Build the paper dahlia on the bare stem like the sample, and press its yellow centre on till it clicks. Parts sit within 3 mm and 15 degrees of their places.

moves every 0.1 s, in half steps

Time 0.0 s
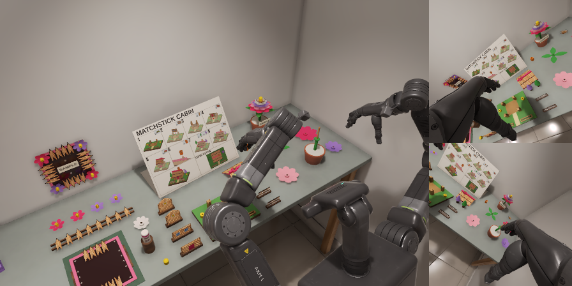C540 R623678471500600500442500581096t515488623i521606624m504606625r487607622l472604602e683692447 L530680448500600500558500419096t515512623i521394624m504394625r487393622l472396602e501660368

R499498496 L499498496
R501490494 L501490494e499504508
R502476493501500502500e504482495 L502474493501500502500e496504518
R503458490e505466494 L504456492e499496523
R503446490503500500500e502454496 L503444490503500500500e504486522
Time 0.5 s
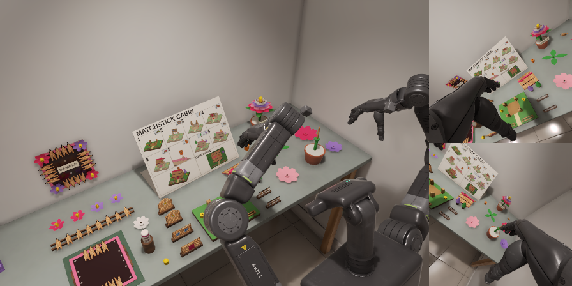C540 R623672470499600500442499581096t515488623i521606624m504606625r487607622l472604602e683688446 L531673447499600501558501419096t515512623i521394624m504394625r487393622l472396602e500660370

R502438493e496448501 L502438493e510482520
R499438496e493448500 L499440496e516478518
R497450500e496456501 L497454500e514478512
R497460500e499462498 L497462500e512478509
R497462500e502464499 L497462500e510478507
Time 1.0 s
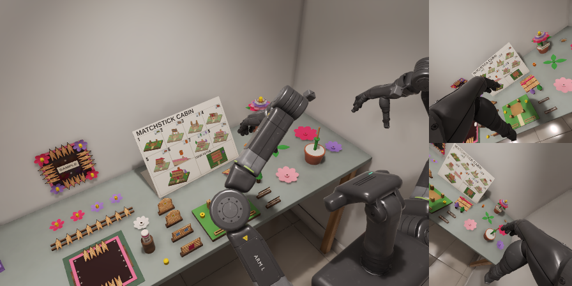C540 R624659470500600501442499581096t515488623i521606624m504606625r487607622l472604602e682675446 L531660447500600501558501419096t515512623i521394624m504394625r487393622l472396602e503655373

R499458498e499462498 L499460498e513478511
R497458500500500500500e499462498 L499460498e514480512
R497462500e499464498 L497464500499500498500e515484514
R496472501499500498500e503470498 L496476501e512494516
R497486502e506482498 L495490504e507506520
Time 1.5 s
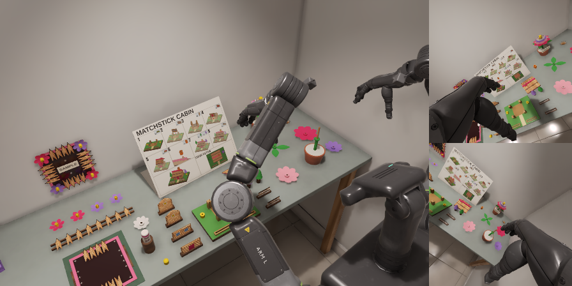C540 R623651471500600500442500581096t515488623i521606624m504606625r487607622l472604602e682666445 L531653447500600500558500419096t515512623i521394624m504394625r487393622l472396602e505650376

R496496501e506494498 Le505508514
hold
L499500496
L499494496500500500500
hold
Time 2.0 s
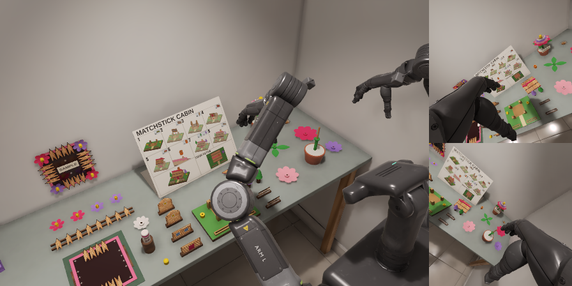C540 R623651471500600500442500581096t515488623i521606624m504606625r487607622l472604602e682665445 L530653448500600500558500419096t515512623i521394624m504394625r487393622l472396602e505652378

Rm500499500 L501496494
Ri498500500m500488501r500494501l500499500
Ri496500500m500457488r500467498l502482507
Ri495500500m502442464r502438474l505451500
Rm502455454r502444453l507437475
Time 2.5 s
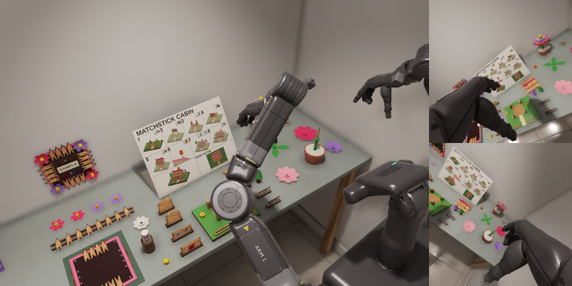C540 R623651471500600500442500581082t515488623i518606624m504564613r487571618l474584609e682665445 L530653448500600500558500419096t515512623i521394624m504394625r487393622l472396602e505652378

Ri498500500m502479465r503468451l505455455
Rl503483458
Rm500498493r500499490l500499479
Rm500500495l501500496
Rr501500498l501500498 L491500492
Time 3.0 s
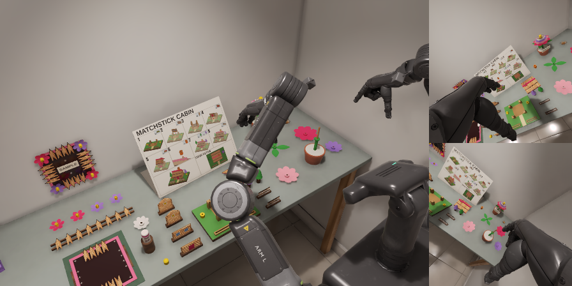C540 R623651471500600500442500581072t515488623i516605624m506544575r490540570l479538562e682665445 L530653448500600500558500419096t515512623i521394624m504394625r487393622l472396602e505652378

L479504481e475500483
Rr500500498 L456512468e451498464
Rr500500498 L434520451e429492438
Rl500501499 L418528439e417492417
L410532432500500500500e418490402
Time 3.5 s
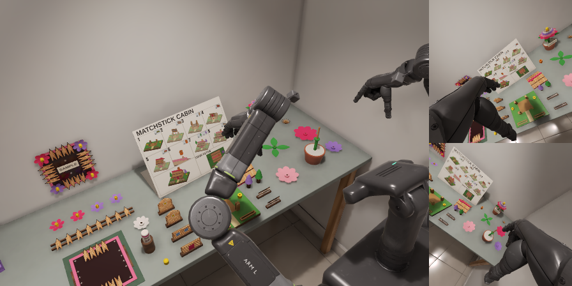C540 R623651471500600500442500581072t515488623i516605624m506544574r490540567l479539560e682665445 L519657439500600500558500419096t515512623i521394624m504394625r487393622l472396602e492651366

Rr500501499 L409532433e425500401
L409532433e432518411
L409532433e438534419
L407536432e442544421
L406534433e451542420
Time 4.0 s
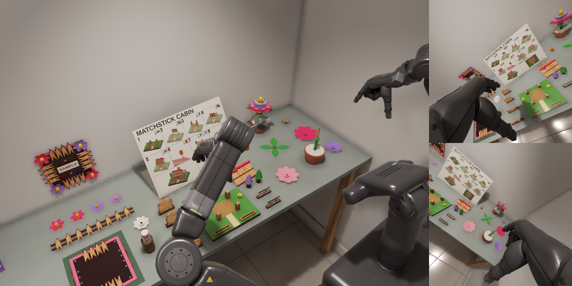C540 R623651471500600500442500581072t515488623i516605624m506544574r490540566l479539559e683665445 L494667421500600500558500419096t515512623i521394624m504394625r487393622l472396602e475657343

L407530432
L407534432
L407532432
L409532433
R500498497 L410532435
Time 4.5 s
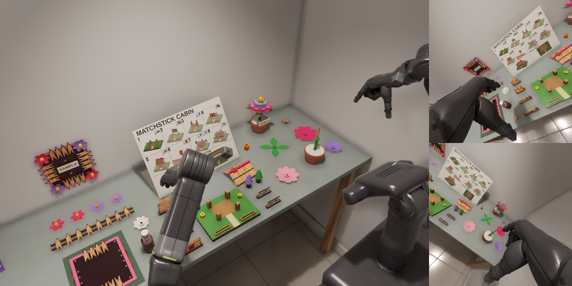C540 R623651471500600500442500581072t515488623i516605624m506544574r490540566l479539559e683665445 L471676404500600500558500419096t515512623i521394624m504394625r487393622l472396602e466668322

L418530439
L429526448e497522438
L446518460
L463510473
L477508482
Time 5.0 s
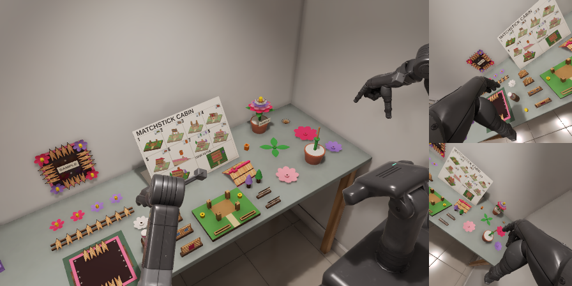C540 R623651471500600500442500581072t515488623i516605624m506544574r490540566l479539559e683665445 L456682393500600500558500419096t515512623i521394624m504394625r487393622l472396602e465674307

hold
hold
hold
hold
hold
L500496497
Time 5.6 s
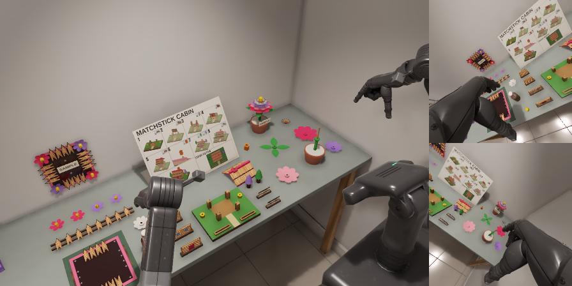C540 R623651471500600500442500581072t515488623i516605624m506544574r490540566l479539559e683665445 L455682393500600500558500419096t515512623i521394624m504394625r487393622l472396602e465675306

hold
L502496499
hold
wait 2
B502501501
B509503503
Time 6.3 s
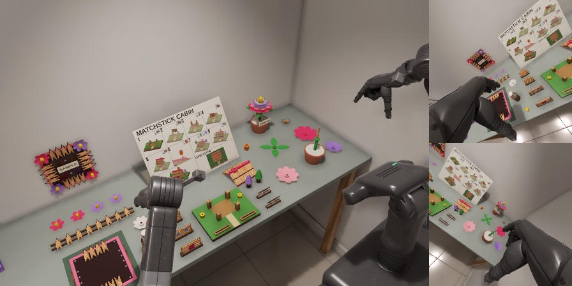C540 R623651471500600500442500581072t515488623i516605624m506544574r490540566l479539559e682665445 L456682393500600500558500419096t515512623i521394624m504394625r487393622l472396602e465675306

B519506507
B530509511
B539513514
B548516517
B555518519
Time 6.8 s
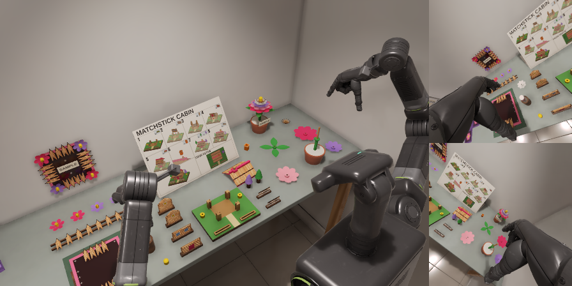C540 R603651482500600500438500579072t515488623i516605624m506544574r490540566l479539559e664665459 L440681397500600500562500421096t515512623i521394624m504394625r487393622l472396602e453675311

B560519521
L499498498 B563521523
B564522524
B563521523
B561520522
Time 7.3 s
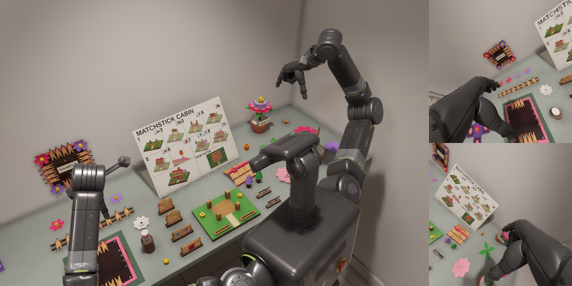C540 R563651502500600500432500573072t515488623i516605624m506544574r490540566l479539559e626665483 L407682404500600500568500427096t515512623i521394624m504394625r487393622l472396602e427675319

B557519520
B551517518
B543514515
B534511513
B525508509
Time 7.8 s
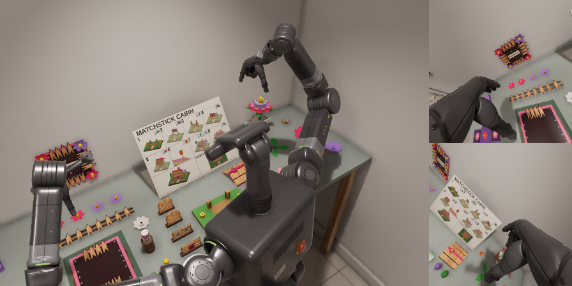C540 R531651515501600500428500569072t515488623i516605624m506544574r490540566l479539559e595665500 L381682407500600500572500431096t515512623i521394624m504394625r487393622l472396602e407675324

B514504505
hold
hold
hold
hold
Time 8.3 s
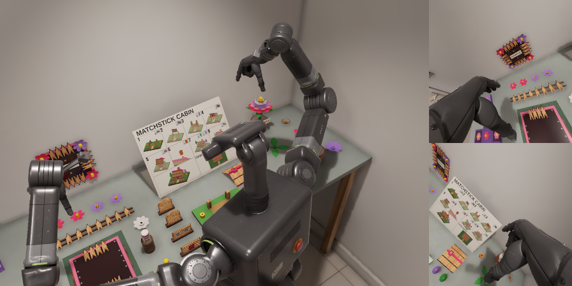C540 R528651516500600500427500568072t515488623i516605624m506544574r490540566l479539559e591665502 L379681407500600500573500432096t515512623i521394624m504394625r487393622l472396602e405675324

hold
hold
hold
hold
hold
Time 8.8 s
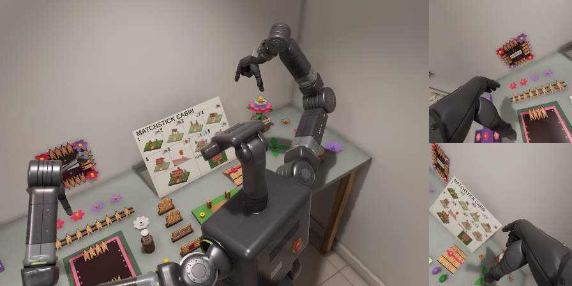C540 R527651516500600500427500568072t515488623i516605624m506544574r490540566l479539559e591665503 L378682407500600500573500432096t515512623i521394624m504394625r487393622l472396602e405675325

R499506516500506500500t500505501i500496501
R496516535500512500500t500510501i499490501
R498534561498522501500t500511501i500489501
R502546578498530501500t500513500i500487500
R512558583500536503500t500512500i500487500
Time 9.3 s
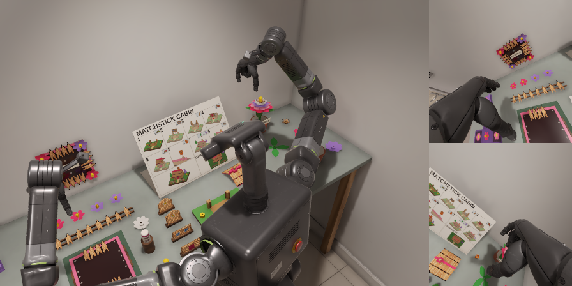C540 R526659529500600499440501580050t515502624i515590625m506544574r490540566l479539559e591668503 L378682407500600500573500432096t515512623i521394624m504394625r487393622l472396602e405675324

R520562577500538503500t500513500i500487500
R529566566500538503500t500514500i500487500
R532564554500540503500t500513500i500488500
R534564542500540503500t500510500i500489500
R535562534501540502500t500508500i500496500
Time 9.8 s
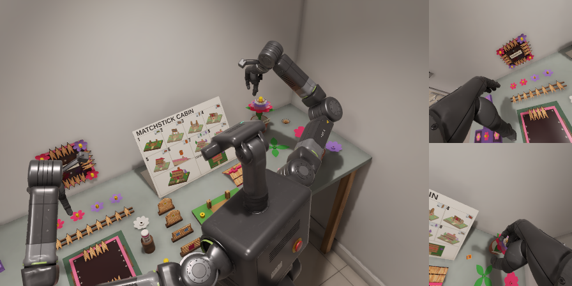C540 R533676544497600498470501595022t515520624i515572625m506544574r490540566l479539559e598677502 L378682407500600500573500432096t515512623i521394624m504394625r487393622l472396602e405675324

R536558526501540502500t500501500i500496500
R539558519501540502500t500502500
R539558513500538503500t500503499i500495499
R540558510500538503500t501519495i502482495m500500498r500500498l500500498
R539558506500540503500t500502500i500498500m501500500r499500500l500499500
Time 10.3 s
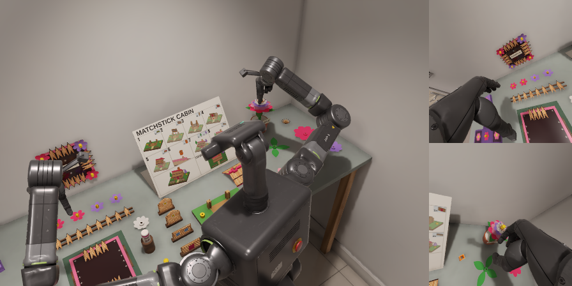C540 R543691549495600500504500600005t516532622i517561623m506544573r490540565l479539559e605684498 L378682407500600500573500432096t515512623i521394624m504394625r487393622l472396602e405675324

R538558504501540502500t501513497i501488497m500500498r500500498l500500499
R538560502501540502500t499492503i498509503m500500501r500500501l500500501
R540562498501540502500
R541566495500540503500t499491502i499510502
R540570493500538503500
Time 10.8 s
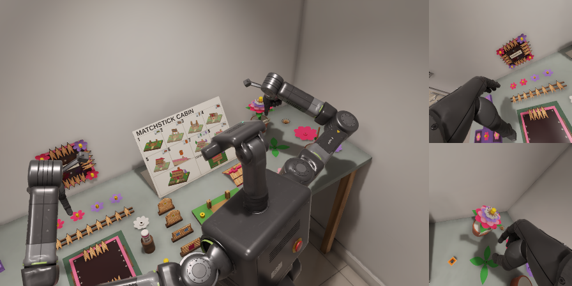C540 R553707549493600503538500593015t515526625i515568625m506544574r490540566l478539559e612688493 L378682407500600500573500432096t515512623i521394624m504394625r487393622l472396602e405675324

R541576492501538502500
R542582489501540502500e523516478
R538590487501538502500e519516479 Le498504501
R532594489501536502500e515512484 Le497502500
R523584491501530502500
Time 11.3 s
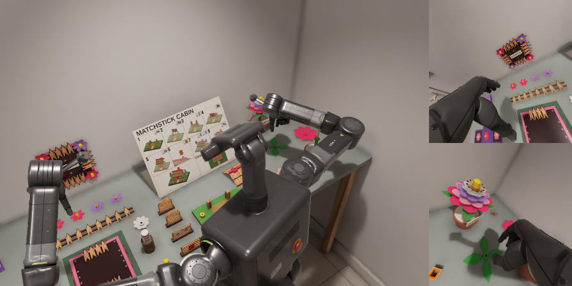C540 R562729547493600506565500576016t515525624i515569625m506544574r490540566l478539559e617691487 L378681407500600500573500432096t515512623i521394624m504394625r487393622l472396602e404675325

R514572492501524502500
R506552495500518500500
R503534498500512500500
R500516500
hold
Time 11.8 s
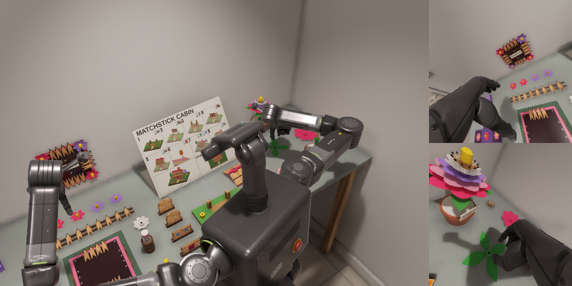C540 R563740547493599507574500568016t515525624i515569625m506544574r490540566l478539559e617691487 L378682407500600500573500432096t515512623i521394624m504394625r487393622l472396602e404675325

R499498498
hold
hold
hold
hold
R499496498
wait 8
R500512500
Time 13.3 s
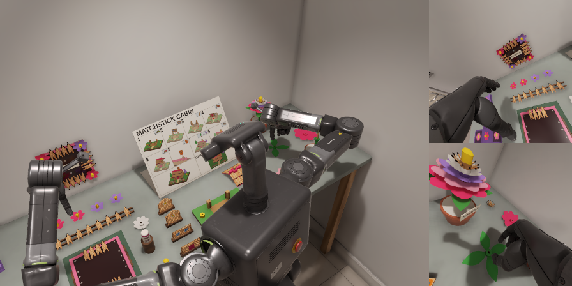C540 R563740547493599507574500568016t515525624i515569625m506544574r490540566l478539559e617691488 L378682407500600500573500432096t515512623i521394624m504394625r487393622l472396602e404675325

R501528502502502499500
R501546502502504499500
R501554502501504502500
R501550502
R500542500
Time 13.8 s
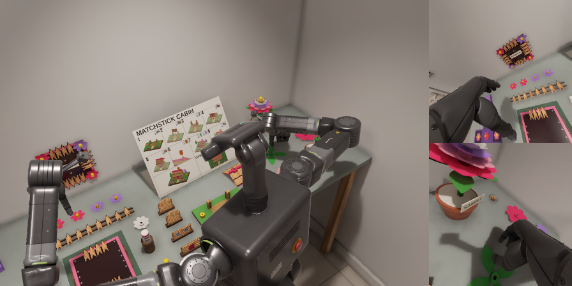C540 R564751547493599508575500566016t515525624i515569625m506544574r490540566l478539559e616691488 L378682407500600500573500432096t515512623i521394624m504394625r487393622l472396602e404675325

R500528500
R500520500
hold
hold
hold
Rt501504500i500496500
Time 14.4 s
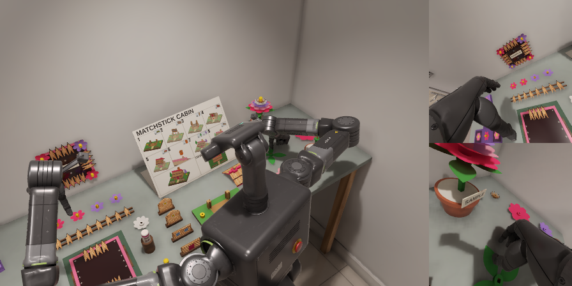C540 R563754547492599508575500566016t515526624i515569625m506544574r490540566l478539559e616691489 L378682407500600500573500432096t515512623i521394624m504394625r487393622l472396602e404675325

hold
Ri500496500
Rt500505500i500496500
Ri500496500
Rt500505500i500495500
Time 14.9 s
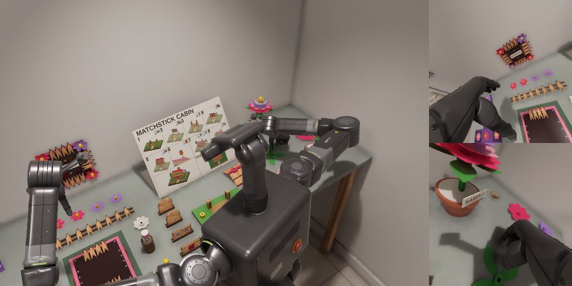C540 R563754547492599508575501566011t515527625i516563625m506544574r490540566l478539559e616691489 L378682407500600500573500432096t515512623i521394624m504394625r487393622l472396602e404675325

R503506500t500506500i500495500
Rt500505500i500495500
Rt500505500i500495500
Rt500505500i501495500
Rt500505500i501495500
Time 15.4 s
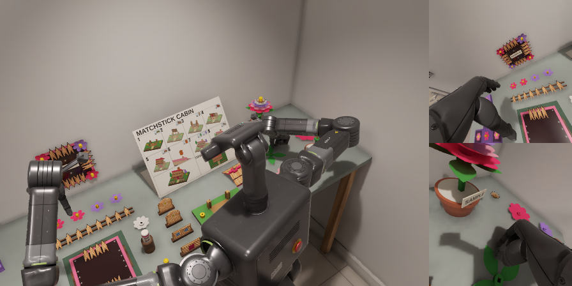C540 R563755547492599508575500566000t515536624i516556626m506544574r490540566l478539559e616691489 L378682407500600500573500432096t515512623i521394624m504394625r487393622l472396602e404675325

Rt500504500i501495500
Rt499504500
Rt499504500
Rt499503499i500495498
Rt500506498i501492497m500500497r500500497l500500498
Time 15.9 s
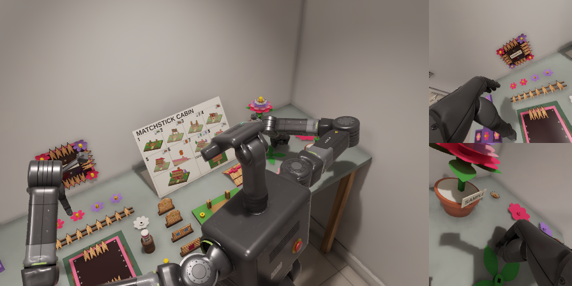C540 R563755547492599509575500566000t516541625i517553626m506544574r490540566l478539559e616691489 L378682407500600500573500432096t515512623i521394624m504394625r487393622l472396602e404675325

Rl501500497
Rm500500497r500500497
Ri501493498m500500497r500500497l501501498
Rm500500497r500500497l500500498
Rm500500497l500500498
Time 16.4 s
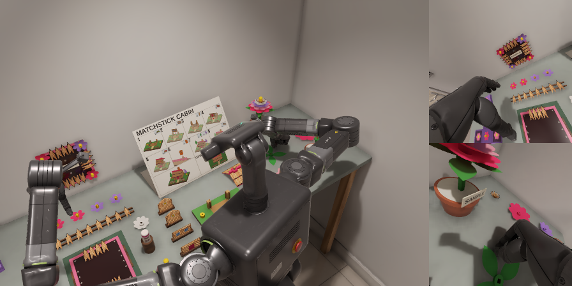C540 R564755547492599508575500566000t515541624i517552626m506544569r490540561l479540556e616691489 L378682407500600500573500432096t515512623i521394624m504394625r487393622l472396602e404675325

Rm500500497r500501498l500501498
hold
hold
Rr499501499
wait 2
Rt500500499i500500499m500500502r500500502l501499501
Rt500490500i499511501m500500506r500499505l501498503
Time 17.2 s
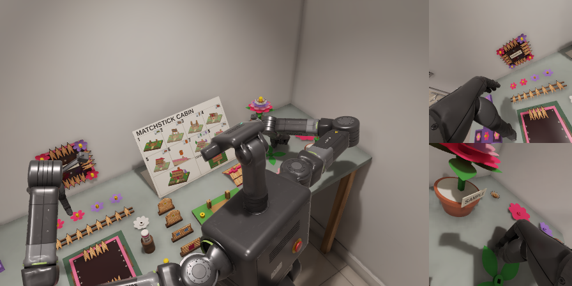C540 R564755547492599508575500566000t515540624i517551626m506544567r490541559l479541554e616691489 L378682407500600500573500432096t515512623i521394624m504394625r487393622l472396602e404675325

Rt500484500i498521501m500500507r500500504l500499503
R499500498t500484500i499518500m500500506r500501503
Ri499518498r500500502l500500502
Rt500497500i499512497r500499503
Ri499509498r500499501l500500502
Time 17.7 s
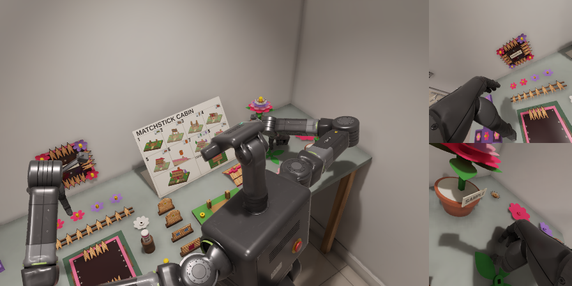C540 R563755547493599508575500566017t515524624i516568625m506544574r490541564l478540558e616691489 L378682407500600500573500432096t515512623i521394624m504394625r487393622l472396602e404675325

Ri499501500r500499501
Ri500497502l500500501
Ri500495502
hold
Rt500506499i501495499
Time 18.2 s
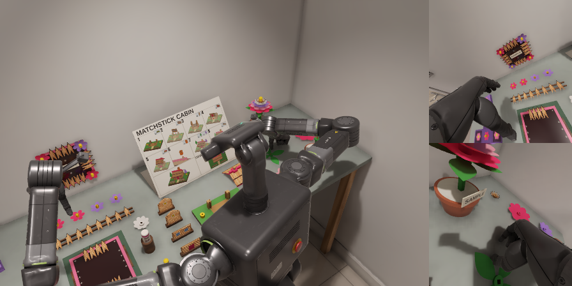C540 R564755547493599509575500566018t515524624i515571626m506543574r490540566l478539559e616691489 L378682407500600500573500432096t515512623i521394624m504394625r487393622l472396602e404675325

Rt501519495i502482495m500500497r500501498l501500498
R499490498t503527491i504474491r500500497
R499468498t502518494i503482494m500500497l501501497
R499446498t499484504i498514504m500500502r500500502l500500502
R500432500r500500502l500500502
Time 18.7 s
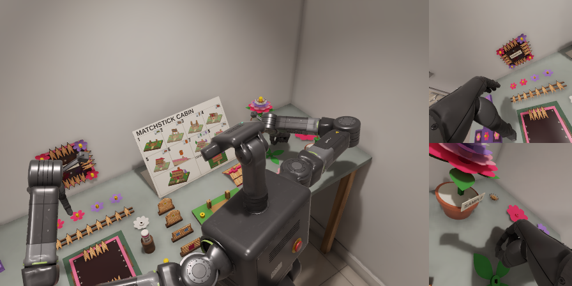C540 R563750547493599508575500566000t516541620i518555621m506543572r490540564l479540557e616691488 L378682407500600500573500432096t515512623i521394624m504394625r487393622l472396602e404675325

R502438499l500499502
R500452500i499505501r500500501l500500501
R499474498
R499488498
hold
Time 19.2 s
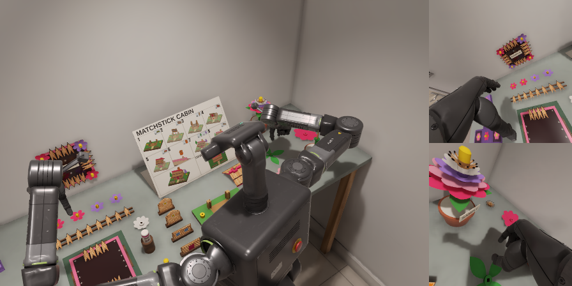C540 R564740547493599508575500566017t515524624i515569625m506544574r490540566l479539560e617691488 L378682407500600500573500432096t515512623i521394624m504394625r487393622l472396602e404675325

hold
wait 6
R495490489499494498500
R489482478499488498500
R484476467502478499500
R480476460502470499500
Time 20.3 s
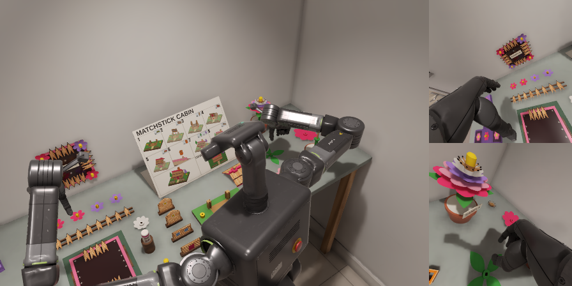C540 R562738544493599507570500572017t515524624i515569625m506544574r490540566l479539560e618691486 L378682407500600500573500432096t515512623i521394624m504394625r487393622l472396602e404675325

R478480457500464500500
R478490459498464501500
R482506466498468501500
R488520474500474500500
R494526485500482500500
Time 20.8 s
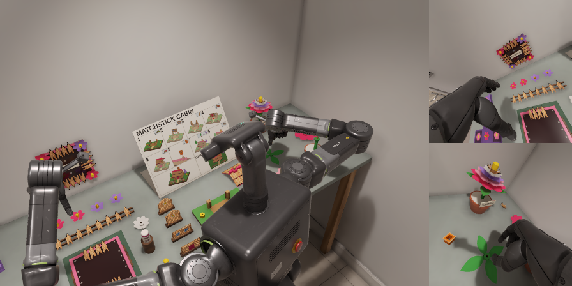C540 R557737535491599505547500588017t515524624i515569625m506544574r490540566l479539560e623691480 L378681407500600500573500432096t515512623i521394624m504394625r487393622l472396602e404675325

R497522492500488500500
R499512498
R500504500500498500500
R500500500
hold
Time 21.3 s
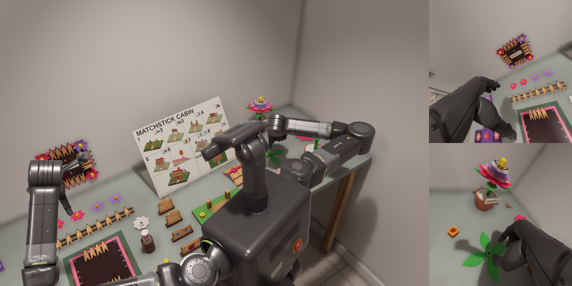C540 R557740534491599505542500591017t515524624i515569625m506544574r490540566l479539560e624691479 L378682407500600500573500432096t515512623i521394624m504394625r487393622l472396602e404675325

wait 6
R500512500
R500528500
R500544500
R500550500
R500548500
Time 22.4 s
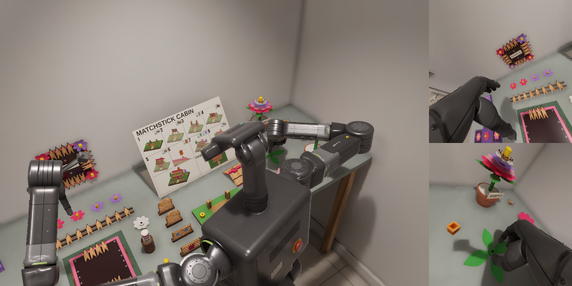C540 R557747534491599505542500591017t515524624i515569625m506544574r490540566l479539560e624690479 L378681407500600500573500432096t515512623i521394624m504394625r487393622l472396602e404675325

R499538498e495508506
R497528500e496508505
R498518501e498502504
R500510500
hold
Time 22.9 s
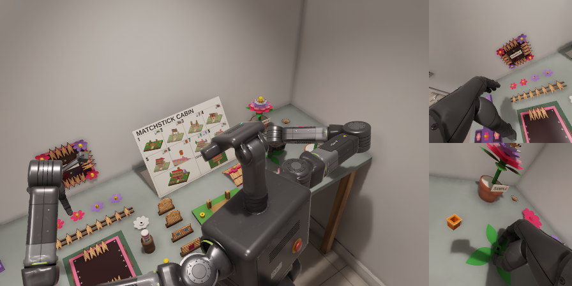C540 R557755534491599505542500591017t515524624i515569625m506544574r490540566l479539560e623691481 L378681407500600500573500432096t515512623i521394624m504394625r487393622l472396602e404675325

Rt500501500
Rt500503500i500497500
Rt500505500i500495500
hold
Rt500505500i500495500
Rt500505500i500494500
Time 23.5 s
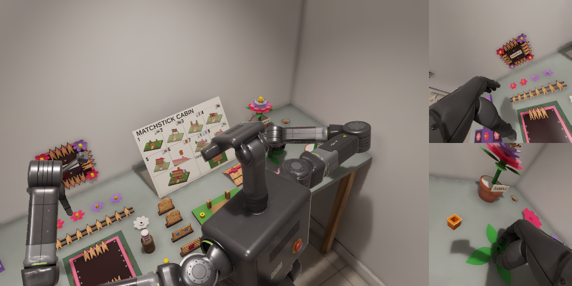C540 R557755534491599505542499591012t515528624i515566626m506544574r490540566l479539560e623691481 L378682407500600500573500432096t515512623i521394624m504394625r487393622l472396602e404675325

hold
Rt500504500i501493500
Rt500504500i501492499
Rt500503499i501494498r500500499
Rt500506498i501492497m500500497r500500497l500500498
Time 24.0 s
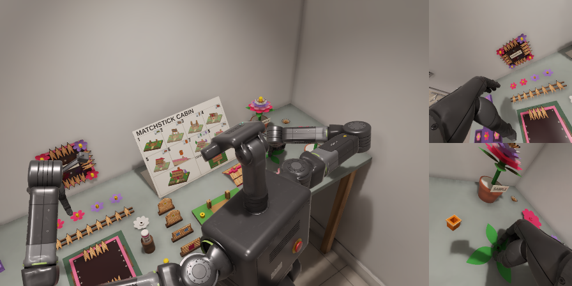C540 R557755534491599505542499591007t515531625i515562627m506544574r490540566l479539560e623691481 L378682407500600500573500432096t515512623i521394624m504394625r487393622l472396602e404675325

hold
Rt500507498i501491498m500500497r500500497l501500497
Rm500500497r500500497
Rm500500497r500500497l501501498
Rt501507499m500500497l500500498
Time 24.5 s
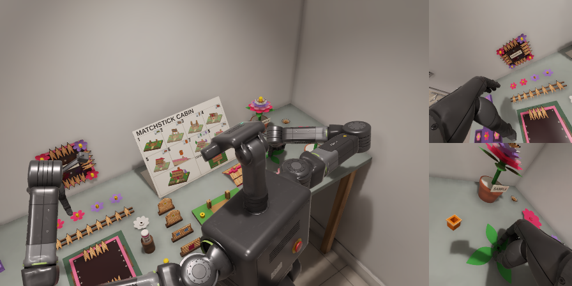C540 R557755534491599505542499591006t515531624i515561626m506544569r490540562l479540556e623691481 L378682407500600500573500432096t515512623i521394624m504394625r487393622l472396602e404675325

hold
R500492497m500500498r500501498l500501498
R500474497
R502442499500496500500
R504412499500488500500
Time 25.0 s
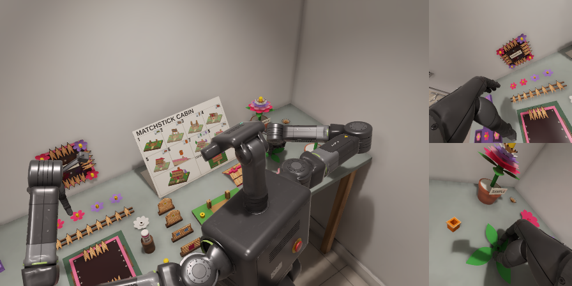C540 R557750534491599505541499591006t515531625i515561626m507544567r490541559l479541554e624691479 L378682407500600500573500432096t515512623i521394624m504394625r487393622l472396602e404675325

R512394496500484500500
R522386493500480500500e523512461
R532386489500478500500e524518458
R541386488500474500500e522518456
R551392485500472500500e518518460
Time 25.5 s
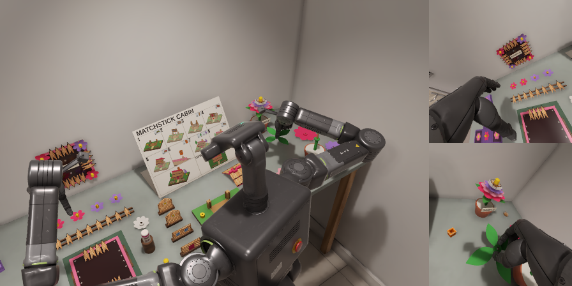C540 R563722532490599503525499597006t515531625i515561626m507544567r490541559l479541554e630693470 L378681407500600500573500432096t515512623i521394624m504394625r487393622l472396602e404675325

R560398483500470500500
R566402481500470500500
R573412478499468498500
R581414478499468498500
R587422476500468500500
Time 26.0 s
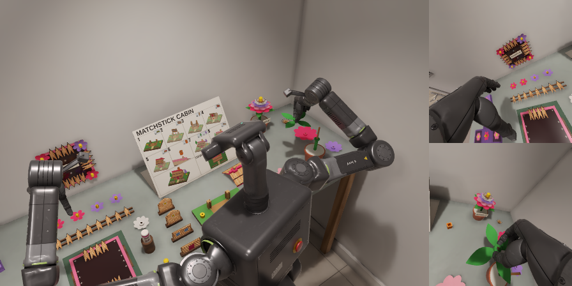C540 R581699527489599500498500600006t515531625i515561626m507544567r490541559l479541554e634697461 L378682407500600500573500432096t515512623i521394624m504394625r487393622l472396602e405675325

R593434474500468500500e511496465
R599444472500470500500e516478448
R603462471500474497500
R603486471502478499500
R587518476500482500500e510510443
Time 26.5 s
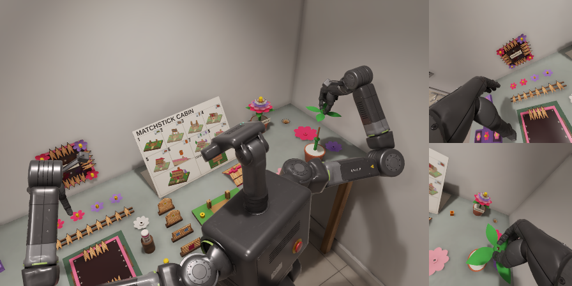C540 R603687521490599498476499597006t515531625i515561626m507544567r490541559l479541554e637696450 L378681407500600500573500432096t515512623i521394624m504394625r487393622l472396602e404675325

R561544482500484500500e509514441
R533552491500488497500
R512544496
R500528500499496498500i501493498r499501500
hold
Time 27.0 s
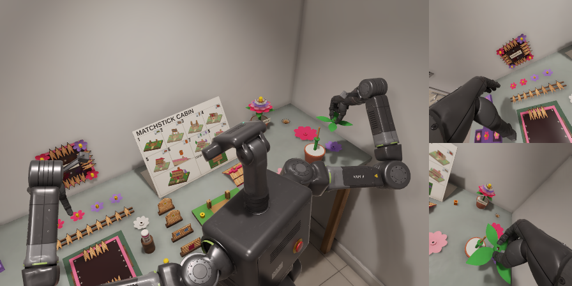C540 R615697518490599498466499594006t515531625i515561626m507544567r490541559l479541554e638700440 L379681407500600500573500432096t515512623i521394624m504394625r487393622l472396602e404675325

Rt502509497
hold
hold
hold
hold
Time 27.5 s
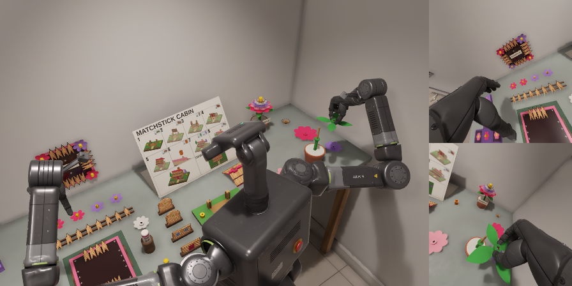C540 R615698518490599497465499594006t516532624i515561626m507544567r490541559l478541554e638700440 L378681407500600500573500432096t515512623i521394624m504394625r487393622l472396602e404675325

hold
Rt500508498
hold
R498498501
R503488498
R507476492500498500500
R510466490500494500500
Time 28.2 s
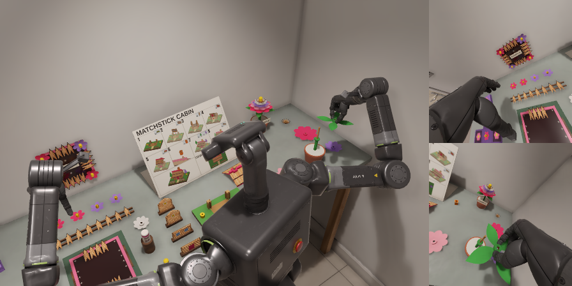C540 R616696518490599497465499594006t516532624i515561626m507544567r490541559l478541554e638699441 L378681407500600500573500432096t515512623i521394624m504394625r487393622l472396602e404675325

R512462489500492500500
R510466490502494499500
R505476494
R500486497500498500500
hold
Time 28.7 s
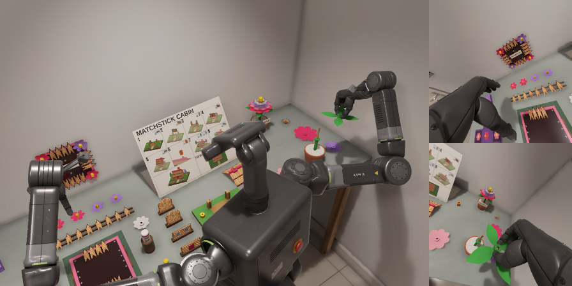C540 R618689515490599497461499592006t516532624i515561626m507544567r490541559l478541554e638696442 L378681407500600500573500432096t515512623i521394624m504394625r487393622l472396602e404675325

hold
R498500501
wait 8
Rt499508498
hold
R491502504
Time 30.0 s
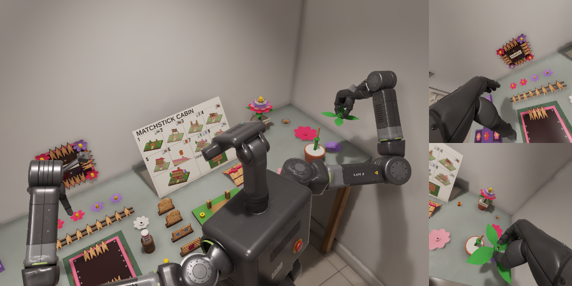C540 R618689515490599497461499592006t515531624i515561626m507544567r490541559l478541554e638696442 L378681407500600500573500432096t515512623i521394624m504394625r487393622l472396602e404675325

R475512513
R459526525
R445538533500498500500
R442544535500496500500
R448548531
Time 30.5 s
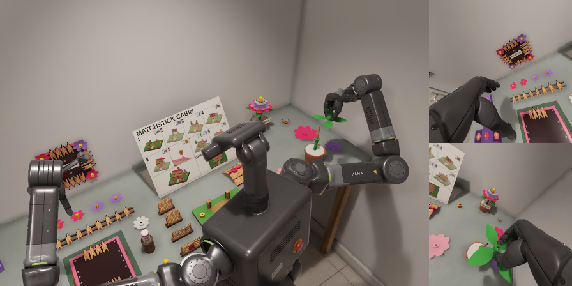C540 R609696521490599497460499591006t515531624i515561626m507544567r490541559l478541554e638698444 L378681407500600500573500432096t515512623i521394624m504394625r487393622l472396602e404675325

R461548524
R478544511e498522494
R491536504e499522488
R497526500e498516491
R498522501
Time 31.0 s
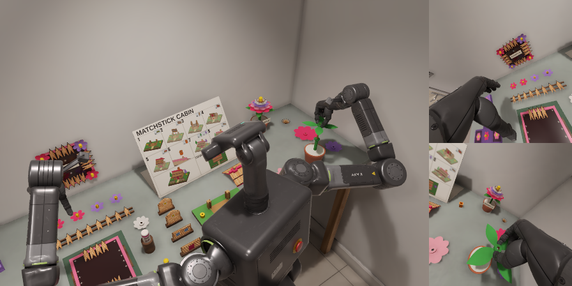C540 R604707524490599497459499591006t515531624i515561626m507544567r490541559l478541554e637702443 L378681407500600500573500432096t515512623i521394624m504394625r487393622l472396602e404675325

R500524500t502508498
R500536500
R498556501
R498564501t500505499i500496499
R498556501t499501500i500499500
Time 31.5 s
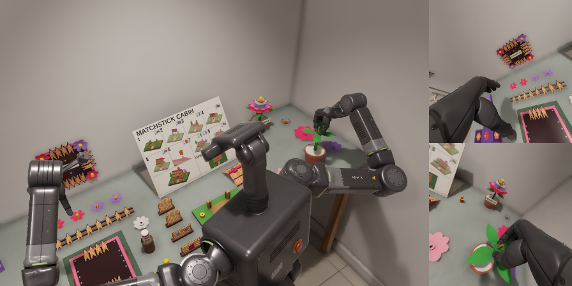C540 R604718524490599497459499591006t516531624i515561626m507544567r490541559l478541554e637706439 L378681407500600500573500432096t515512623i521394624m504394625r487393622l472396602e404675325

R498536501t499499500i500501500
Rt500499500i500502500
R498492501t500499500i500503500e499502506
R498472501t500498500i499504500e501494512
R497456502t500495499i500507499m500500502r500500502l500500501e503490520
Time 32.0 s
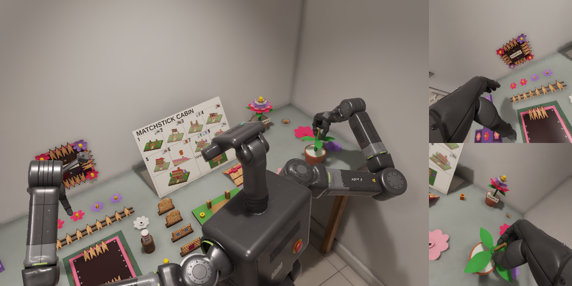C540 R604721524490599497459499591011t515528625i515564626m507544567r490541559l478541554e637708438 L378681407500600500573500432096t515512623i521394624m504394625r487393622l472396602e404675325

R497442502t500496499i500505499m500501503
R497440500t500498500m500501504l500499502
R499448498r500500502l501498503
R497464500t500501500m500500502r500500502l501498503
R498482501i500499500m500500502r500500502l501499503
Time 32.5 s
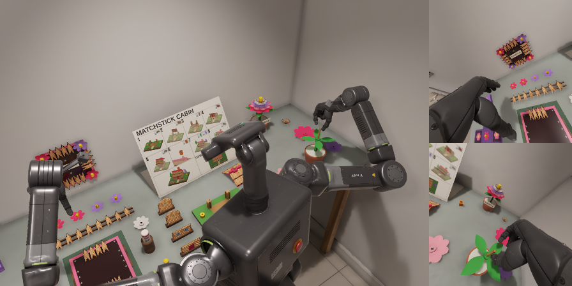C540 R604708524490599497459499591017t515525625i515569625m507545571r490541562l479539557e637703443 L378681407500600500573500432096t515512623i521394624m504394625r487393622l472396602e404675325

Rr500500502
R498498501m500500502r500500502l500500502
Rr500500502
hold
Rm499499501r500499501
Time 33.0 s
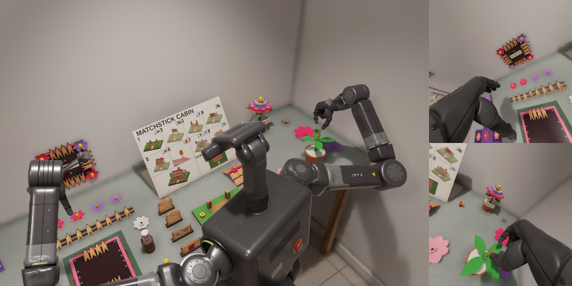C540 R604707524490599497459499591016t515525624i515568625m506544574r490541566l478539560e637703443 L378681407500600500573500432096t515512623i521394624m504394625r487393622l472396602e404675325

hold
Rt500497500i500503500
R498484504500498500500t500491500i500509500
R497468512t500486500i500514500
R499468543500494497500t500483500i499517500
R500484577502490496500t500505500i499497500
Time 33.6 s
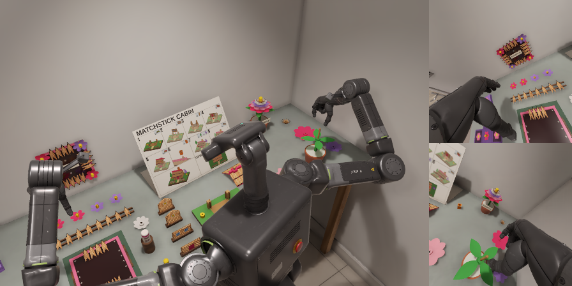C540 R604703529491600497457499590039t515510624i515584625m506544574r490540566l478539560e637700448 L378681407500600500573500432096t515512623i521394624m504394625r487393622l472396602e404675325

R502508600502488496500t500509500i500488500
R501528606501486494500t500514500i500488500
R501546603502484493500t500505500i500494500
R501556596504484495500t500503500i500496500
R502568588504484495500i500496499
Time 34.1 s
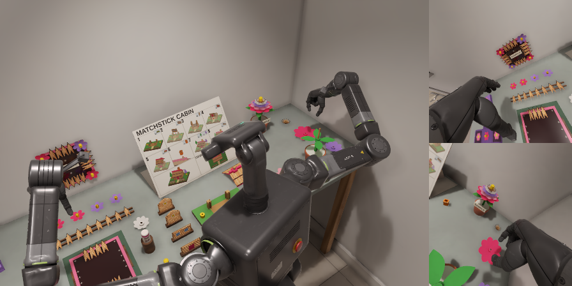C540 R604711553495600497446500584019t515523624i515571626m506543574r490540566l478539560e632695466 L378681407500600500573500432096t515512623i521394624m504394625r487393622l472396602e404675325

R502576580505482494500t501516496i502482495m500500499r500500498l501500498
R501586569505484494500t500501500i500498500m500500501r500500501l501500500
R501590556504486495500t501512497i501489497m500500499r500500499l500500499e479508535
R502582536504490495500t500493501i499508502m500500501r500500501l500500501
R500570520503492498500t500493501i499507501
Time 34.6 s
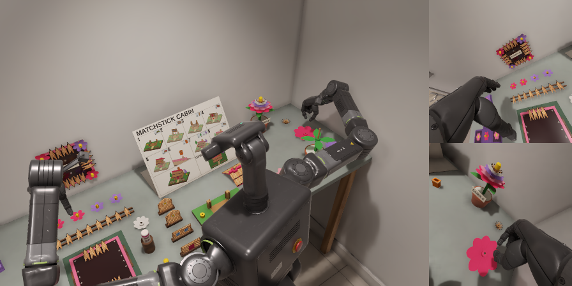C540 R605734569500600499435501576007t516531623i516563624m506543574r490540565l479539559e626695477 L378681408500600500573500432096t515512623i521394624m504394625r487393622l472396602e404675325

R499552508t499485502i499515502
R500534503502498499500t499484501i499516501
R500516500502498499500t500483500i500517500
R499504498t500482500i500518500
Rt500482500i500518500
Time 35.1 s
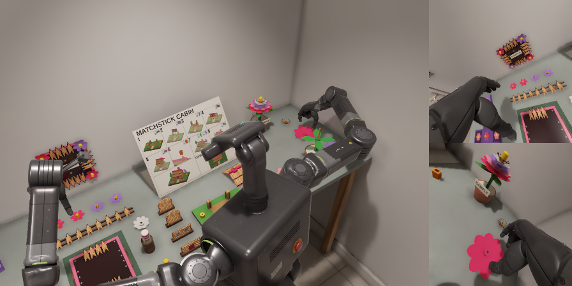C540 R605740570500600500433500575045t515506625i515589626m506543574r490540566l479539559e625696477 L378681407500600500573500432096t515512623i521394624m504394625r487393622l472396602e404675325

Rt500482499i500517499
Rt500485498i500513498
hold
hold
R498496497
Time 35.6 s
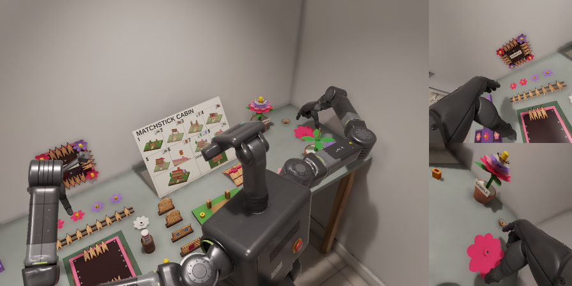C540 R605740570500600500434500575071t515488623i515605624m506543574r490540566l479539559e625696477 L378681407500600500573500432096t515512623i521394624m504394625r487393622l472396602e404675325

hold
hold
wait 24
R499516498500502500500
R500536500
R500550500500502500500
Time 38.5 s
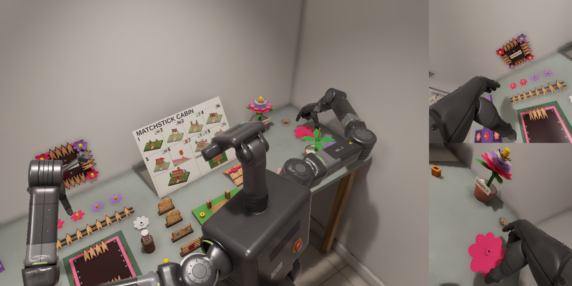C540 R605744570500600500434500575071t515488623i515605624m506543574r490540566l479539559e625696477 L378681407500600500573500432096t515512623i521394624m504394625r487393622l472396602e404675325

R500550500502502499500
R499540498
R499528498500502500500
R497516500
R499510498
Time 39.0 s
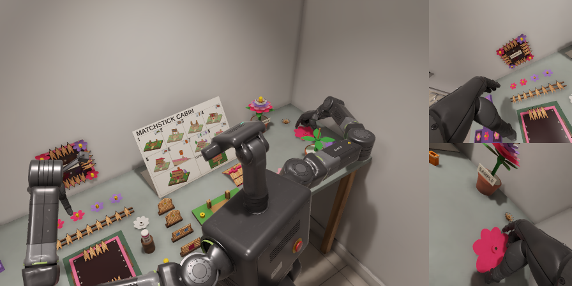C540 R605753570500600500435500576071t515488623i515605624m506543574r490540566l479539559e625697477 L378681407500600500573500432096t515512623i521394624m504394625r487393622l472396602e404675325

R499506498
R499504498
hold
hold
R497498500
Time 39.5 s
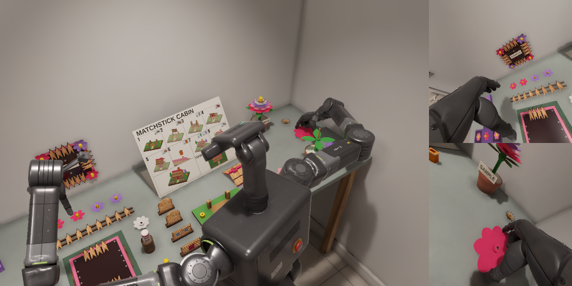C540 R605755570500600500435500576071t515488623i515605624m506543574r490540566l479539559e625697477 L378681407500600500573500432096t515512623i521394624m504394625r487393622l472396602e404675325

Rt500507502i500492502
Rt500509502m500500499r500500499l500500499
Rt500507501i500494501m500501500r500500501l501500500
Rt500507502i500495502r500500499
R499496498m500500498r500500499l500500499
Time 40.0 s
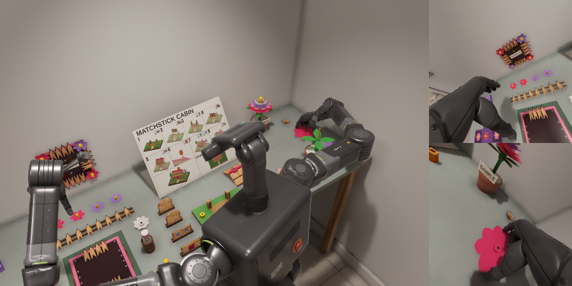C540 R605755570500600500435500576067t515491624i515602625m506544574r490540566l479539559e625697477 L378681407500600500573500432096t515512623i521394624m504394625r487393622l472396602e404675325

R499492498t500505502r500500497l500500498
Rm500500497
hold
Rm500500498r500501499l500501499
hold
R499496498
R499494498
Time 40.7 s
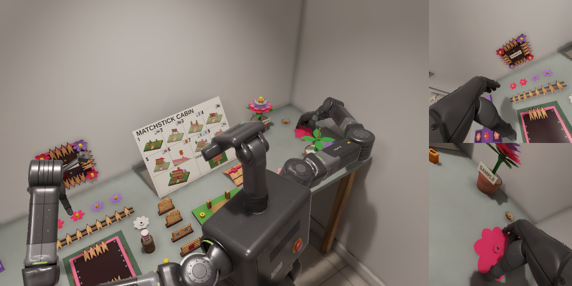C540 R605754570500600500435500576066t515490624i515600625m506544570r490541563l478540557e625697477 L378681407500600500573500432096t515512623i521394624m504394625r487393622l472396602e404675325

R499480498
R498460497
R498434494
R497412490500498500500e506498491
R497398480500496500500
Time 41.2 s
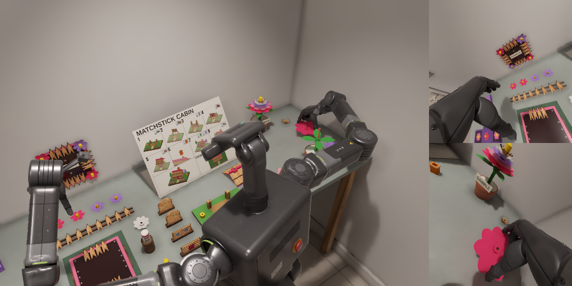C540 R605745569500600500435500576066t515490624i515600625m506544570r490541562l478540557e626696476 L378681407500600500573500432096t515512623i521394624m504394625r487393622l472396602e404675325

R496396468500496500500
R496398458499496498500
R493400450500496500500
R493404443500494500500
R494410438500494500500e510504480
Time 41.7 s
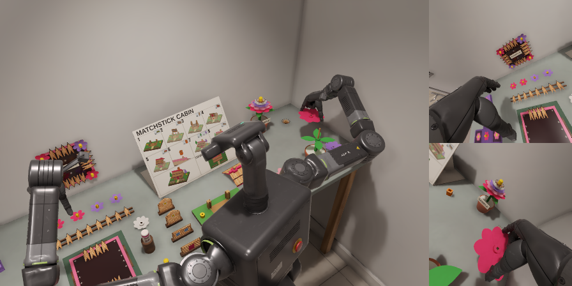C540 R604718559500600501432500574066t515491624i515600625m506544570r490541562l478540557e629695470 L378681407500600500573500432096t515512623i521394624m504394625r487393622l472396602e404675325

R495414432499494498500e510500480
R494416428e511498477
R493424423498496501500e511500477
R492436422498496501500e509504478
R492454429498496501500e511504472
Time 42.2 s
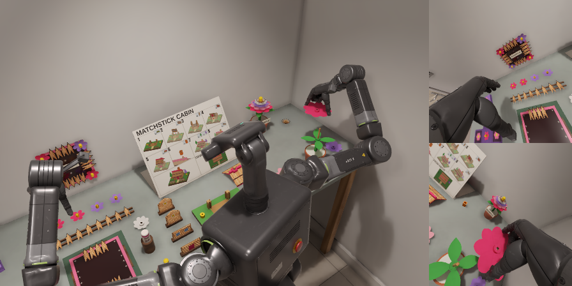C540 R604698540500600501430500571066t515491624i515600625m506544570r490541562l478540557e632695464 L378681407500600500573500432096t515512623i521394624m504394625r487393622l472396602e404675325

R492476439e512504469
R495498459498498501500e510506473
R495512479e506510481
R495512494e503506490
Re500504497
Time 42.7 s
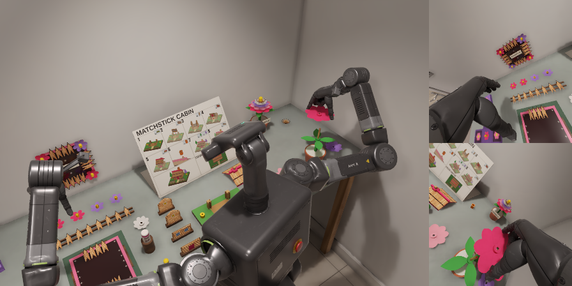C540 R603697531500600500429500570066t515491624i515600625m506544570r490541562l478540557e634697458 L378681407500600500573500432096t515512623i521394624m504394625r487393622l472396602e404675325

hold
hold
hold
hold
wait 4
R499500481
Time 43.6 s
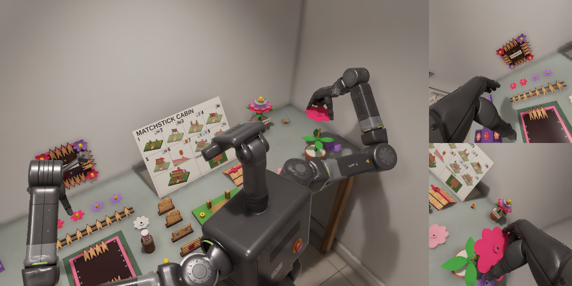C540 R603698531500600500429500570066t515491624i515600625m506544570r490541562l478540557e634697458 L378681407500600500573500432096t515512623i521394624m504394625r487393622l472396602e404675325

R500506463500498500500
R503518453
R501530457
R498534474
R498534491
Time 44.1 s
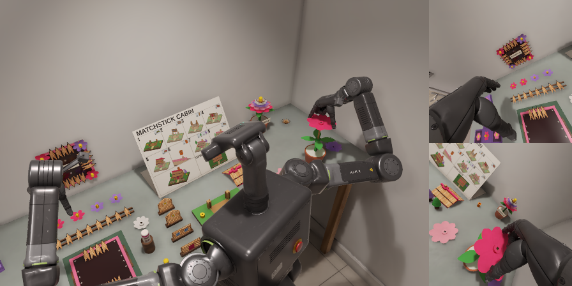C540 R604702523500600500428500570066t515491624i515600625m506544570r490541562l478540557e637702449 L378681407500600500573500432096t515512623i521394624m504394625r487393622l472396602e404675325

R498528501
R498522501
R497520500
R497524500
R498540501e501520487
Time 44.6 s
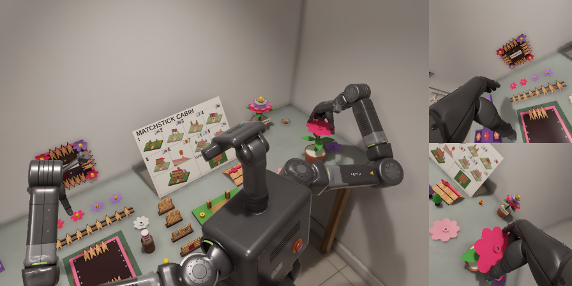C540 R604710522500600500428500569066t515491624i515601625m506544570r490541562l478540557e637704446 L378681407500600500573500432096t515512623i521394624m504394625r487393622l472396602e404675325

R498554501t501505501i500497501e497528482 Le498502501
R498552501t500502500i500499500
R498538501t500499500i500501500
R500518500t500499500i500501500
R500500500t500499500i500502499
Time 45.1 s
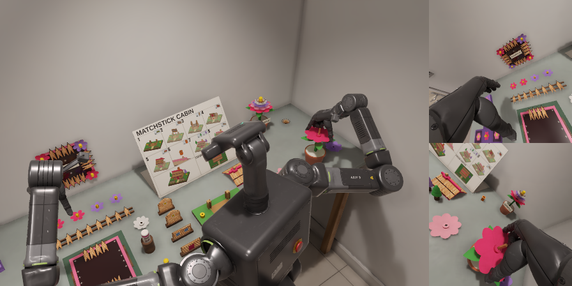C540 R604719522500600500428500569070t514488623i515602625m506544569r490541562l478540557e636709442 L378681407500600500573500432096t515512623i521394624m504394625r487393622l472396602e404676325

R500488500i500502499
R497480500
R497482500
Ri500501500m500500502r500500501l500500501
Ri500501500m500500503r500500502
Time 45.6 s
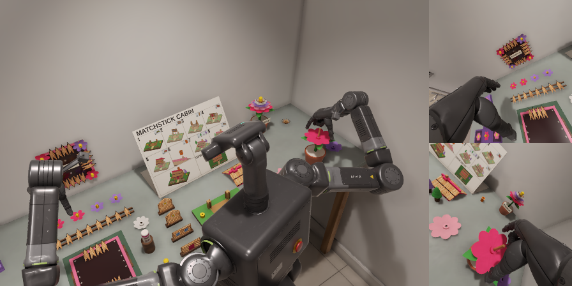C540 R604717522500600500428500569071t514488623i515604624m506544570r490541563l478540557e637708443 L378681407500600500573500432096t515512623i521394624m504394625r487393622l472396602e404676325

Rt501500500i500501500m500500504l500500502
Rr500500502
hold
R498498501
Rr500499501l501499501
R497500502
hold
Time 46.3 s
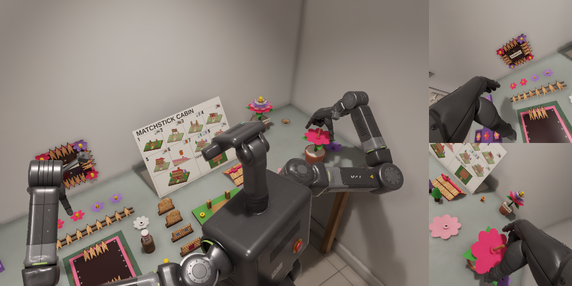C540 R604717522500600500428500569072t515488623i515605624m506544574r490540566l479539559e636708443 L378681407500600500573500432096t515512623i521394624m504394625r487393622l472396602e404676325

hold
R498498501
hold
R498488501
R497470500
R495446496502496499500t500502501i500498501
R488422494502490499500e499474536 Le500502500
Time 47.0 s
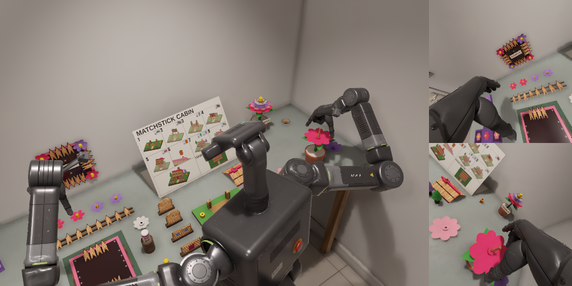C540 R603712522500600500428500569071t515488623i515605624m506544574r490540566l479539560e637705445 L378681407500600500573500432096t515512623i521394624m504394625r487393622l472396602e404676325

R469418481502482496500e497474540
R441436464502472496500e495486534
R424464451505464496500e496496518 Le500498500
R423490450505460496500e497506510
R428508453506460498500e498512504
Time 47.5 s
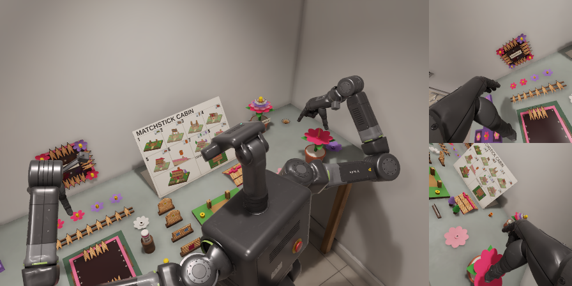C540 R591699514502600504413500549069t515490624i515603624m506544574r490540566l479539560e636702452 L378681407500600500573500432096t515512623i521394624m504394625r487393622l472396602e404675325

R438524459504460499500
R446532463504460499500
R452538468504462499500
R457546472504462499500t500498499i500502499
R462552476506462501500
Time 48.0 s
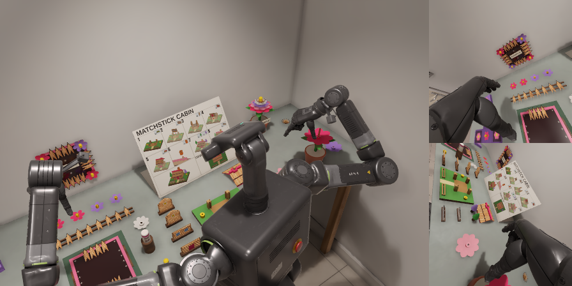C540 R577708504502600510401500517069t515489623i515604624m506544574r490540566l479539560e635707450 L378681407500600500573500432096t515512623i521394624m504394625r487393622l472396602e404676325

R469558478506462501500e497530485
R471566481506462501500e495530486
R477574485506462501500e494530485
R481582487506462501500e496526478
R486580491506466501500e494526482
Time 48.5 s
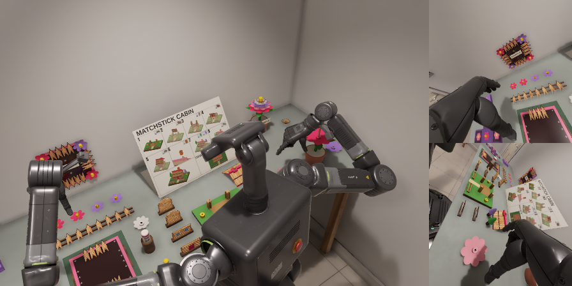C540 R571725500497599514401499484072t515488623i515605623m506544574r490540566l479539560e634714446 L378681407500600500573500432096t515512623i521394624m504394625r487393622l472396602e404675325

R492574493504472502500
R496560498504480502500t500502501i500498501
R499544498503486500500
R497526500502492499500
hold
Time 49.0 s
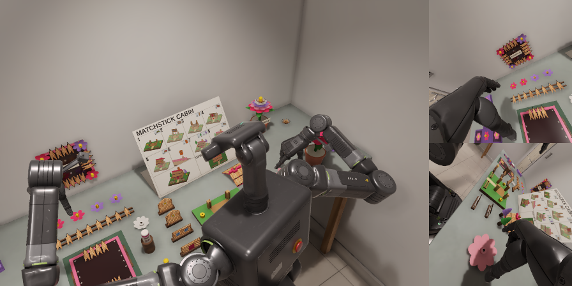C540 R570739499494598516406499467069t515490624i515604624m506544574r490540566l479539560e634717443 L378681407500600500573500432096t515512623i521394624m504394625r487393622l472396602e404676325

hold
R500498500
hold
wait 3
R498514501
R498528501
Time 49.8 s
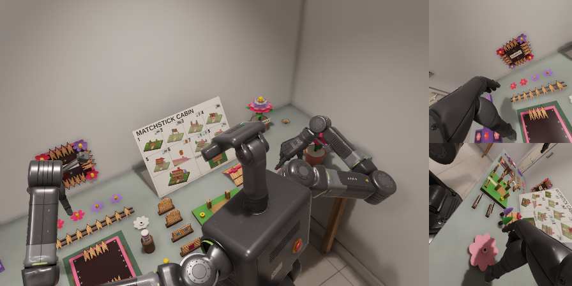C540 R570741499494598516406500467069t515490624i515603624m506544574r490540566l479539560e634717443 L378681407500600500573500432096t515512623i521394624m504394625r487393622l472396602e404675325

R499544498e497516482
R499550498e494518485
R499548498e495514486
R500538500e496510491
R500528500
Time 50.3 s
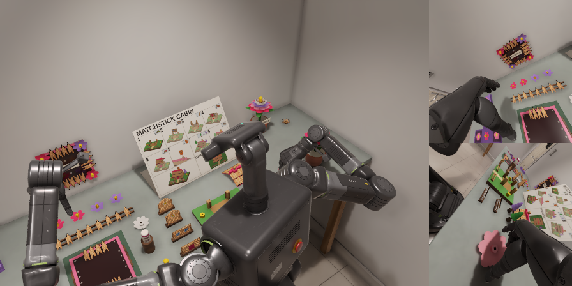C540 R570753498494598516406500467069t515490624i515603624m506544574r490540566l479539560e633721439 L378681407500600500573500432096t515512623i521394624m504394625r487393622l472396602e404676325

R498520501
hold
hold
hold
Rt500507501i500492501
Rt500513501i500487501
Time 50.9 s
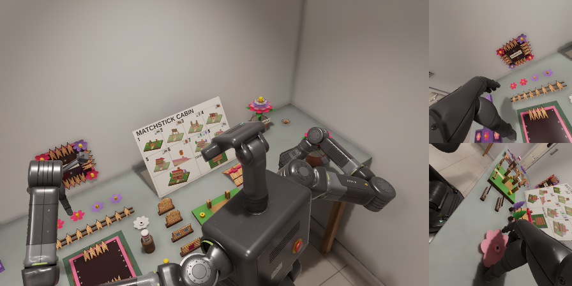C540 R570754499494598516406500467067t515491624i515602625m506544574r490540566l479539560e633721438 L378681407500600500573500432096t515512623i521394624m504394625r487393622l472396602e404676325

Rt500505501i500495501
Rt500504501i500498501m500500498r500501498l500500498
Ri500499501m500500497r500500497
Rt500502500l501500497
Rm501500497r500500497
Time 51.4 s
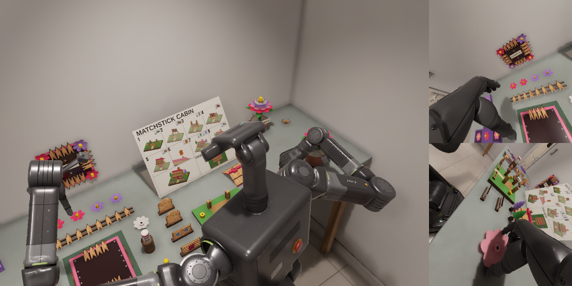C540 R570754499494598516406500467056t515498625i515595626m506544571r490540563l479539557e633721438 L378681407500600500573500432096t515512623i521394624m504394625r487393622l472396602e404676325

Rt500502500m501500497l500501498
Rr500501498l500501498
Ri500498500m500500498r500501498
hold
R498496501
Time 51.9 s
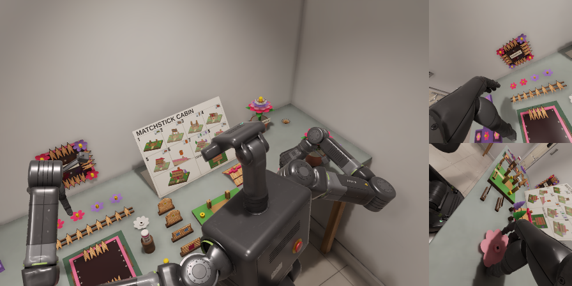C540 R570754499494598516406500467055t515498625i515594626m507544568r490541560l479540555e633721438 L378681407500600500573500432096t515512623i521394624m504394625r487393622l472396602e404676325

R498480501t500502500
R500458500
R501428502500508500500e503484515
R504404505500516500500m500500501e503484520
R508388511500522500500e505478526
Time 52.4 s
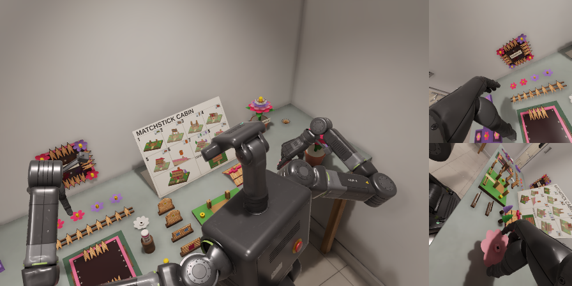C540 R570739499495598517404500474055t515499625i515594626m507544568r490541560l479540555e634719441 L378681407500600500573500432096t515512623i521394624m504394625r487393622l472396602e404676325

R515384517498526501500r500500501e507470530
R523386525498530501500e504470536
R531388532500534500500
R538394539500538500500l500500501
R546400546499540498500
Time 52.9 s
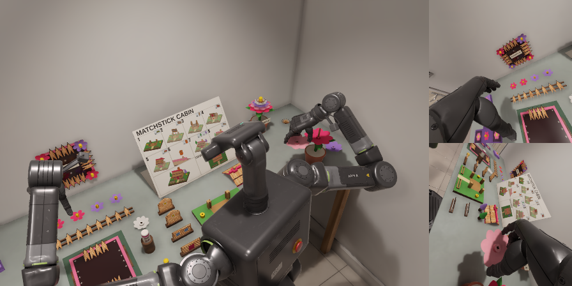C540 R578711507499598518400499502055t515499625i515594626m507544568r490541561l479540555e635711449 L378681407500600500573500432096t515512623i521394624m504394625r487393622l472396602e404676325

R555410554499538498500e499460543
R561420562500536500500e502454536
R567436567500532500500e501446524
R571452569500528497500
R565478561500522497500
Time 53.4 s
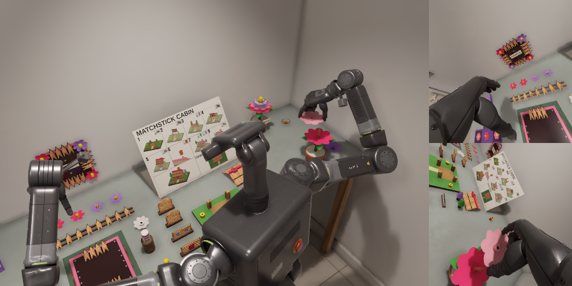C540 R593695521504599516404499527055t515499625i515594626m507544568r490541561l479540556e635699457 L378681407500600500573500432096t515512623i521394624m504394625r487393622l472396602e404675325

R553500553502516499500
R535518534502510499500
R517522517502508499500
R504516505
hold
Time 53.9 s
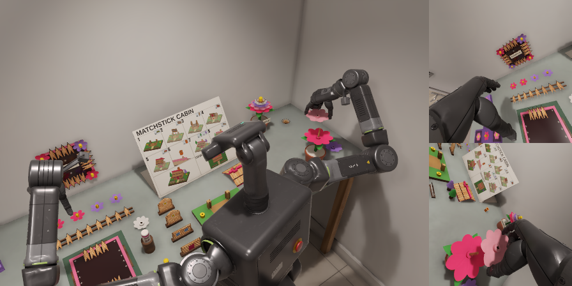C540 R601698529506598516407499537055t515499625i515594626m507544568r490541561l479540556e635698457 L378681407500600500573500432096t515512623i521394624m504394625r487393622l472396602e404675325

hold
hold
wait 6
R507502482
R514508465
R516522461
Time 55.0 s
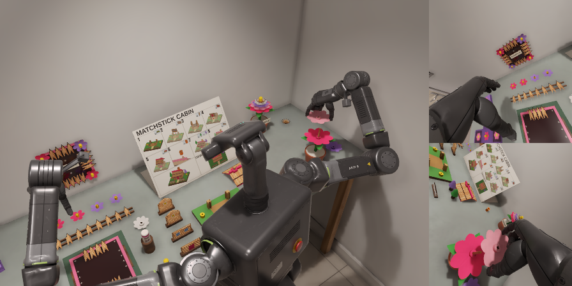C540 R602699526506598517407499537055t515499625i515594626m507544568r490541561l479540556e636699454 L378681407500600500573500432096t515512623i521394624m504394625r487393622l472396602e404675325

R511536472
R505536486e502522476
R500530497e499520488
R498524501
R498524501
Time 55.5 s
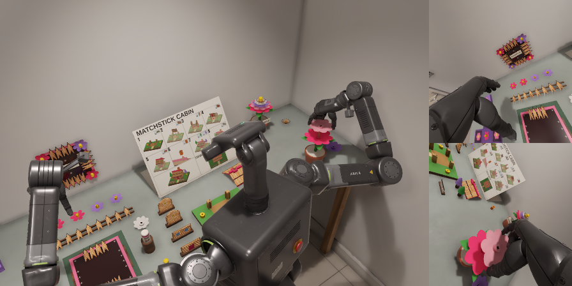C540 R604707522506598517407499537055t515499625i515594626m507544568r490541561l479540556e636704448 L378681407500600500573500432096t515512623i521394624m504394625r487393622l472396602e404676325

R497530500
R497542500i500499500
R499546498t500499500i499500500
R498538501t500495500i500505500m500500502r500500501l500500501
R498518501t500494500i500506500r500500502l500500502
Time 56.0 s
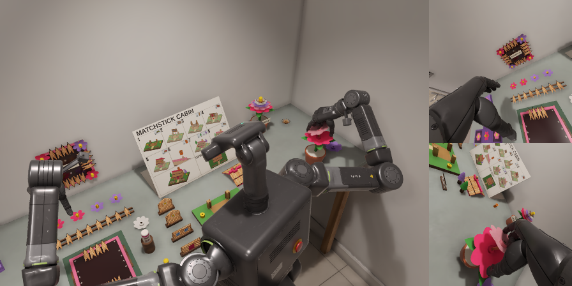C540 R604717522506598517407499536057t515498625i515596626m507544568r490541562l479540556e636708444 L378681407500600500573500432096t515512623i521394624m504394625r487393622l472396602e404676325

R500502500m500499503
R500488500m500500502 L498500501
R500480500
R497482500m500500501
Rt500499500i500502500m500500501r500499501l500499501
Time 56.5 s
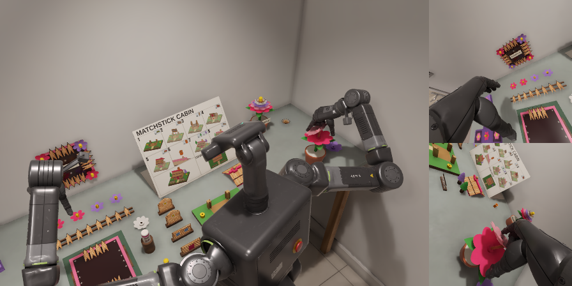C540 R604715522506598516407499536061t515494625i515598626m507544571r490541563l478540558e637707444 L378681407500600500573500432096t515512623i521394624m504394625r487393622l472396602e404676325

Ri500503499m500500502
Rr500500502
Rm500500502l501500501
Rt500499500i500501500
hold
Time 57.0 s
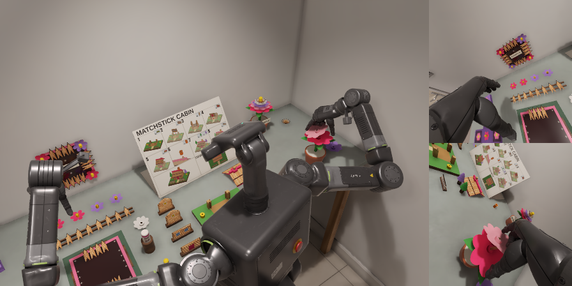C540 R604715522506598516407499536064t515493625i515601625m507544574r491541565l479539559e637707444 L378681407500600500573500432096t515512623i521394624m504394625r487393622l472396602e404676325

hold
hold
hold
hold
hold
Rt500504500i500496500
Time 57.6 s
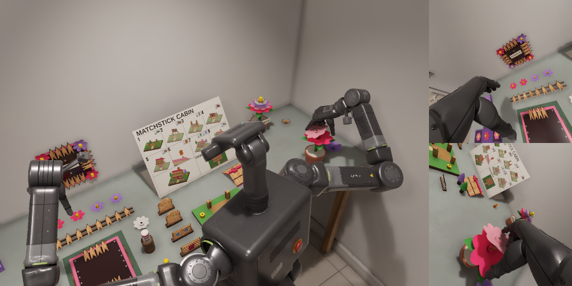C540 R604715522506598517407499536064t515493624i515601625m507544574r491541566l479539559e637707444 L378681407500600500573500432096t515512623i521394624m504394625r487393622l472396602e404676325

Rt500510500i500491500
Rt500511500i500489500
Rt500505500i500496500
Rt500504500i500496500m500500499r500500499l500500499
Rt500501500i500499500m500500501r500499501l500500501
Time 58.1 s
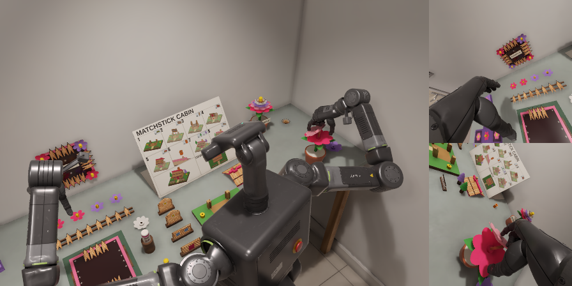C540 R604715522506598517407499536048t515503625i515590626m507544574r491541565l479539559e637707444 L378681407500600500573500432096t515512623i521394624m504394625r487393622l472396602e404676325

Ri500499500m499500500
Rt500504500i500497500m500500498r499500499l500500499
Rt500502500i500498500m499500500r499500500l500500499
Rt500503500i500496500m500500499r500500499
Rt500499500i500500499m500500502r500500501l500500501
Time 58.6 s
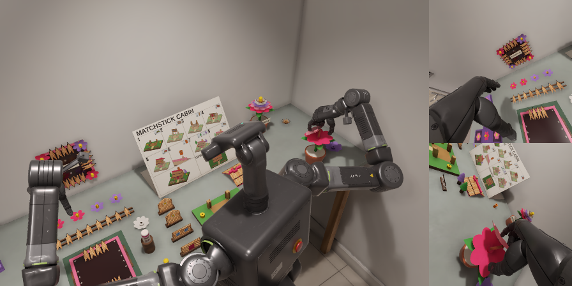C540 R604715522506598517407499536043t515506625i515586626m506544573r490540565l479539559e637707444 L378681407500600500573500432096t515512623i521394624m504394625r487393622l472396602e404676325

Rt500502500i500497500m501500500
Rt500499500i500502500m500500501
hold
Rt500499500i500502500
hold
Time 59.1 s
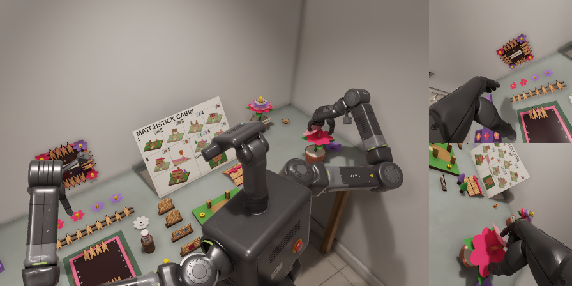C540 R604715522506598517407499536044t515506625i515588625m506544574r490540566l478539560e637707444 L378681407500600500573500432096t515512623i521394624m504394625r487393622l472396602e404676325

hold
hold
hold
hold
hold
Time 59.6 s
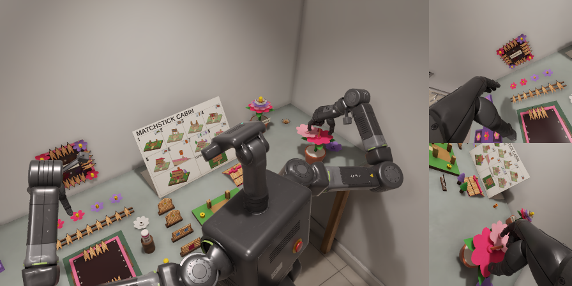C540 R604715522506598517407499536044t515506625i515588625m506544574r490540566l478539560e637707444 L378681407500600500573500432096t515512623i521394624m504394625r487393622l472396602e404676325

hold
hold
hold
hold
hold
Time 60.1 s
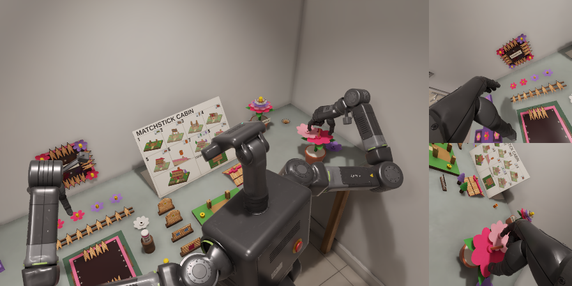C540 R604715522506598517407499536044t515506625i515588625m506544574r490540566l478539560e637707444 L378681407500600500573500432096t515512623i521394624m504394625r487393622l472396602e404676325

hold
R497488502498496501500t500495500i500505500
R494478505498492504500t500490500i500510500
R487476509495486506500t500485499i500515499
R481484514495484506500t500488499
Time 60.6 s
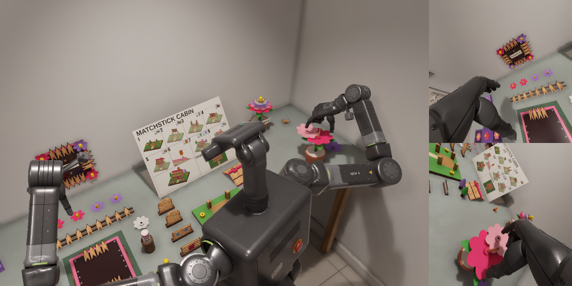C540 R602711523502599514405497530063t515494624i515601625m506544574r490540566l478539560e636705448 L378681407500600500573500432096t515512623i521394624m504394625r487393622l472396602e404676325

R480492517495482506500
R482496516495482506500
R482496513495482506500
R482498513494482505500
R479500515492482506500
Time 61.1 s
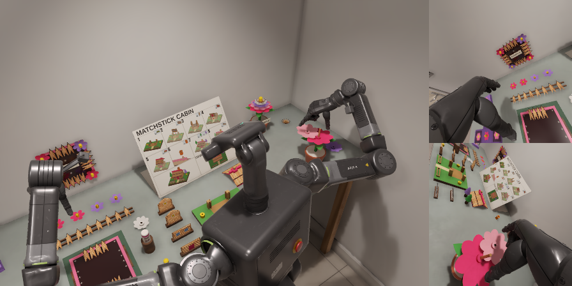C540 R598711526495599509401493515069t515490624i515604624m506544574r490540566l478539560e635703456 L378681407500600500573500432096t515512623i521394624m504394625r487393622l472396602e404676325

R477502517492484506500
R479502515496486505500
R484502512497490502500
R490500507498494501500
hold
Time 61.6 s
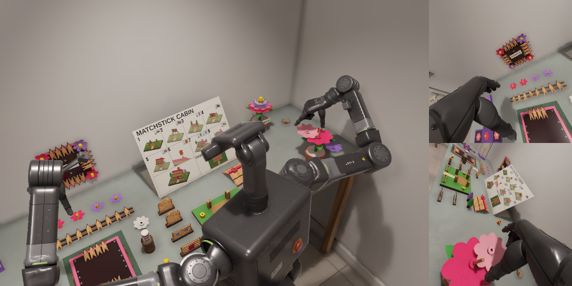C540 R594712529491599505401491506069t515490624i515604624m506544574r490540566l478539560e633701462 L378681407500600500573500432096t515512623i521394624m504394625r487393622l472396602e404676325

hold
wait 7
R496510498e501510494
R496522498503502500500e502516489 Le498504501
R494528499
R496522501
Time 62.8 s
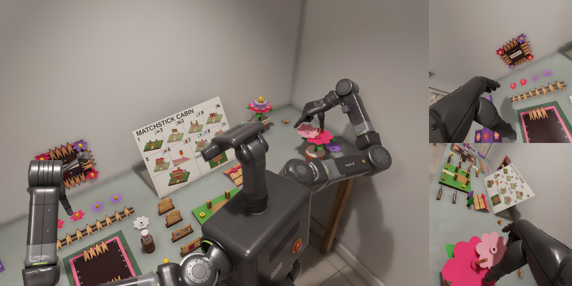C540 R594715529491599506401490507069t515490624i515604624m506544574r490540566l478539560e633703461 L378681407500600500573500432096t515512623i521394624m504394625r487393622l472396602e404676325

R497520500
R497514500
hold
hold
hold
Rt500508501i500495501
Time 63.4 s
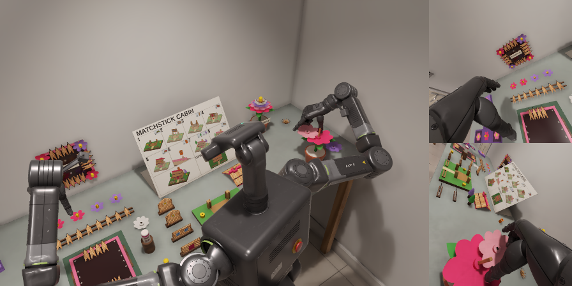C540 R593719529491599506401490507069t515490624i515604624m506544574r490540566l478539560e633704459 L378681407500600500573500432096t515512623i521394624m504394625r487393622l472396602e404676325

Rt500513501i500489501
Rt500512500i500488500
Rt500503501i500497501m500500499r500500499l500500499
Rt500505500i500495500m500500497r500500497l500500497
Rt500506500i500493500l501500497
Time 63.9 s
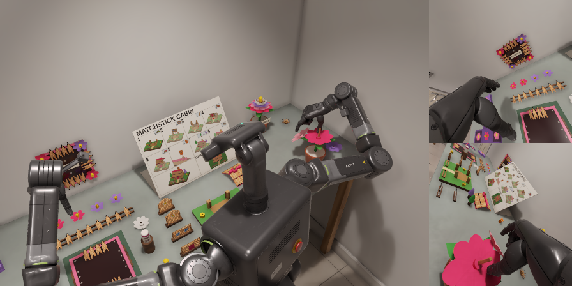C540 R593719529491599506401490507049t515503625i515591626m506544572r490540564l478539558e633704459 L378681407500600500573500432096t515512623i521394624m504394625r487393622l472396602e404676325

Rt500498499i500502499m500500501r500500501l501500501
Rt500499499i500502499
Rl500500502
Rl500500501
Ri500499500
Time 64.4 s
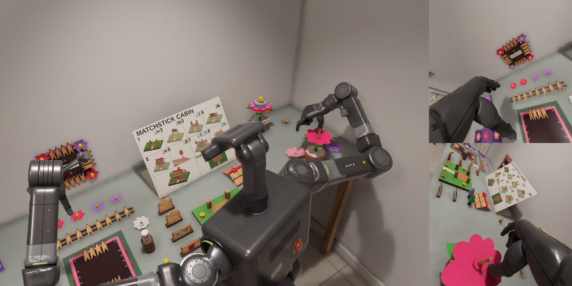C540 R593719529491599506401490507048t515504624i515591625m506544574r490540566l479539559e633704459 L378681407500600500573500432096t515512623i521394624m504394625r487393622l472396602e404676325

hold
hold
hold
hold
R496488505494496499500t500496500i500504500
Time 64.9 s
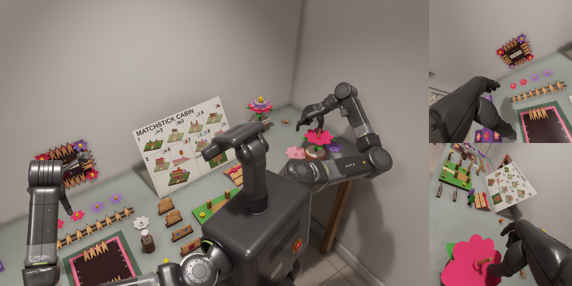C540 R593718529491599506401490507048t515504624i515590625m506544574r490540566l479539560e633704459 L378681407500600500573500432096t515512623i521394624m504394625r487393622l472396602e404676325

R491480512489490498500t500490500i500510500
R481474521485486496500t500486499i500513499
R474478529482482496500
R470488534479480495500
R469502535478480494500
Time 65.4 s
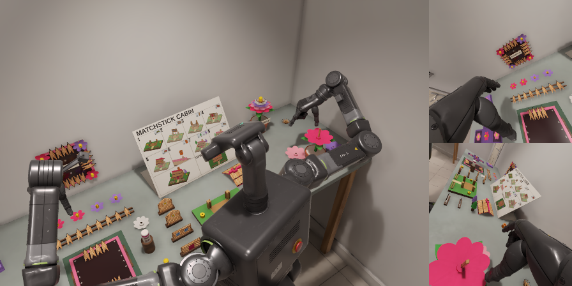C540 R589714535494599490400493494069t515490623i515603624m506544574r490540566l479539560e628697473 L378681407500600500573500432096t515512623i521394624m504394625r487393622l472396602e404676325

R471516531480482493500
R475528526480482493500
R481538519480480493500
R485544513480480493500
R490548507481482491500
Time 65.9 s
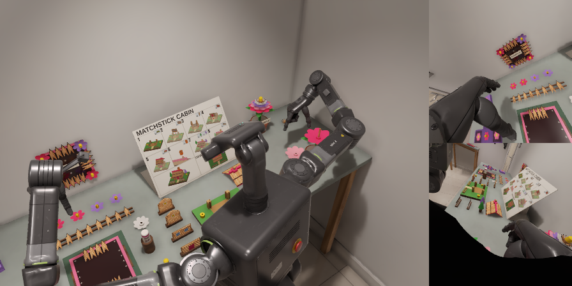C540 R584722539502596473402497480069t515490623i515604624m506544574r490540566l479539560e617691487 L378682407500600500573500432096t515512623i521394624m504394625r487393622l472396602e404676325

R494550502484484492500
R498558497491490494500
R501560492
R505550489
R505534489
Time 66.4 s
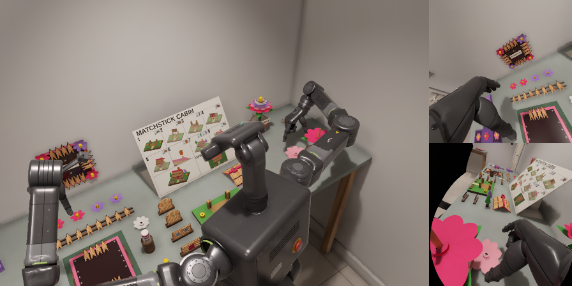C540 R584736539509594466404499473069t515490623i515604624m506544574r490540566l479539560e615691490 L378682408500600500573500432096t515512623i521394624m504394625r487393622l472396602e404676325

R501514494
R500504497
hold
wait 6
R498496497
hold
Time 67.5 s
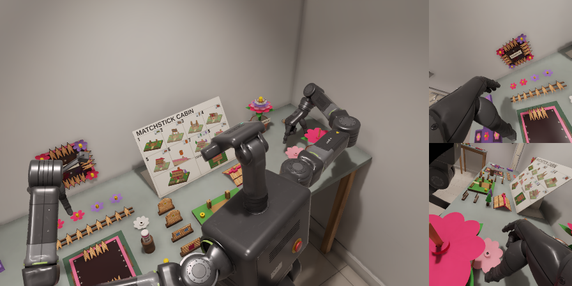C540 R584738538508594467404499473069t515490623i515604624m506544574r490540566l479539560e615691490 L378682408500600500573500432096t515512623i521394624m504394625r487393622l472396602e404676325

hold
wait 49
R500512490500498500500
R503528483
R505544476500498500500
R505552476500498500500
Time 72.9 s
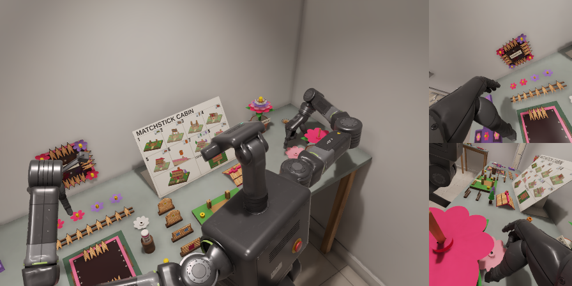C540 R585745535509594467404499472069t515490623i515604624m506544574r490540566l479539560e617691488 L378682407500600500573500432096t515512623i521394624m504394625r487393622l472396602e404676325

R501552482
R498544491
R499532498
R500520500
R499510498
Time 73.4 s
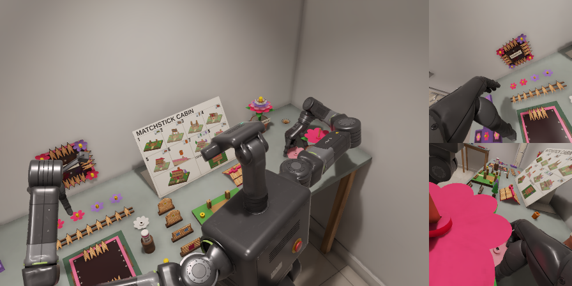C540 R585754533509594466404499471069t515490623i515604624m506544574r490540566l479539560e617691488 L378682408500600500573500432096t515512623i521394624m504394625r487393622l472396602e404676325

hold
hold
Rt500507501i500493501
Rt500510501i500491501
Ri500492501
Rt500506500i500494500
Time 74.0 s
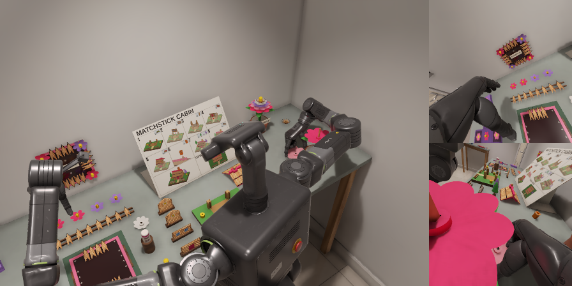C540 R585755533509594467404499471056t516498624i515595625m506544574r490540566l479539560e617691488 L378682407500600500573500432096t515512623i521394624m504394625r487393622l472396602e404676325

Rt500502500i500498500
Rt500506501i500494501m500500498r500500498l500500499
Rm500500497r500500497l500500497
Rt500508501i500493501
Rm500500497r500500497l501500497
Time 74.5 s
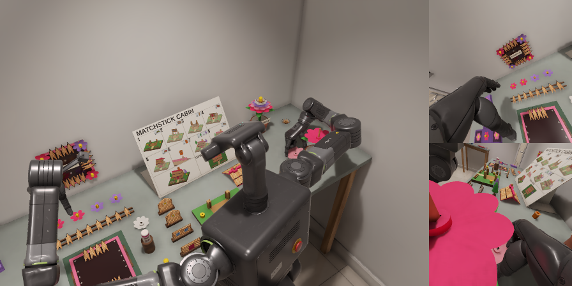C540 R585755533509594467404499471054t515500624i515594626m506544571r490540563l478539557e617691488 L378682407500600500573500432096t515512623i521394624m504394625r487393622l472396602e404676325

Rm500500497l501501498
Rr500501498
hold
Rt500503500i500497500
Rt500499500i500501500m500500501r500499501l500499500
hold
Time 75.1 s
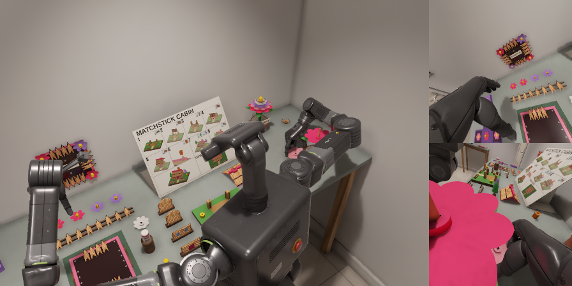C540 R585755533509594467404499471053t515500624i515593625m506544569r490541561l479540555e617691488 L378682407500600500573500432096t515512623i521394624m504394625r487393622l472396602e404676325

Rt500498500i500502500
Rt500498500i500502500
Rt500497500i500503500
Rt500492499i500508499m500500502r500500501l500500502
Rm500500503r500500502
Rm500500504r500501503
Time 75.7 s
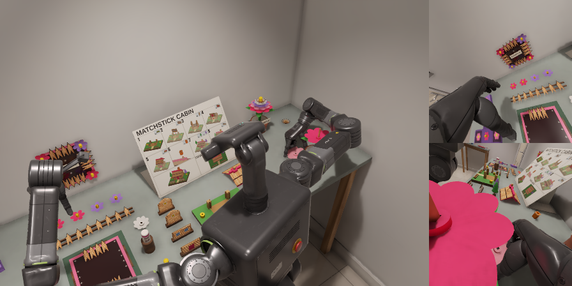C540 R585755533509594467404499471064t515493624i515601625m506544570r490540563l479539556e617691488 L378682407500600500573500432096t515512623i521394624m504394625r487393622l472396602e404676325

Rt500498500r500500502l500500502
Rt500499500r500500502
Rr500500501
Rl501500501
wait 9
R499478498
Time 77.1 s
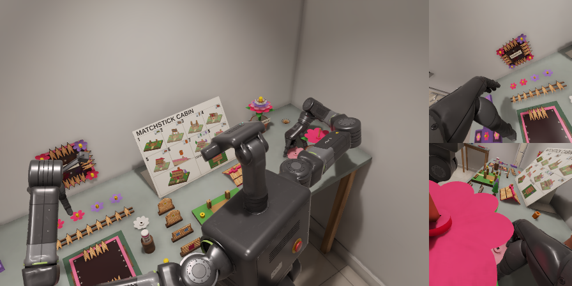C540 R585755533509594467404499471068t515490624i515603624m506544574r490540566l479539559e617691488 L378682407500600500573500432096t515512623i521394624m504394625r487393622l472396602e404676325

R498456501
R495438506
R490434510
R490444510
R492460509
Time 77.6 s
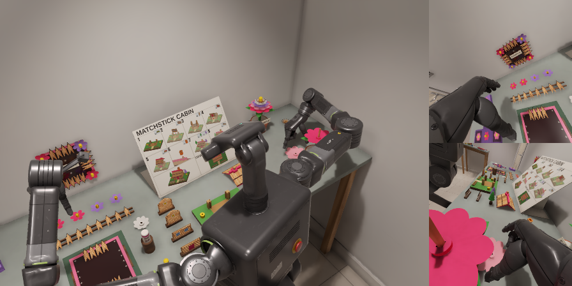C540 R584743535509594467404499471068t515490624i515603624m506544574r490540566l479539559e617691488 L378681407500600500573500432096t515512623i521394624m504394625r487393622l472396602e404676325

R495480504
hold
hold
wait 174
R501510494
R503526490
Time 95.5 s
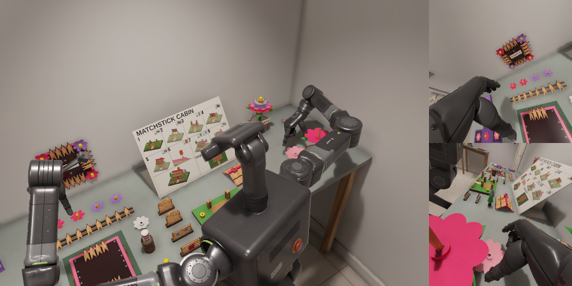C540 R584740536509594467404499471068t515490624i515603624m506544574r490540566l479539559e617691488 L378682407500600500573500432096t515512623i521394624m504394625r487393622l472396602e404676325

R508542487
R508550487
R505546489e504508495 Le499500498
R501538494
R499528498
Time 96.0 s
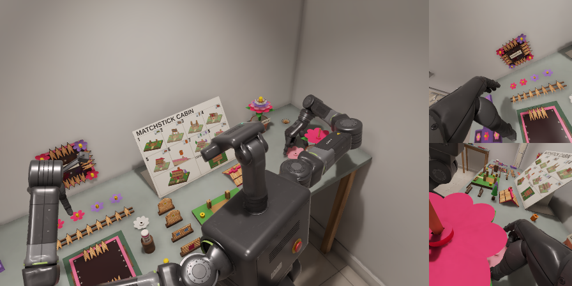C540 R585752533509594467404499471068t515490624i515603624m506544574r490540566l479539559e618692487 L378682407500600500573500432096t515512623i521394624m504394625r487393622l472396602e404676325

R499518498502500499500
R499508498
hold
hold
Rt500506501i500494501
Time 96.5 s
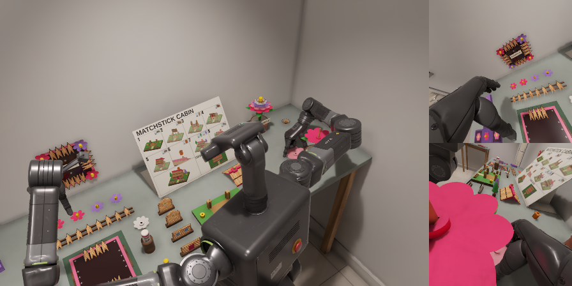C540 R585754533510594467404500471068t515490624i515603624m506544574r490540566l479539559e617692487 L378681407500600500573500432096t515512623i521394624m504394625r487393622l472396602e404676325

Rt500511501i500488501
Rt500505501i500495501
Rt500506501i501495501m500500498r500501498l500500498
Rt499501500i500498500m500500501r499500500l500500501
Rt500505500i500494500m500500498r500500498l500500499
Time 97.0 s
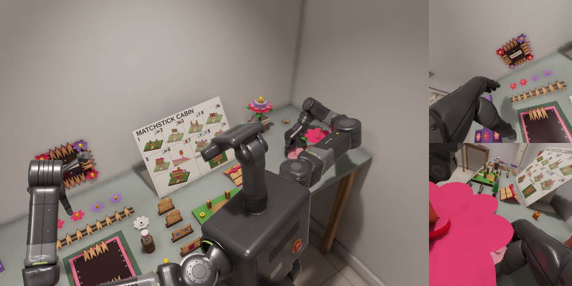C540 R585754533510594467404500471056t515498625i515594626m506544573r490540565l479539559e617692487 L378682407500600500573500432096t515512623i521394624m504394625r487393622l472396602e404676325

Rm500500497r500500497l500501498
Rl500500497
Rt500506501i500495501m500500497r500500497
Rm500500497r500501498l500501498
hold
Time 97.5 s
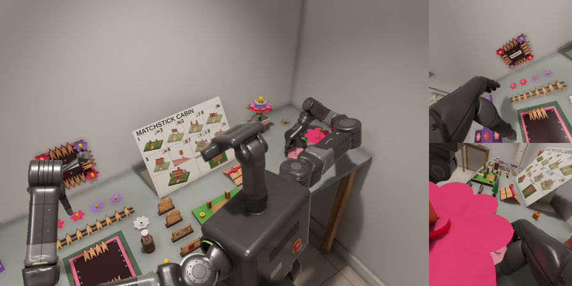C540 R585754533510594467404500471054t515500625i515593626m506544568r490541561l478540555e617692487 L378682407500600500573500432096t515512623i521394624m504394625r487393622l472396602e404676325

hold
R492484503
R486468508t500504500
R477452512500506500500
R470444517500514500500t500503500
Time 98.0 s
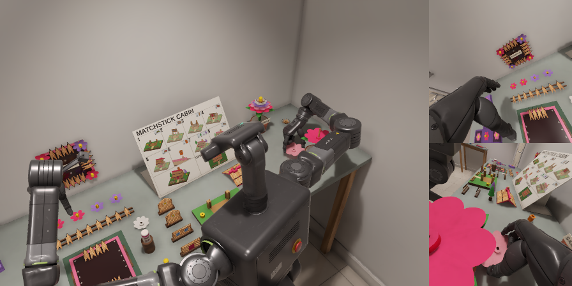C540 R583749535509594467404500472053t515500625i515593626m506544568r490541561l478541555e617692488 L378682408500600500573500432096t515512623i521394624m504394625r487393622l472396602e404676325

R468430521500524500500i500496500m500500501
R470420520500532500500i500497500
R477408517500538500500
R485402511501540502500
R499396506501536502500
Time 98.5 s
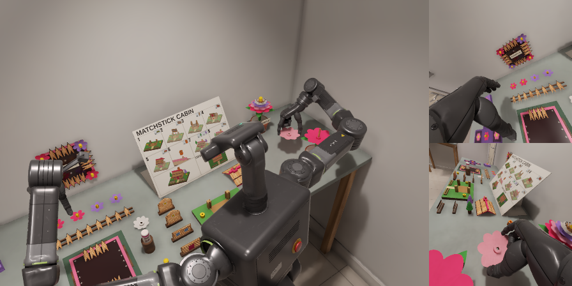C540 R576727540498594466400499503053t515500625i515592626m506544568r490541561l478541555e619691486 L378682408500600500573500432096t515512623i521394624m504394625r487393622l472396602e404676325

R510394497500528500500e512506489
R528392487500518500500e505506496
R539398479
R542426476
R538454477
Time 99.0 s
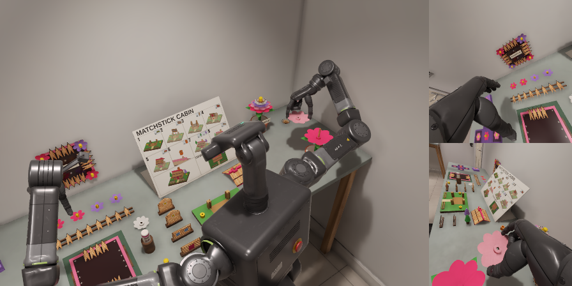C540 R584704536494594467401499514053t515500625i515592626m506544568r490541561l478541555e621692484 L378682407500600500573500432096t515512623i521394624m504394625r487393622l472396602e404675325

R536468478497498500500
R535472477e513472481
R540476473e524456468
R551480468e528452454
R548486467e523468461
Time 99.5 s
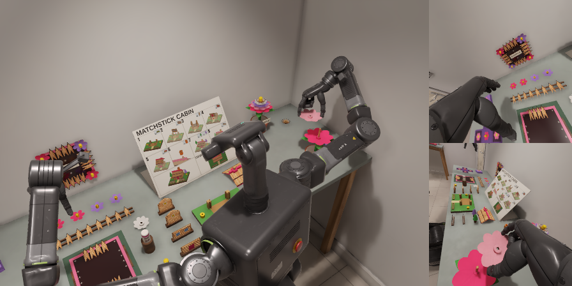C540 R595699530494594466401499513053t515500625i515592626m506544568r490541561l478541555e625685478 L378682407500600500573500432096t515512623i521394624m504394625r487393622l472396602e404675325

R537492476e516480471
R519498486e510488483
hold
R500498497
hold
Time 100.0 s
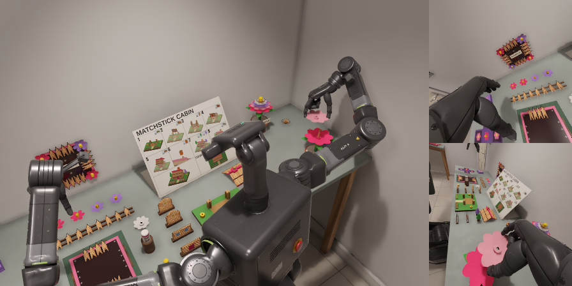C540 R599698527494594466401499513053t515500625i515592626m506544568r490541561l478541555e627682474 L378681407500600500573500432096t515512623i521394624m504394625r487393622l472396602e404675325

hold
R497498500
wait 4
R511502485502500499500e510490480
R521508472e519482461
R524518468502500499500e521486457
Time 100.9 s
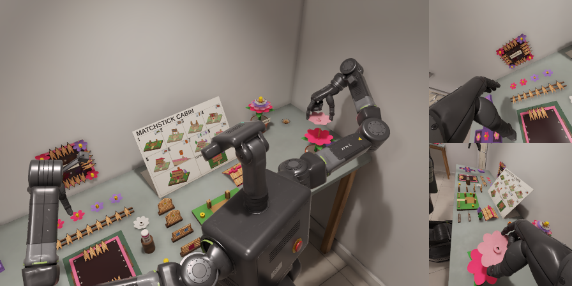C540 R602700524495594467401499513053t515500625i515592626m506544568r490541561l478541555e629681470 L378681407500600500573500432096t515512623i521394624m504394625r487393622l472396602e404675325

R516528478502500499500
R507530490502498499500
R500526497
R497518500
R497516500
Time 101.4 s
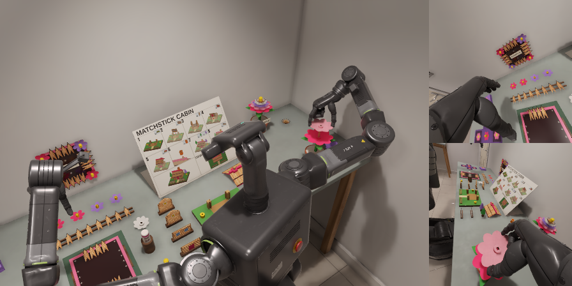C540 R604706522496594467401500512053t515500625i515592626m506544568r490541561l478541555e632681465 L378681407500600500573500432096t515512623i521394624m504394625r487393622l472396602e404675325

R497514500
R497516500
R497530500
R498542501t500503500i500498500r500500501l500499501
R500544500t500501500i500499500r500500501l500499500
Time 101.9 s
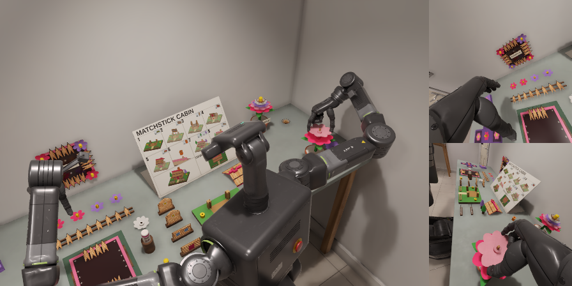C540 R604714522496594467401500512053t515500624i515592625m506544568r490541561l478540555e632682464 L378681407500600500573500432096t515512623i521394624m504394625r487393622l472396602e404675325

R500536500t500499500i500501500r500500499l500501500
R497516500t500498500i500501500r500500499l500501499
R497498500t500497500i500502500
R497482500t500497500i500502500
R499478498t500495500i500506500m500500501r500500501l500499501
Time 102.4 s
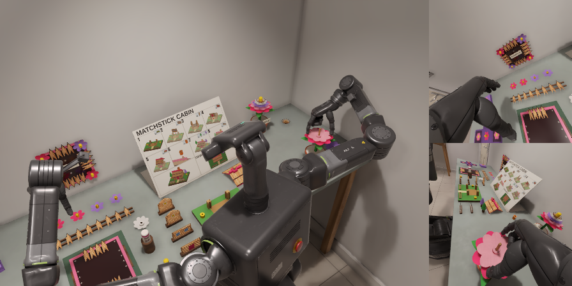C540 R604716522496594467401500512058t515496624i515595625m506544568r490541560l478541555e633683464 L378681407500600500573500432096t515512623i521394624m504394625r487393622l472396602e404675325

R499482498i500506500m500500503r500500502l500500502
Rm500500504r500498503
Rm500500504r500499503l500500502
Rr500499503
Rm500500502r500500503l501498503
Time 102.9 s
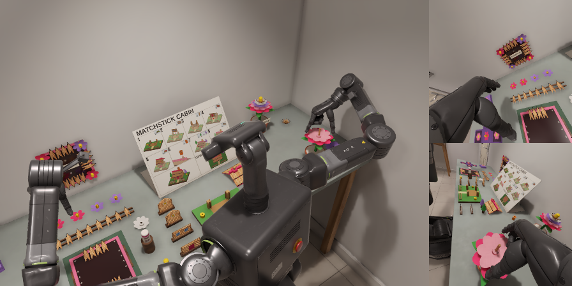C540 R604714522496594467401500512064t515493624i515601625m506544573r490540564l478540557e632682464 L378681407500600500573500432096t515512623i521394624m504394625r487393622l472396602e404675325

R497490500
R497472500
R497446500502504499500t500504500i501496500
R500420500504510499500
R508406504507516500500i500497500
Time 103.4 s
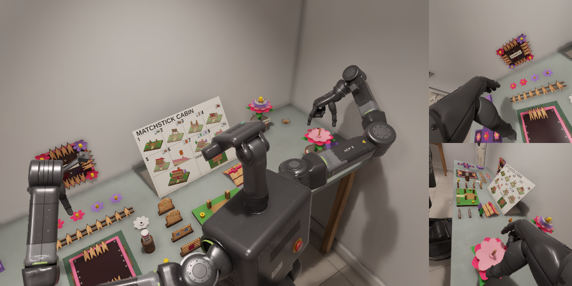C540 R604705522495595469401500515059t515496625i515597626m506544574r490540566l479539560e632681464 L378681407500600500573500432096t515512623i521394624m504394625r487393622l472396602e404675325

R522404513509524498500t500510501i500491501m500500499r500501499l500500499e493458498
R538440524510530497500t500501500i499500500m501500500r500501500l500501500e495460494
R550498535512534496500t500499500i500501500e503482483
R553548535514534495500m500500501l500500501
R548570532514534495500
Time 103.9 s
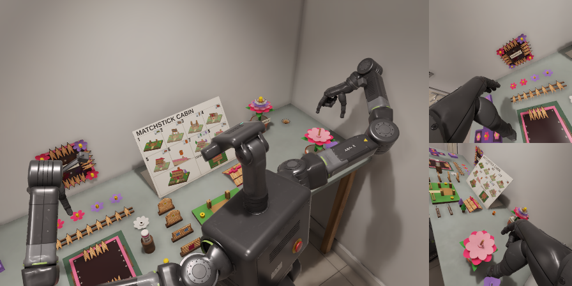C540 R615699530491598481409499542057t515498625i515596626m506543574r490541566l479539560e632676462 L378681407500600500573500432096t515512623i521394624m504394625r487393622l472396602e404675325

R542574526514536492500t500495500i500505500
R537574523514536492500t500495500
R533576521513536491500
R534582522513536491500i500501500
R532586524513534491500
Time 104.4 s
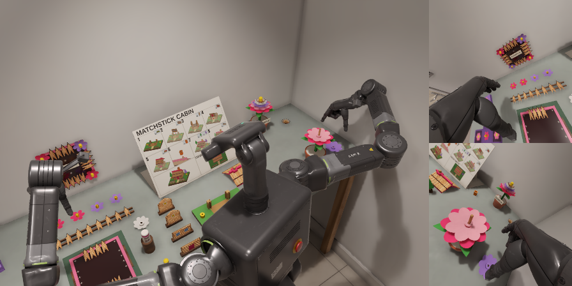C540 R625720537493600495426499568065t515493624i515601625m506544575r490541566l479539560e636682452 L378681407500600500573500432096t515512623i521394624m504394625r487393622l472396602e404675325

R532588524510530490500
R528582521508526491500
R524570519507520492500
R518552514504514495500t500504500i500496500
R512536509502510496500
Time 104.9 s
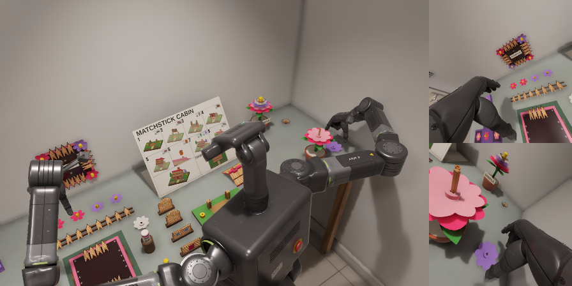C540 R631737542498600500439498580063t515493625i515600626m506544575r490541566l479539560e638688448 L378681407500600500573500432096t515512623i521394624m504394625r487393622l472396602e404675325

R505520504t500504500i500497500
R501508502502502499500t500510501i500490501m500500498r500500499l500500499
Rt500501500i500499500m500500499r499500500
Ri500501500
R497496500i500505499m500500501
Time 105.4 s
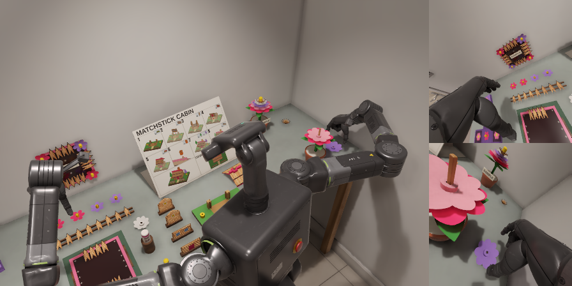C540 R632740542499600501441498581055t515499625i515595626m506544574r490541566l478539559e638689448 L378681407500600500573500432096t515512623i521394624m504394625r487393622l472396602e404675325

Rl501500500
Rt500499500
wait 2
R497512500
R497528500
R498544501
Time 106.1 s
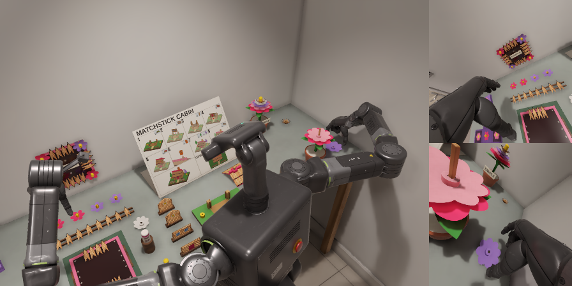C540 R632744542499600501441498581057t515497625i515596625m506544574r490541566l479539559e638690448 L378681407500600500573500432096t515512623i521394624m504394625r487393622l472396602e404675325

R498550501
R498546501
R497538500
R497526500
R497518500
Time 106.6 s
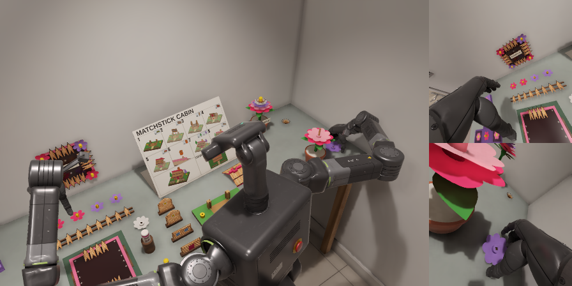C540 R632754542499600501441498581057t515497625i515596625m506544574r490541566l479539559e637694449 L378681407500600500573500432096t515512623i521394624m504394625r487393622l472396602e404675325

hold
R497502500
hold
Rt500504500i500494500
Rt500510500i500488500
Rt500510500i500488500
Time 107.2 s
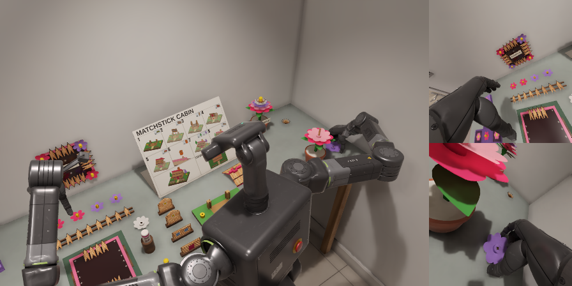C540 R632755542499600501441498581047t515504625i515588625m506544574r490541566l479539559e637695449 L378681407500600500573500432096t515512623i521394624m504394625r487393622l472396602e404675325

Rt500509499i500495500
Rt500499500i500498500
Rt500501500i501495500m500500498r500500498l500500499
Ri501494500m500500497r500500497l500500497
Rt500505500i500494500m500500497
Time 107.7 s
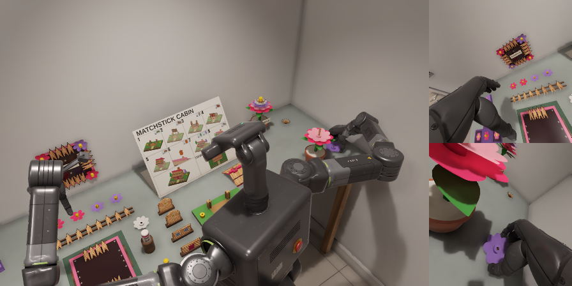C540 R632755542499600501441498581044t515505625i515584625m506544573r490541564l479539558e637695449 L378681407500600500573500432096t515512623i521394624m504394625r487393622l472396602e404675325

Rt500506500m500500497r500500497
Rm500500497r500500497l501501498
Rt500506500m500500497
R498494501t500504500r500501498l500501498
R498480501
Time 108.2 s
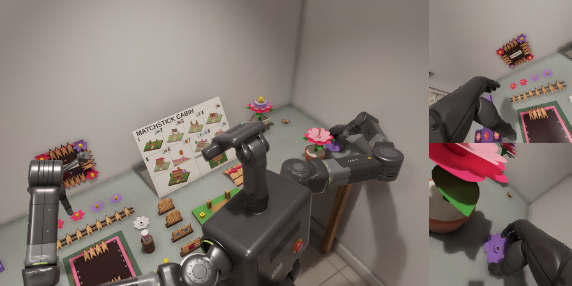C540 R632754543499600501441498581042t515506624i515583625m506544568r490541560l479540554e637695449 L378681407500600500573500432096t515512623i521394624m504394625r487393622l472396602e404675325

R497462500t500503500e502476499
R496436498500504500500i500497500r500500501l501500501
R495412496500508500500m500500501
R491396494500512500500t500502500
R485392493500514500500
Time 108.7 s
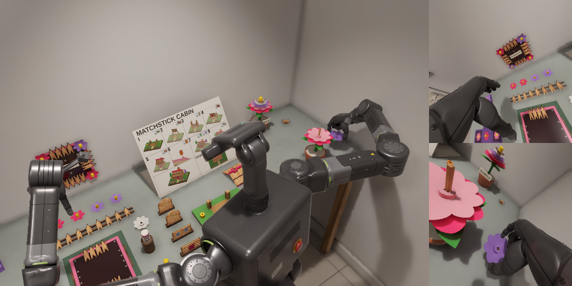C540 R631735542499600502446498584042t515506624i515583625m506544569r490541561l479540555e638686447 L378681407500600500573500432096t515512623i521394624m504394625r487393622l472396602e404675325

R478390491500516500500t500503500
R473392487500518500500m500500501l500499501
R467394482500518500500r500500501
R461396477500520500500
R453402473500518500500
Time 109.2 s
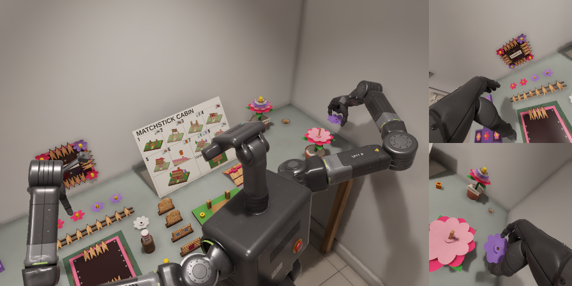C540 R625712538500600502459498591042t515506624i515583625m506544570r490541562l478539556e637673440 L378681407500600500573500432096t515512623i521394624m504394625r487393622l472396602e404675325

R443410470500518500500
R432424465498516501500e493470470
R430442462498514501500e502502479
R437470465500510500500e508526484
R447498472500508500500e509530488
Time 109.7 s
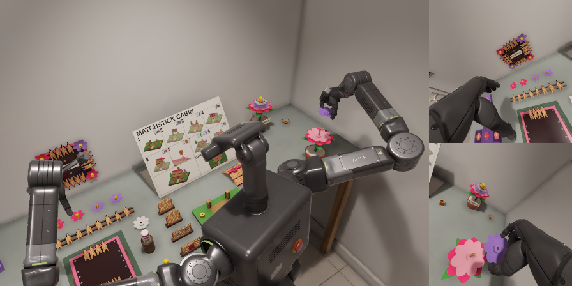C540 R610695529500600502471498596042t515506624i515583625m506544570r490541562l478539556e636667433 L378681407500600500573500432096t515512623i521394624m504394625r487393622l472396602e404675325

R465516483e508530494
R482520493498502501500e506526498
R494514499498502501500e504518499
hold
hold
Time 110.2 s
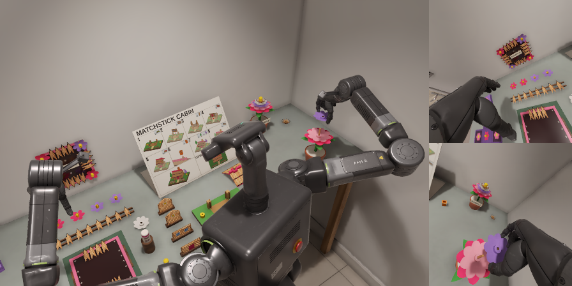C540 R606698527500600502474498597042t515506624i515583625m506544570r490541562l479539556e637673433 L378681407500600500573500432096t515512623i521394624m504394625r487393622l472396602e404675325

hold
hold
hold
R497500502
R498500504
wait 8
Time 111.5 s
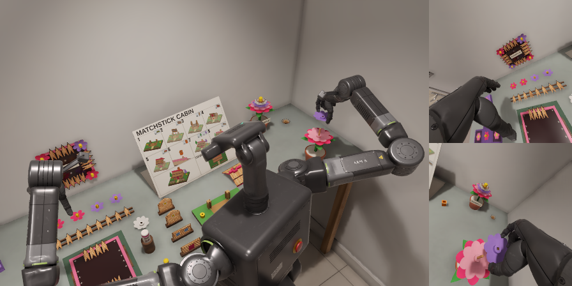C540 R606698527500600502474498597042t515506624i515583625m506544570r490541562l479539556e637672433 L378681407500600500573500432096t515512623i521394624m504394625r487393622l472396602e404675325

R491506484e503518490
R484512472e507538485
R485524473500498500500e509552488
R491530484e508552497
R495530494e506548501
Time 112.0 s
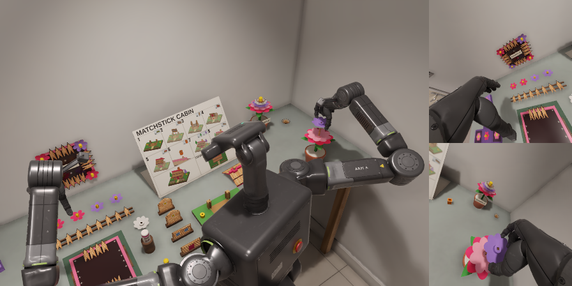C540 R604704522500600502473498596042t515506624i515583625m506544570r490541562l479539556e639681431 L378681407500600500573500432096t515512623i521394624m504394625r487393622l472396602e404675325

R497526500e502536503
R498520501e501528504
R497514502e501522504
R498512501e501516502
R498516501e500510497
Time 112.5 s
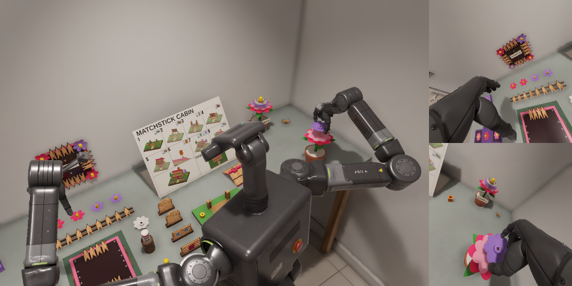C540 R604708522499600502473498596042t515506624i515583625m506544570r490541562l479539556e639688432 L378681407500600500573500432096t515512623i521394624m504394625r487393622l472396602e404675325

R498526501e500508493
R497534500t500502500i500498500e500514490
R497532500t500501500i500499500
R498524501t500499500i500501500
R498510501t500498500i500502500
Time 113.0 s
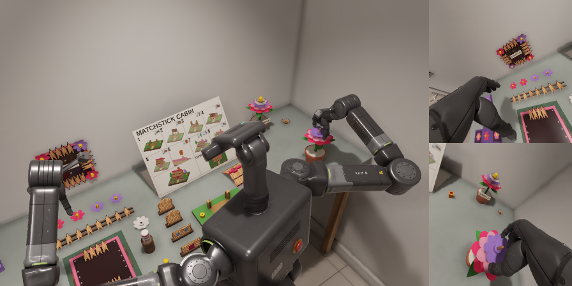C540 R604716522500600501473498596043t515506624i515584625m506544570r490541562l479539556e639691430 L378681407500600500573500432096t515512623i521394624m504394625r487393622l472396602e404675325

R498494501t500498500i500502500
R497482500t500497500i500503500
R497478500t500494500i500507500m500500501r500500501
R498484501t500496500i500507500m500500502r500500502l500500502
Rt500498500m500500503
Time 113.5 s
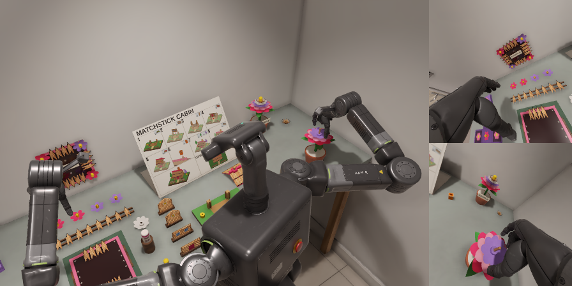C540 R604713522500600502473498596052t515500624i514592625m506544571r490541563l478539557e639690431 L378681407500600500573500432096t515512623i521394624m504394625r487393622l472396602e404675325

Rm500500503r500500502
Rr500500502l501500502
hold
R497488500m500500501r500499501
R497470500
R478458501t500505500i500495500
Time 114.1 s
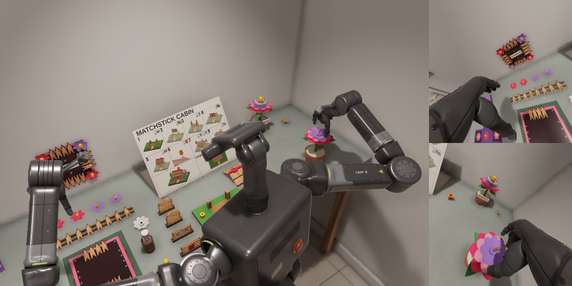C540 R604710522500600502473498596052t515501624i514592625m506544574r490540566l479539559e639689431 L378681407500600500573500432096t515512623i521394624m504394625r487393622l472396602e404675325

R447456502
R414466498t500501500i500499500
R395478493t500512500i501489500m500500499r500500499l500500499e496476548
R387488489t500502500i500499500m501500500r500501500l500499500e495480554
R383494486t501509500i501491500m500500499r500500499l500500499e490480564
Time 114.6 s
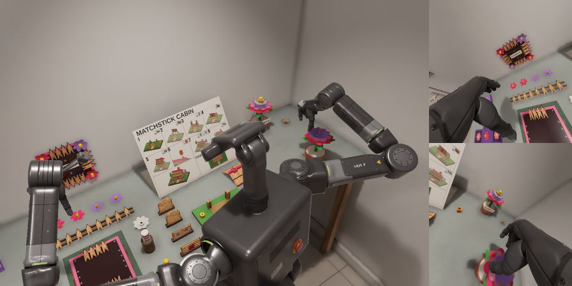C540 R584703520500600502473498596038t515510625i515583625m506544574r490540565l479539559e638683441 L378682407500600500573500432096t515512623i521394624m504394625r487393622l472396602e404675325

R384498484t500496500i500505500m500500501r500500501l500500501
R385502483
R386502480
R386504477
R387504474e448502622
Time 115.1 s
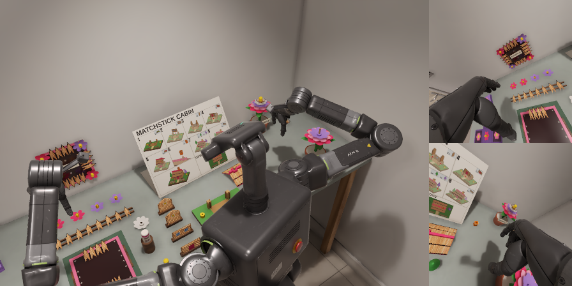C540 R555703515500600502473498596044t515507625i515587625m506544575r490540566l479539560e632677462 L378681407500600500573500432096t515512623i521394624m504394625r487393622l472396602e404675325

R388506473e430522638
R389508470
R391508471
R397508469
R409508470e361554607
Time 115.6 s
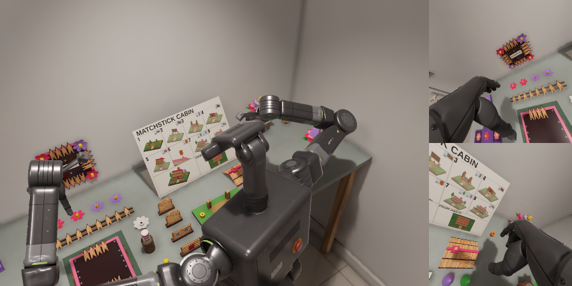C540 R531705508499600502473498596044t515507625i515587625m506544575r490540566l479539560e606689497 L378682407500600500573500432096t515512623i521394624m504394625r487393622l472396602e404675325

R420508472e394508568
R417506469t500494500i500505500e404466548
R408506463e398452543
R399510457e383448536
R395514455e377454528
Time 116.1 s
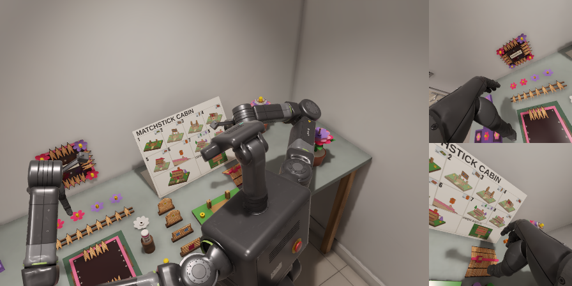C540 R509707500500600502473498596051t515502625i515592626m506544575r490540566l479539560e578683511 L378682407500600500573500432096t515512623i521394624m504394625r487393622l472396602e404676325

R396514453e377456518
R397516451e380450506
R400516449e385436492
R402514448e392426478
R404516447e394426467
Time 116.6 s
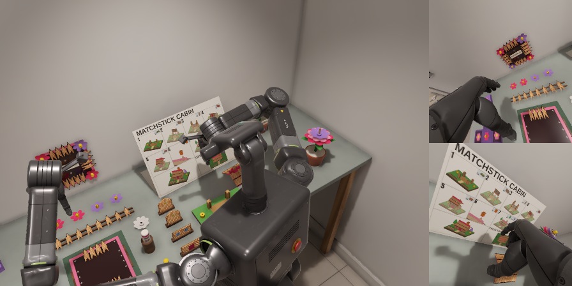C540 R480712486500600502473498596052t515501625i515592625m506544575r490540566l479539560e548669510 L378682407500600500573500432096t515512623i521394624m504394625r487393622l472396602e404675325

R404518444e394430457
R404520444e393444449
R406520443e393470449
R407522442
R411524439
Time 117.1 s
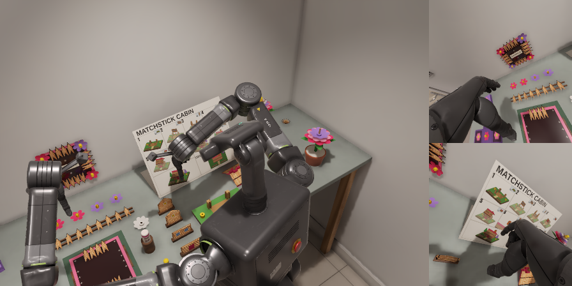C540 R455717472500600502473498596052t515501625i515592625m506544575r490540566l479539560e521658498 L378682407500600500573500432096t515512623i521394624m504394625r487393622l472396602e404675325

R412528438501498502500
R413530435
R414532434e413524435
R419534433
R423540435e423554435
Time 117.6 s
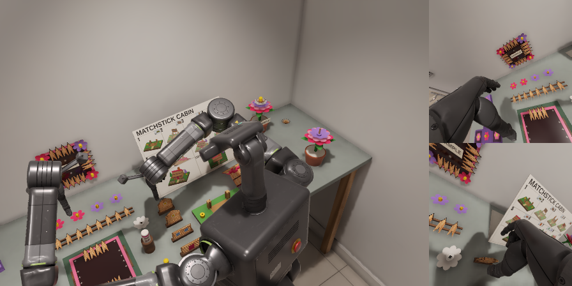C540 R435725457500600502473498596052t515501625i515592625m506544575r490540566l479539560e498664482 L378682407500600500573500432096t515512623i521394624m504394625r487393622l472396602e404675325

R429544438e431570439
R441550444e441576444
R455550456e454570452
R473544470t500504500i500496500e471558467
R488534487e485540483
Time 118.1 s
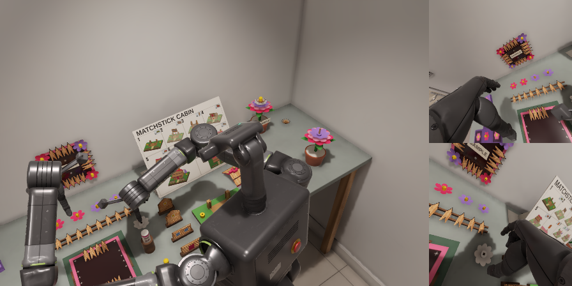C540 R419738442500600503473498596051t515501625i515592625m506544575r490540566l479539560e485681469 L378682407500600500573500432096t515512623i521394624m504394625r487393622l472396602e404675325

R498522494i500496500e495524494
Rt500504500i500496500m500500499e498514497
Rt501517499i501483499m500500497r500500498l500500498
R503498500t500501500i500498500m500500499r500500499l500500499
Ri500504500m500500501r500501500
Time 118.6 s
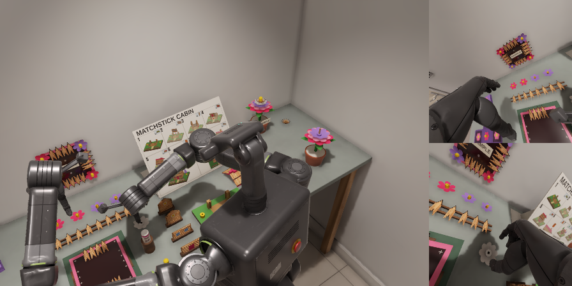C540 R418741441500600503472497596032t515514624i515578625m506544573r490540565l478539559e484684469 L378682407500600500573500432096t515512623i521394624m504394625r487393622l472396602e404675325

Rr500500501l501500501
Rm500500501
hold
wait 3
R506496498
hold
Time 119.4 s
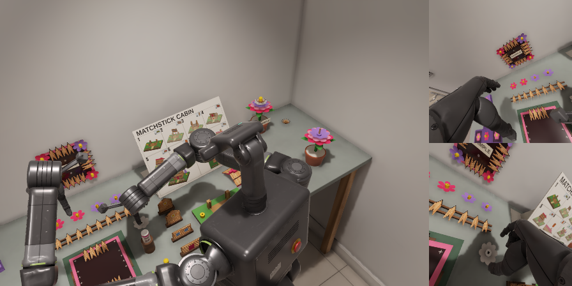C540 R419741441500600502472498596044t515506625i515587625m506544574r490540566l479539560e484684469 L378682407500600500573500432096t515512623i521394624m504394625r487393622l472396602e404675325

hold
hold
R506512501
R506528501
R507544502e498538501
R506548501e501550502
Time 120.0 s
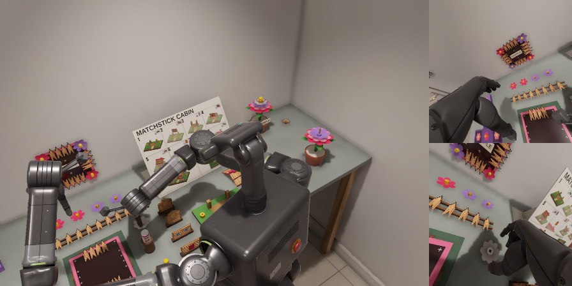C540 R419746441500600503473497596044t515506625i515587625m506544574r490540566l479539560e484688469 L378682407500600500573500432096t515512623i521394624m504394625r487393622l472396602e404675325

R506546501e500548500
R504536499e500540497
R504528502e500536497
R503518500e500528497
Re500518497
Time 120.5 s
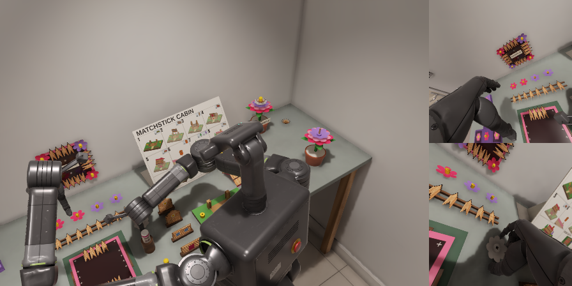C540 R420755442500600503472498596044t515506625i515587625m506544574r490540566l479539560e485697470 L378682407500600500573500432096t515512623i521394624m504394625r487393622l472396602e404675325

hold
hold
Rt500502500i500498500
Rt500508500i500492500
Rt500501500i500499500
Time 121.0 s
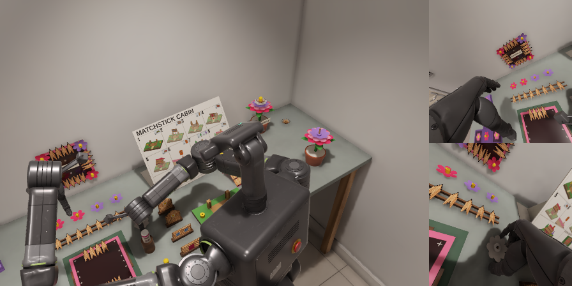C540 R420755441500600502472498596041t514507624i515583626m506544574r490540566l479539560e485698470 L378682407500600500573500432096t515512623i521394624m504394625r487393622l472396602e404675325

Rt501505500i500497500m500500498r500500498l500500498
Rt501506500i500498500m500500497r500500497
Rm500500497l500500497
Rm500500497r500500497
Rt500507500i500497500m500500497l500501498
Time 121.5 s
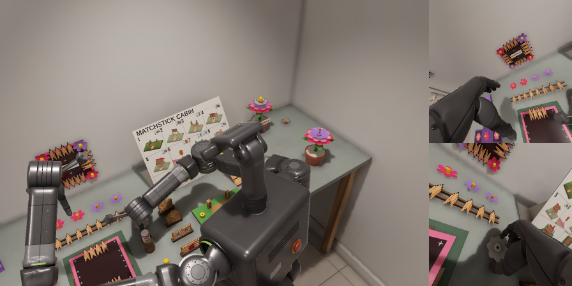C540 R420755441500600502472498596038t515509624i515580626m506544571r490540563l479539557e485698470 L378682407500600500573500432096t515512623i521394624m504394625r487393622l472396602e404675325

Rr500501498
Rt500507500i500497500m500500498l500501499
Ri500498500
Rt501507500i500497500
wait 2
Rt500507500i500497500
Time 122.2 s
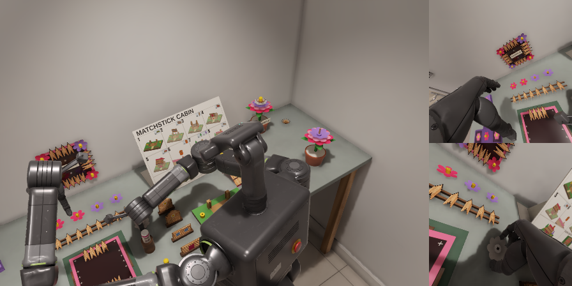C540 R420755441500600502472498596033t515512624i515577626m506544568r490541561l479540555e485698470 L378682407500600500573500432096t515512623i521394624m504394625r487393622l472396602e404675325

Ri500497499
hold
Rt500507499i500497499
R502494503
R502476503
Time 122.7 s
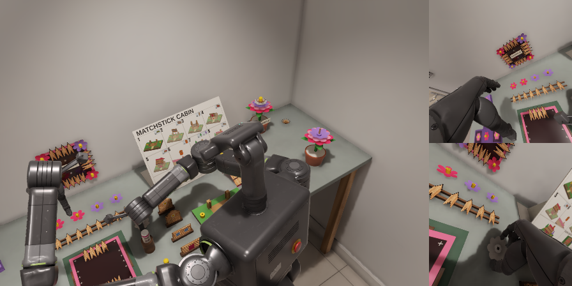C540 R420755441500600502472498596032t515513624i515577625m506544568r490541561l479540555e485698470 L378682407500600500573500432096t515512623i521394624m504394625r487393622l472396602e404675325

R505444504t500504500m500500501
R509412506500498500500i501497500
R518396514e511428522
R529392526500496500500l500499501e523396531
R543396538500496500500m500500501r500500501e537392540
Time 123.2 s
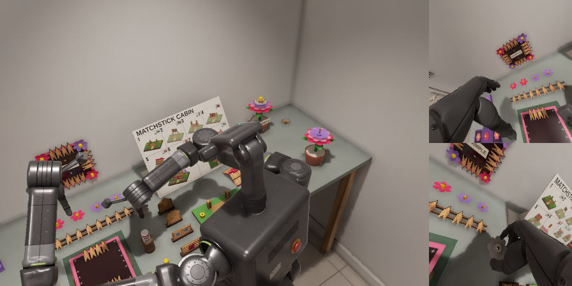C540 R422735444500600502471498596031t515515624i515577625m506544569r490541561l479540555e487684474 L378682407500600500573500432096t515512623i521394624m504394625r487393622l472396602e404675325

R553402545500496500500e552402546
R563414553500496500500e563406548
R570422558500496500500e576396543
R577430560499496498500e588408545
R581434562499496498500e592428544
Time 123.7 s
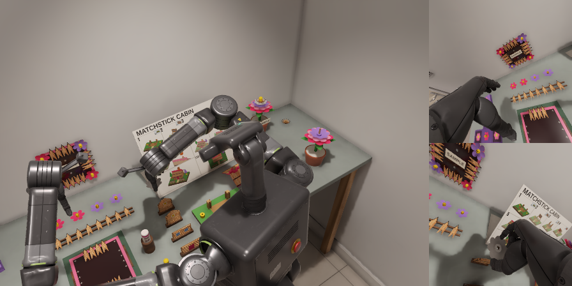C540 R437714458499600502468498595031t515515624i515577625m506544570r490541562l478539556e504659487 L378682407500600500573500432096t515512623i521394624m504394625r487393622l472396602e404675325

R588444562499494498500e602440544
R591450562500494500500e606456543
R592454561502494499500e609472544
R595460562502494499500e608492542
R597464561499494498500e613502539
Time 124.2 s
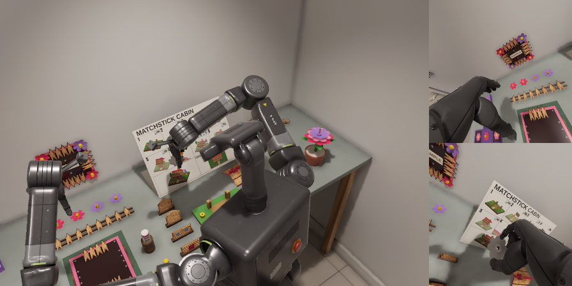C540 R459702474499600502463497593031t515515624i515577625m506544570r490541562l478539556e531650498 L378682407500600500573500432096t515512623i521394624m504394625r487393622l472396602e404675325

R598466559499494498500e620510536
R601468557500494500500e623518529
R603474556502494499500e624524520
R605476555500492500500
R605478552500492500500
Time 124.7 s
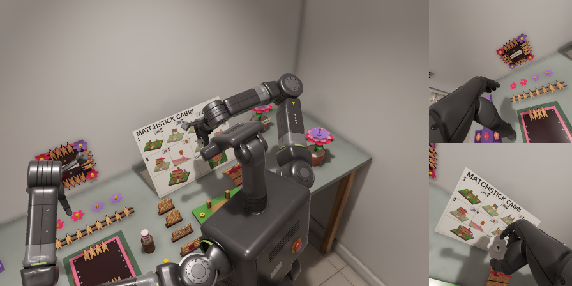C540 R484695489499600502457498590031t515515624i515577625m506544570r490541562l478539556e563655506 L378682407500600500573500432096t515512623i521394624m504394625r487393622l472396602e404675325

R607480551500494500500
R608484549500494497500
R609486547500494497500
R609488544500494500500
R608488542500492500500
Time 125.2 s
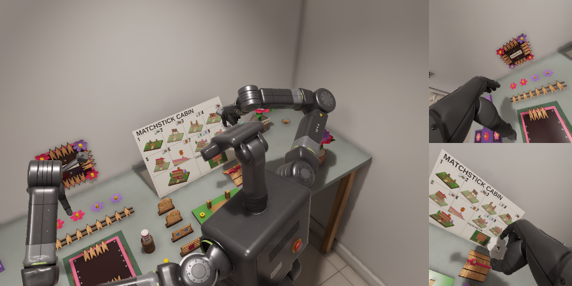C540 R510691501499600502452498588031t515515624i515577625m506544570r490541562l478539556e593671503 L378682407500600500573500432096t515512623i521394624m504394625r487393622l472396602e404675325

R610490541
R610492538500494497500
R612494537502494499500
R613496536502494499500
R614498533500494500500
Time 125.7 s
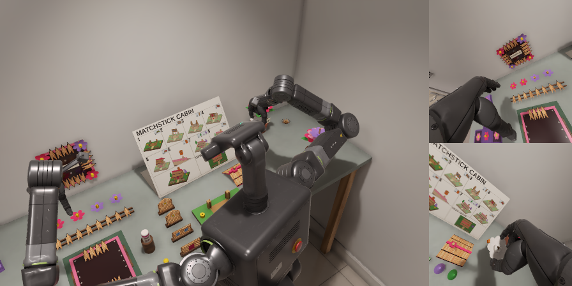C540 R538690512499600502447498585031t515515624i515577625m506544570r490541562l478539556e614690491 L378682407500600500573500432096t515512623i521394624m504394625r487393622l472396602e404675325

R613500531499494498500e540568450
R613502529499494498500e533558451
R611504525502494499500e534546445
R614506523502494499500e542530432
R613508521e541518430
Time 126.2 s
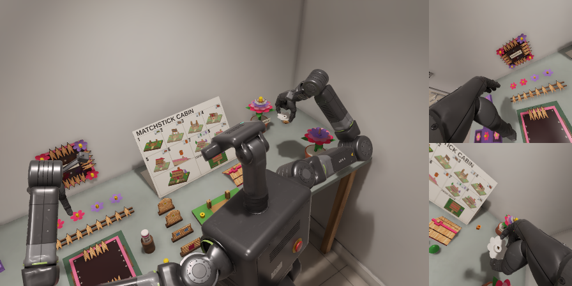C540 R567691519499600502443498582031t515515624i515577625m506544570r490541562l478539556e625704476 L378682407500600500573500432096t515512623i521394624m504394625r487393622l472396602e404675325

R614508520499496498500e542504425
R612512517499496498500e541494420
R611514513502496499500e538484417
R599516509502496499500e532480422 Le502500499
R584518506e521490440
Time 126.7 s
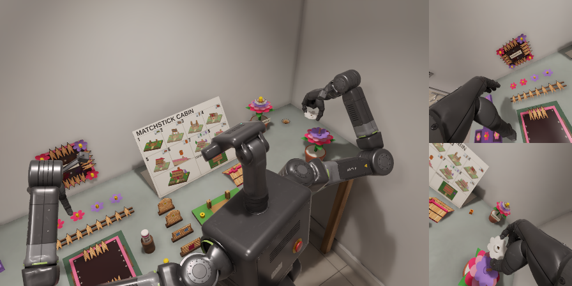C540 R595694524499600501440498580031t515515624i515577625m506544570r490541562l478539556e634702457 L378681407500600500573500432096t515512623i521394624m504394625r487393622l472396602e404675325

R561520502e510500466
R537520503502498499500e505508476
R517516503e502510486
hold
hold
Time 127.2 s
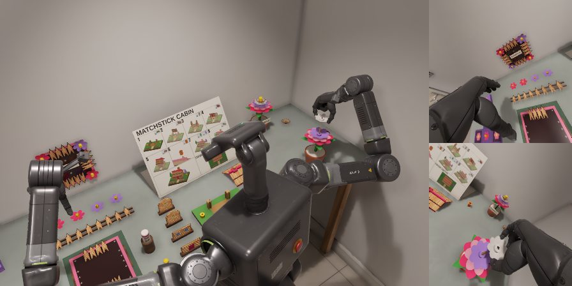C540 R605699524499600502439498579031t515515624i515577625m506544570r490541562l478539556e636703451 L378681407500600500573500432096t515512623i521394624m504394625r487393622l472396602e404675325

R497498500
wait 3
R496498501
R493498500
hold
hold
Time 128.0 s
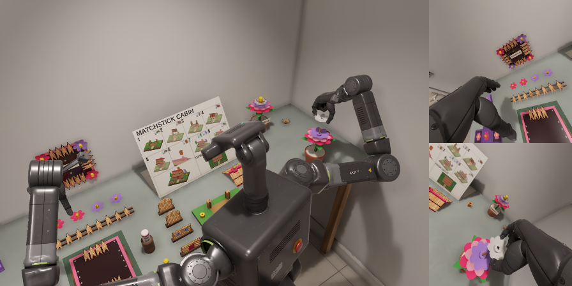C540 R604699524499600502439498579031t515515624i515577625m506544570r490541562l478539556e636703451 L378681407500600500573500432096t515512623i521394624m504394625r487393622l472396602e404675325

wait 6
R497512490
R497524482
R498530484
R497528492
R497524500
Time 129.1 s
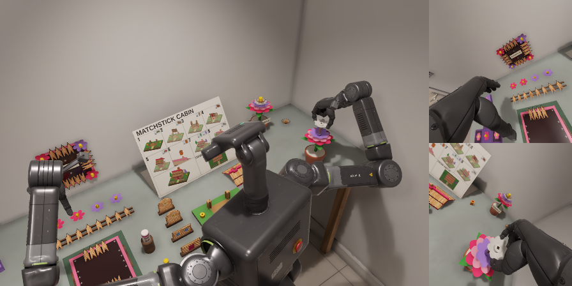C540 R604704521499600502439498579031t515515624i515577625m506544570r490541562l478539556e636706447 L378681407500600500573500432096t515512623i521394624m504394625r487393622l472396602e404675325

R497520500
R498516501
R498514501
R497518500
R497524500t501502500i500498500
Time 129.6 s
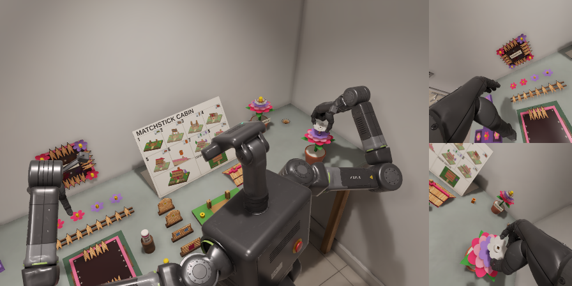C540 R604709521499600502439498579030t515515624i515577625m506544570r490541562l478539556e636708444 L378681407500600500573500432096t515512623i521394624m504394625r487393622l472396602e404675325

R497524500t500501500i500499500
R498522501t500495500i500505500m500500502r500500502l500500501
R498508501t500493500i500508500m500500503l500500502
R498496501m500500503
R498482501t500497500m500500502r500500502l501500502e500496510
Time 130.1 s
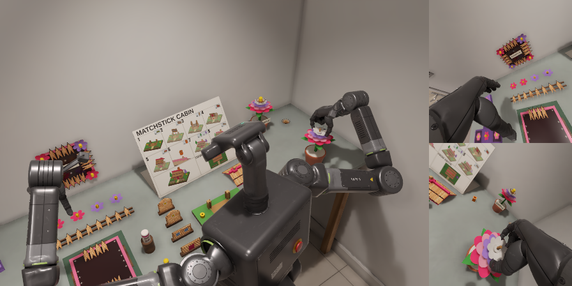C540 R604713521499600502439498579035t515512624i515581625m506544572r490541564l478539558e636709442 L378681407500600500573500432096t515512623i521394624m504394625r487393622l472396602e404675325

R498478501m500500502e499496513
R497484500
R497492500
hold
hold
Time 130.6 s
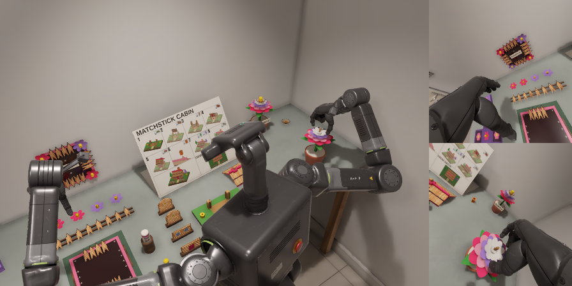C540 R604710521499600502439498579038t515510624i515583625m506544574r490541565l479539559e636709444 L378681407500600500573500432096t515512623i521394624m504394625r487393622l472396602e404675325

R497480502t500501500i499499500
R495462511500502500500
R486456542500504497500i500499500
R480466577500504497500
R473484605502504496500e484462583
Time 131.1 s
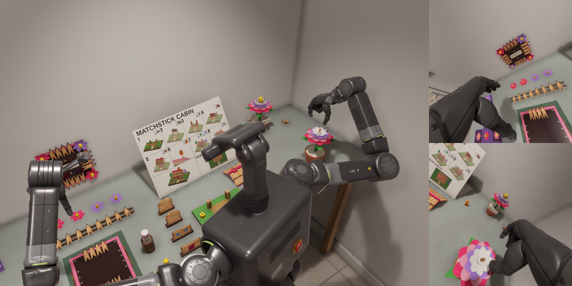C540 R601703532500600502441498581037t515511624i515582625m506544574r490541565l479539559e635703453 L378681407500600500573500432096t515512623i521394624m504394625r487393622l472396602e404675325

R470502614504506495500e477472584
R468514615505508494500
R470522614505508494500t500499500i500501500
R470528611505508494500
R470532611507508492500
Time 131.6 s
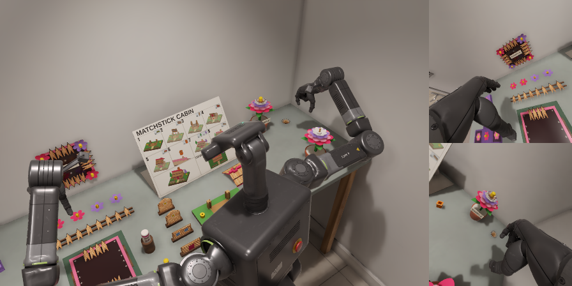C540 R594708560505600505446499584038t515510624i515583625m506544574r490541565l479539559e628695472 L378681407500600500573500432096t515512623i521394624m504394625r487393622l472396602e404675325

R471538609507508492500
R474546606507508492500
R475554601505508494500
R475560598505508494500
R477570587505508494500
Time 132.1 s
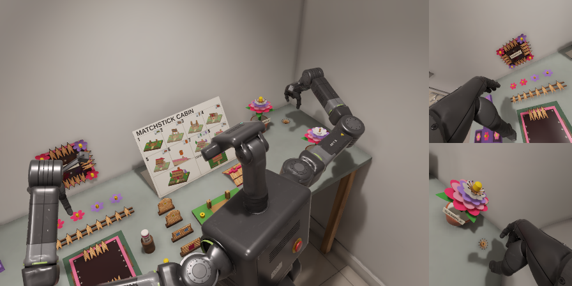C540 R587721586511599507451499587038t515510624i515583625m506544574r490541565l479539559e617690488 L378681408500600500573500432096t515512623i521394624m504394625r487393622l472396602e404675325

R481576576505508494500
R487576554
R492568536505504496500t500501500i500499500
R497552517
R498534504
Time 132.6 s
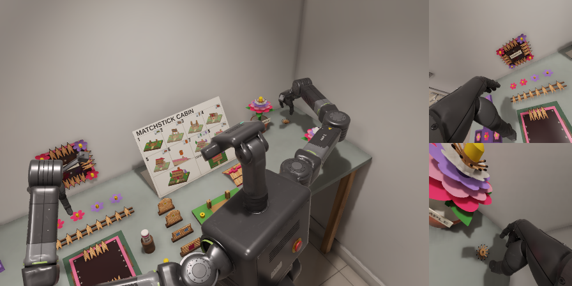C540 R584737597514599509454498589037t515511624i515582625m506544574r490541565l479539559e608690496 L378682408500600500573500432096t515512623i521394624m504394625r487393622l472396602e404675325

R500516497
R500504497
hold
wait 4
R499494496
hold
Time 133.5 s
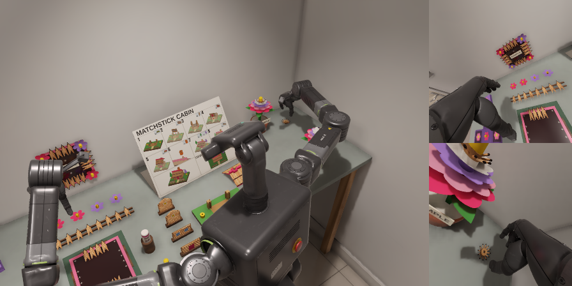C540 R584739597514599510454498589037t515511624i515582625m506544574r490541565l479539559e608690496 L378682408500600500573500432096t515512623i521394624m504394625r487393622l472396602e404675325

R500496497
hold
hold
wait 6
R500510497
R500526497500498500500
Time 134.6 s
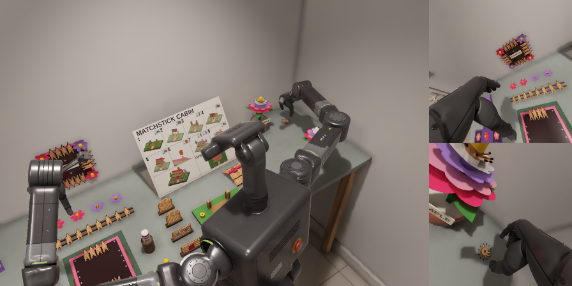C540 R584741597514599509454498589037t515511624i515582625m506544574r490541565l479539559e608690496 L378682408500600500573500432096t515512623i521394624m504394625r487393622l472396602e404675325

R502542496502494499500
R500548497502492499500
R500546497
R500536497
R500524497
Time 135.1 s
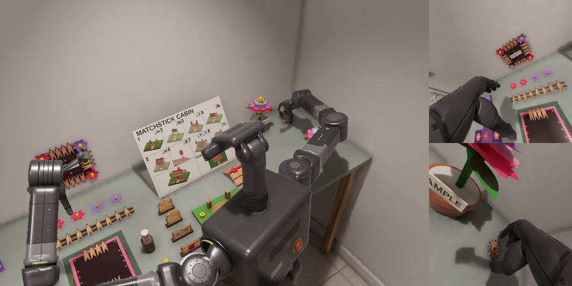C540 R585752596514598511451498587037t515511624i515582625m506544574r490541565l479539559e608691496 L378682408500600500573500432096t515512623i521394624m504394625r487393622l472396602e404675325

R499516498
R499508498
hold
hold
Rt500502500i500497500
Rt500508500i500491500
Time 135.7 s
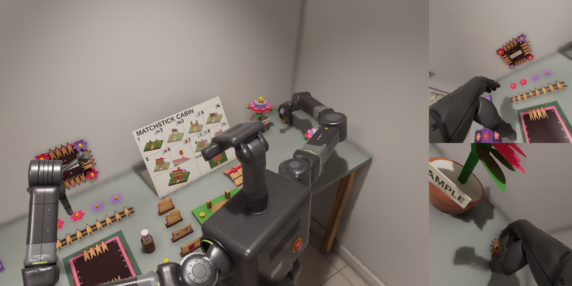C540 R585754596514598511451498587036t515511624i515582625m506544574r490541565l479539559e607692497 L378682408500600500573500432096t515512623i521394624m504394625r487393622l472396602e404675325

Rt500512500i500489500
R499496498t500501500i500498500
Rt500503500i500497500m500500498r500500499l500500499
Ri500497500m500500497r499500497l500500498
Rt500504500m500500497l500500497
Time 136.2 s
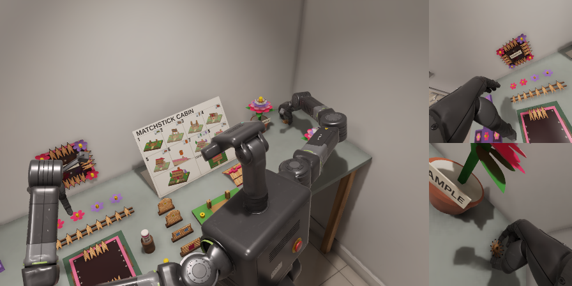C540 R585754596514598511451498587025t515518624i515573625m506544573r490541564l479539558e607692497 L378682408500600500573500432096t515512623i521394624m504394625r487393622l472396602e404675325

Rt500504499i500496499m500500497r500500497
Rt500505499i500496499m500500497l500501498
Rr500501498
hold
Rm500500499
R499488498
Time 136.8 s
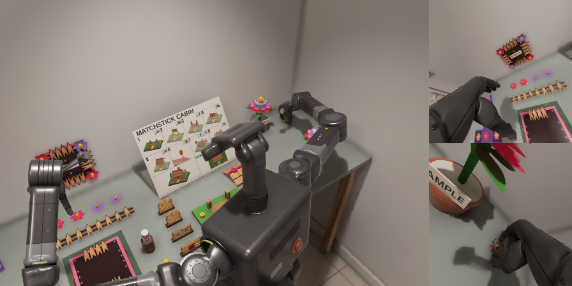C540 R585754596514598511451498587023t515520624i515572625m506544569r490541561l478540555e607692497 L378682408500600500573500432096t515512623i521394624m504394625r487393622l472396602e404675325

R499470498
R502448489t500503500
R506428471m500500501
R510416450500502500500r500500501
R515416432500504500500e557500446
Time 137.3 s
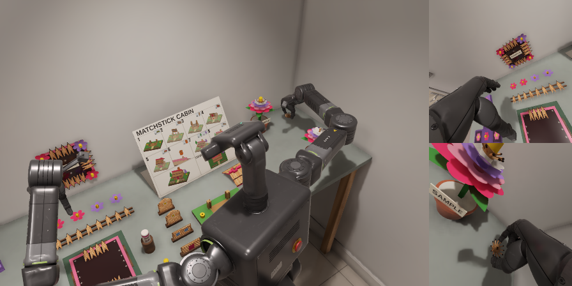C540 R586739590514598511452498587024t515519624i515572625m506544569r490541561l478540555e613690492 L378682408500600500573500432096t515512623i521394624m504394625r487393622l472396602e404675325

R519420421e558508440
R520424416498504501500
R520426416498504501500
R519432414497506500500
R519432411497506500500
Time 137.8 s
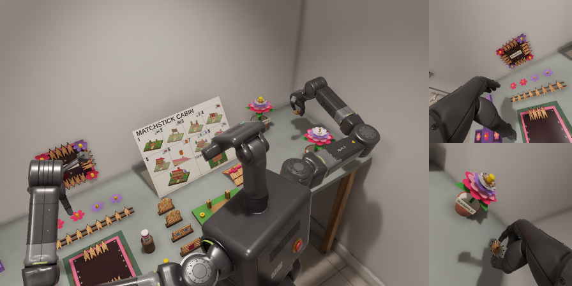C540 R592721570515598510456497590024t515519624i515572625m506544569r490541562l478540555e626692476 L378682407500600500573500432096t515512623i521394624m504394625r487393622l472396602e404675325

R518434410497506500500
R520436409e527512445
R520436409497504500500
R520440409498504501500
R520442406498504501500
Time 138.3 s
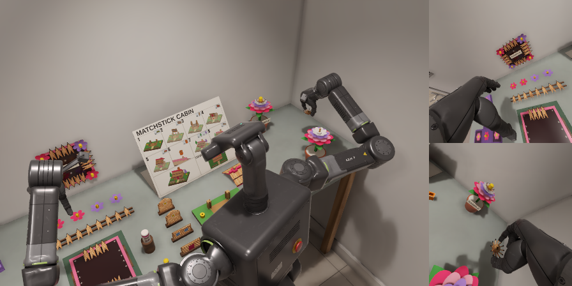C540 R598706547515598509459498591024t515519624i515572625m506544569r490541562l478540555e633694462 L378681407500600500573500432096t515512623i521394624m504394625r487393622l472396602e404675325

R520446406497504500500
R520450406497504500500e513508453
R517460415e511510455
R516474427498502501500e510514456
R510490446e507510462
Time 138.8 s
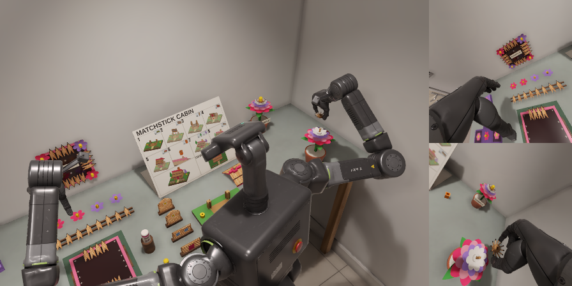C540 R603696527516598509462498593024t515519624i515572625m506544569r490541562l478540555e637696449 L378681407500600500573500432096t515512623i521394624m504394625r487393622l472396602e404675325

R505506466e504512472
R501510484
hold
R497502500
hold
hold
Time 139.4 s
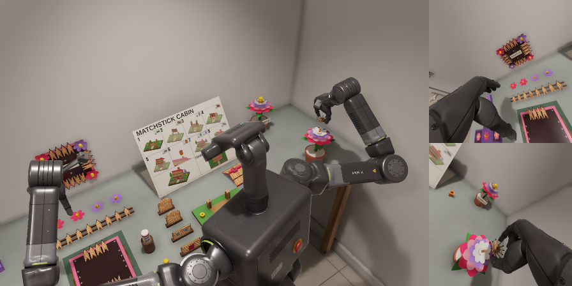C540 R604698523515598508462498593024t515519624i515572625m506544569r490541562l478540555e638698445 L378681407500600500573500432096t515512623i521394624m504394625r487393622l472396602e404675325

hold
hold
hold
R498500504
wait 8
R496512495
R496524491
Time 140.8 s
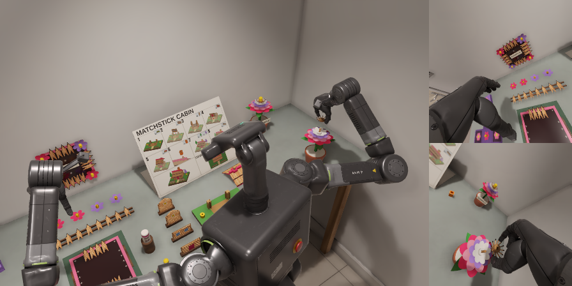C540 R604699523515598508462498593024t515519624i515572625m506544569r490541562l478540555e638698445 L378681407500600500573500432096t515512623i521394624m504394625r487393622l472396602e404675325

R497530492500502500500
R498528497
R497522500
R497518500
R498514501
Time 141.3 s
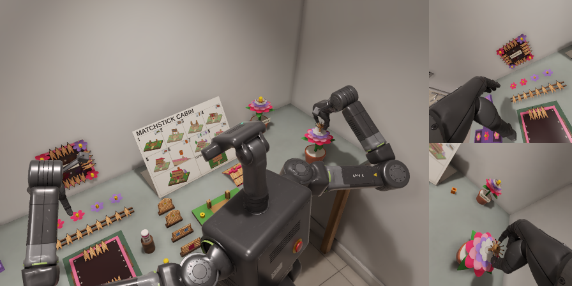C540 R604706522516598508463498593024t515519624i515572625m506544569r490541562l478540555e638701440 L378681407500600500573500432096t515512623i521394624m504394625r487393622l472396602e404675325

R498512501
R498512501
R498514501t499502500i500498500
R498516501t500501500i500499500
R498514501t500499500i500501500e497512500
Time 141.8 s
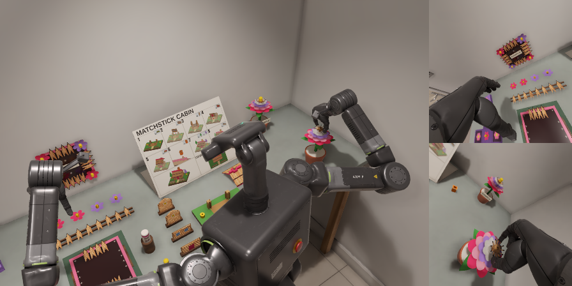C540 R604709522515598508463498593024t514519625i515573625m506544569r490541562l478540555e638702438 L378681407500600500573500432096t515512623i521394624m504394625r487393622l472396602e404675325

R497506500i500501500
R497494500t500498500i500502500
R498482501t500497500i500503500
R498476501t500496500i500504500
R498468501m500500502r500500502l500500501
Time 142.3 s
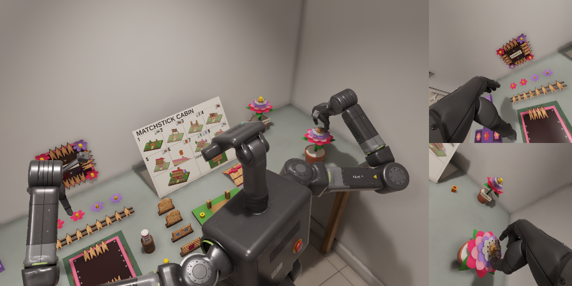C540 R604708522515598508463498593029t514516625i515576625m506544569r490541562l478540555e638702440 L378681407500600500573500432096t515512623i521394624m504394625r487393622l472396602e404675325

R498466501i500503500m500500503r500499503l500499503
R498476501m500500504r500499503
Rr500500502l501499503
R497498500m500500502r500500502
hold
hold
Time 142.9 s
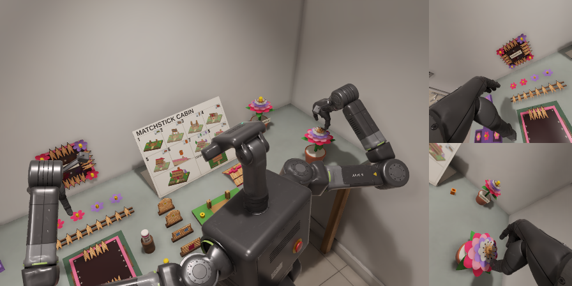C540 R604703522515598508463498593032t514514624i515579625m506543574r490541566l479539559e638700442 L378681407500600500573500432096t515512623i521394624m504394625r487393622l472396602e404675325

Ri501502501m500500501
Rt501494501i502508502m499501512
Rt501485501i505514501m498509532
Rt501478499i507521499m499538547
Rt500480498i506519498m501560538
Ri504512498m502547519
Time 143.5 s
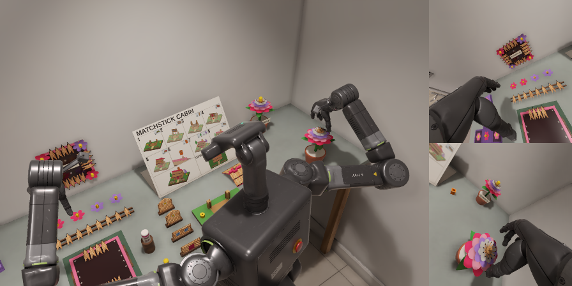C540 R604703522515598508463498593069t515497625i521598626m504563616r490541566l479539559e638700442 L378681407500600500573500432096t515512623i521394624m504394625r487393622l472396602e404675325

Ri502504499m502529503
Rm500511499
hold
hold
Rm500501500
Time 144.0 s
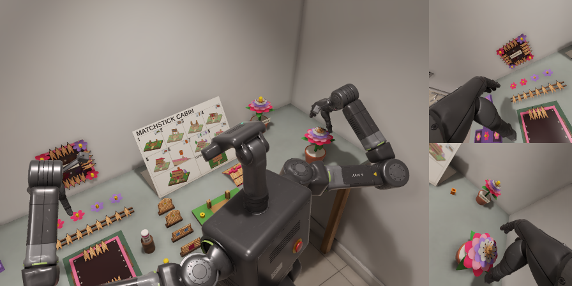C540 R604703522515598508463498593096t515488623i524606624m506606625r490541566l479539559e638700442 L378681407500600500573500432096t515512623i521394624m504394625r487393622l472396602e404675325

R498488501500498500500t500510501i500495501m500494500
R498470501500496500500t500516501i500489501m500488500
R490444500500492500500t500515501i500488501m500488500
R480420497500486500500t500512500i500489500m500488500e496472548
R463408490498480501500t500513500i500489500m500488500e491460562
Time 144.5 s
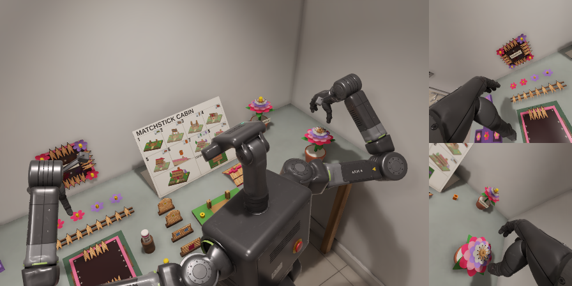C540 R601691521515599509456498590070t515506624i523591626m506591625r490541566l479539559e638696447 L378681407500600500573500432096t515512623i521394624m504394625r487393622l472396602e404675325

R444410484498478501500t500514500i500489500m500488500e493444545
R423424477498476501500t500514500i500489500m500488500e495430524
R406438470498476501500i500489500m500488500e491440529
R398458463498474501500t500502500i500490500m500490500e482470553
R394474461498474501500t500501500i500495500m500495500e477488567
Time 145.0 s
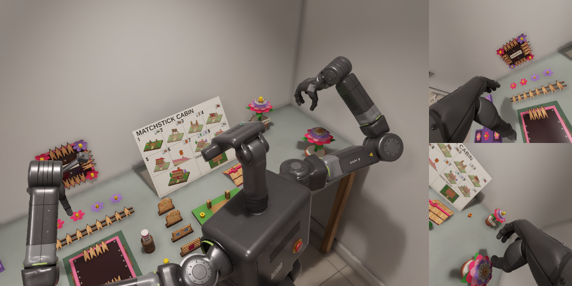C540 R581676513512599511438499579038t515521624i523574626m506573625r490541566l479539559e635683458 L378682407500600500573500432096t515512623i521394624m504394625r487393622l472396602e404675325

R394486457497472502500t500503499i500497499e476494565
R394494454497470502500t501517496i499492498m500493498r500500498l500500498e472490563
R396502450497470502500t500501500i500498500m500499500r500499500l500500501e469496565
R395508448497468502500t501509498i500494499m500494498r500500498l500500499e462498570
R397514447497466502500t499492502i501503501m501503501r500500501l500500501e454504576
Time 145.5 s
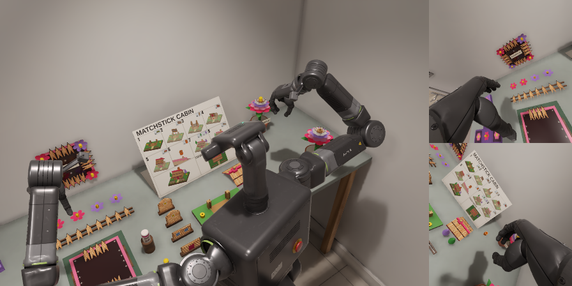C540 R557675502508599511422499562026t515528623i523569625m506569624r490540565l479539559e627682475 L378681407500600500573500432096t515512623i521394624m504394625r487393622l472396602e404675325

R401520446497464502500e442510583
R403522445497464502500e422520597
R403524442497462502500e395530610
R405526441497462502500e386530601
R406528440496462501500e395518580
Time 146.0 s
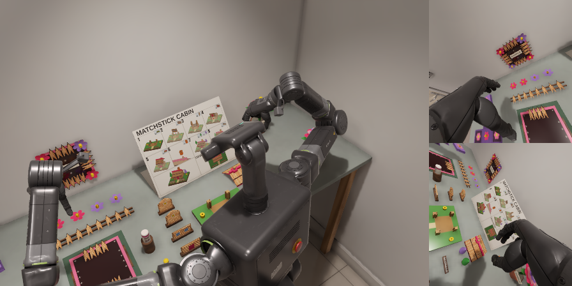C540 R530682486503599511405499531033t514523624i524571625m507571625r490540566l479539560e605687499 L378682407500600500573500432096t515512623i521394624m504394625r487393622l472396602e404675325

R409530438496462501500e401510561
R413532435496460501500
R415536436496460501500
R415536436496460501500
R417538434496460501500
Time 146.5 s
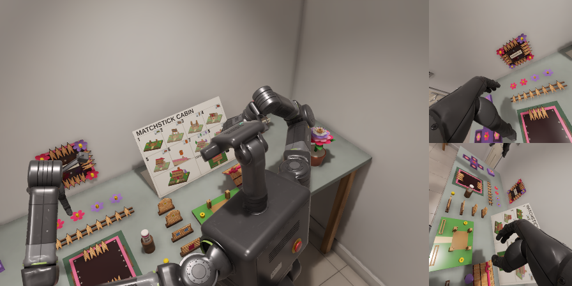C540 R508691470500600508400500497033t514523624i524571625m507571625r490540566l479539560e578690511 L378682407500600500573500432096t515512623i521394624m504394625r487393622l472396602e404675325

R417540432496460501500
R421542429496460501500
R422542428496462501500
R425542428497464500500t501495500i500505500m500505500
R425544428498464501500t501489500i500511500m500511500
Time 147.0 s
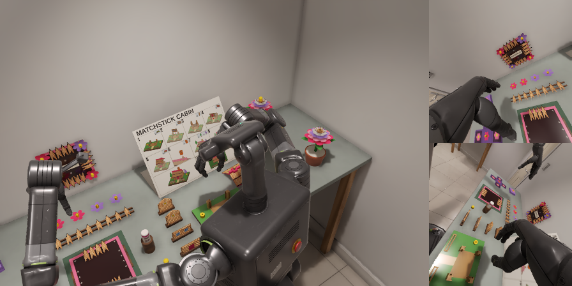C540 R488702452499600505407501465038t515520624i524574625m507574625r490540566l479539560e550696513 L378682407500600500573500432096t515512623i521394624m504394625r487393622l472396602e404675325

R427546427498466501500t500484500i500515500m500515500
R428548426496466501500t500482500i500517500m500517500
R430546425497468500500t500482500i500518500m500517500
R433548425497470500500t500482499i500517499m499518500
R434550424498472501500t500486498i500513499m499514500
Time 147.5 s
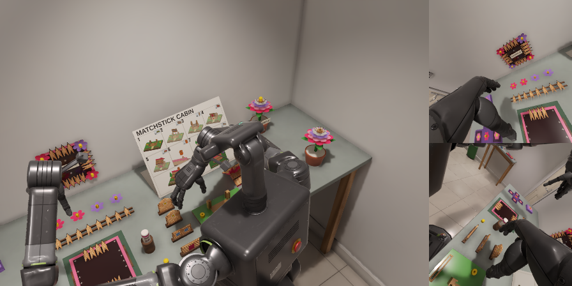C540 R470714432499600502420501440092t515493624i524601625m506601626r490540566l479539560e525705506 L378682407500600500573500432096t515512623i521394624m504394625r487393622l472396602e404675325

R437552425497474500500i500508499
R436552423497474500500
R438554422497476500500
R442556424498478501500
R448556426498478501500
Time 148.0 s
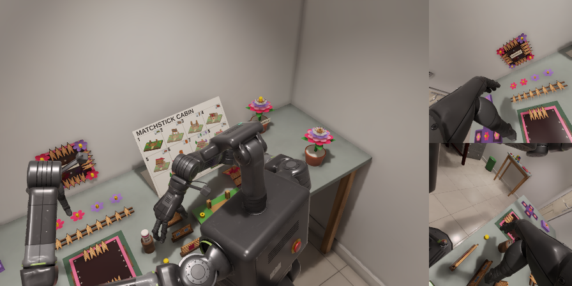C540 R455728412500600501435501424096t515488623i524604625m506606625r490540566l479539560e507713492 L378682407500600500573500432096t515512623i521394624m504394625r487393622l472396602e404675325

R453554433498480501500
R463548443498484501500
R473540460498488501500t500511502i500494501m500495500
R487532475500492500500t500517502i500489501m500489500
R495520489500496500500t500516501i500490500m500488500
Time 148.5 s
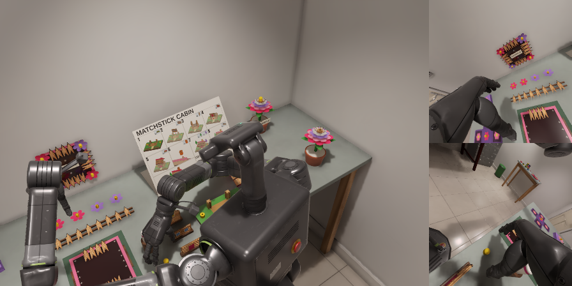C540 R448739400501600500445501416082t515500625i524595627m506598625r490540566l479539560e499719482 L378682407500600500573500432096t515512623i521394624m504394625r487393622l472396602e404675325

R500508497t500512500m500488500
Rt500511500i500494499m500488500
Rt500513500i500490500m500488500
Rt500514500i500489500m500488500
Ri500489500m501488500
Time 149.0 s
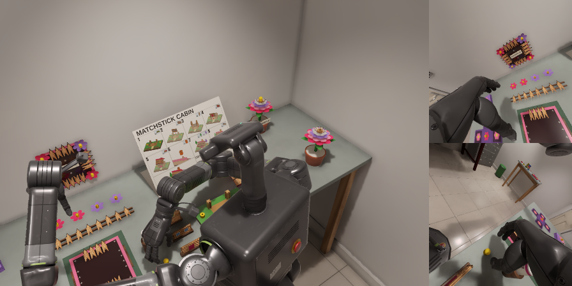C540 R447740400501600500445501416047t515519625i524582626m506580626r490540566l479539560e499719482 L378682407500600500573500432096t515512623i521394624m504394625r487393622l472396602e404675325

Rt500502500i500489500m501490500
Rt500501500i500495500m500495500
R506498501t500501500i500494500m500497500
Rt501509498i500496499m500495498r500500499l500500499
R504498499t500501500i500497500m500499500r500500501l501500500
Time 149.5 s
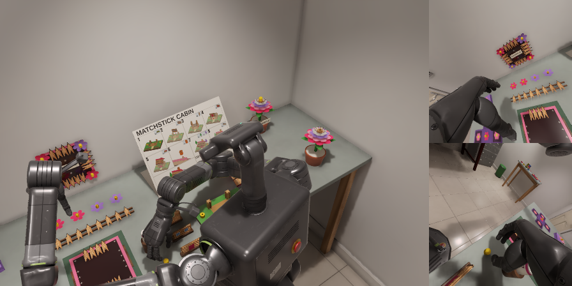C540 R448740400500600500445500416031t515525624i524571625m507570625r490540566l478539559e499719482 L378682407500600500573500432096t515512623i521394624m504394625r487393622l472396602e404675325

Rr500500501
Rr500500501l500500501
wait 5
R503480500500506500500
R500460500500512500500
R492436499498520501500
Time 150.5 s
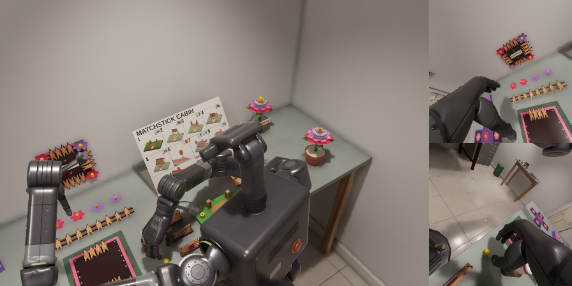C540 R448736400501600500442501419034t515522625i524571626m506572625r490540567l478539560e498718482 L378682407500600500573500432096t515512623i521394624m504394625r487393622l472396602e404675325

R483424497498528501500e475438496
R475422496500534500500e471408501
R468428496500536500500e474390502
R460442497500538500500e479390495
R455450496500538500500e483394487
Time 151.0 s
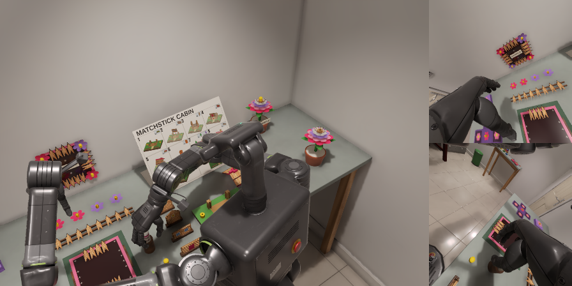C540 R440719399500600500421500438034t515522625i524571626m506572625r490540567l478539560e492696482 L378682407500600500573500432096t515512623i521394624m504394625r487393622l472396602e404675325

R451468494500538500500e483408477
R454488494501538502500e485430476
R476516498500538503500e491454482
R506540501501536502500e495496494
R532552504500536500500
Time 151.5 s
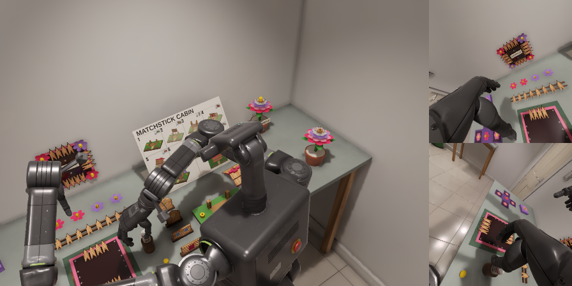C540 R432719398500600500406500467034t515522625i524571626m506572625r490540567l478539560e490681478 L377682407500600500573500432096t515512623i521394624m504394625r487393622l472396602e404675325

R547556503500538500500
R552552504500538500500
R555552504500534500500
R552552504500528500500
R545548504500524500500
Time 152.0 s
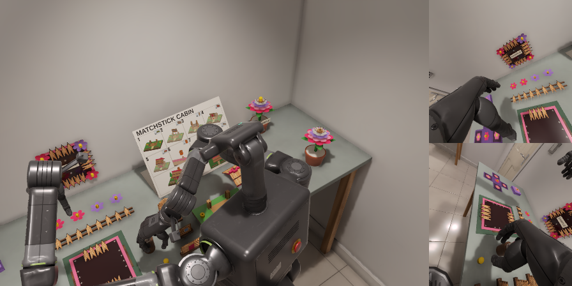C540 R443732399500600500400500494034t515522625i524571626m506572625r490540567l478539560e490687478 L378682407500600500573500432096t515512623i521394624m504394625r487393622l472396602e404675325

R531536502500518500500
R518526501500510500500
R508514501500504500500
hold
R503498500
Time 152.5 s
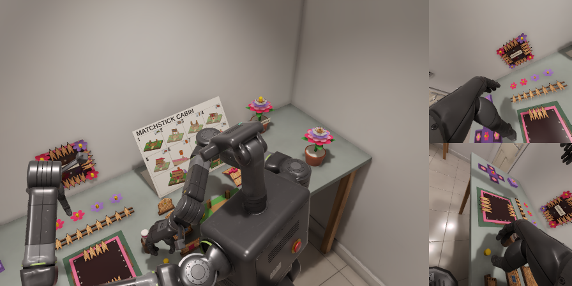C540 R448739400500600499400500505034t515522625i524571626m506572625r490540567l478539560e489690477 L378682407500600500573500432096t515512623i521394624m504394625r487393622l472396602e404675325

hold
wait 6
R503512500
R501528502
R501544502502502499500e499538498
R501550502e502558496
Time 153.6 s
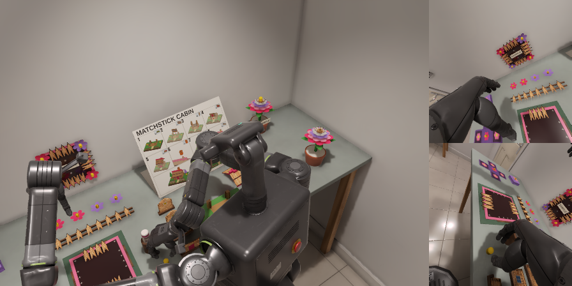C540 R448746400500600500400500506034t515522625i524571626m506572625r490540567l478539560e489694477 L378682407500600500573500432096t515512623i521394624m504394625r487393622l472396602e404675325

R503548500e506570498
R503538500e509566496
R503528500e508554497
R502518499e506538495
R503510500
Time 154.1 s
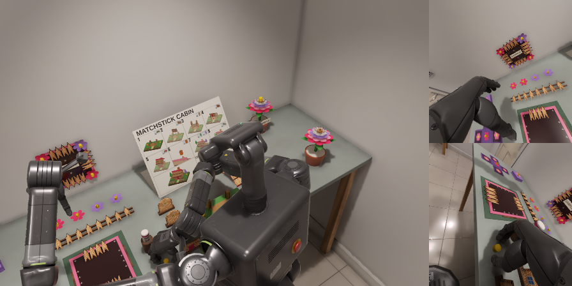C540 R448754400501600500400501506034t515522625i524571626m506572625r490540567l478539560e491708476 L378682407500600500573500432096t515512623i521394624m504394625r487393622l472396602e404675325

hold
hold
Rt500504500i500496500m500497500
Rt500506500i500494500m500495500
Rt500506500i500494500m500495500
Rt500505500i500494500m500495500
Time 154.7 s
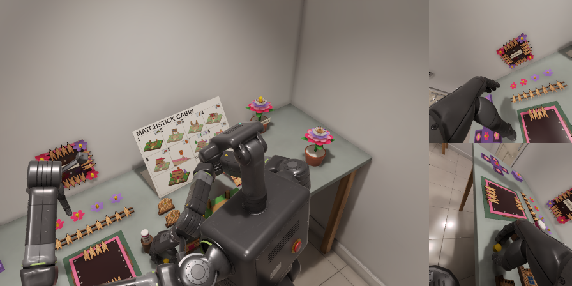C540 R448754400500600500400500506027t515526625i524567626m506568626r490540567l478539560e491709476 L378682407500600500573500432096t515512623i521394624m504394625r487393622l472396602e404675325

Rt500505500i500494500m500495500
Rt500504500i500494500m500494500
Rt500504500i500494500m500494500
Rt500505500i500494500m500494500
Rt500500499i500499500m500494500
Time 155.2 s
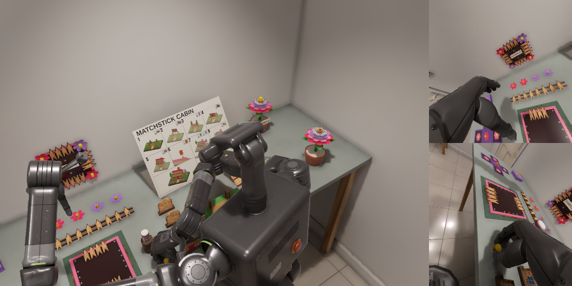C540 R448754400500600500400500506013t515532625i524559626m506559626r490540567l478539560e491709476 L378682407500600500573500432096t515512623i521394624m504394625r487393622l472396602e404675325

Rt500500499m500497499
Rt501507498i499495498r500500499l501500499
Rt501510498i499494498r500500497l501500497
Rt501508499i499495499
Rr500500497
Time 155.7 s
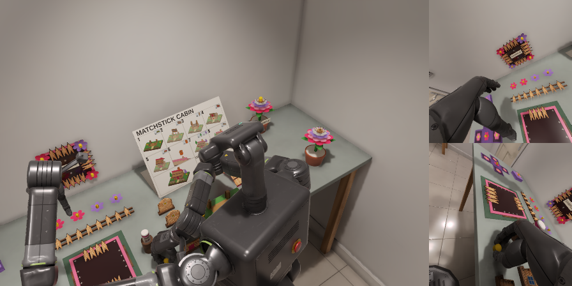C540 R448754400500600500400500506011t515532624i524558626m506558626r490540565l479539558e491709476 L378682407500600500573500432096t515512623i521394624m504394625r487393622l472396602e404675325

Rt501507498m500497498r500500497l500500498
Rt501508498i499494498r500500497l500500498
Rm500497499r500500497l500500498
Rr500501498l500501498
R503488500
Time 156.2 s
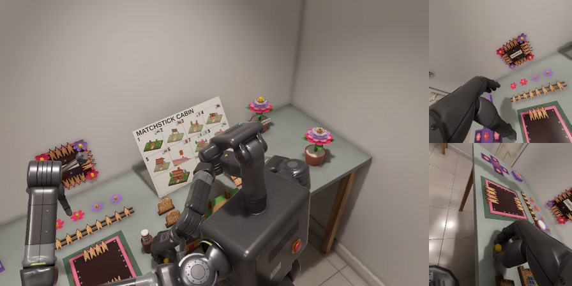C540 R448754400500600500400500506011t515532625i524558626m507558625r490540561l479539555e491709476 L378682407500600500573500432096t515512623i521394624m504394625r487393622l472396602e404675325

R503470500
R504440502r499501499l500501499
R508414507e490436507
R513396518e497390520
R521390532e514358532
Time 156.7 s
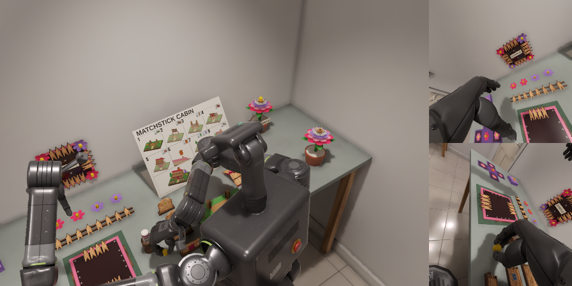C540 R449739402500600500400500506011t515532625i524558626m507558625r490542559l478541553e490697478 L378682407500600500573500432096t515512623i521394624m504394625r487393622l472396602e404675325

R530394545500502500500t501509498e535370541
R539400556r500501499e550410548
R546408563t502510497l501500499e559444553
R552418571500502500500t502511497i499494498m499496498r500501498e568464559
R557426575l500501498e578468559
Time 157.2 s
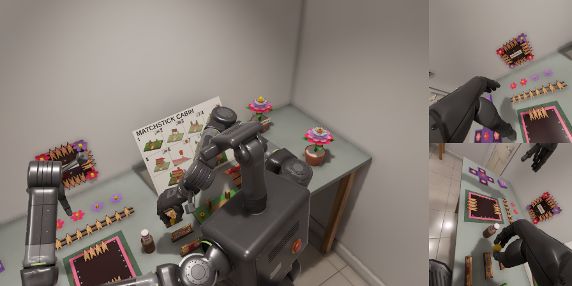C540 R457717414500600500400500507010t515532625i524558626m507558626r490542558l478541553e503675491 L378682407500600500573500432096t515512623i521394624m504394625r487393622l472396602e404675325

R561432577r500501498e586474556
R567438577500502497500e590486555
R571444579e597494551
R574448580500502500500e608500549
R575454582500502500500e615504542
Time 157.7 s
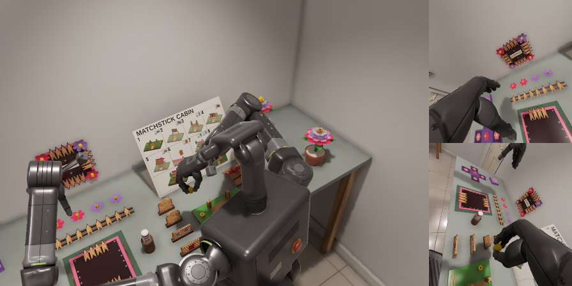C540 R474700436500600500400500509010t515533625i525558626m506558625r490543556l478542551e527671506 L378682407500600500573500432096t515512623i521394624m504394625r487393622l472396602e404675325

R579456581
R581462580500502497500i498493498
R582464578502504499500
R584468577
R588470576
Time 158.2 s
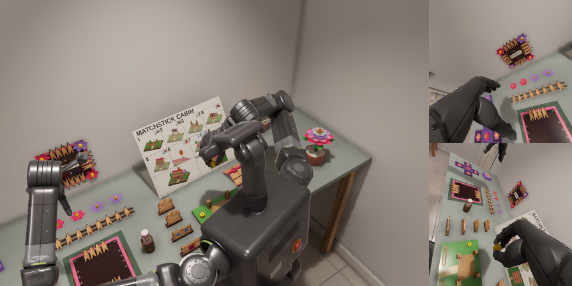C540 R492691454500600500401500511010t515533625i525558626m506558625r490543556l478542551e559676512 L378682407500600500573500432096t515512623i521394624m504394625r487393622l472396602e404675325

R590472575499502498500
R592474574
R592478571500504500500
R594482570
R595484569502502499500
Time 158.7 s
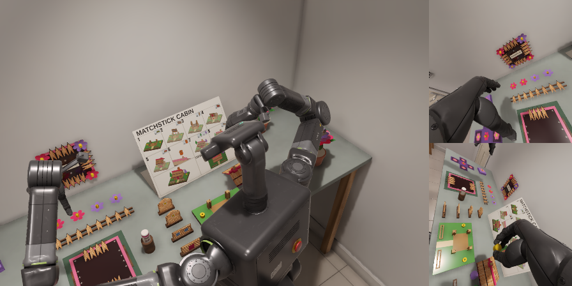C540 R514685473499600500401500513010t515533625i524558626m506558625r490543556l478542551e594684505 L378682407500600500573500432096t515512623i521394624m504394625r487393622l472396602e404675325

R597486568502502499500
R599488567
R599490564502502499500
R598492562500502497500e579500412
R599494561e562506422
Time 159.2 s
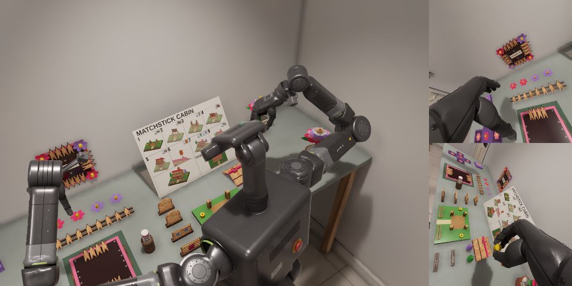C540 R538682491500600500401500515010t515533625i524558626m506558625r490543556l478542551e621685483 L378682407500600500573500432096t515512623i521394624m504394625r487393622l472396602e404675325

R601498560500502500500t501510497i498492497m501497499e548508430
R604502557e536512441
R605504555502502499500e528510450
R605506552
R606510549500502497500
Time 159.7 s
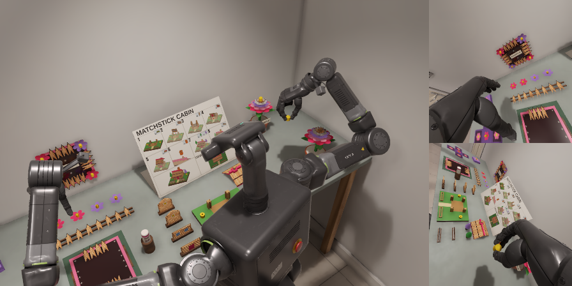C540 R567683507500600500401500516010t515532625i524557626m507558625r490543556l478542551e631688468 L378682407500600500573500432096t515512623i521394624m504394625r487393622l472396602e404675325

R604514547e518492460
R605520545500502497500e519478451
R605526542502502499500e516476454
R602534537502502499500e512482462
R589540529e509492471
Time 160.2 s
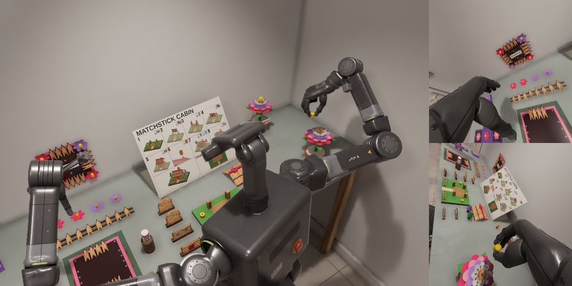C540 R594689518500600500402500518010t515532625i524557626m507558625r490543556l478542551e635684458 L378682407500600500573500432096t515512623i521394624m504394625r487393622l472396602e404675325

R568544522
R545542514
R522536506
R507522502
R500510500
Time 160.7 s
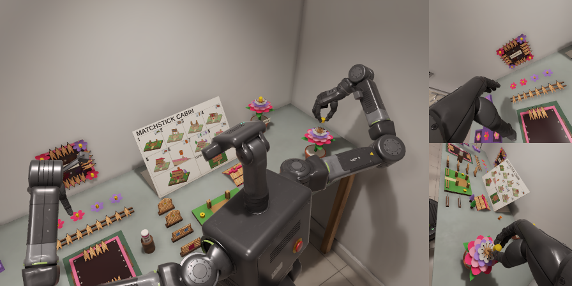C540 R605699522500600500402500518010t515532625i524557626m507558625r490543556l478542551e636686454 L378681407500600500573500432096t515512623i521394624m504394625r487393622l472396602e404675325

R497500500
R497498500500502500500
hold
R497498500
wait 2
R494498499t503510498
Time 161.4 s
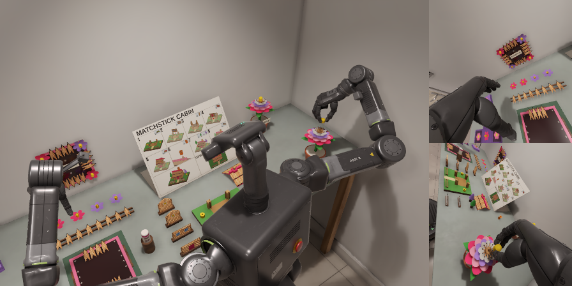C540 R605699521500600500402500519010t515532625i524557626m507558625r490543556l478542551e636686454 L378681407500600500573500432096t515512623i521394624m504394625r487393622l472396602e404675325

R493498500
hold
R496496501
hold
R497498500
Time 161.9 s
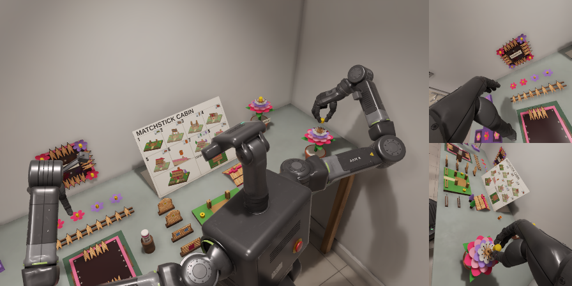C540 R604699522500600500402500519010t516532625i524557626m507558625r490543556l478542551e636686454 L378681407500600500573500432096t515512623i521394624m504394625r487393622l472396602e404675325

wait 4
Rt501511497m499498499
hold
R498506501498500501500
R497522502496500501500
R495530504496500501500
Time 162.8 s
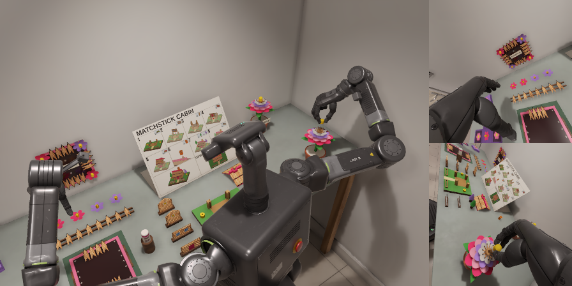C540 R604701522500600499402500519010t515532625i524557626m506558625r490543556l478542551e636686454 L378681407500600500573500432096t515512623i521394624m504394625r487393622l472396602e404675325

R496528501
R497522500
R499516498500500500500
R497514500
R497512500t502510497
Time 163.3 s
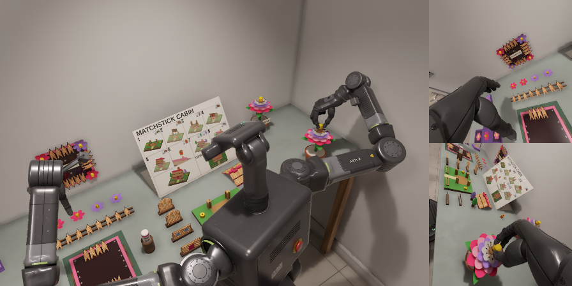C540 R604707522499600498402500519010t515532625i524557626m506558625r490543556l478542551e637688452 L378681407500600500573500432096t515512623i521394624m504394625r487393622l472396602e404675325

R498510501t501505499i499497499m500499500
Rt500499500i500501500m500501500
hold
Rt500498500i500502500m500502500
Rt500498500i500502500m500502500
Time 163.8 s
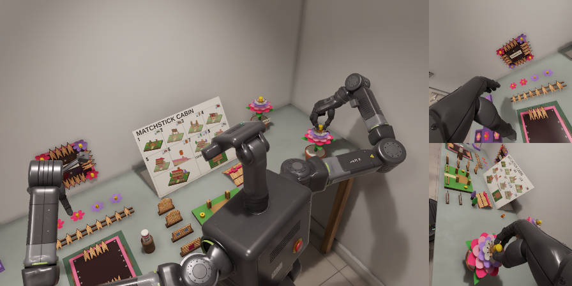C540 R604708522499600498402500519013t515531625i524558626m506559626r490543556l478542551e637688452 L378681407500600500573500432096t515512623i521394624m504394625r487393622l472396602e404675325

R497498500t500497500i500504500m500504500
Rt500495500i500508500m500506500r500500503l500500502
Rt500498500i499506500r500498506l501498505
Rr500499504l501497505
Rt500501499r500498505l501498505
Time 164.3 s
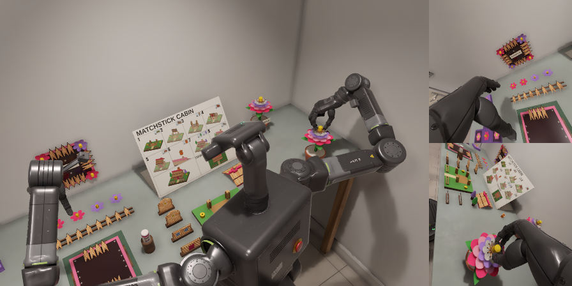C540 R604708522499600498402500519024t515527625i524566626m506566626r490542561l479540555e637688452 L378681407500600500573500432096t515512623i521394624m504394625r487393622l472396602e404675325

Ri500500499r500498504l500500503
Rl500500502
R497492500r500500502l500500502
R497482500m501499499r500500502
R497478500t500504500i500496500m501494499
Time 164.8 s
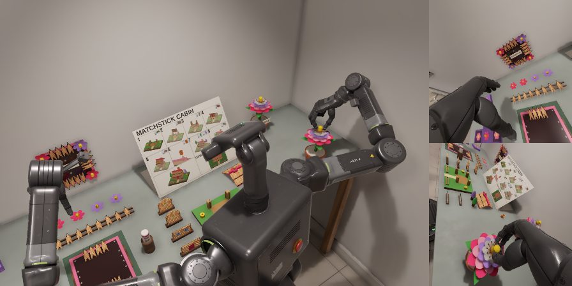C540 R604707522499600498402500519023t515528624i524566625m506566625r490540566l478539559e637688452 L378681407500600500573500432096t515512623i521394624m504394625r487393622l472396602e404675325

R497482500502500499500m500495500
R499488498t500504500i500496500m500496500
R499494498504500499500t500504500i500496500m500496500
Ri500496500m500495500
Rt500503500i500496500
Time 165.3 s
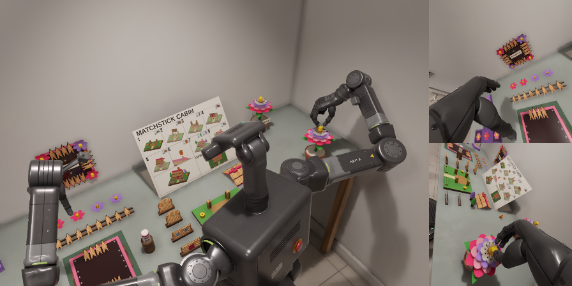C540 R604705522500600500402500519011t515533624i524560625m507559625r490540566l478539560e637688452 L378681407500600500573500432096t515512623i521394624m504394625r487393622l472396602e404675325

Rt500504500i500496500m500495500
R498498501i500496500m500495500
Rt500504500i500495500m500495500
Rt500504500i500495500m500496500
Rt500504500i500495500
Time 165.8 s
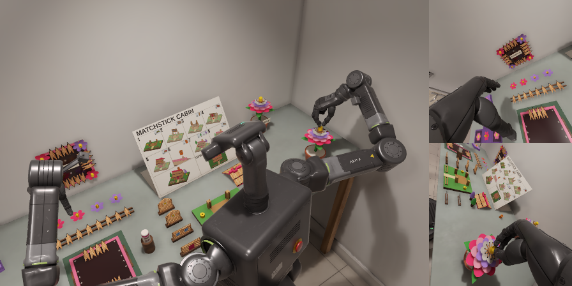C540 R604705522500600500402500519000t515538624i524553625m506551625r490540566l478539560e637688452 L378681407500600500573500432096t515512623i521394624m504394625r487393622l472396602e404675325

R497502500t500504500
R497506500t500501500i500499500
R499508498t501512496i498494498m499494497r500501498l501500499
R500508500t503525488i496487494m498488493r500500497l501500497
R500510500t503527487i496486494m498487493r500500497
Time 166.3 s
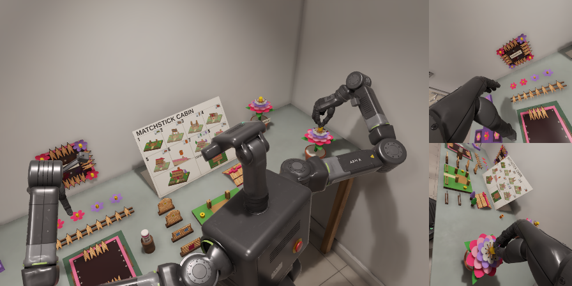C540 R604706522500600500402500519000t515543624i523550625m507549624r490540565l479539558e637688452 L378681407500600500573500432096t515512623i521394624m504394625r487393622l472396602e404675325

R498514501t505537478i495481490m497483489r500500497
R498516501t504534480i495482491m496484490r500500497l500500498
R497518502t503529485i496485493m497487493r500500497l500500498
R497520502t503524488i497488494m498490494r500500497l500500498
R498524504t502518492i497490496m499492496l500501498
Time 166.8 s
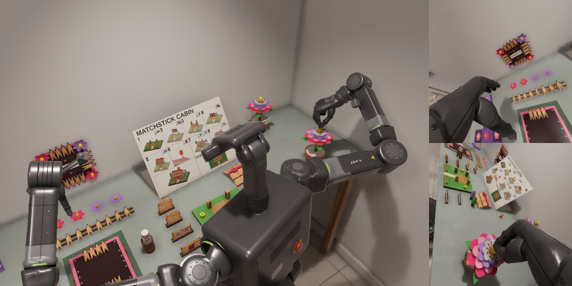C540 R604706521499600501402499519000t515544623i524549625m506546623r490540560l479540555e637688451 L378682407500600500573500432096t515512623i521394624m504394625r487393622l472396602e404675325

R498528504t502513495i498493497m499495498r500501499
R499502506500500500500t500508497i497497499m500499500r500502500l500501500
R499500506497500500500t500504499i499498499m501501501r500501501l500500501
Rm501502501r500500502l500499502
R498504501t500507498i499496498m500501500
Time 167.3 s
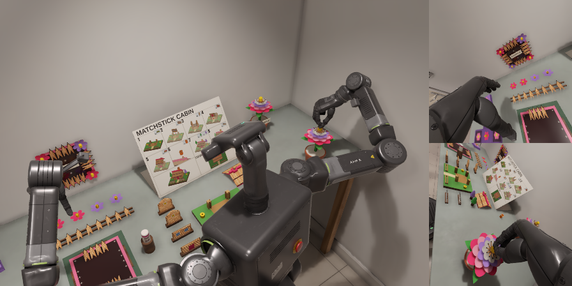C540 R604706522500600500402500519000t516542624i524550625m506546623r490541560l478540555e637688451 L378682407500600500573500432096t515512623i521394624m504394625r487393622l472396602e404675325

Rt500508497
Rt500509497i498495498m500499500
Rt500510496i498494498m500498499
R497492502m500496499
R495476504t500505498i499496498m500499500
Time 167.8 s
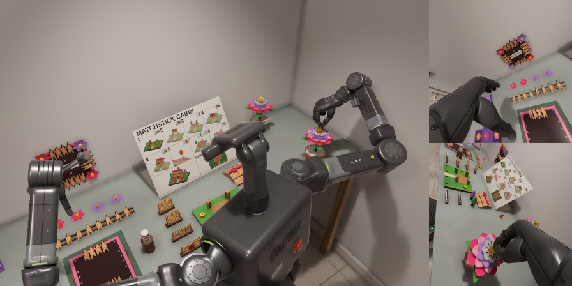C540 R604706521500600500402500519000t516543624i524550625m506547624r490541561l478540556e637688451 L378681407500600500573500432096t515512623i521394624m504394625r487393622l472396602e404675325

R494448499t499500500i500502500m500504501r500500501l501500501
R492422493t499484502i502516502m502520503r500500502l501500502
R485414476t499469501i500533501m501530502r500500504l500500502e497458502
R474418462t499468501m500530501r500499503l500500502e499452486
R469434451t500478499i498521498m499522499r500500502l500500502
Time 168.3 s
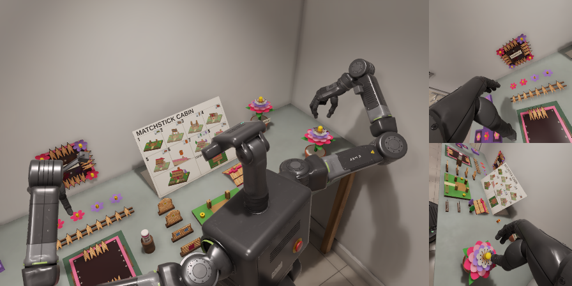C540 R602689518500600500402500519043t515518625i525578627m507574626r490540565l479539558e636681453 L378681407500600500573500432096t515512623i521394624m504394625r487393622l472396602e404675325

R469452451r500500501
R474472462
R481484471t500499500i500501500
R489492485
hold
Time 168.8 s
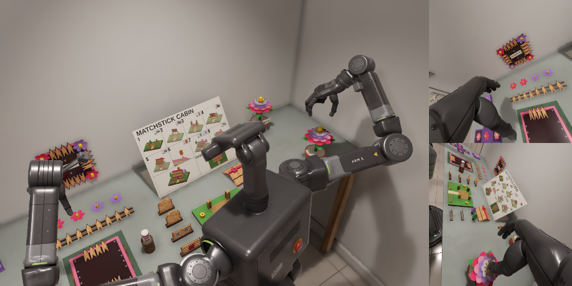C540 R597682509500600500402500519063t515508625i524586625m507586626r490540566l479539559e637678448 L378681407500600500573500432096t515512623i521394624m504394625r487393622l472396602e404675325

R497498500
hold
hold
hold
hold
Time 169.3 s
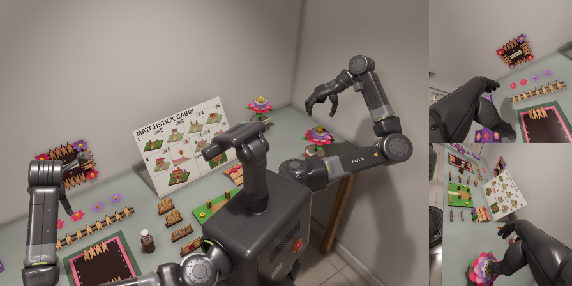C540 R596682509500600500402500519063t515508625i524586625m507586626r490540566l479539559e637679448 L378681407500600500573500432096t515512623i521394624m504394625r487393622l472396602e404675325

hold
hold
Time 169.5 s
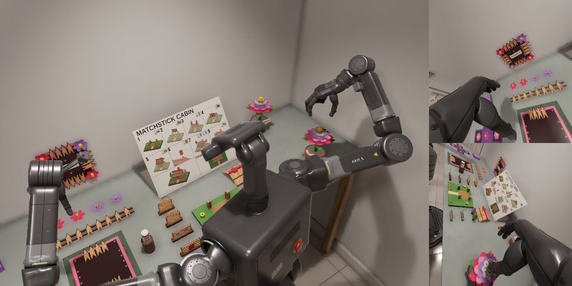C540 R596682509500600500402500519063t515508625i524586625m507586626r490540566l479539559e637679448 L378681407500600500573500432096t515512623i521394624m504394625r487393622l472396602e404675325

hold
hold
R498498501
done
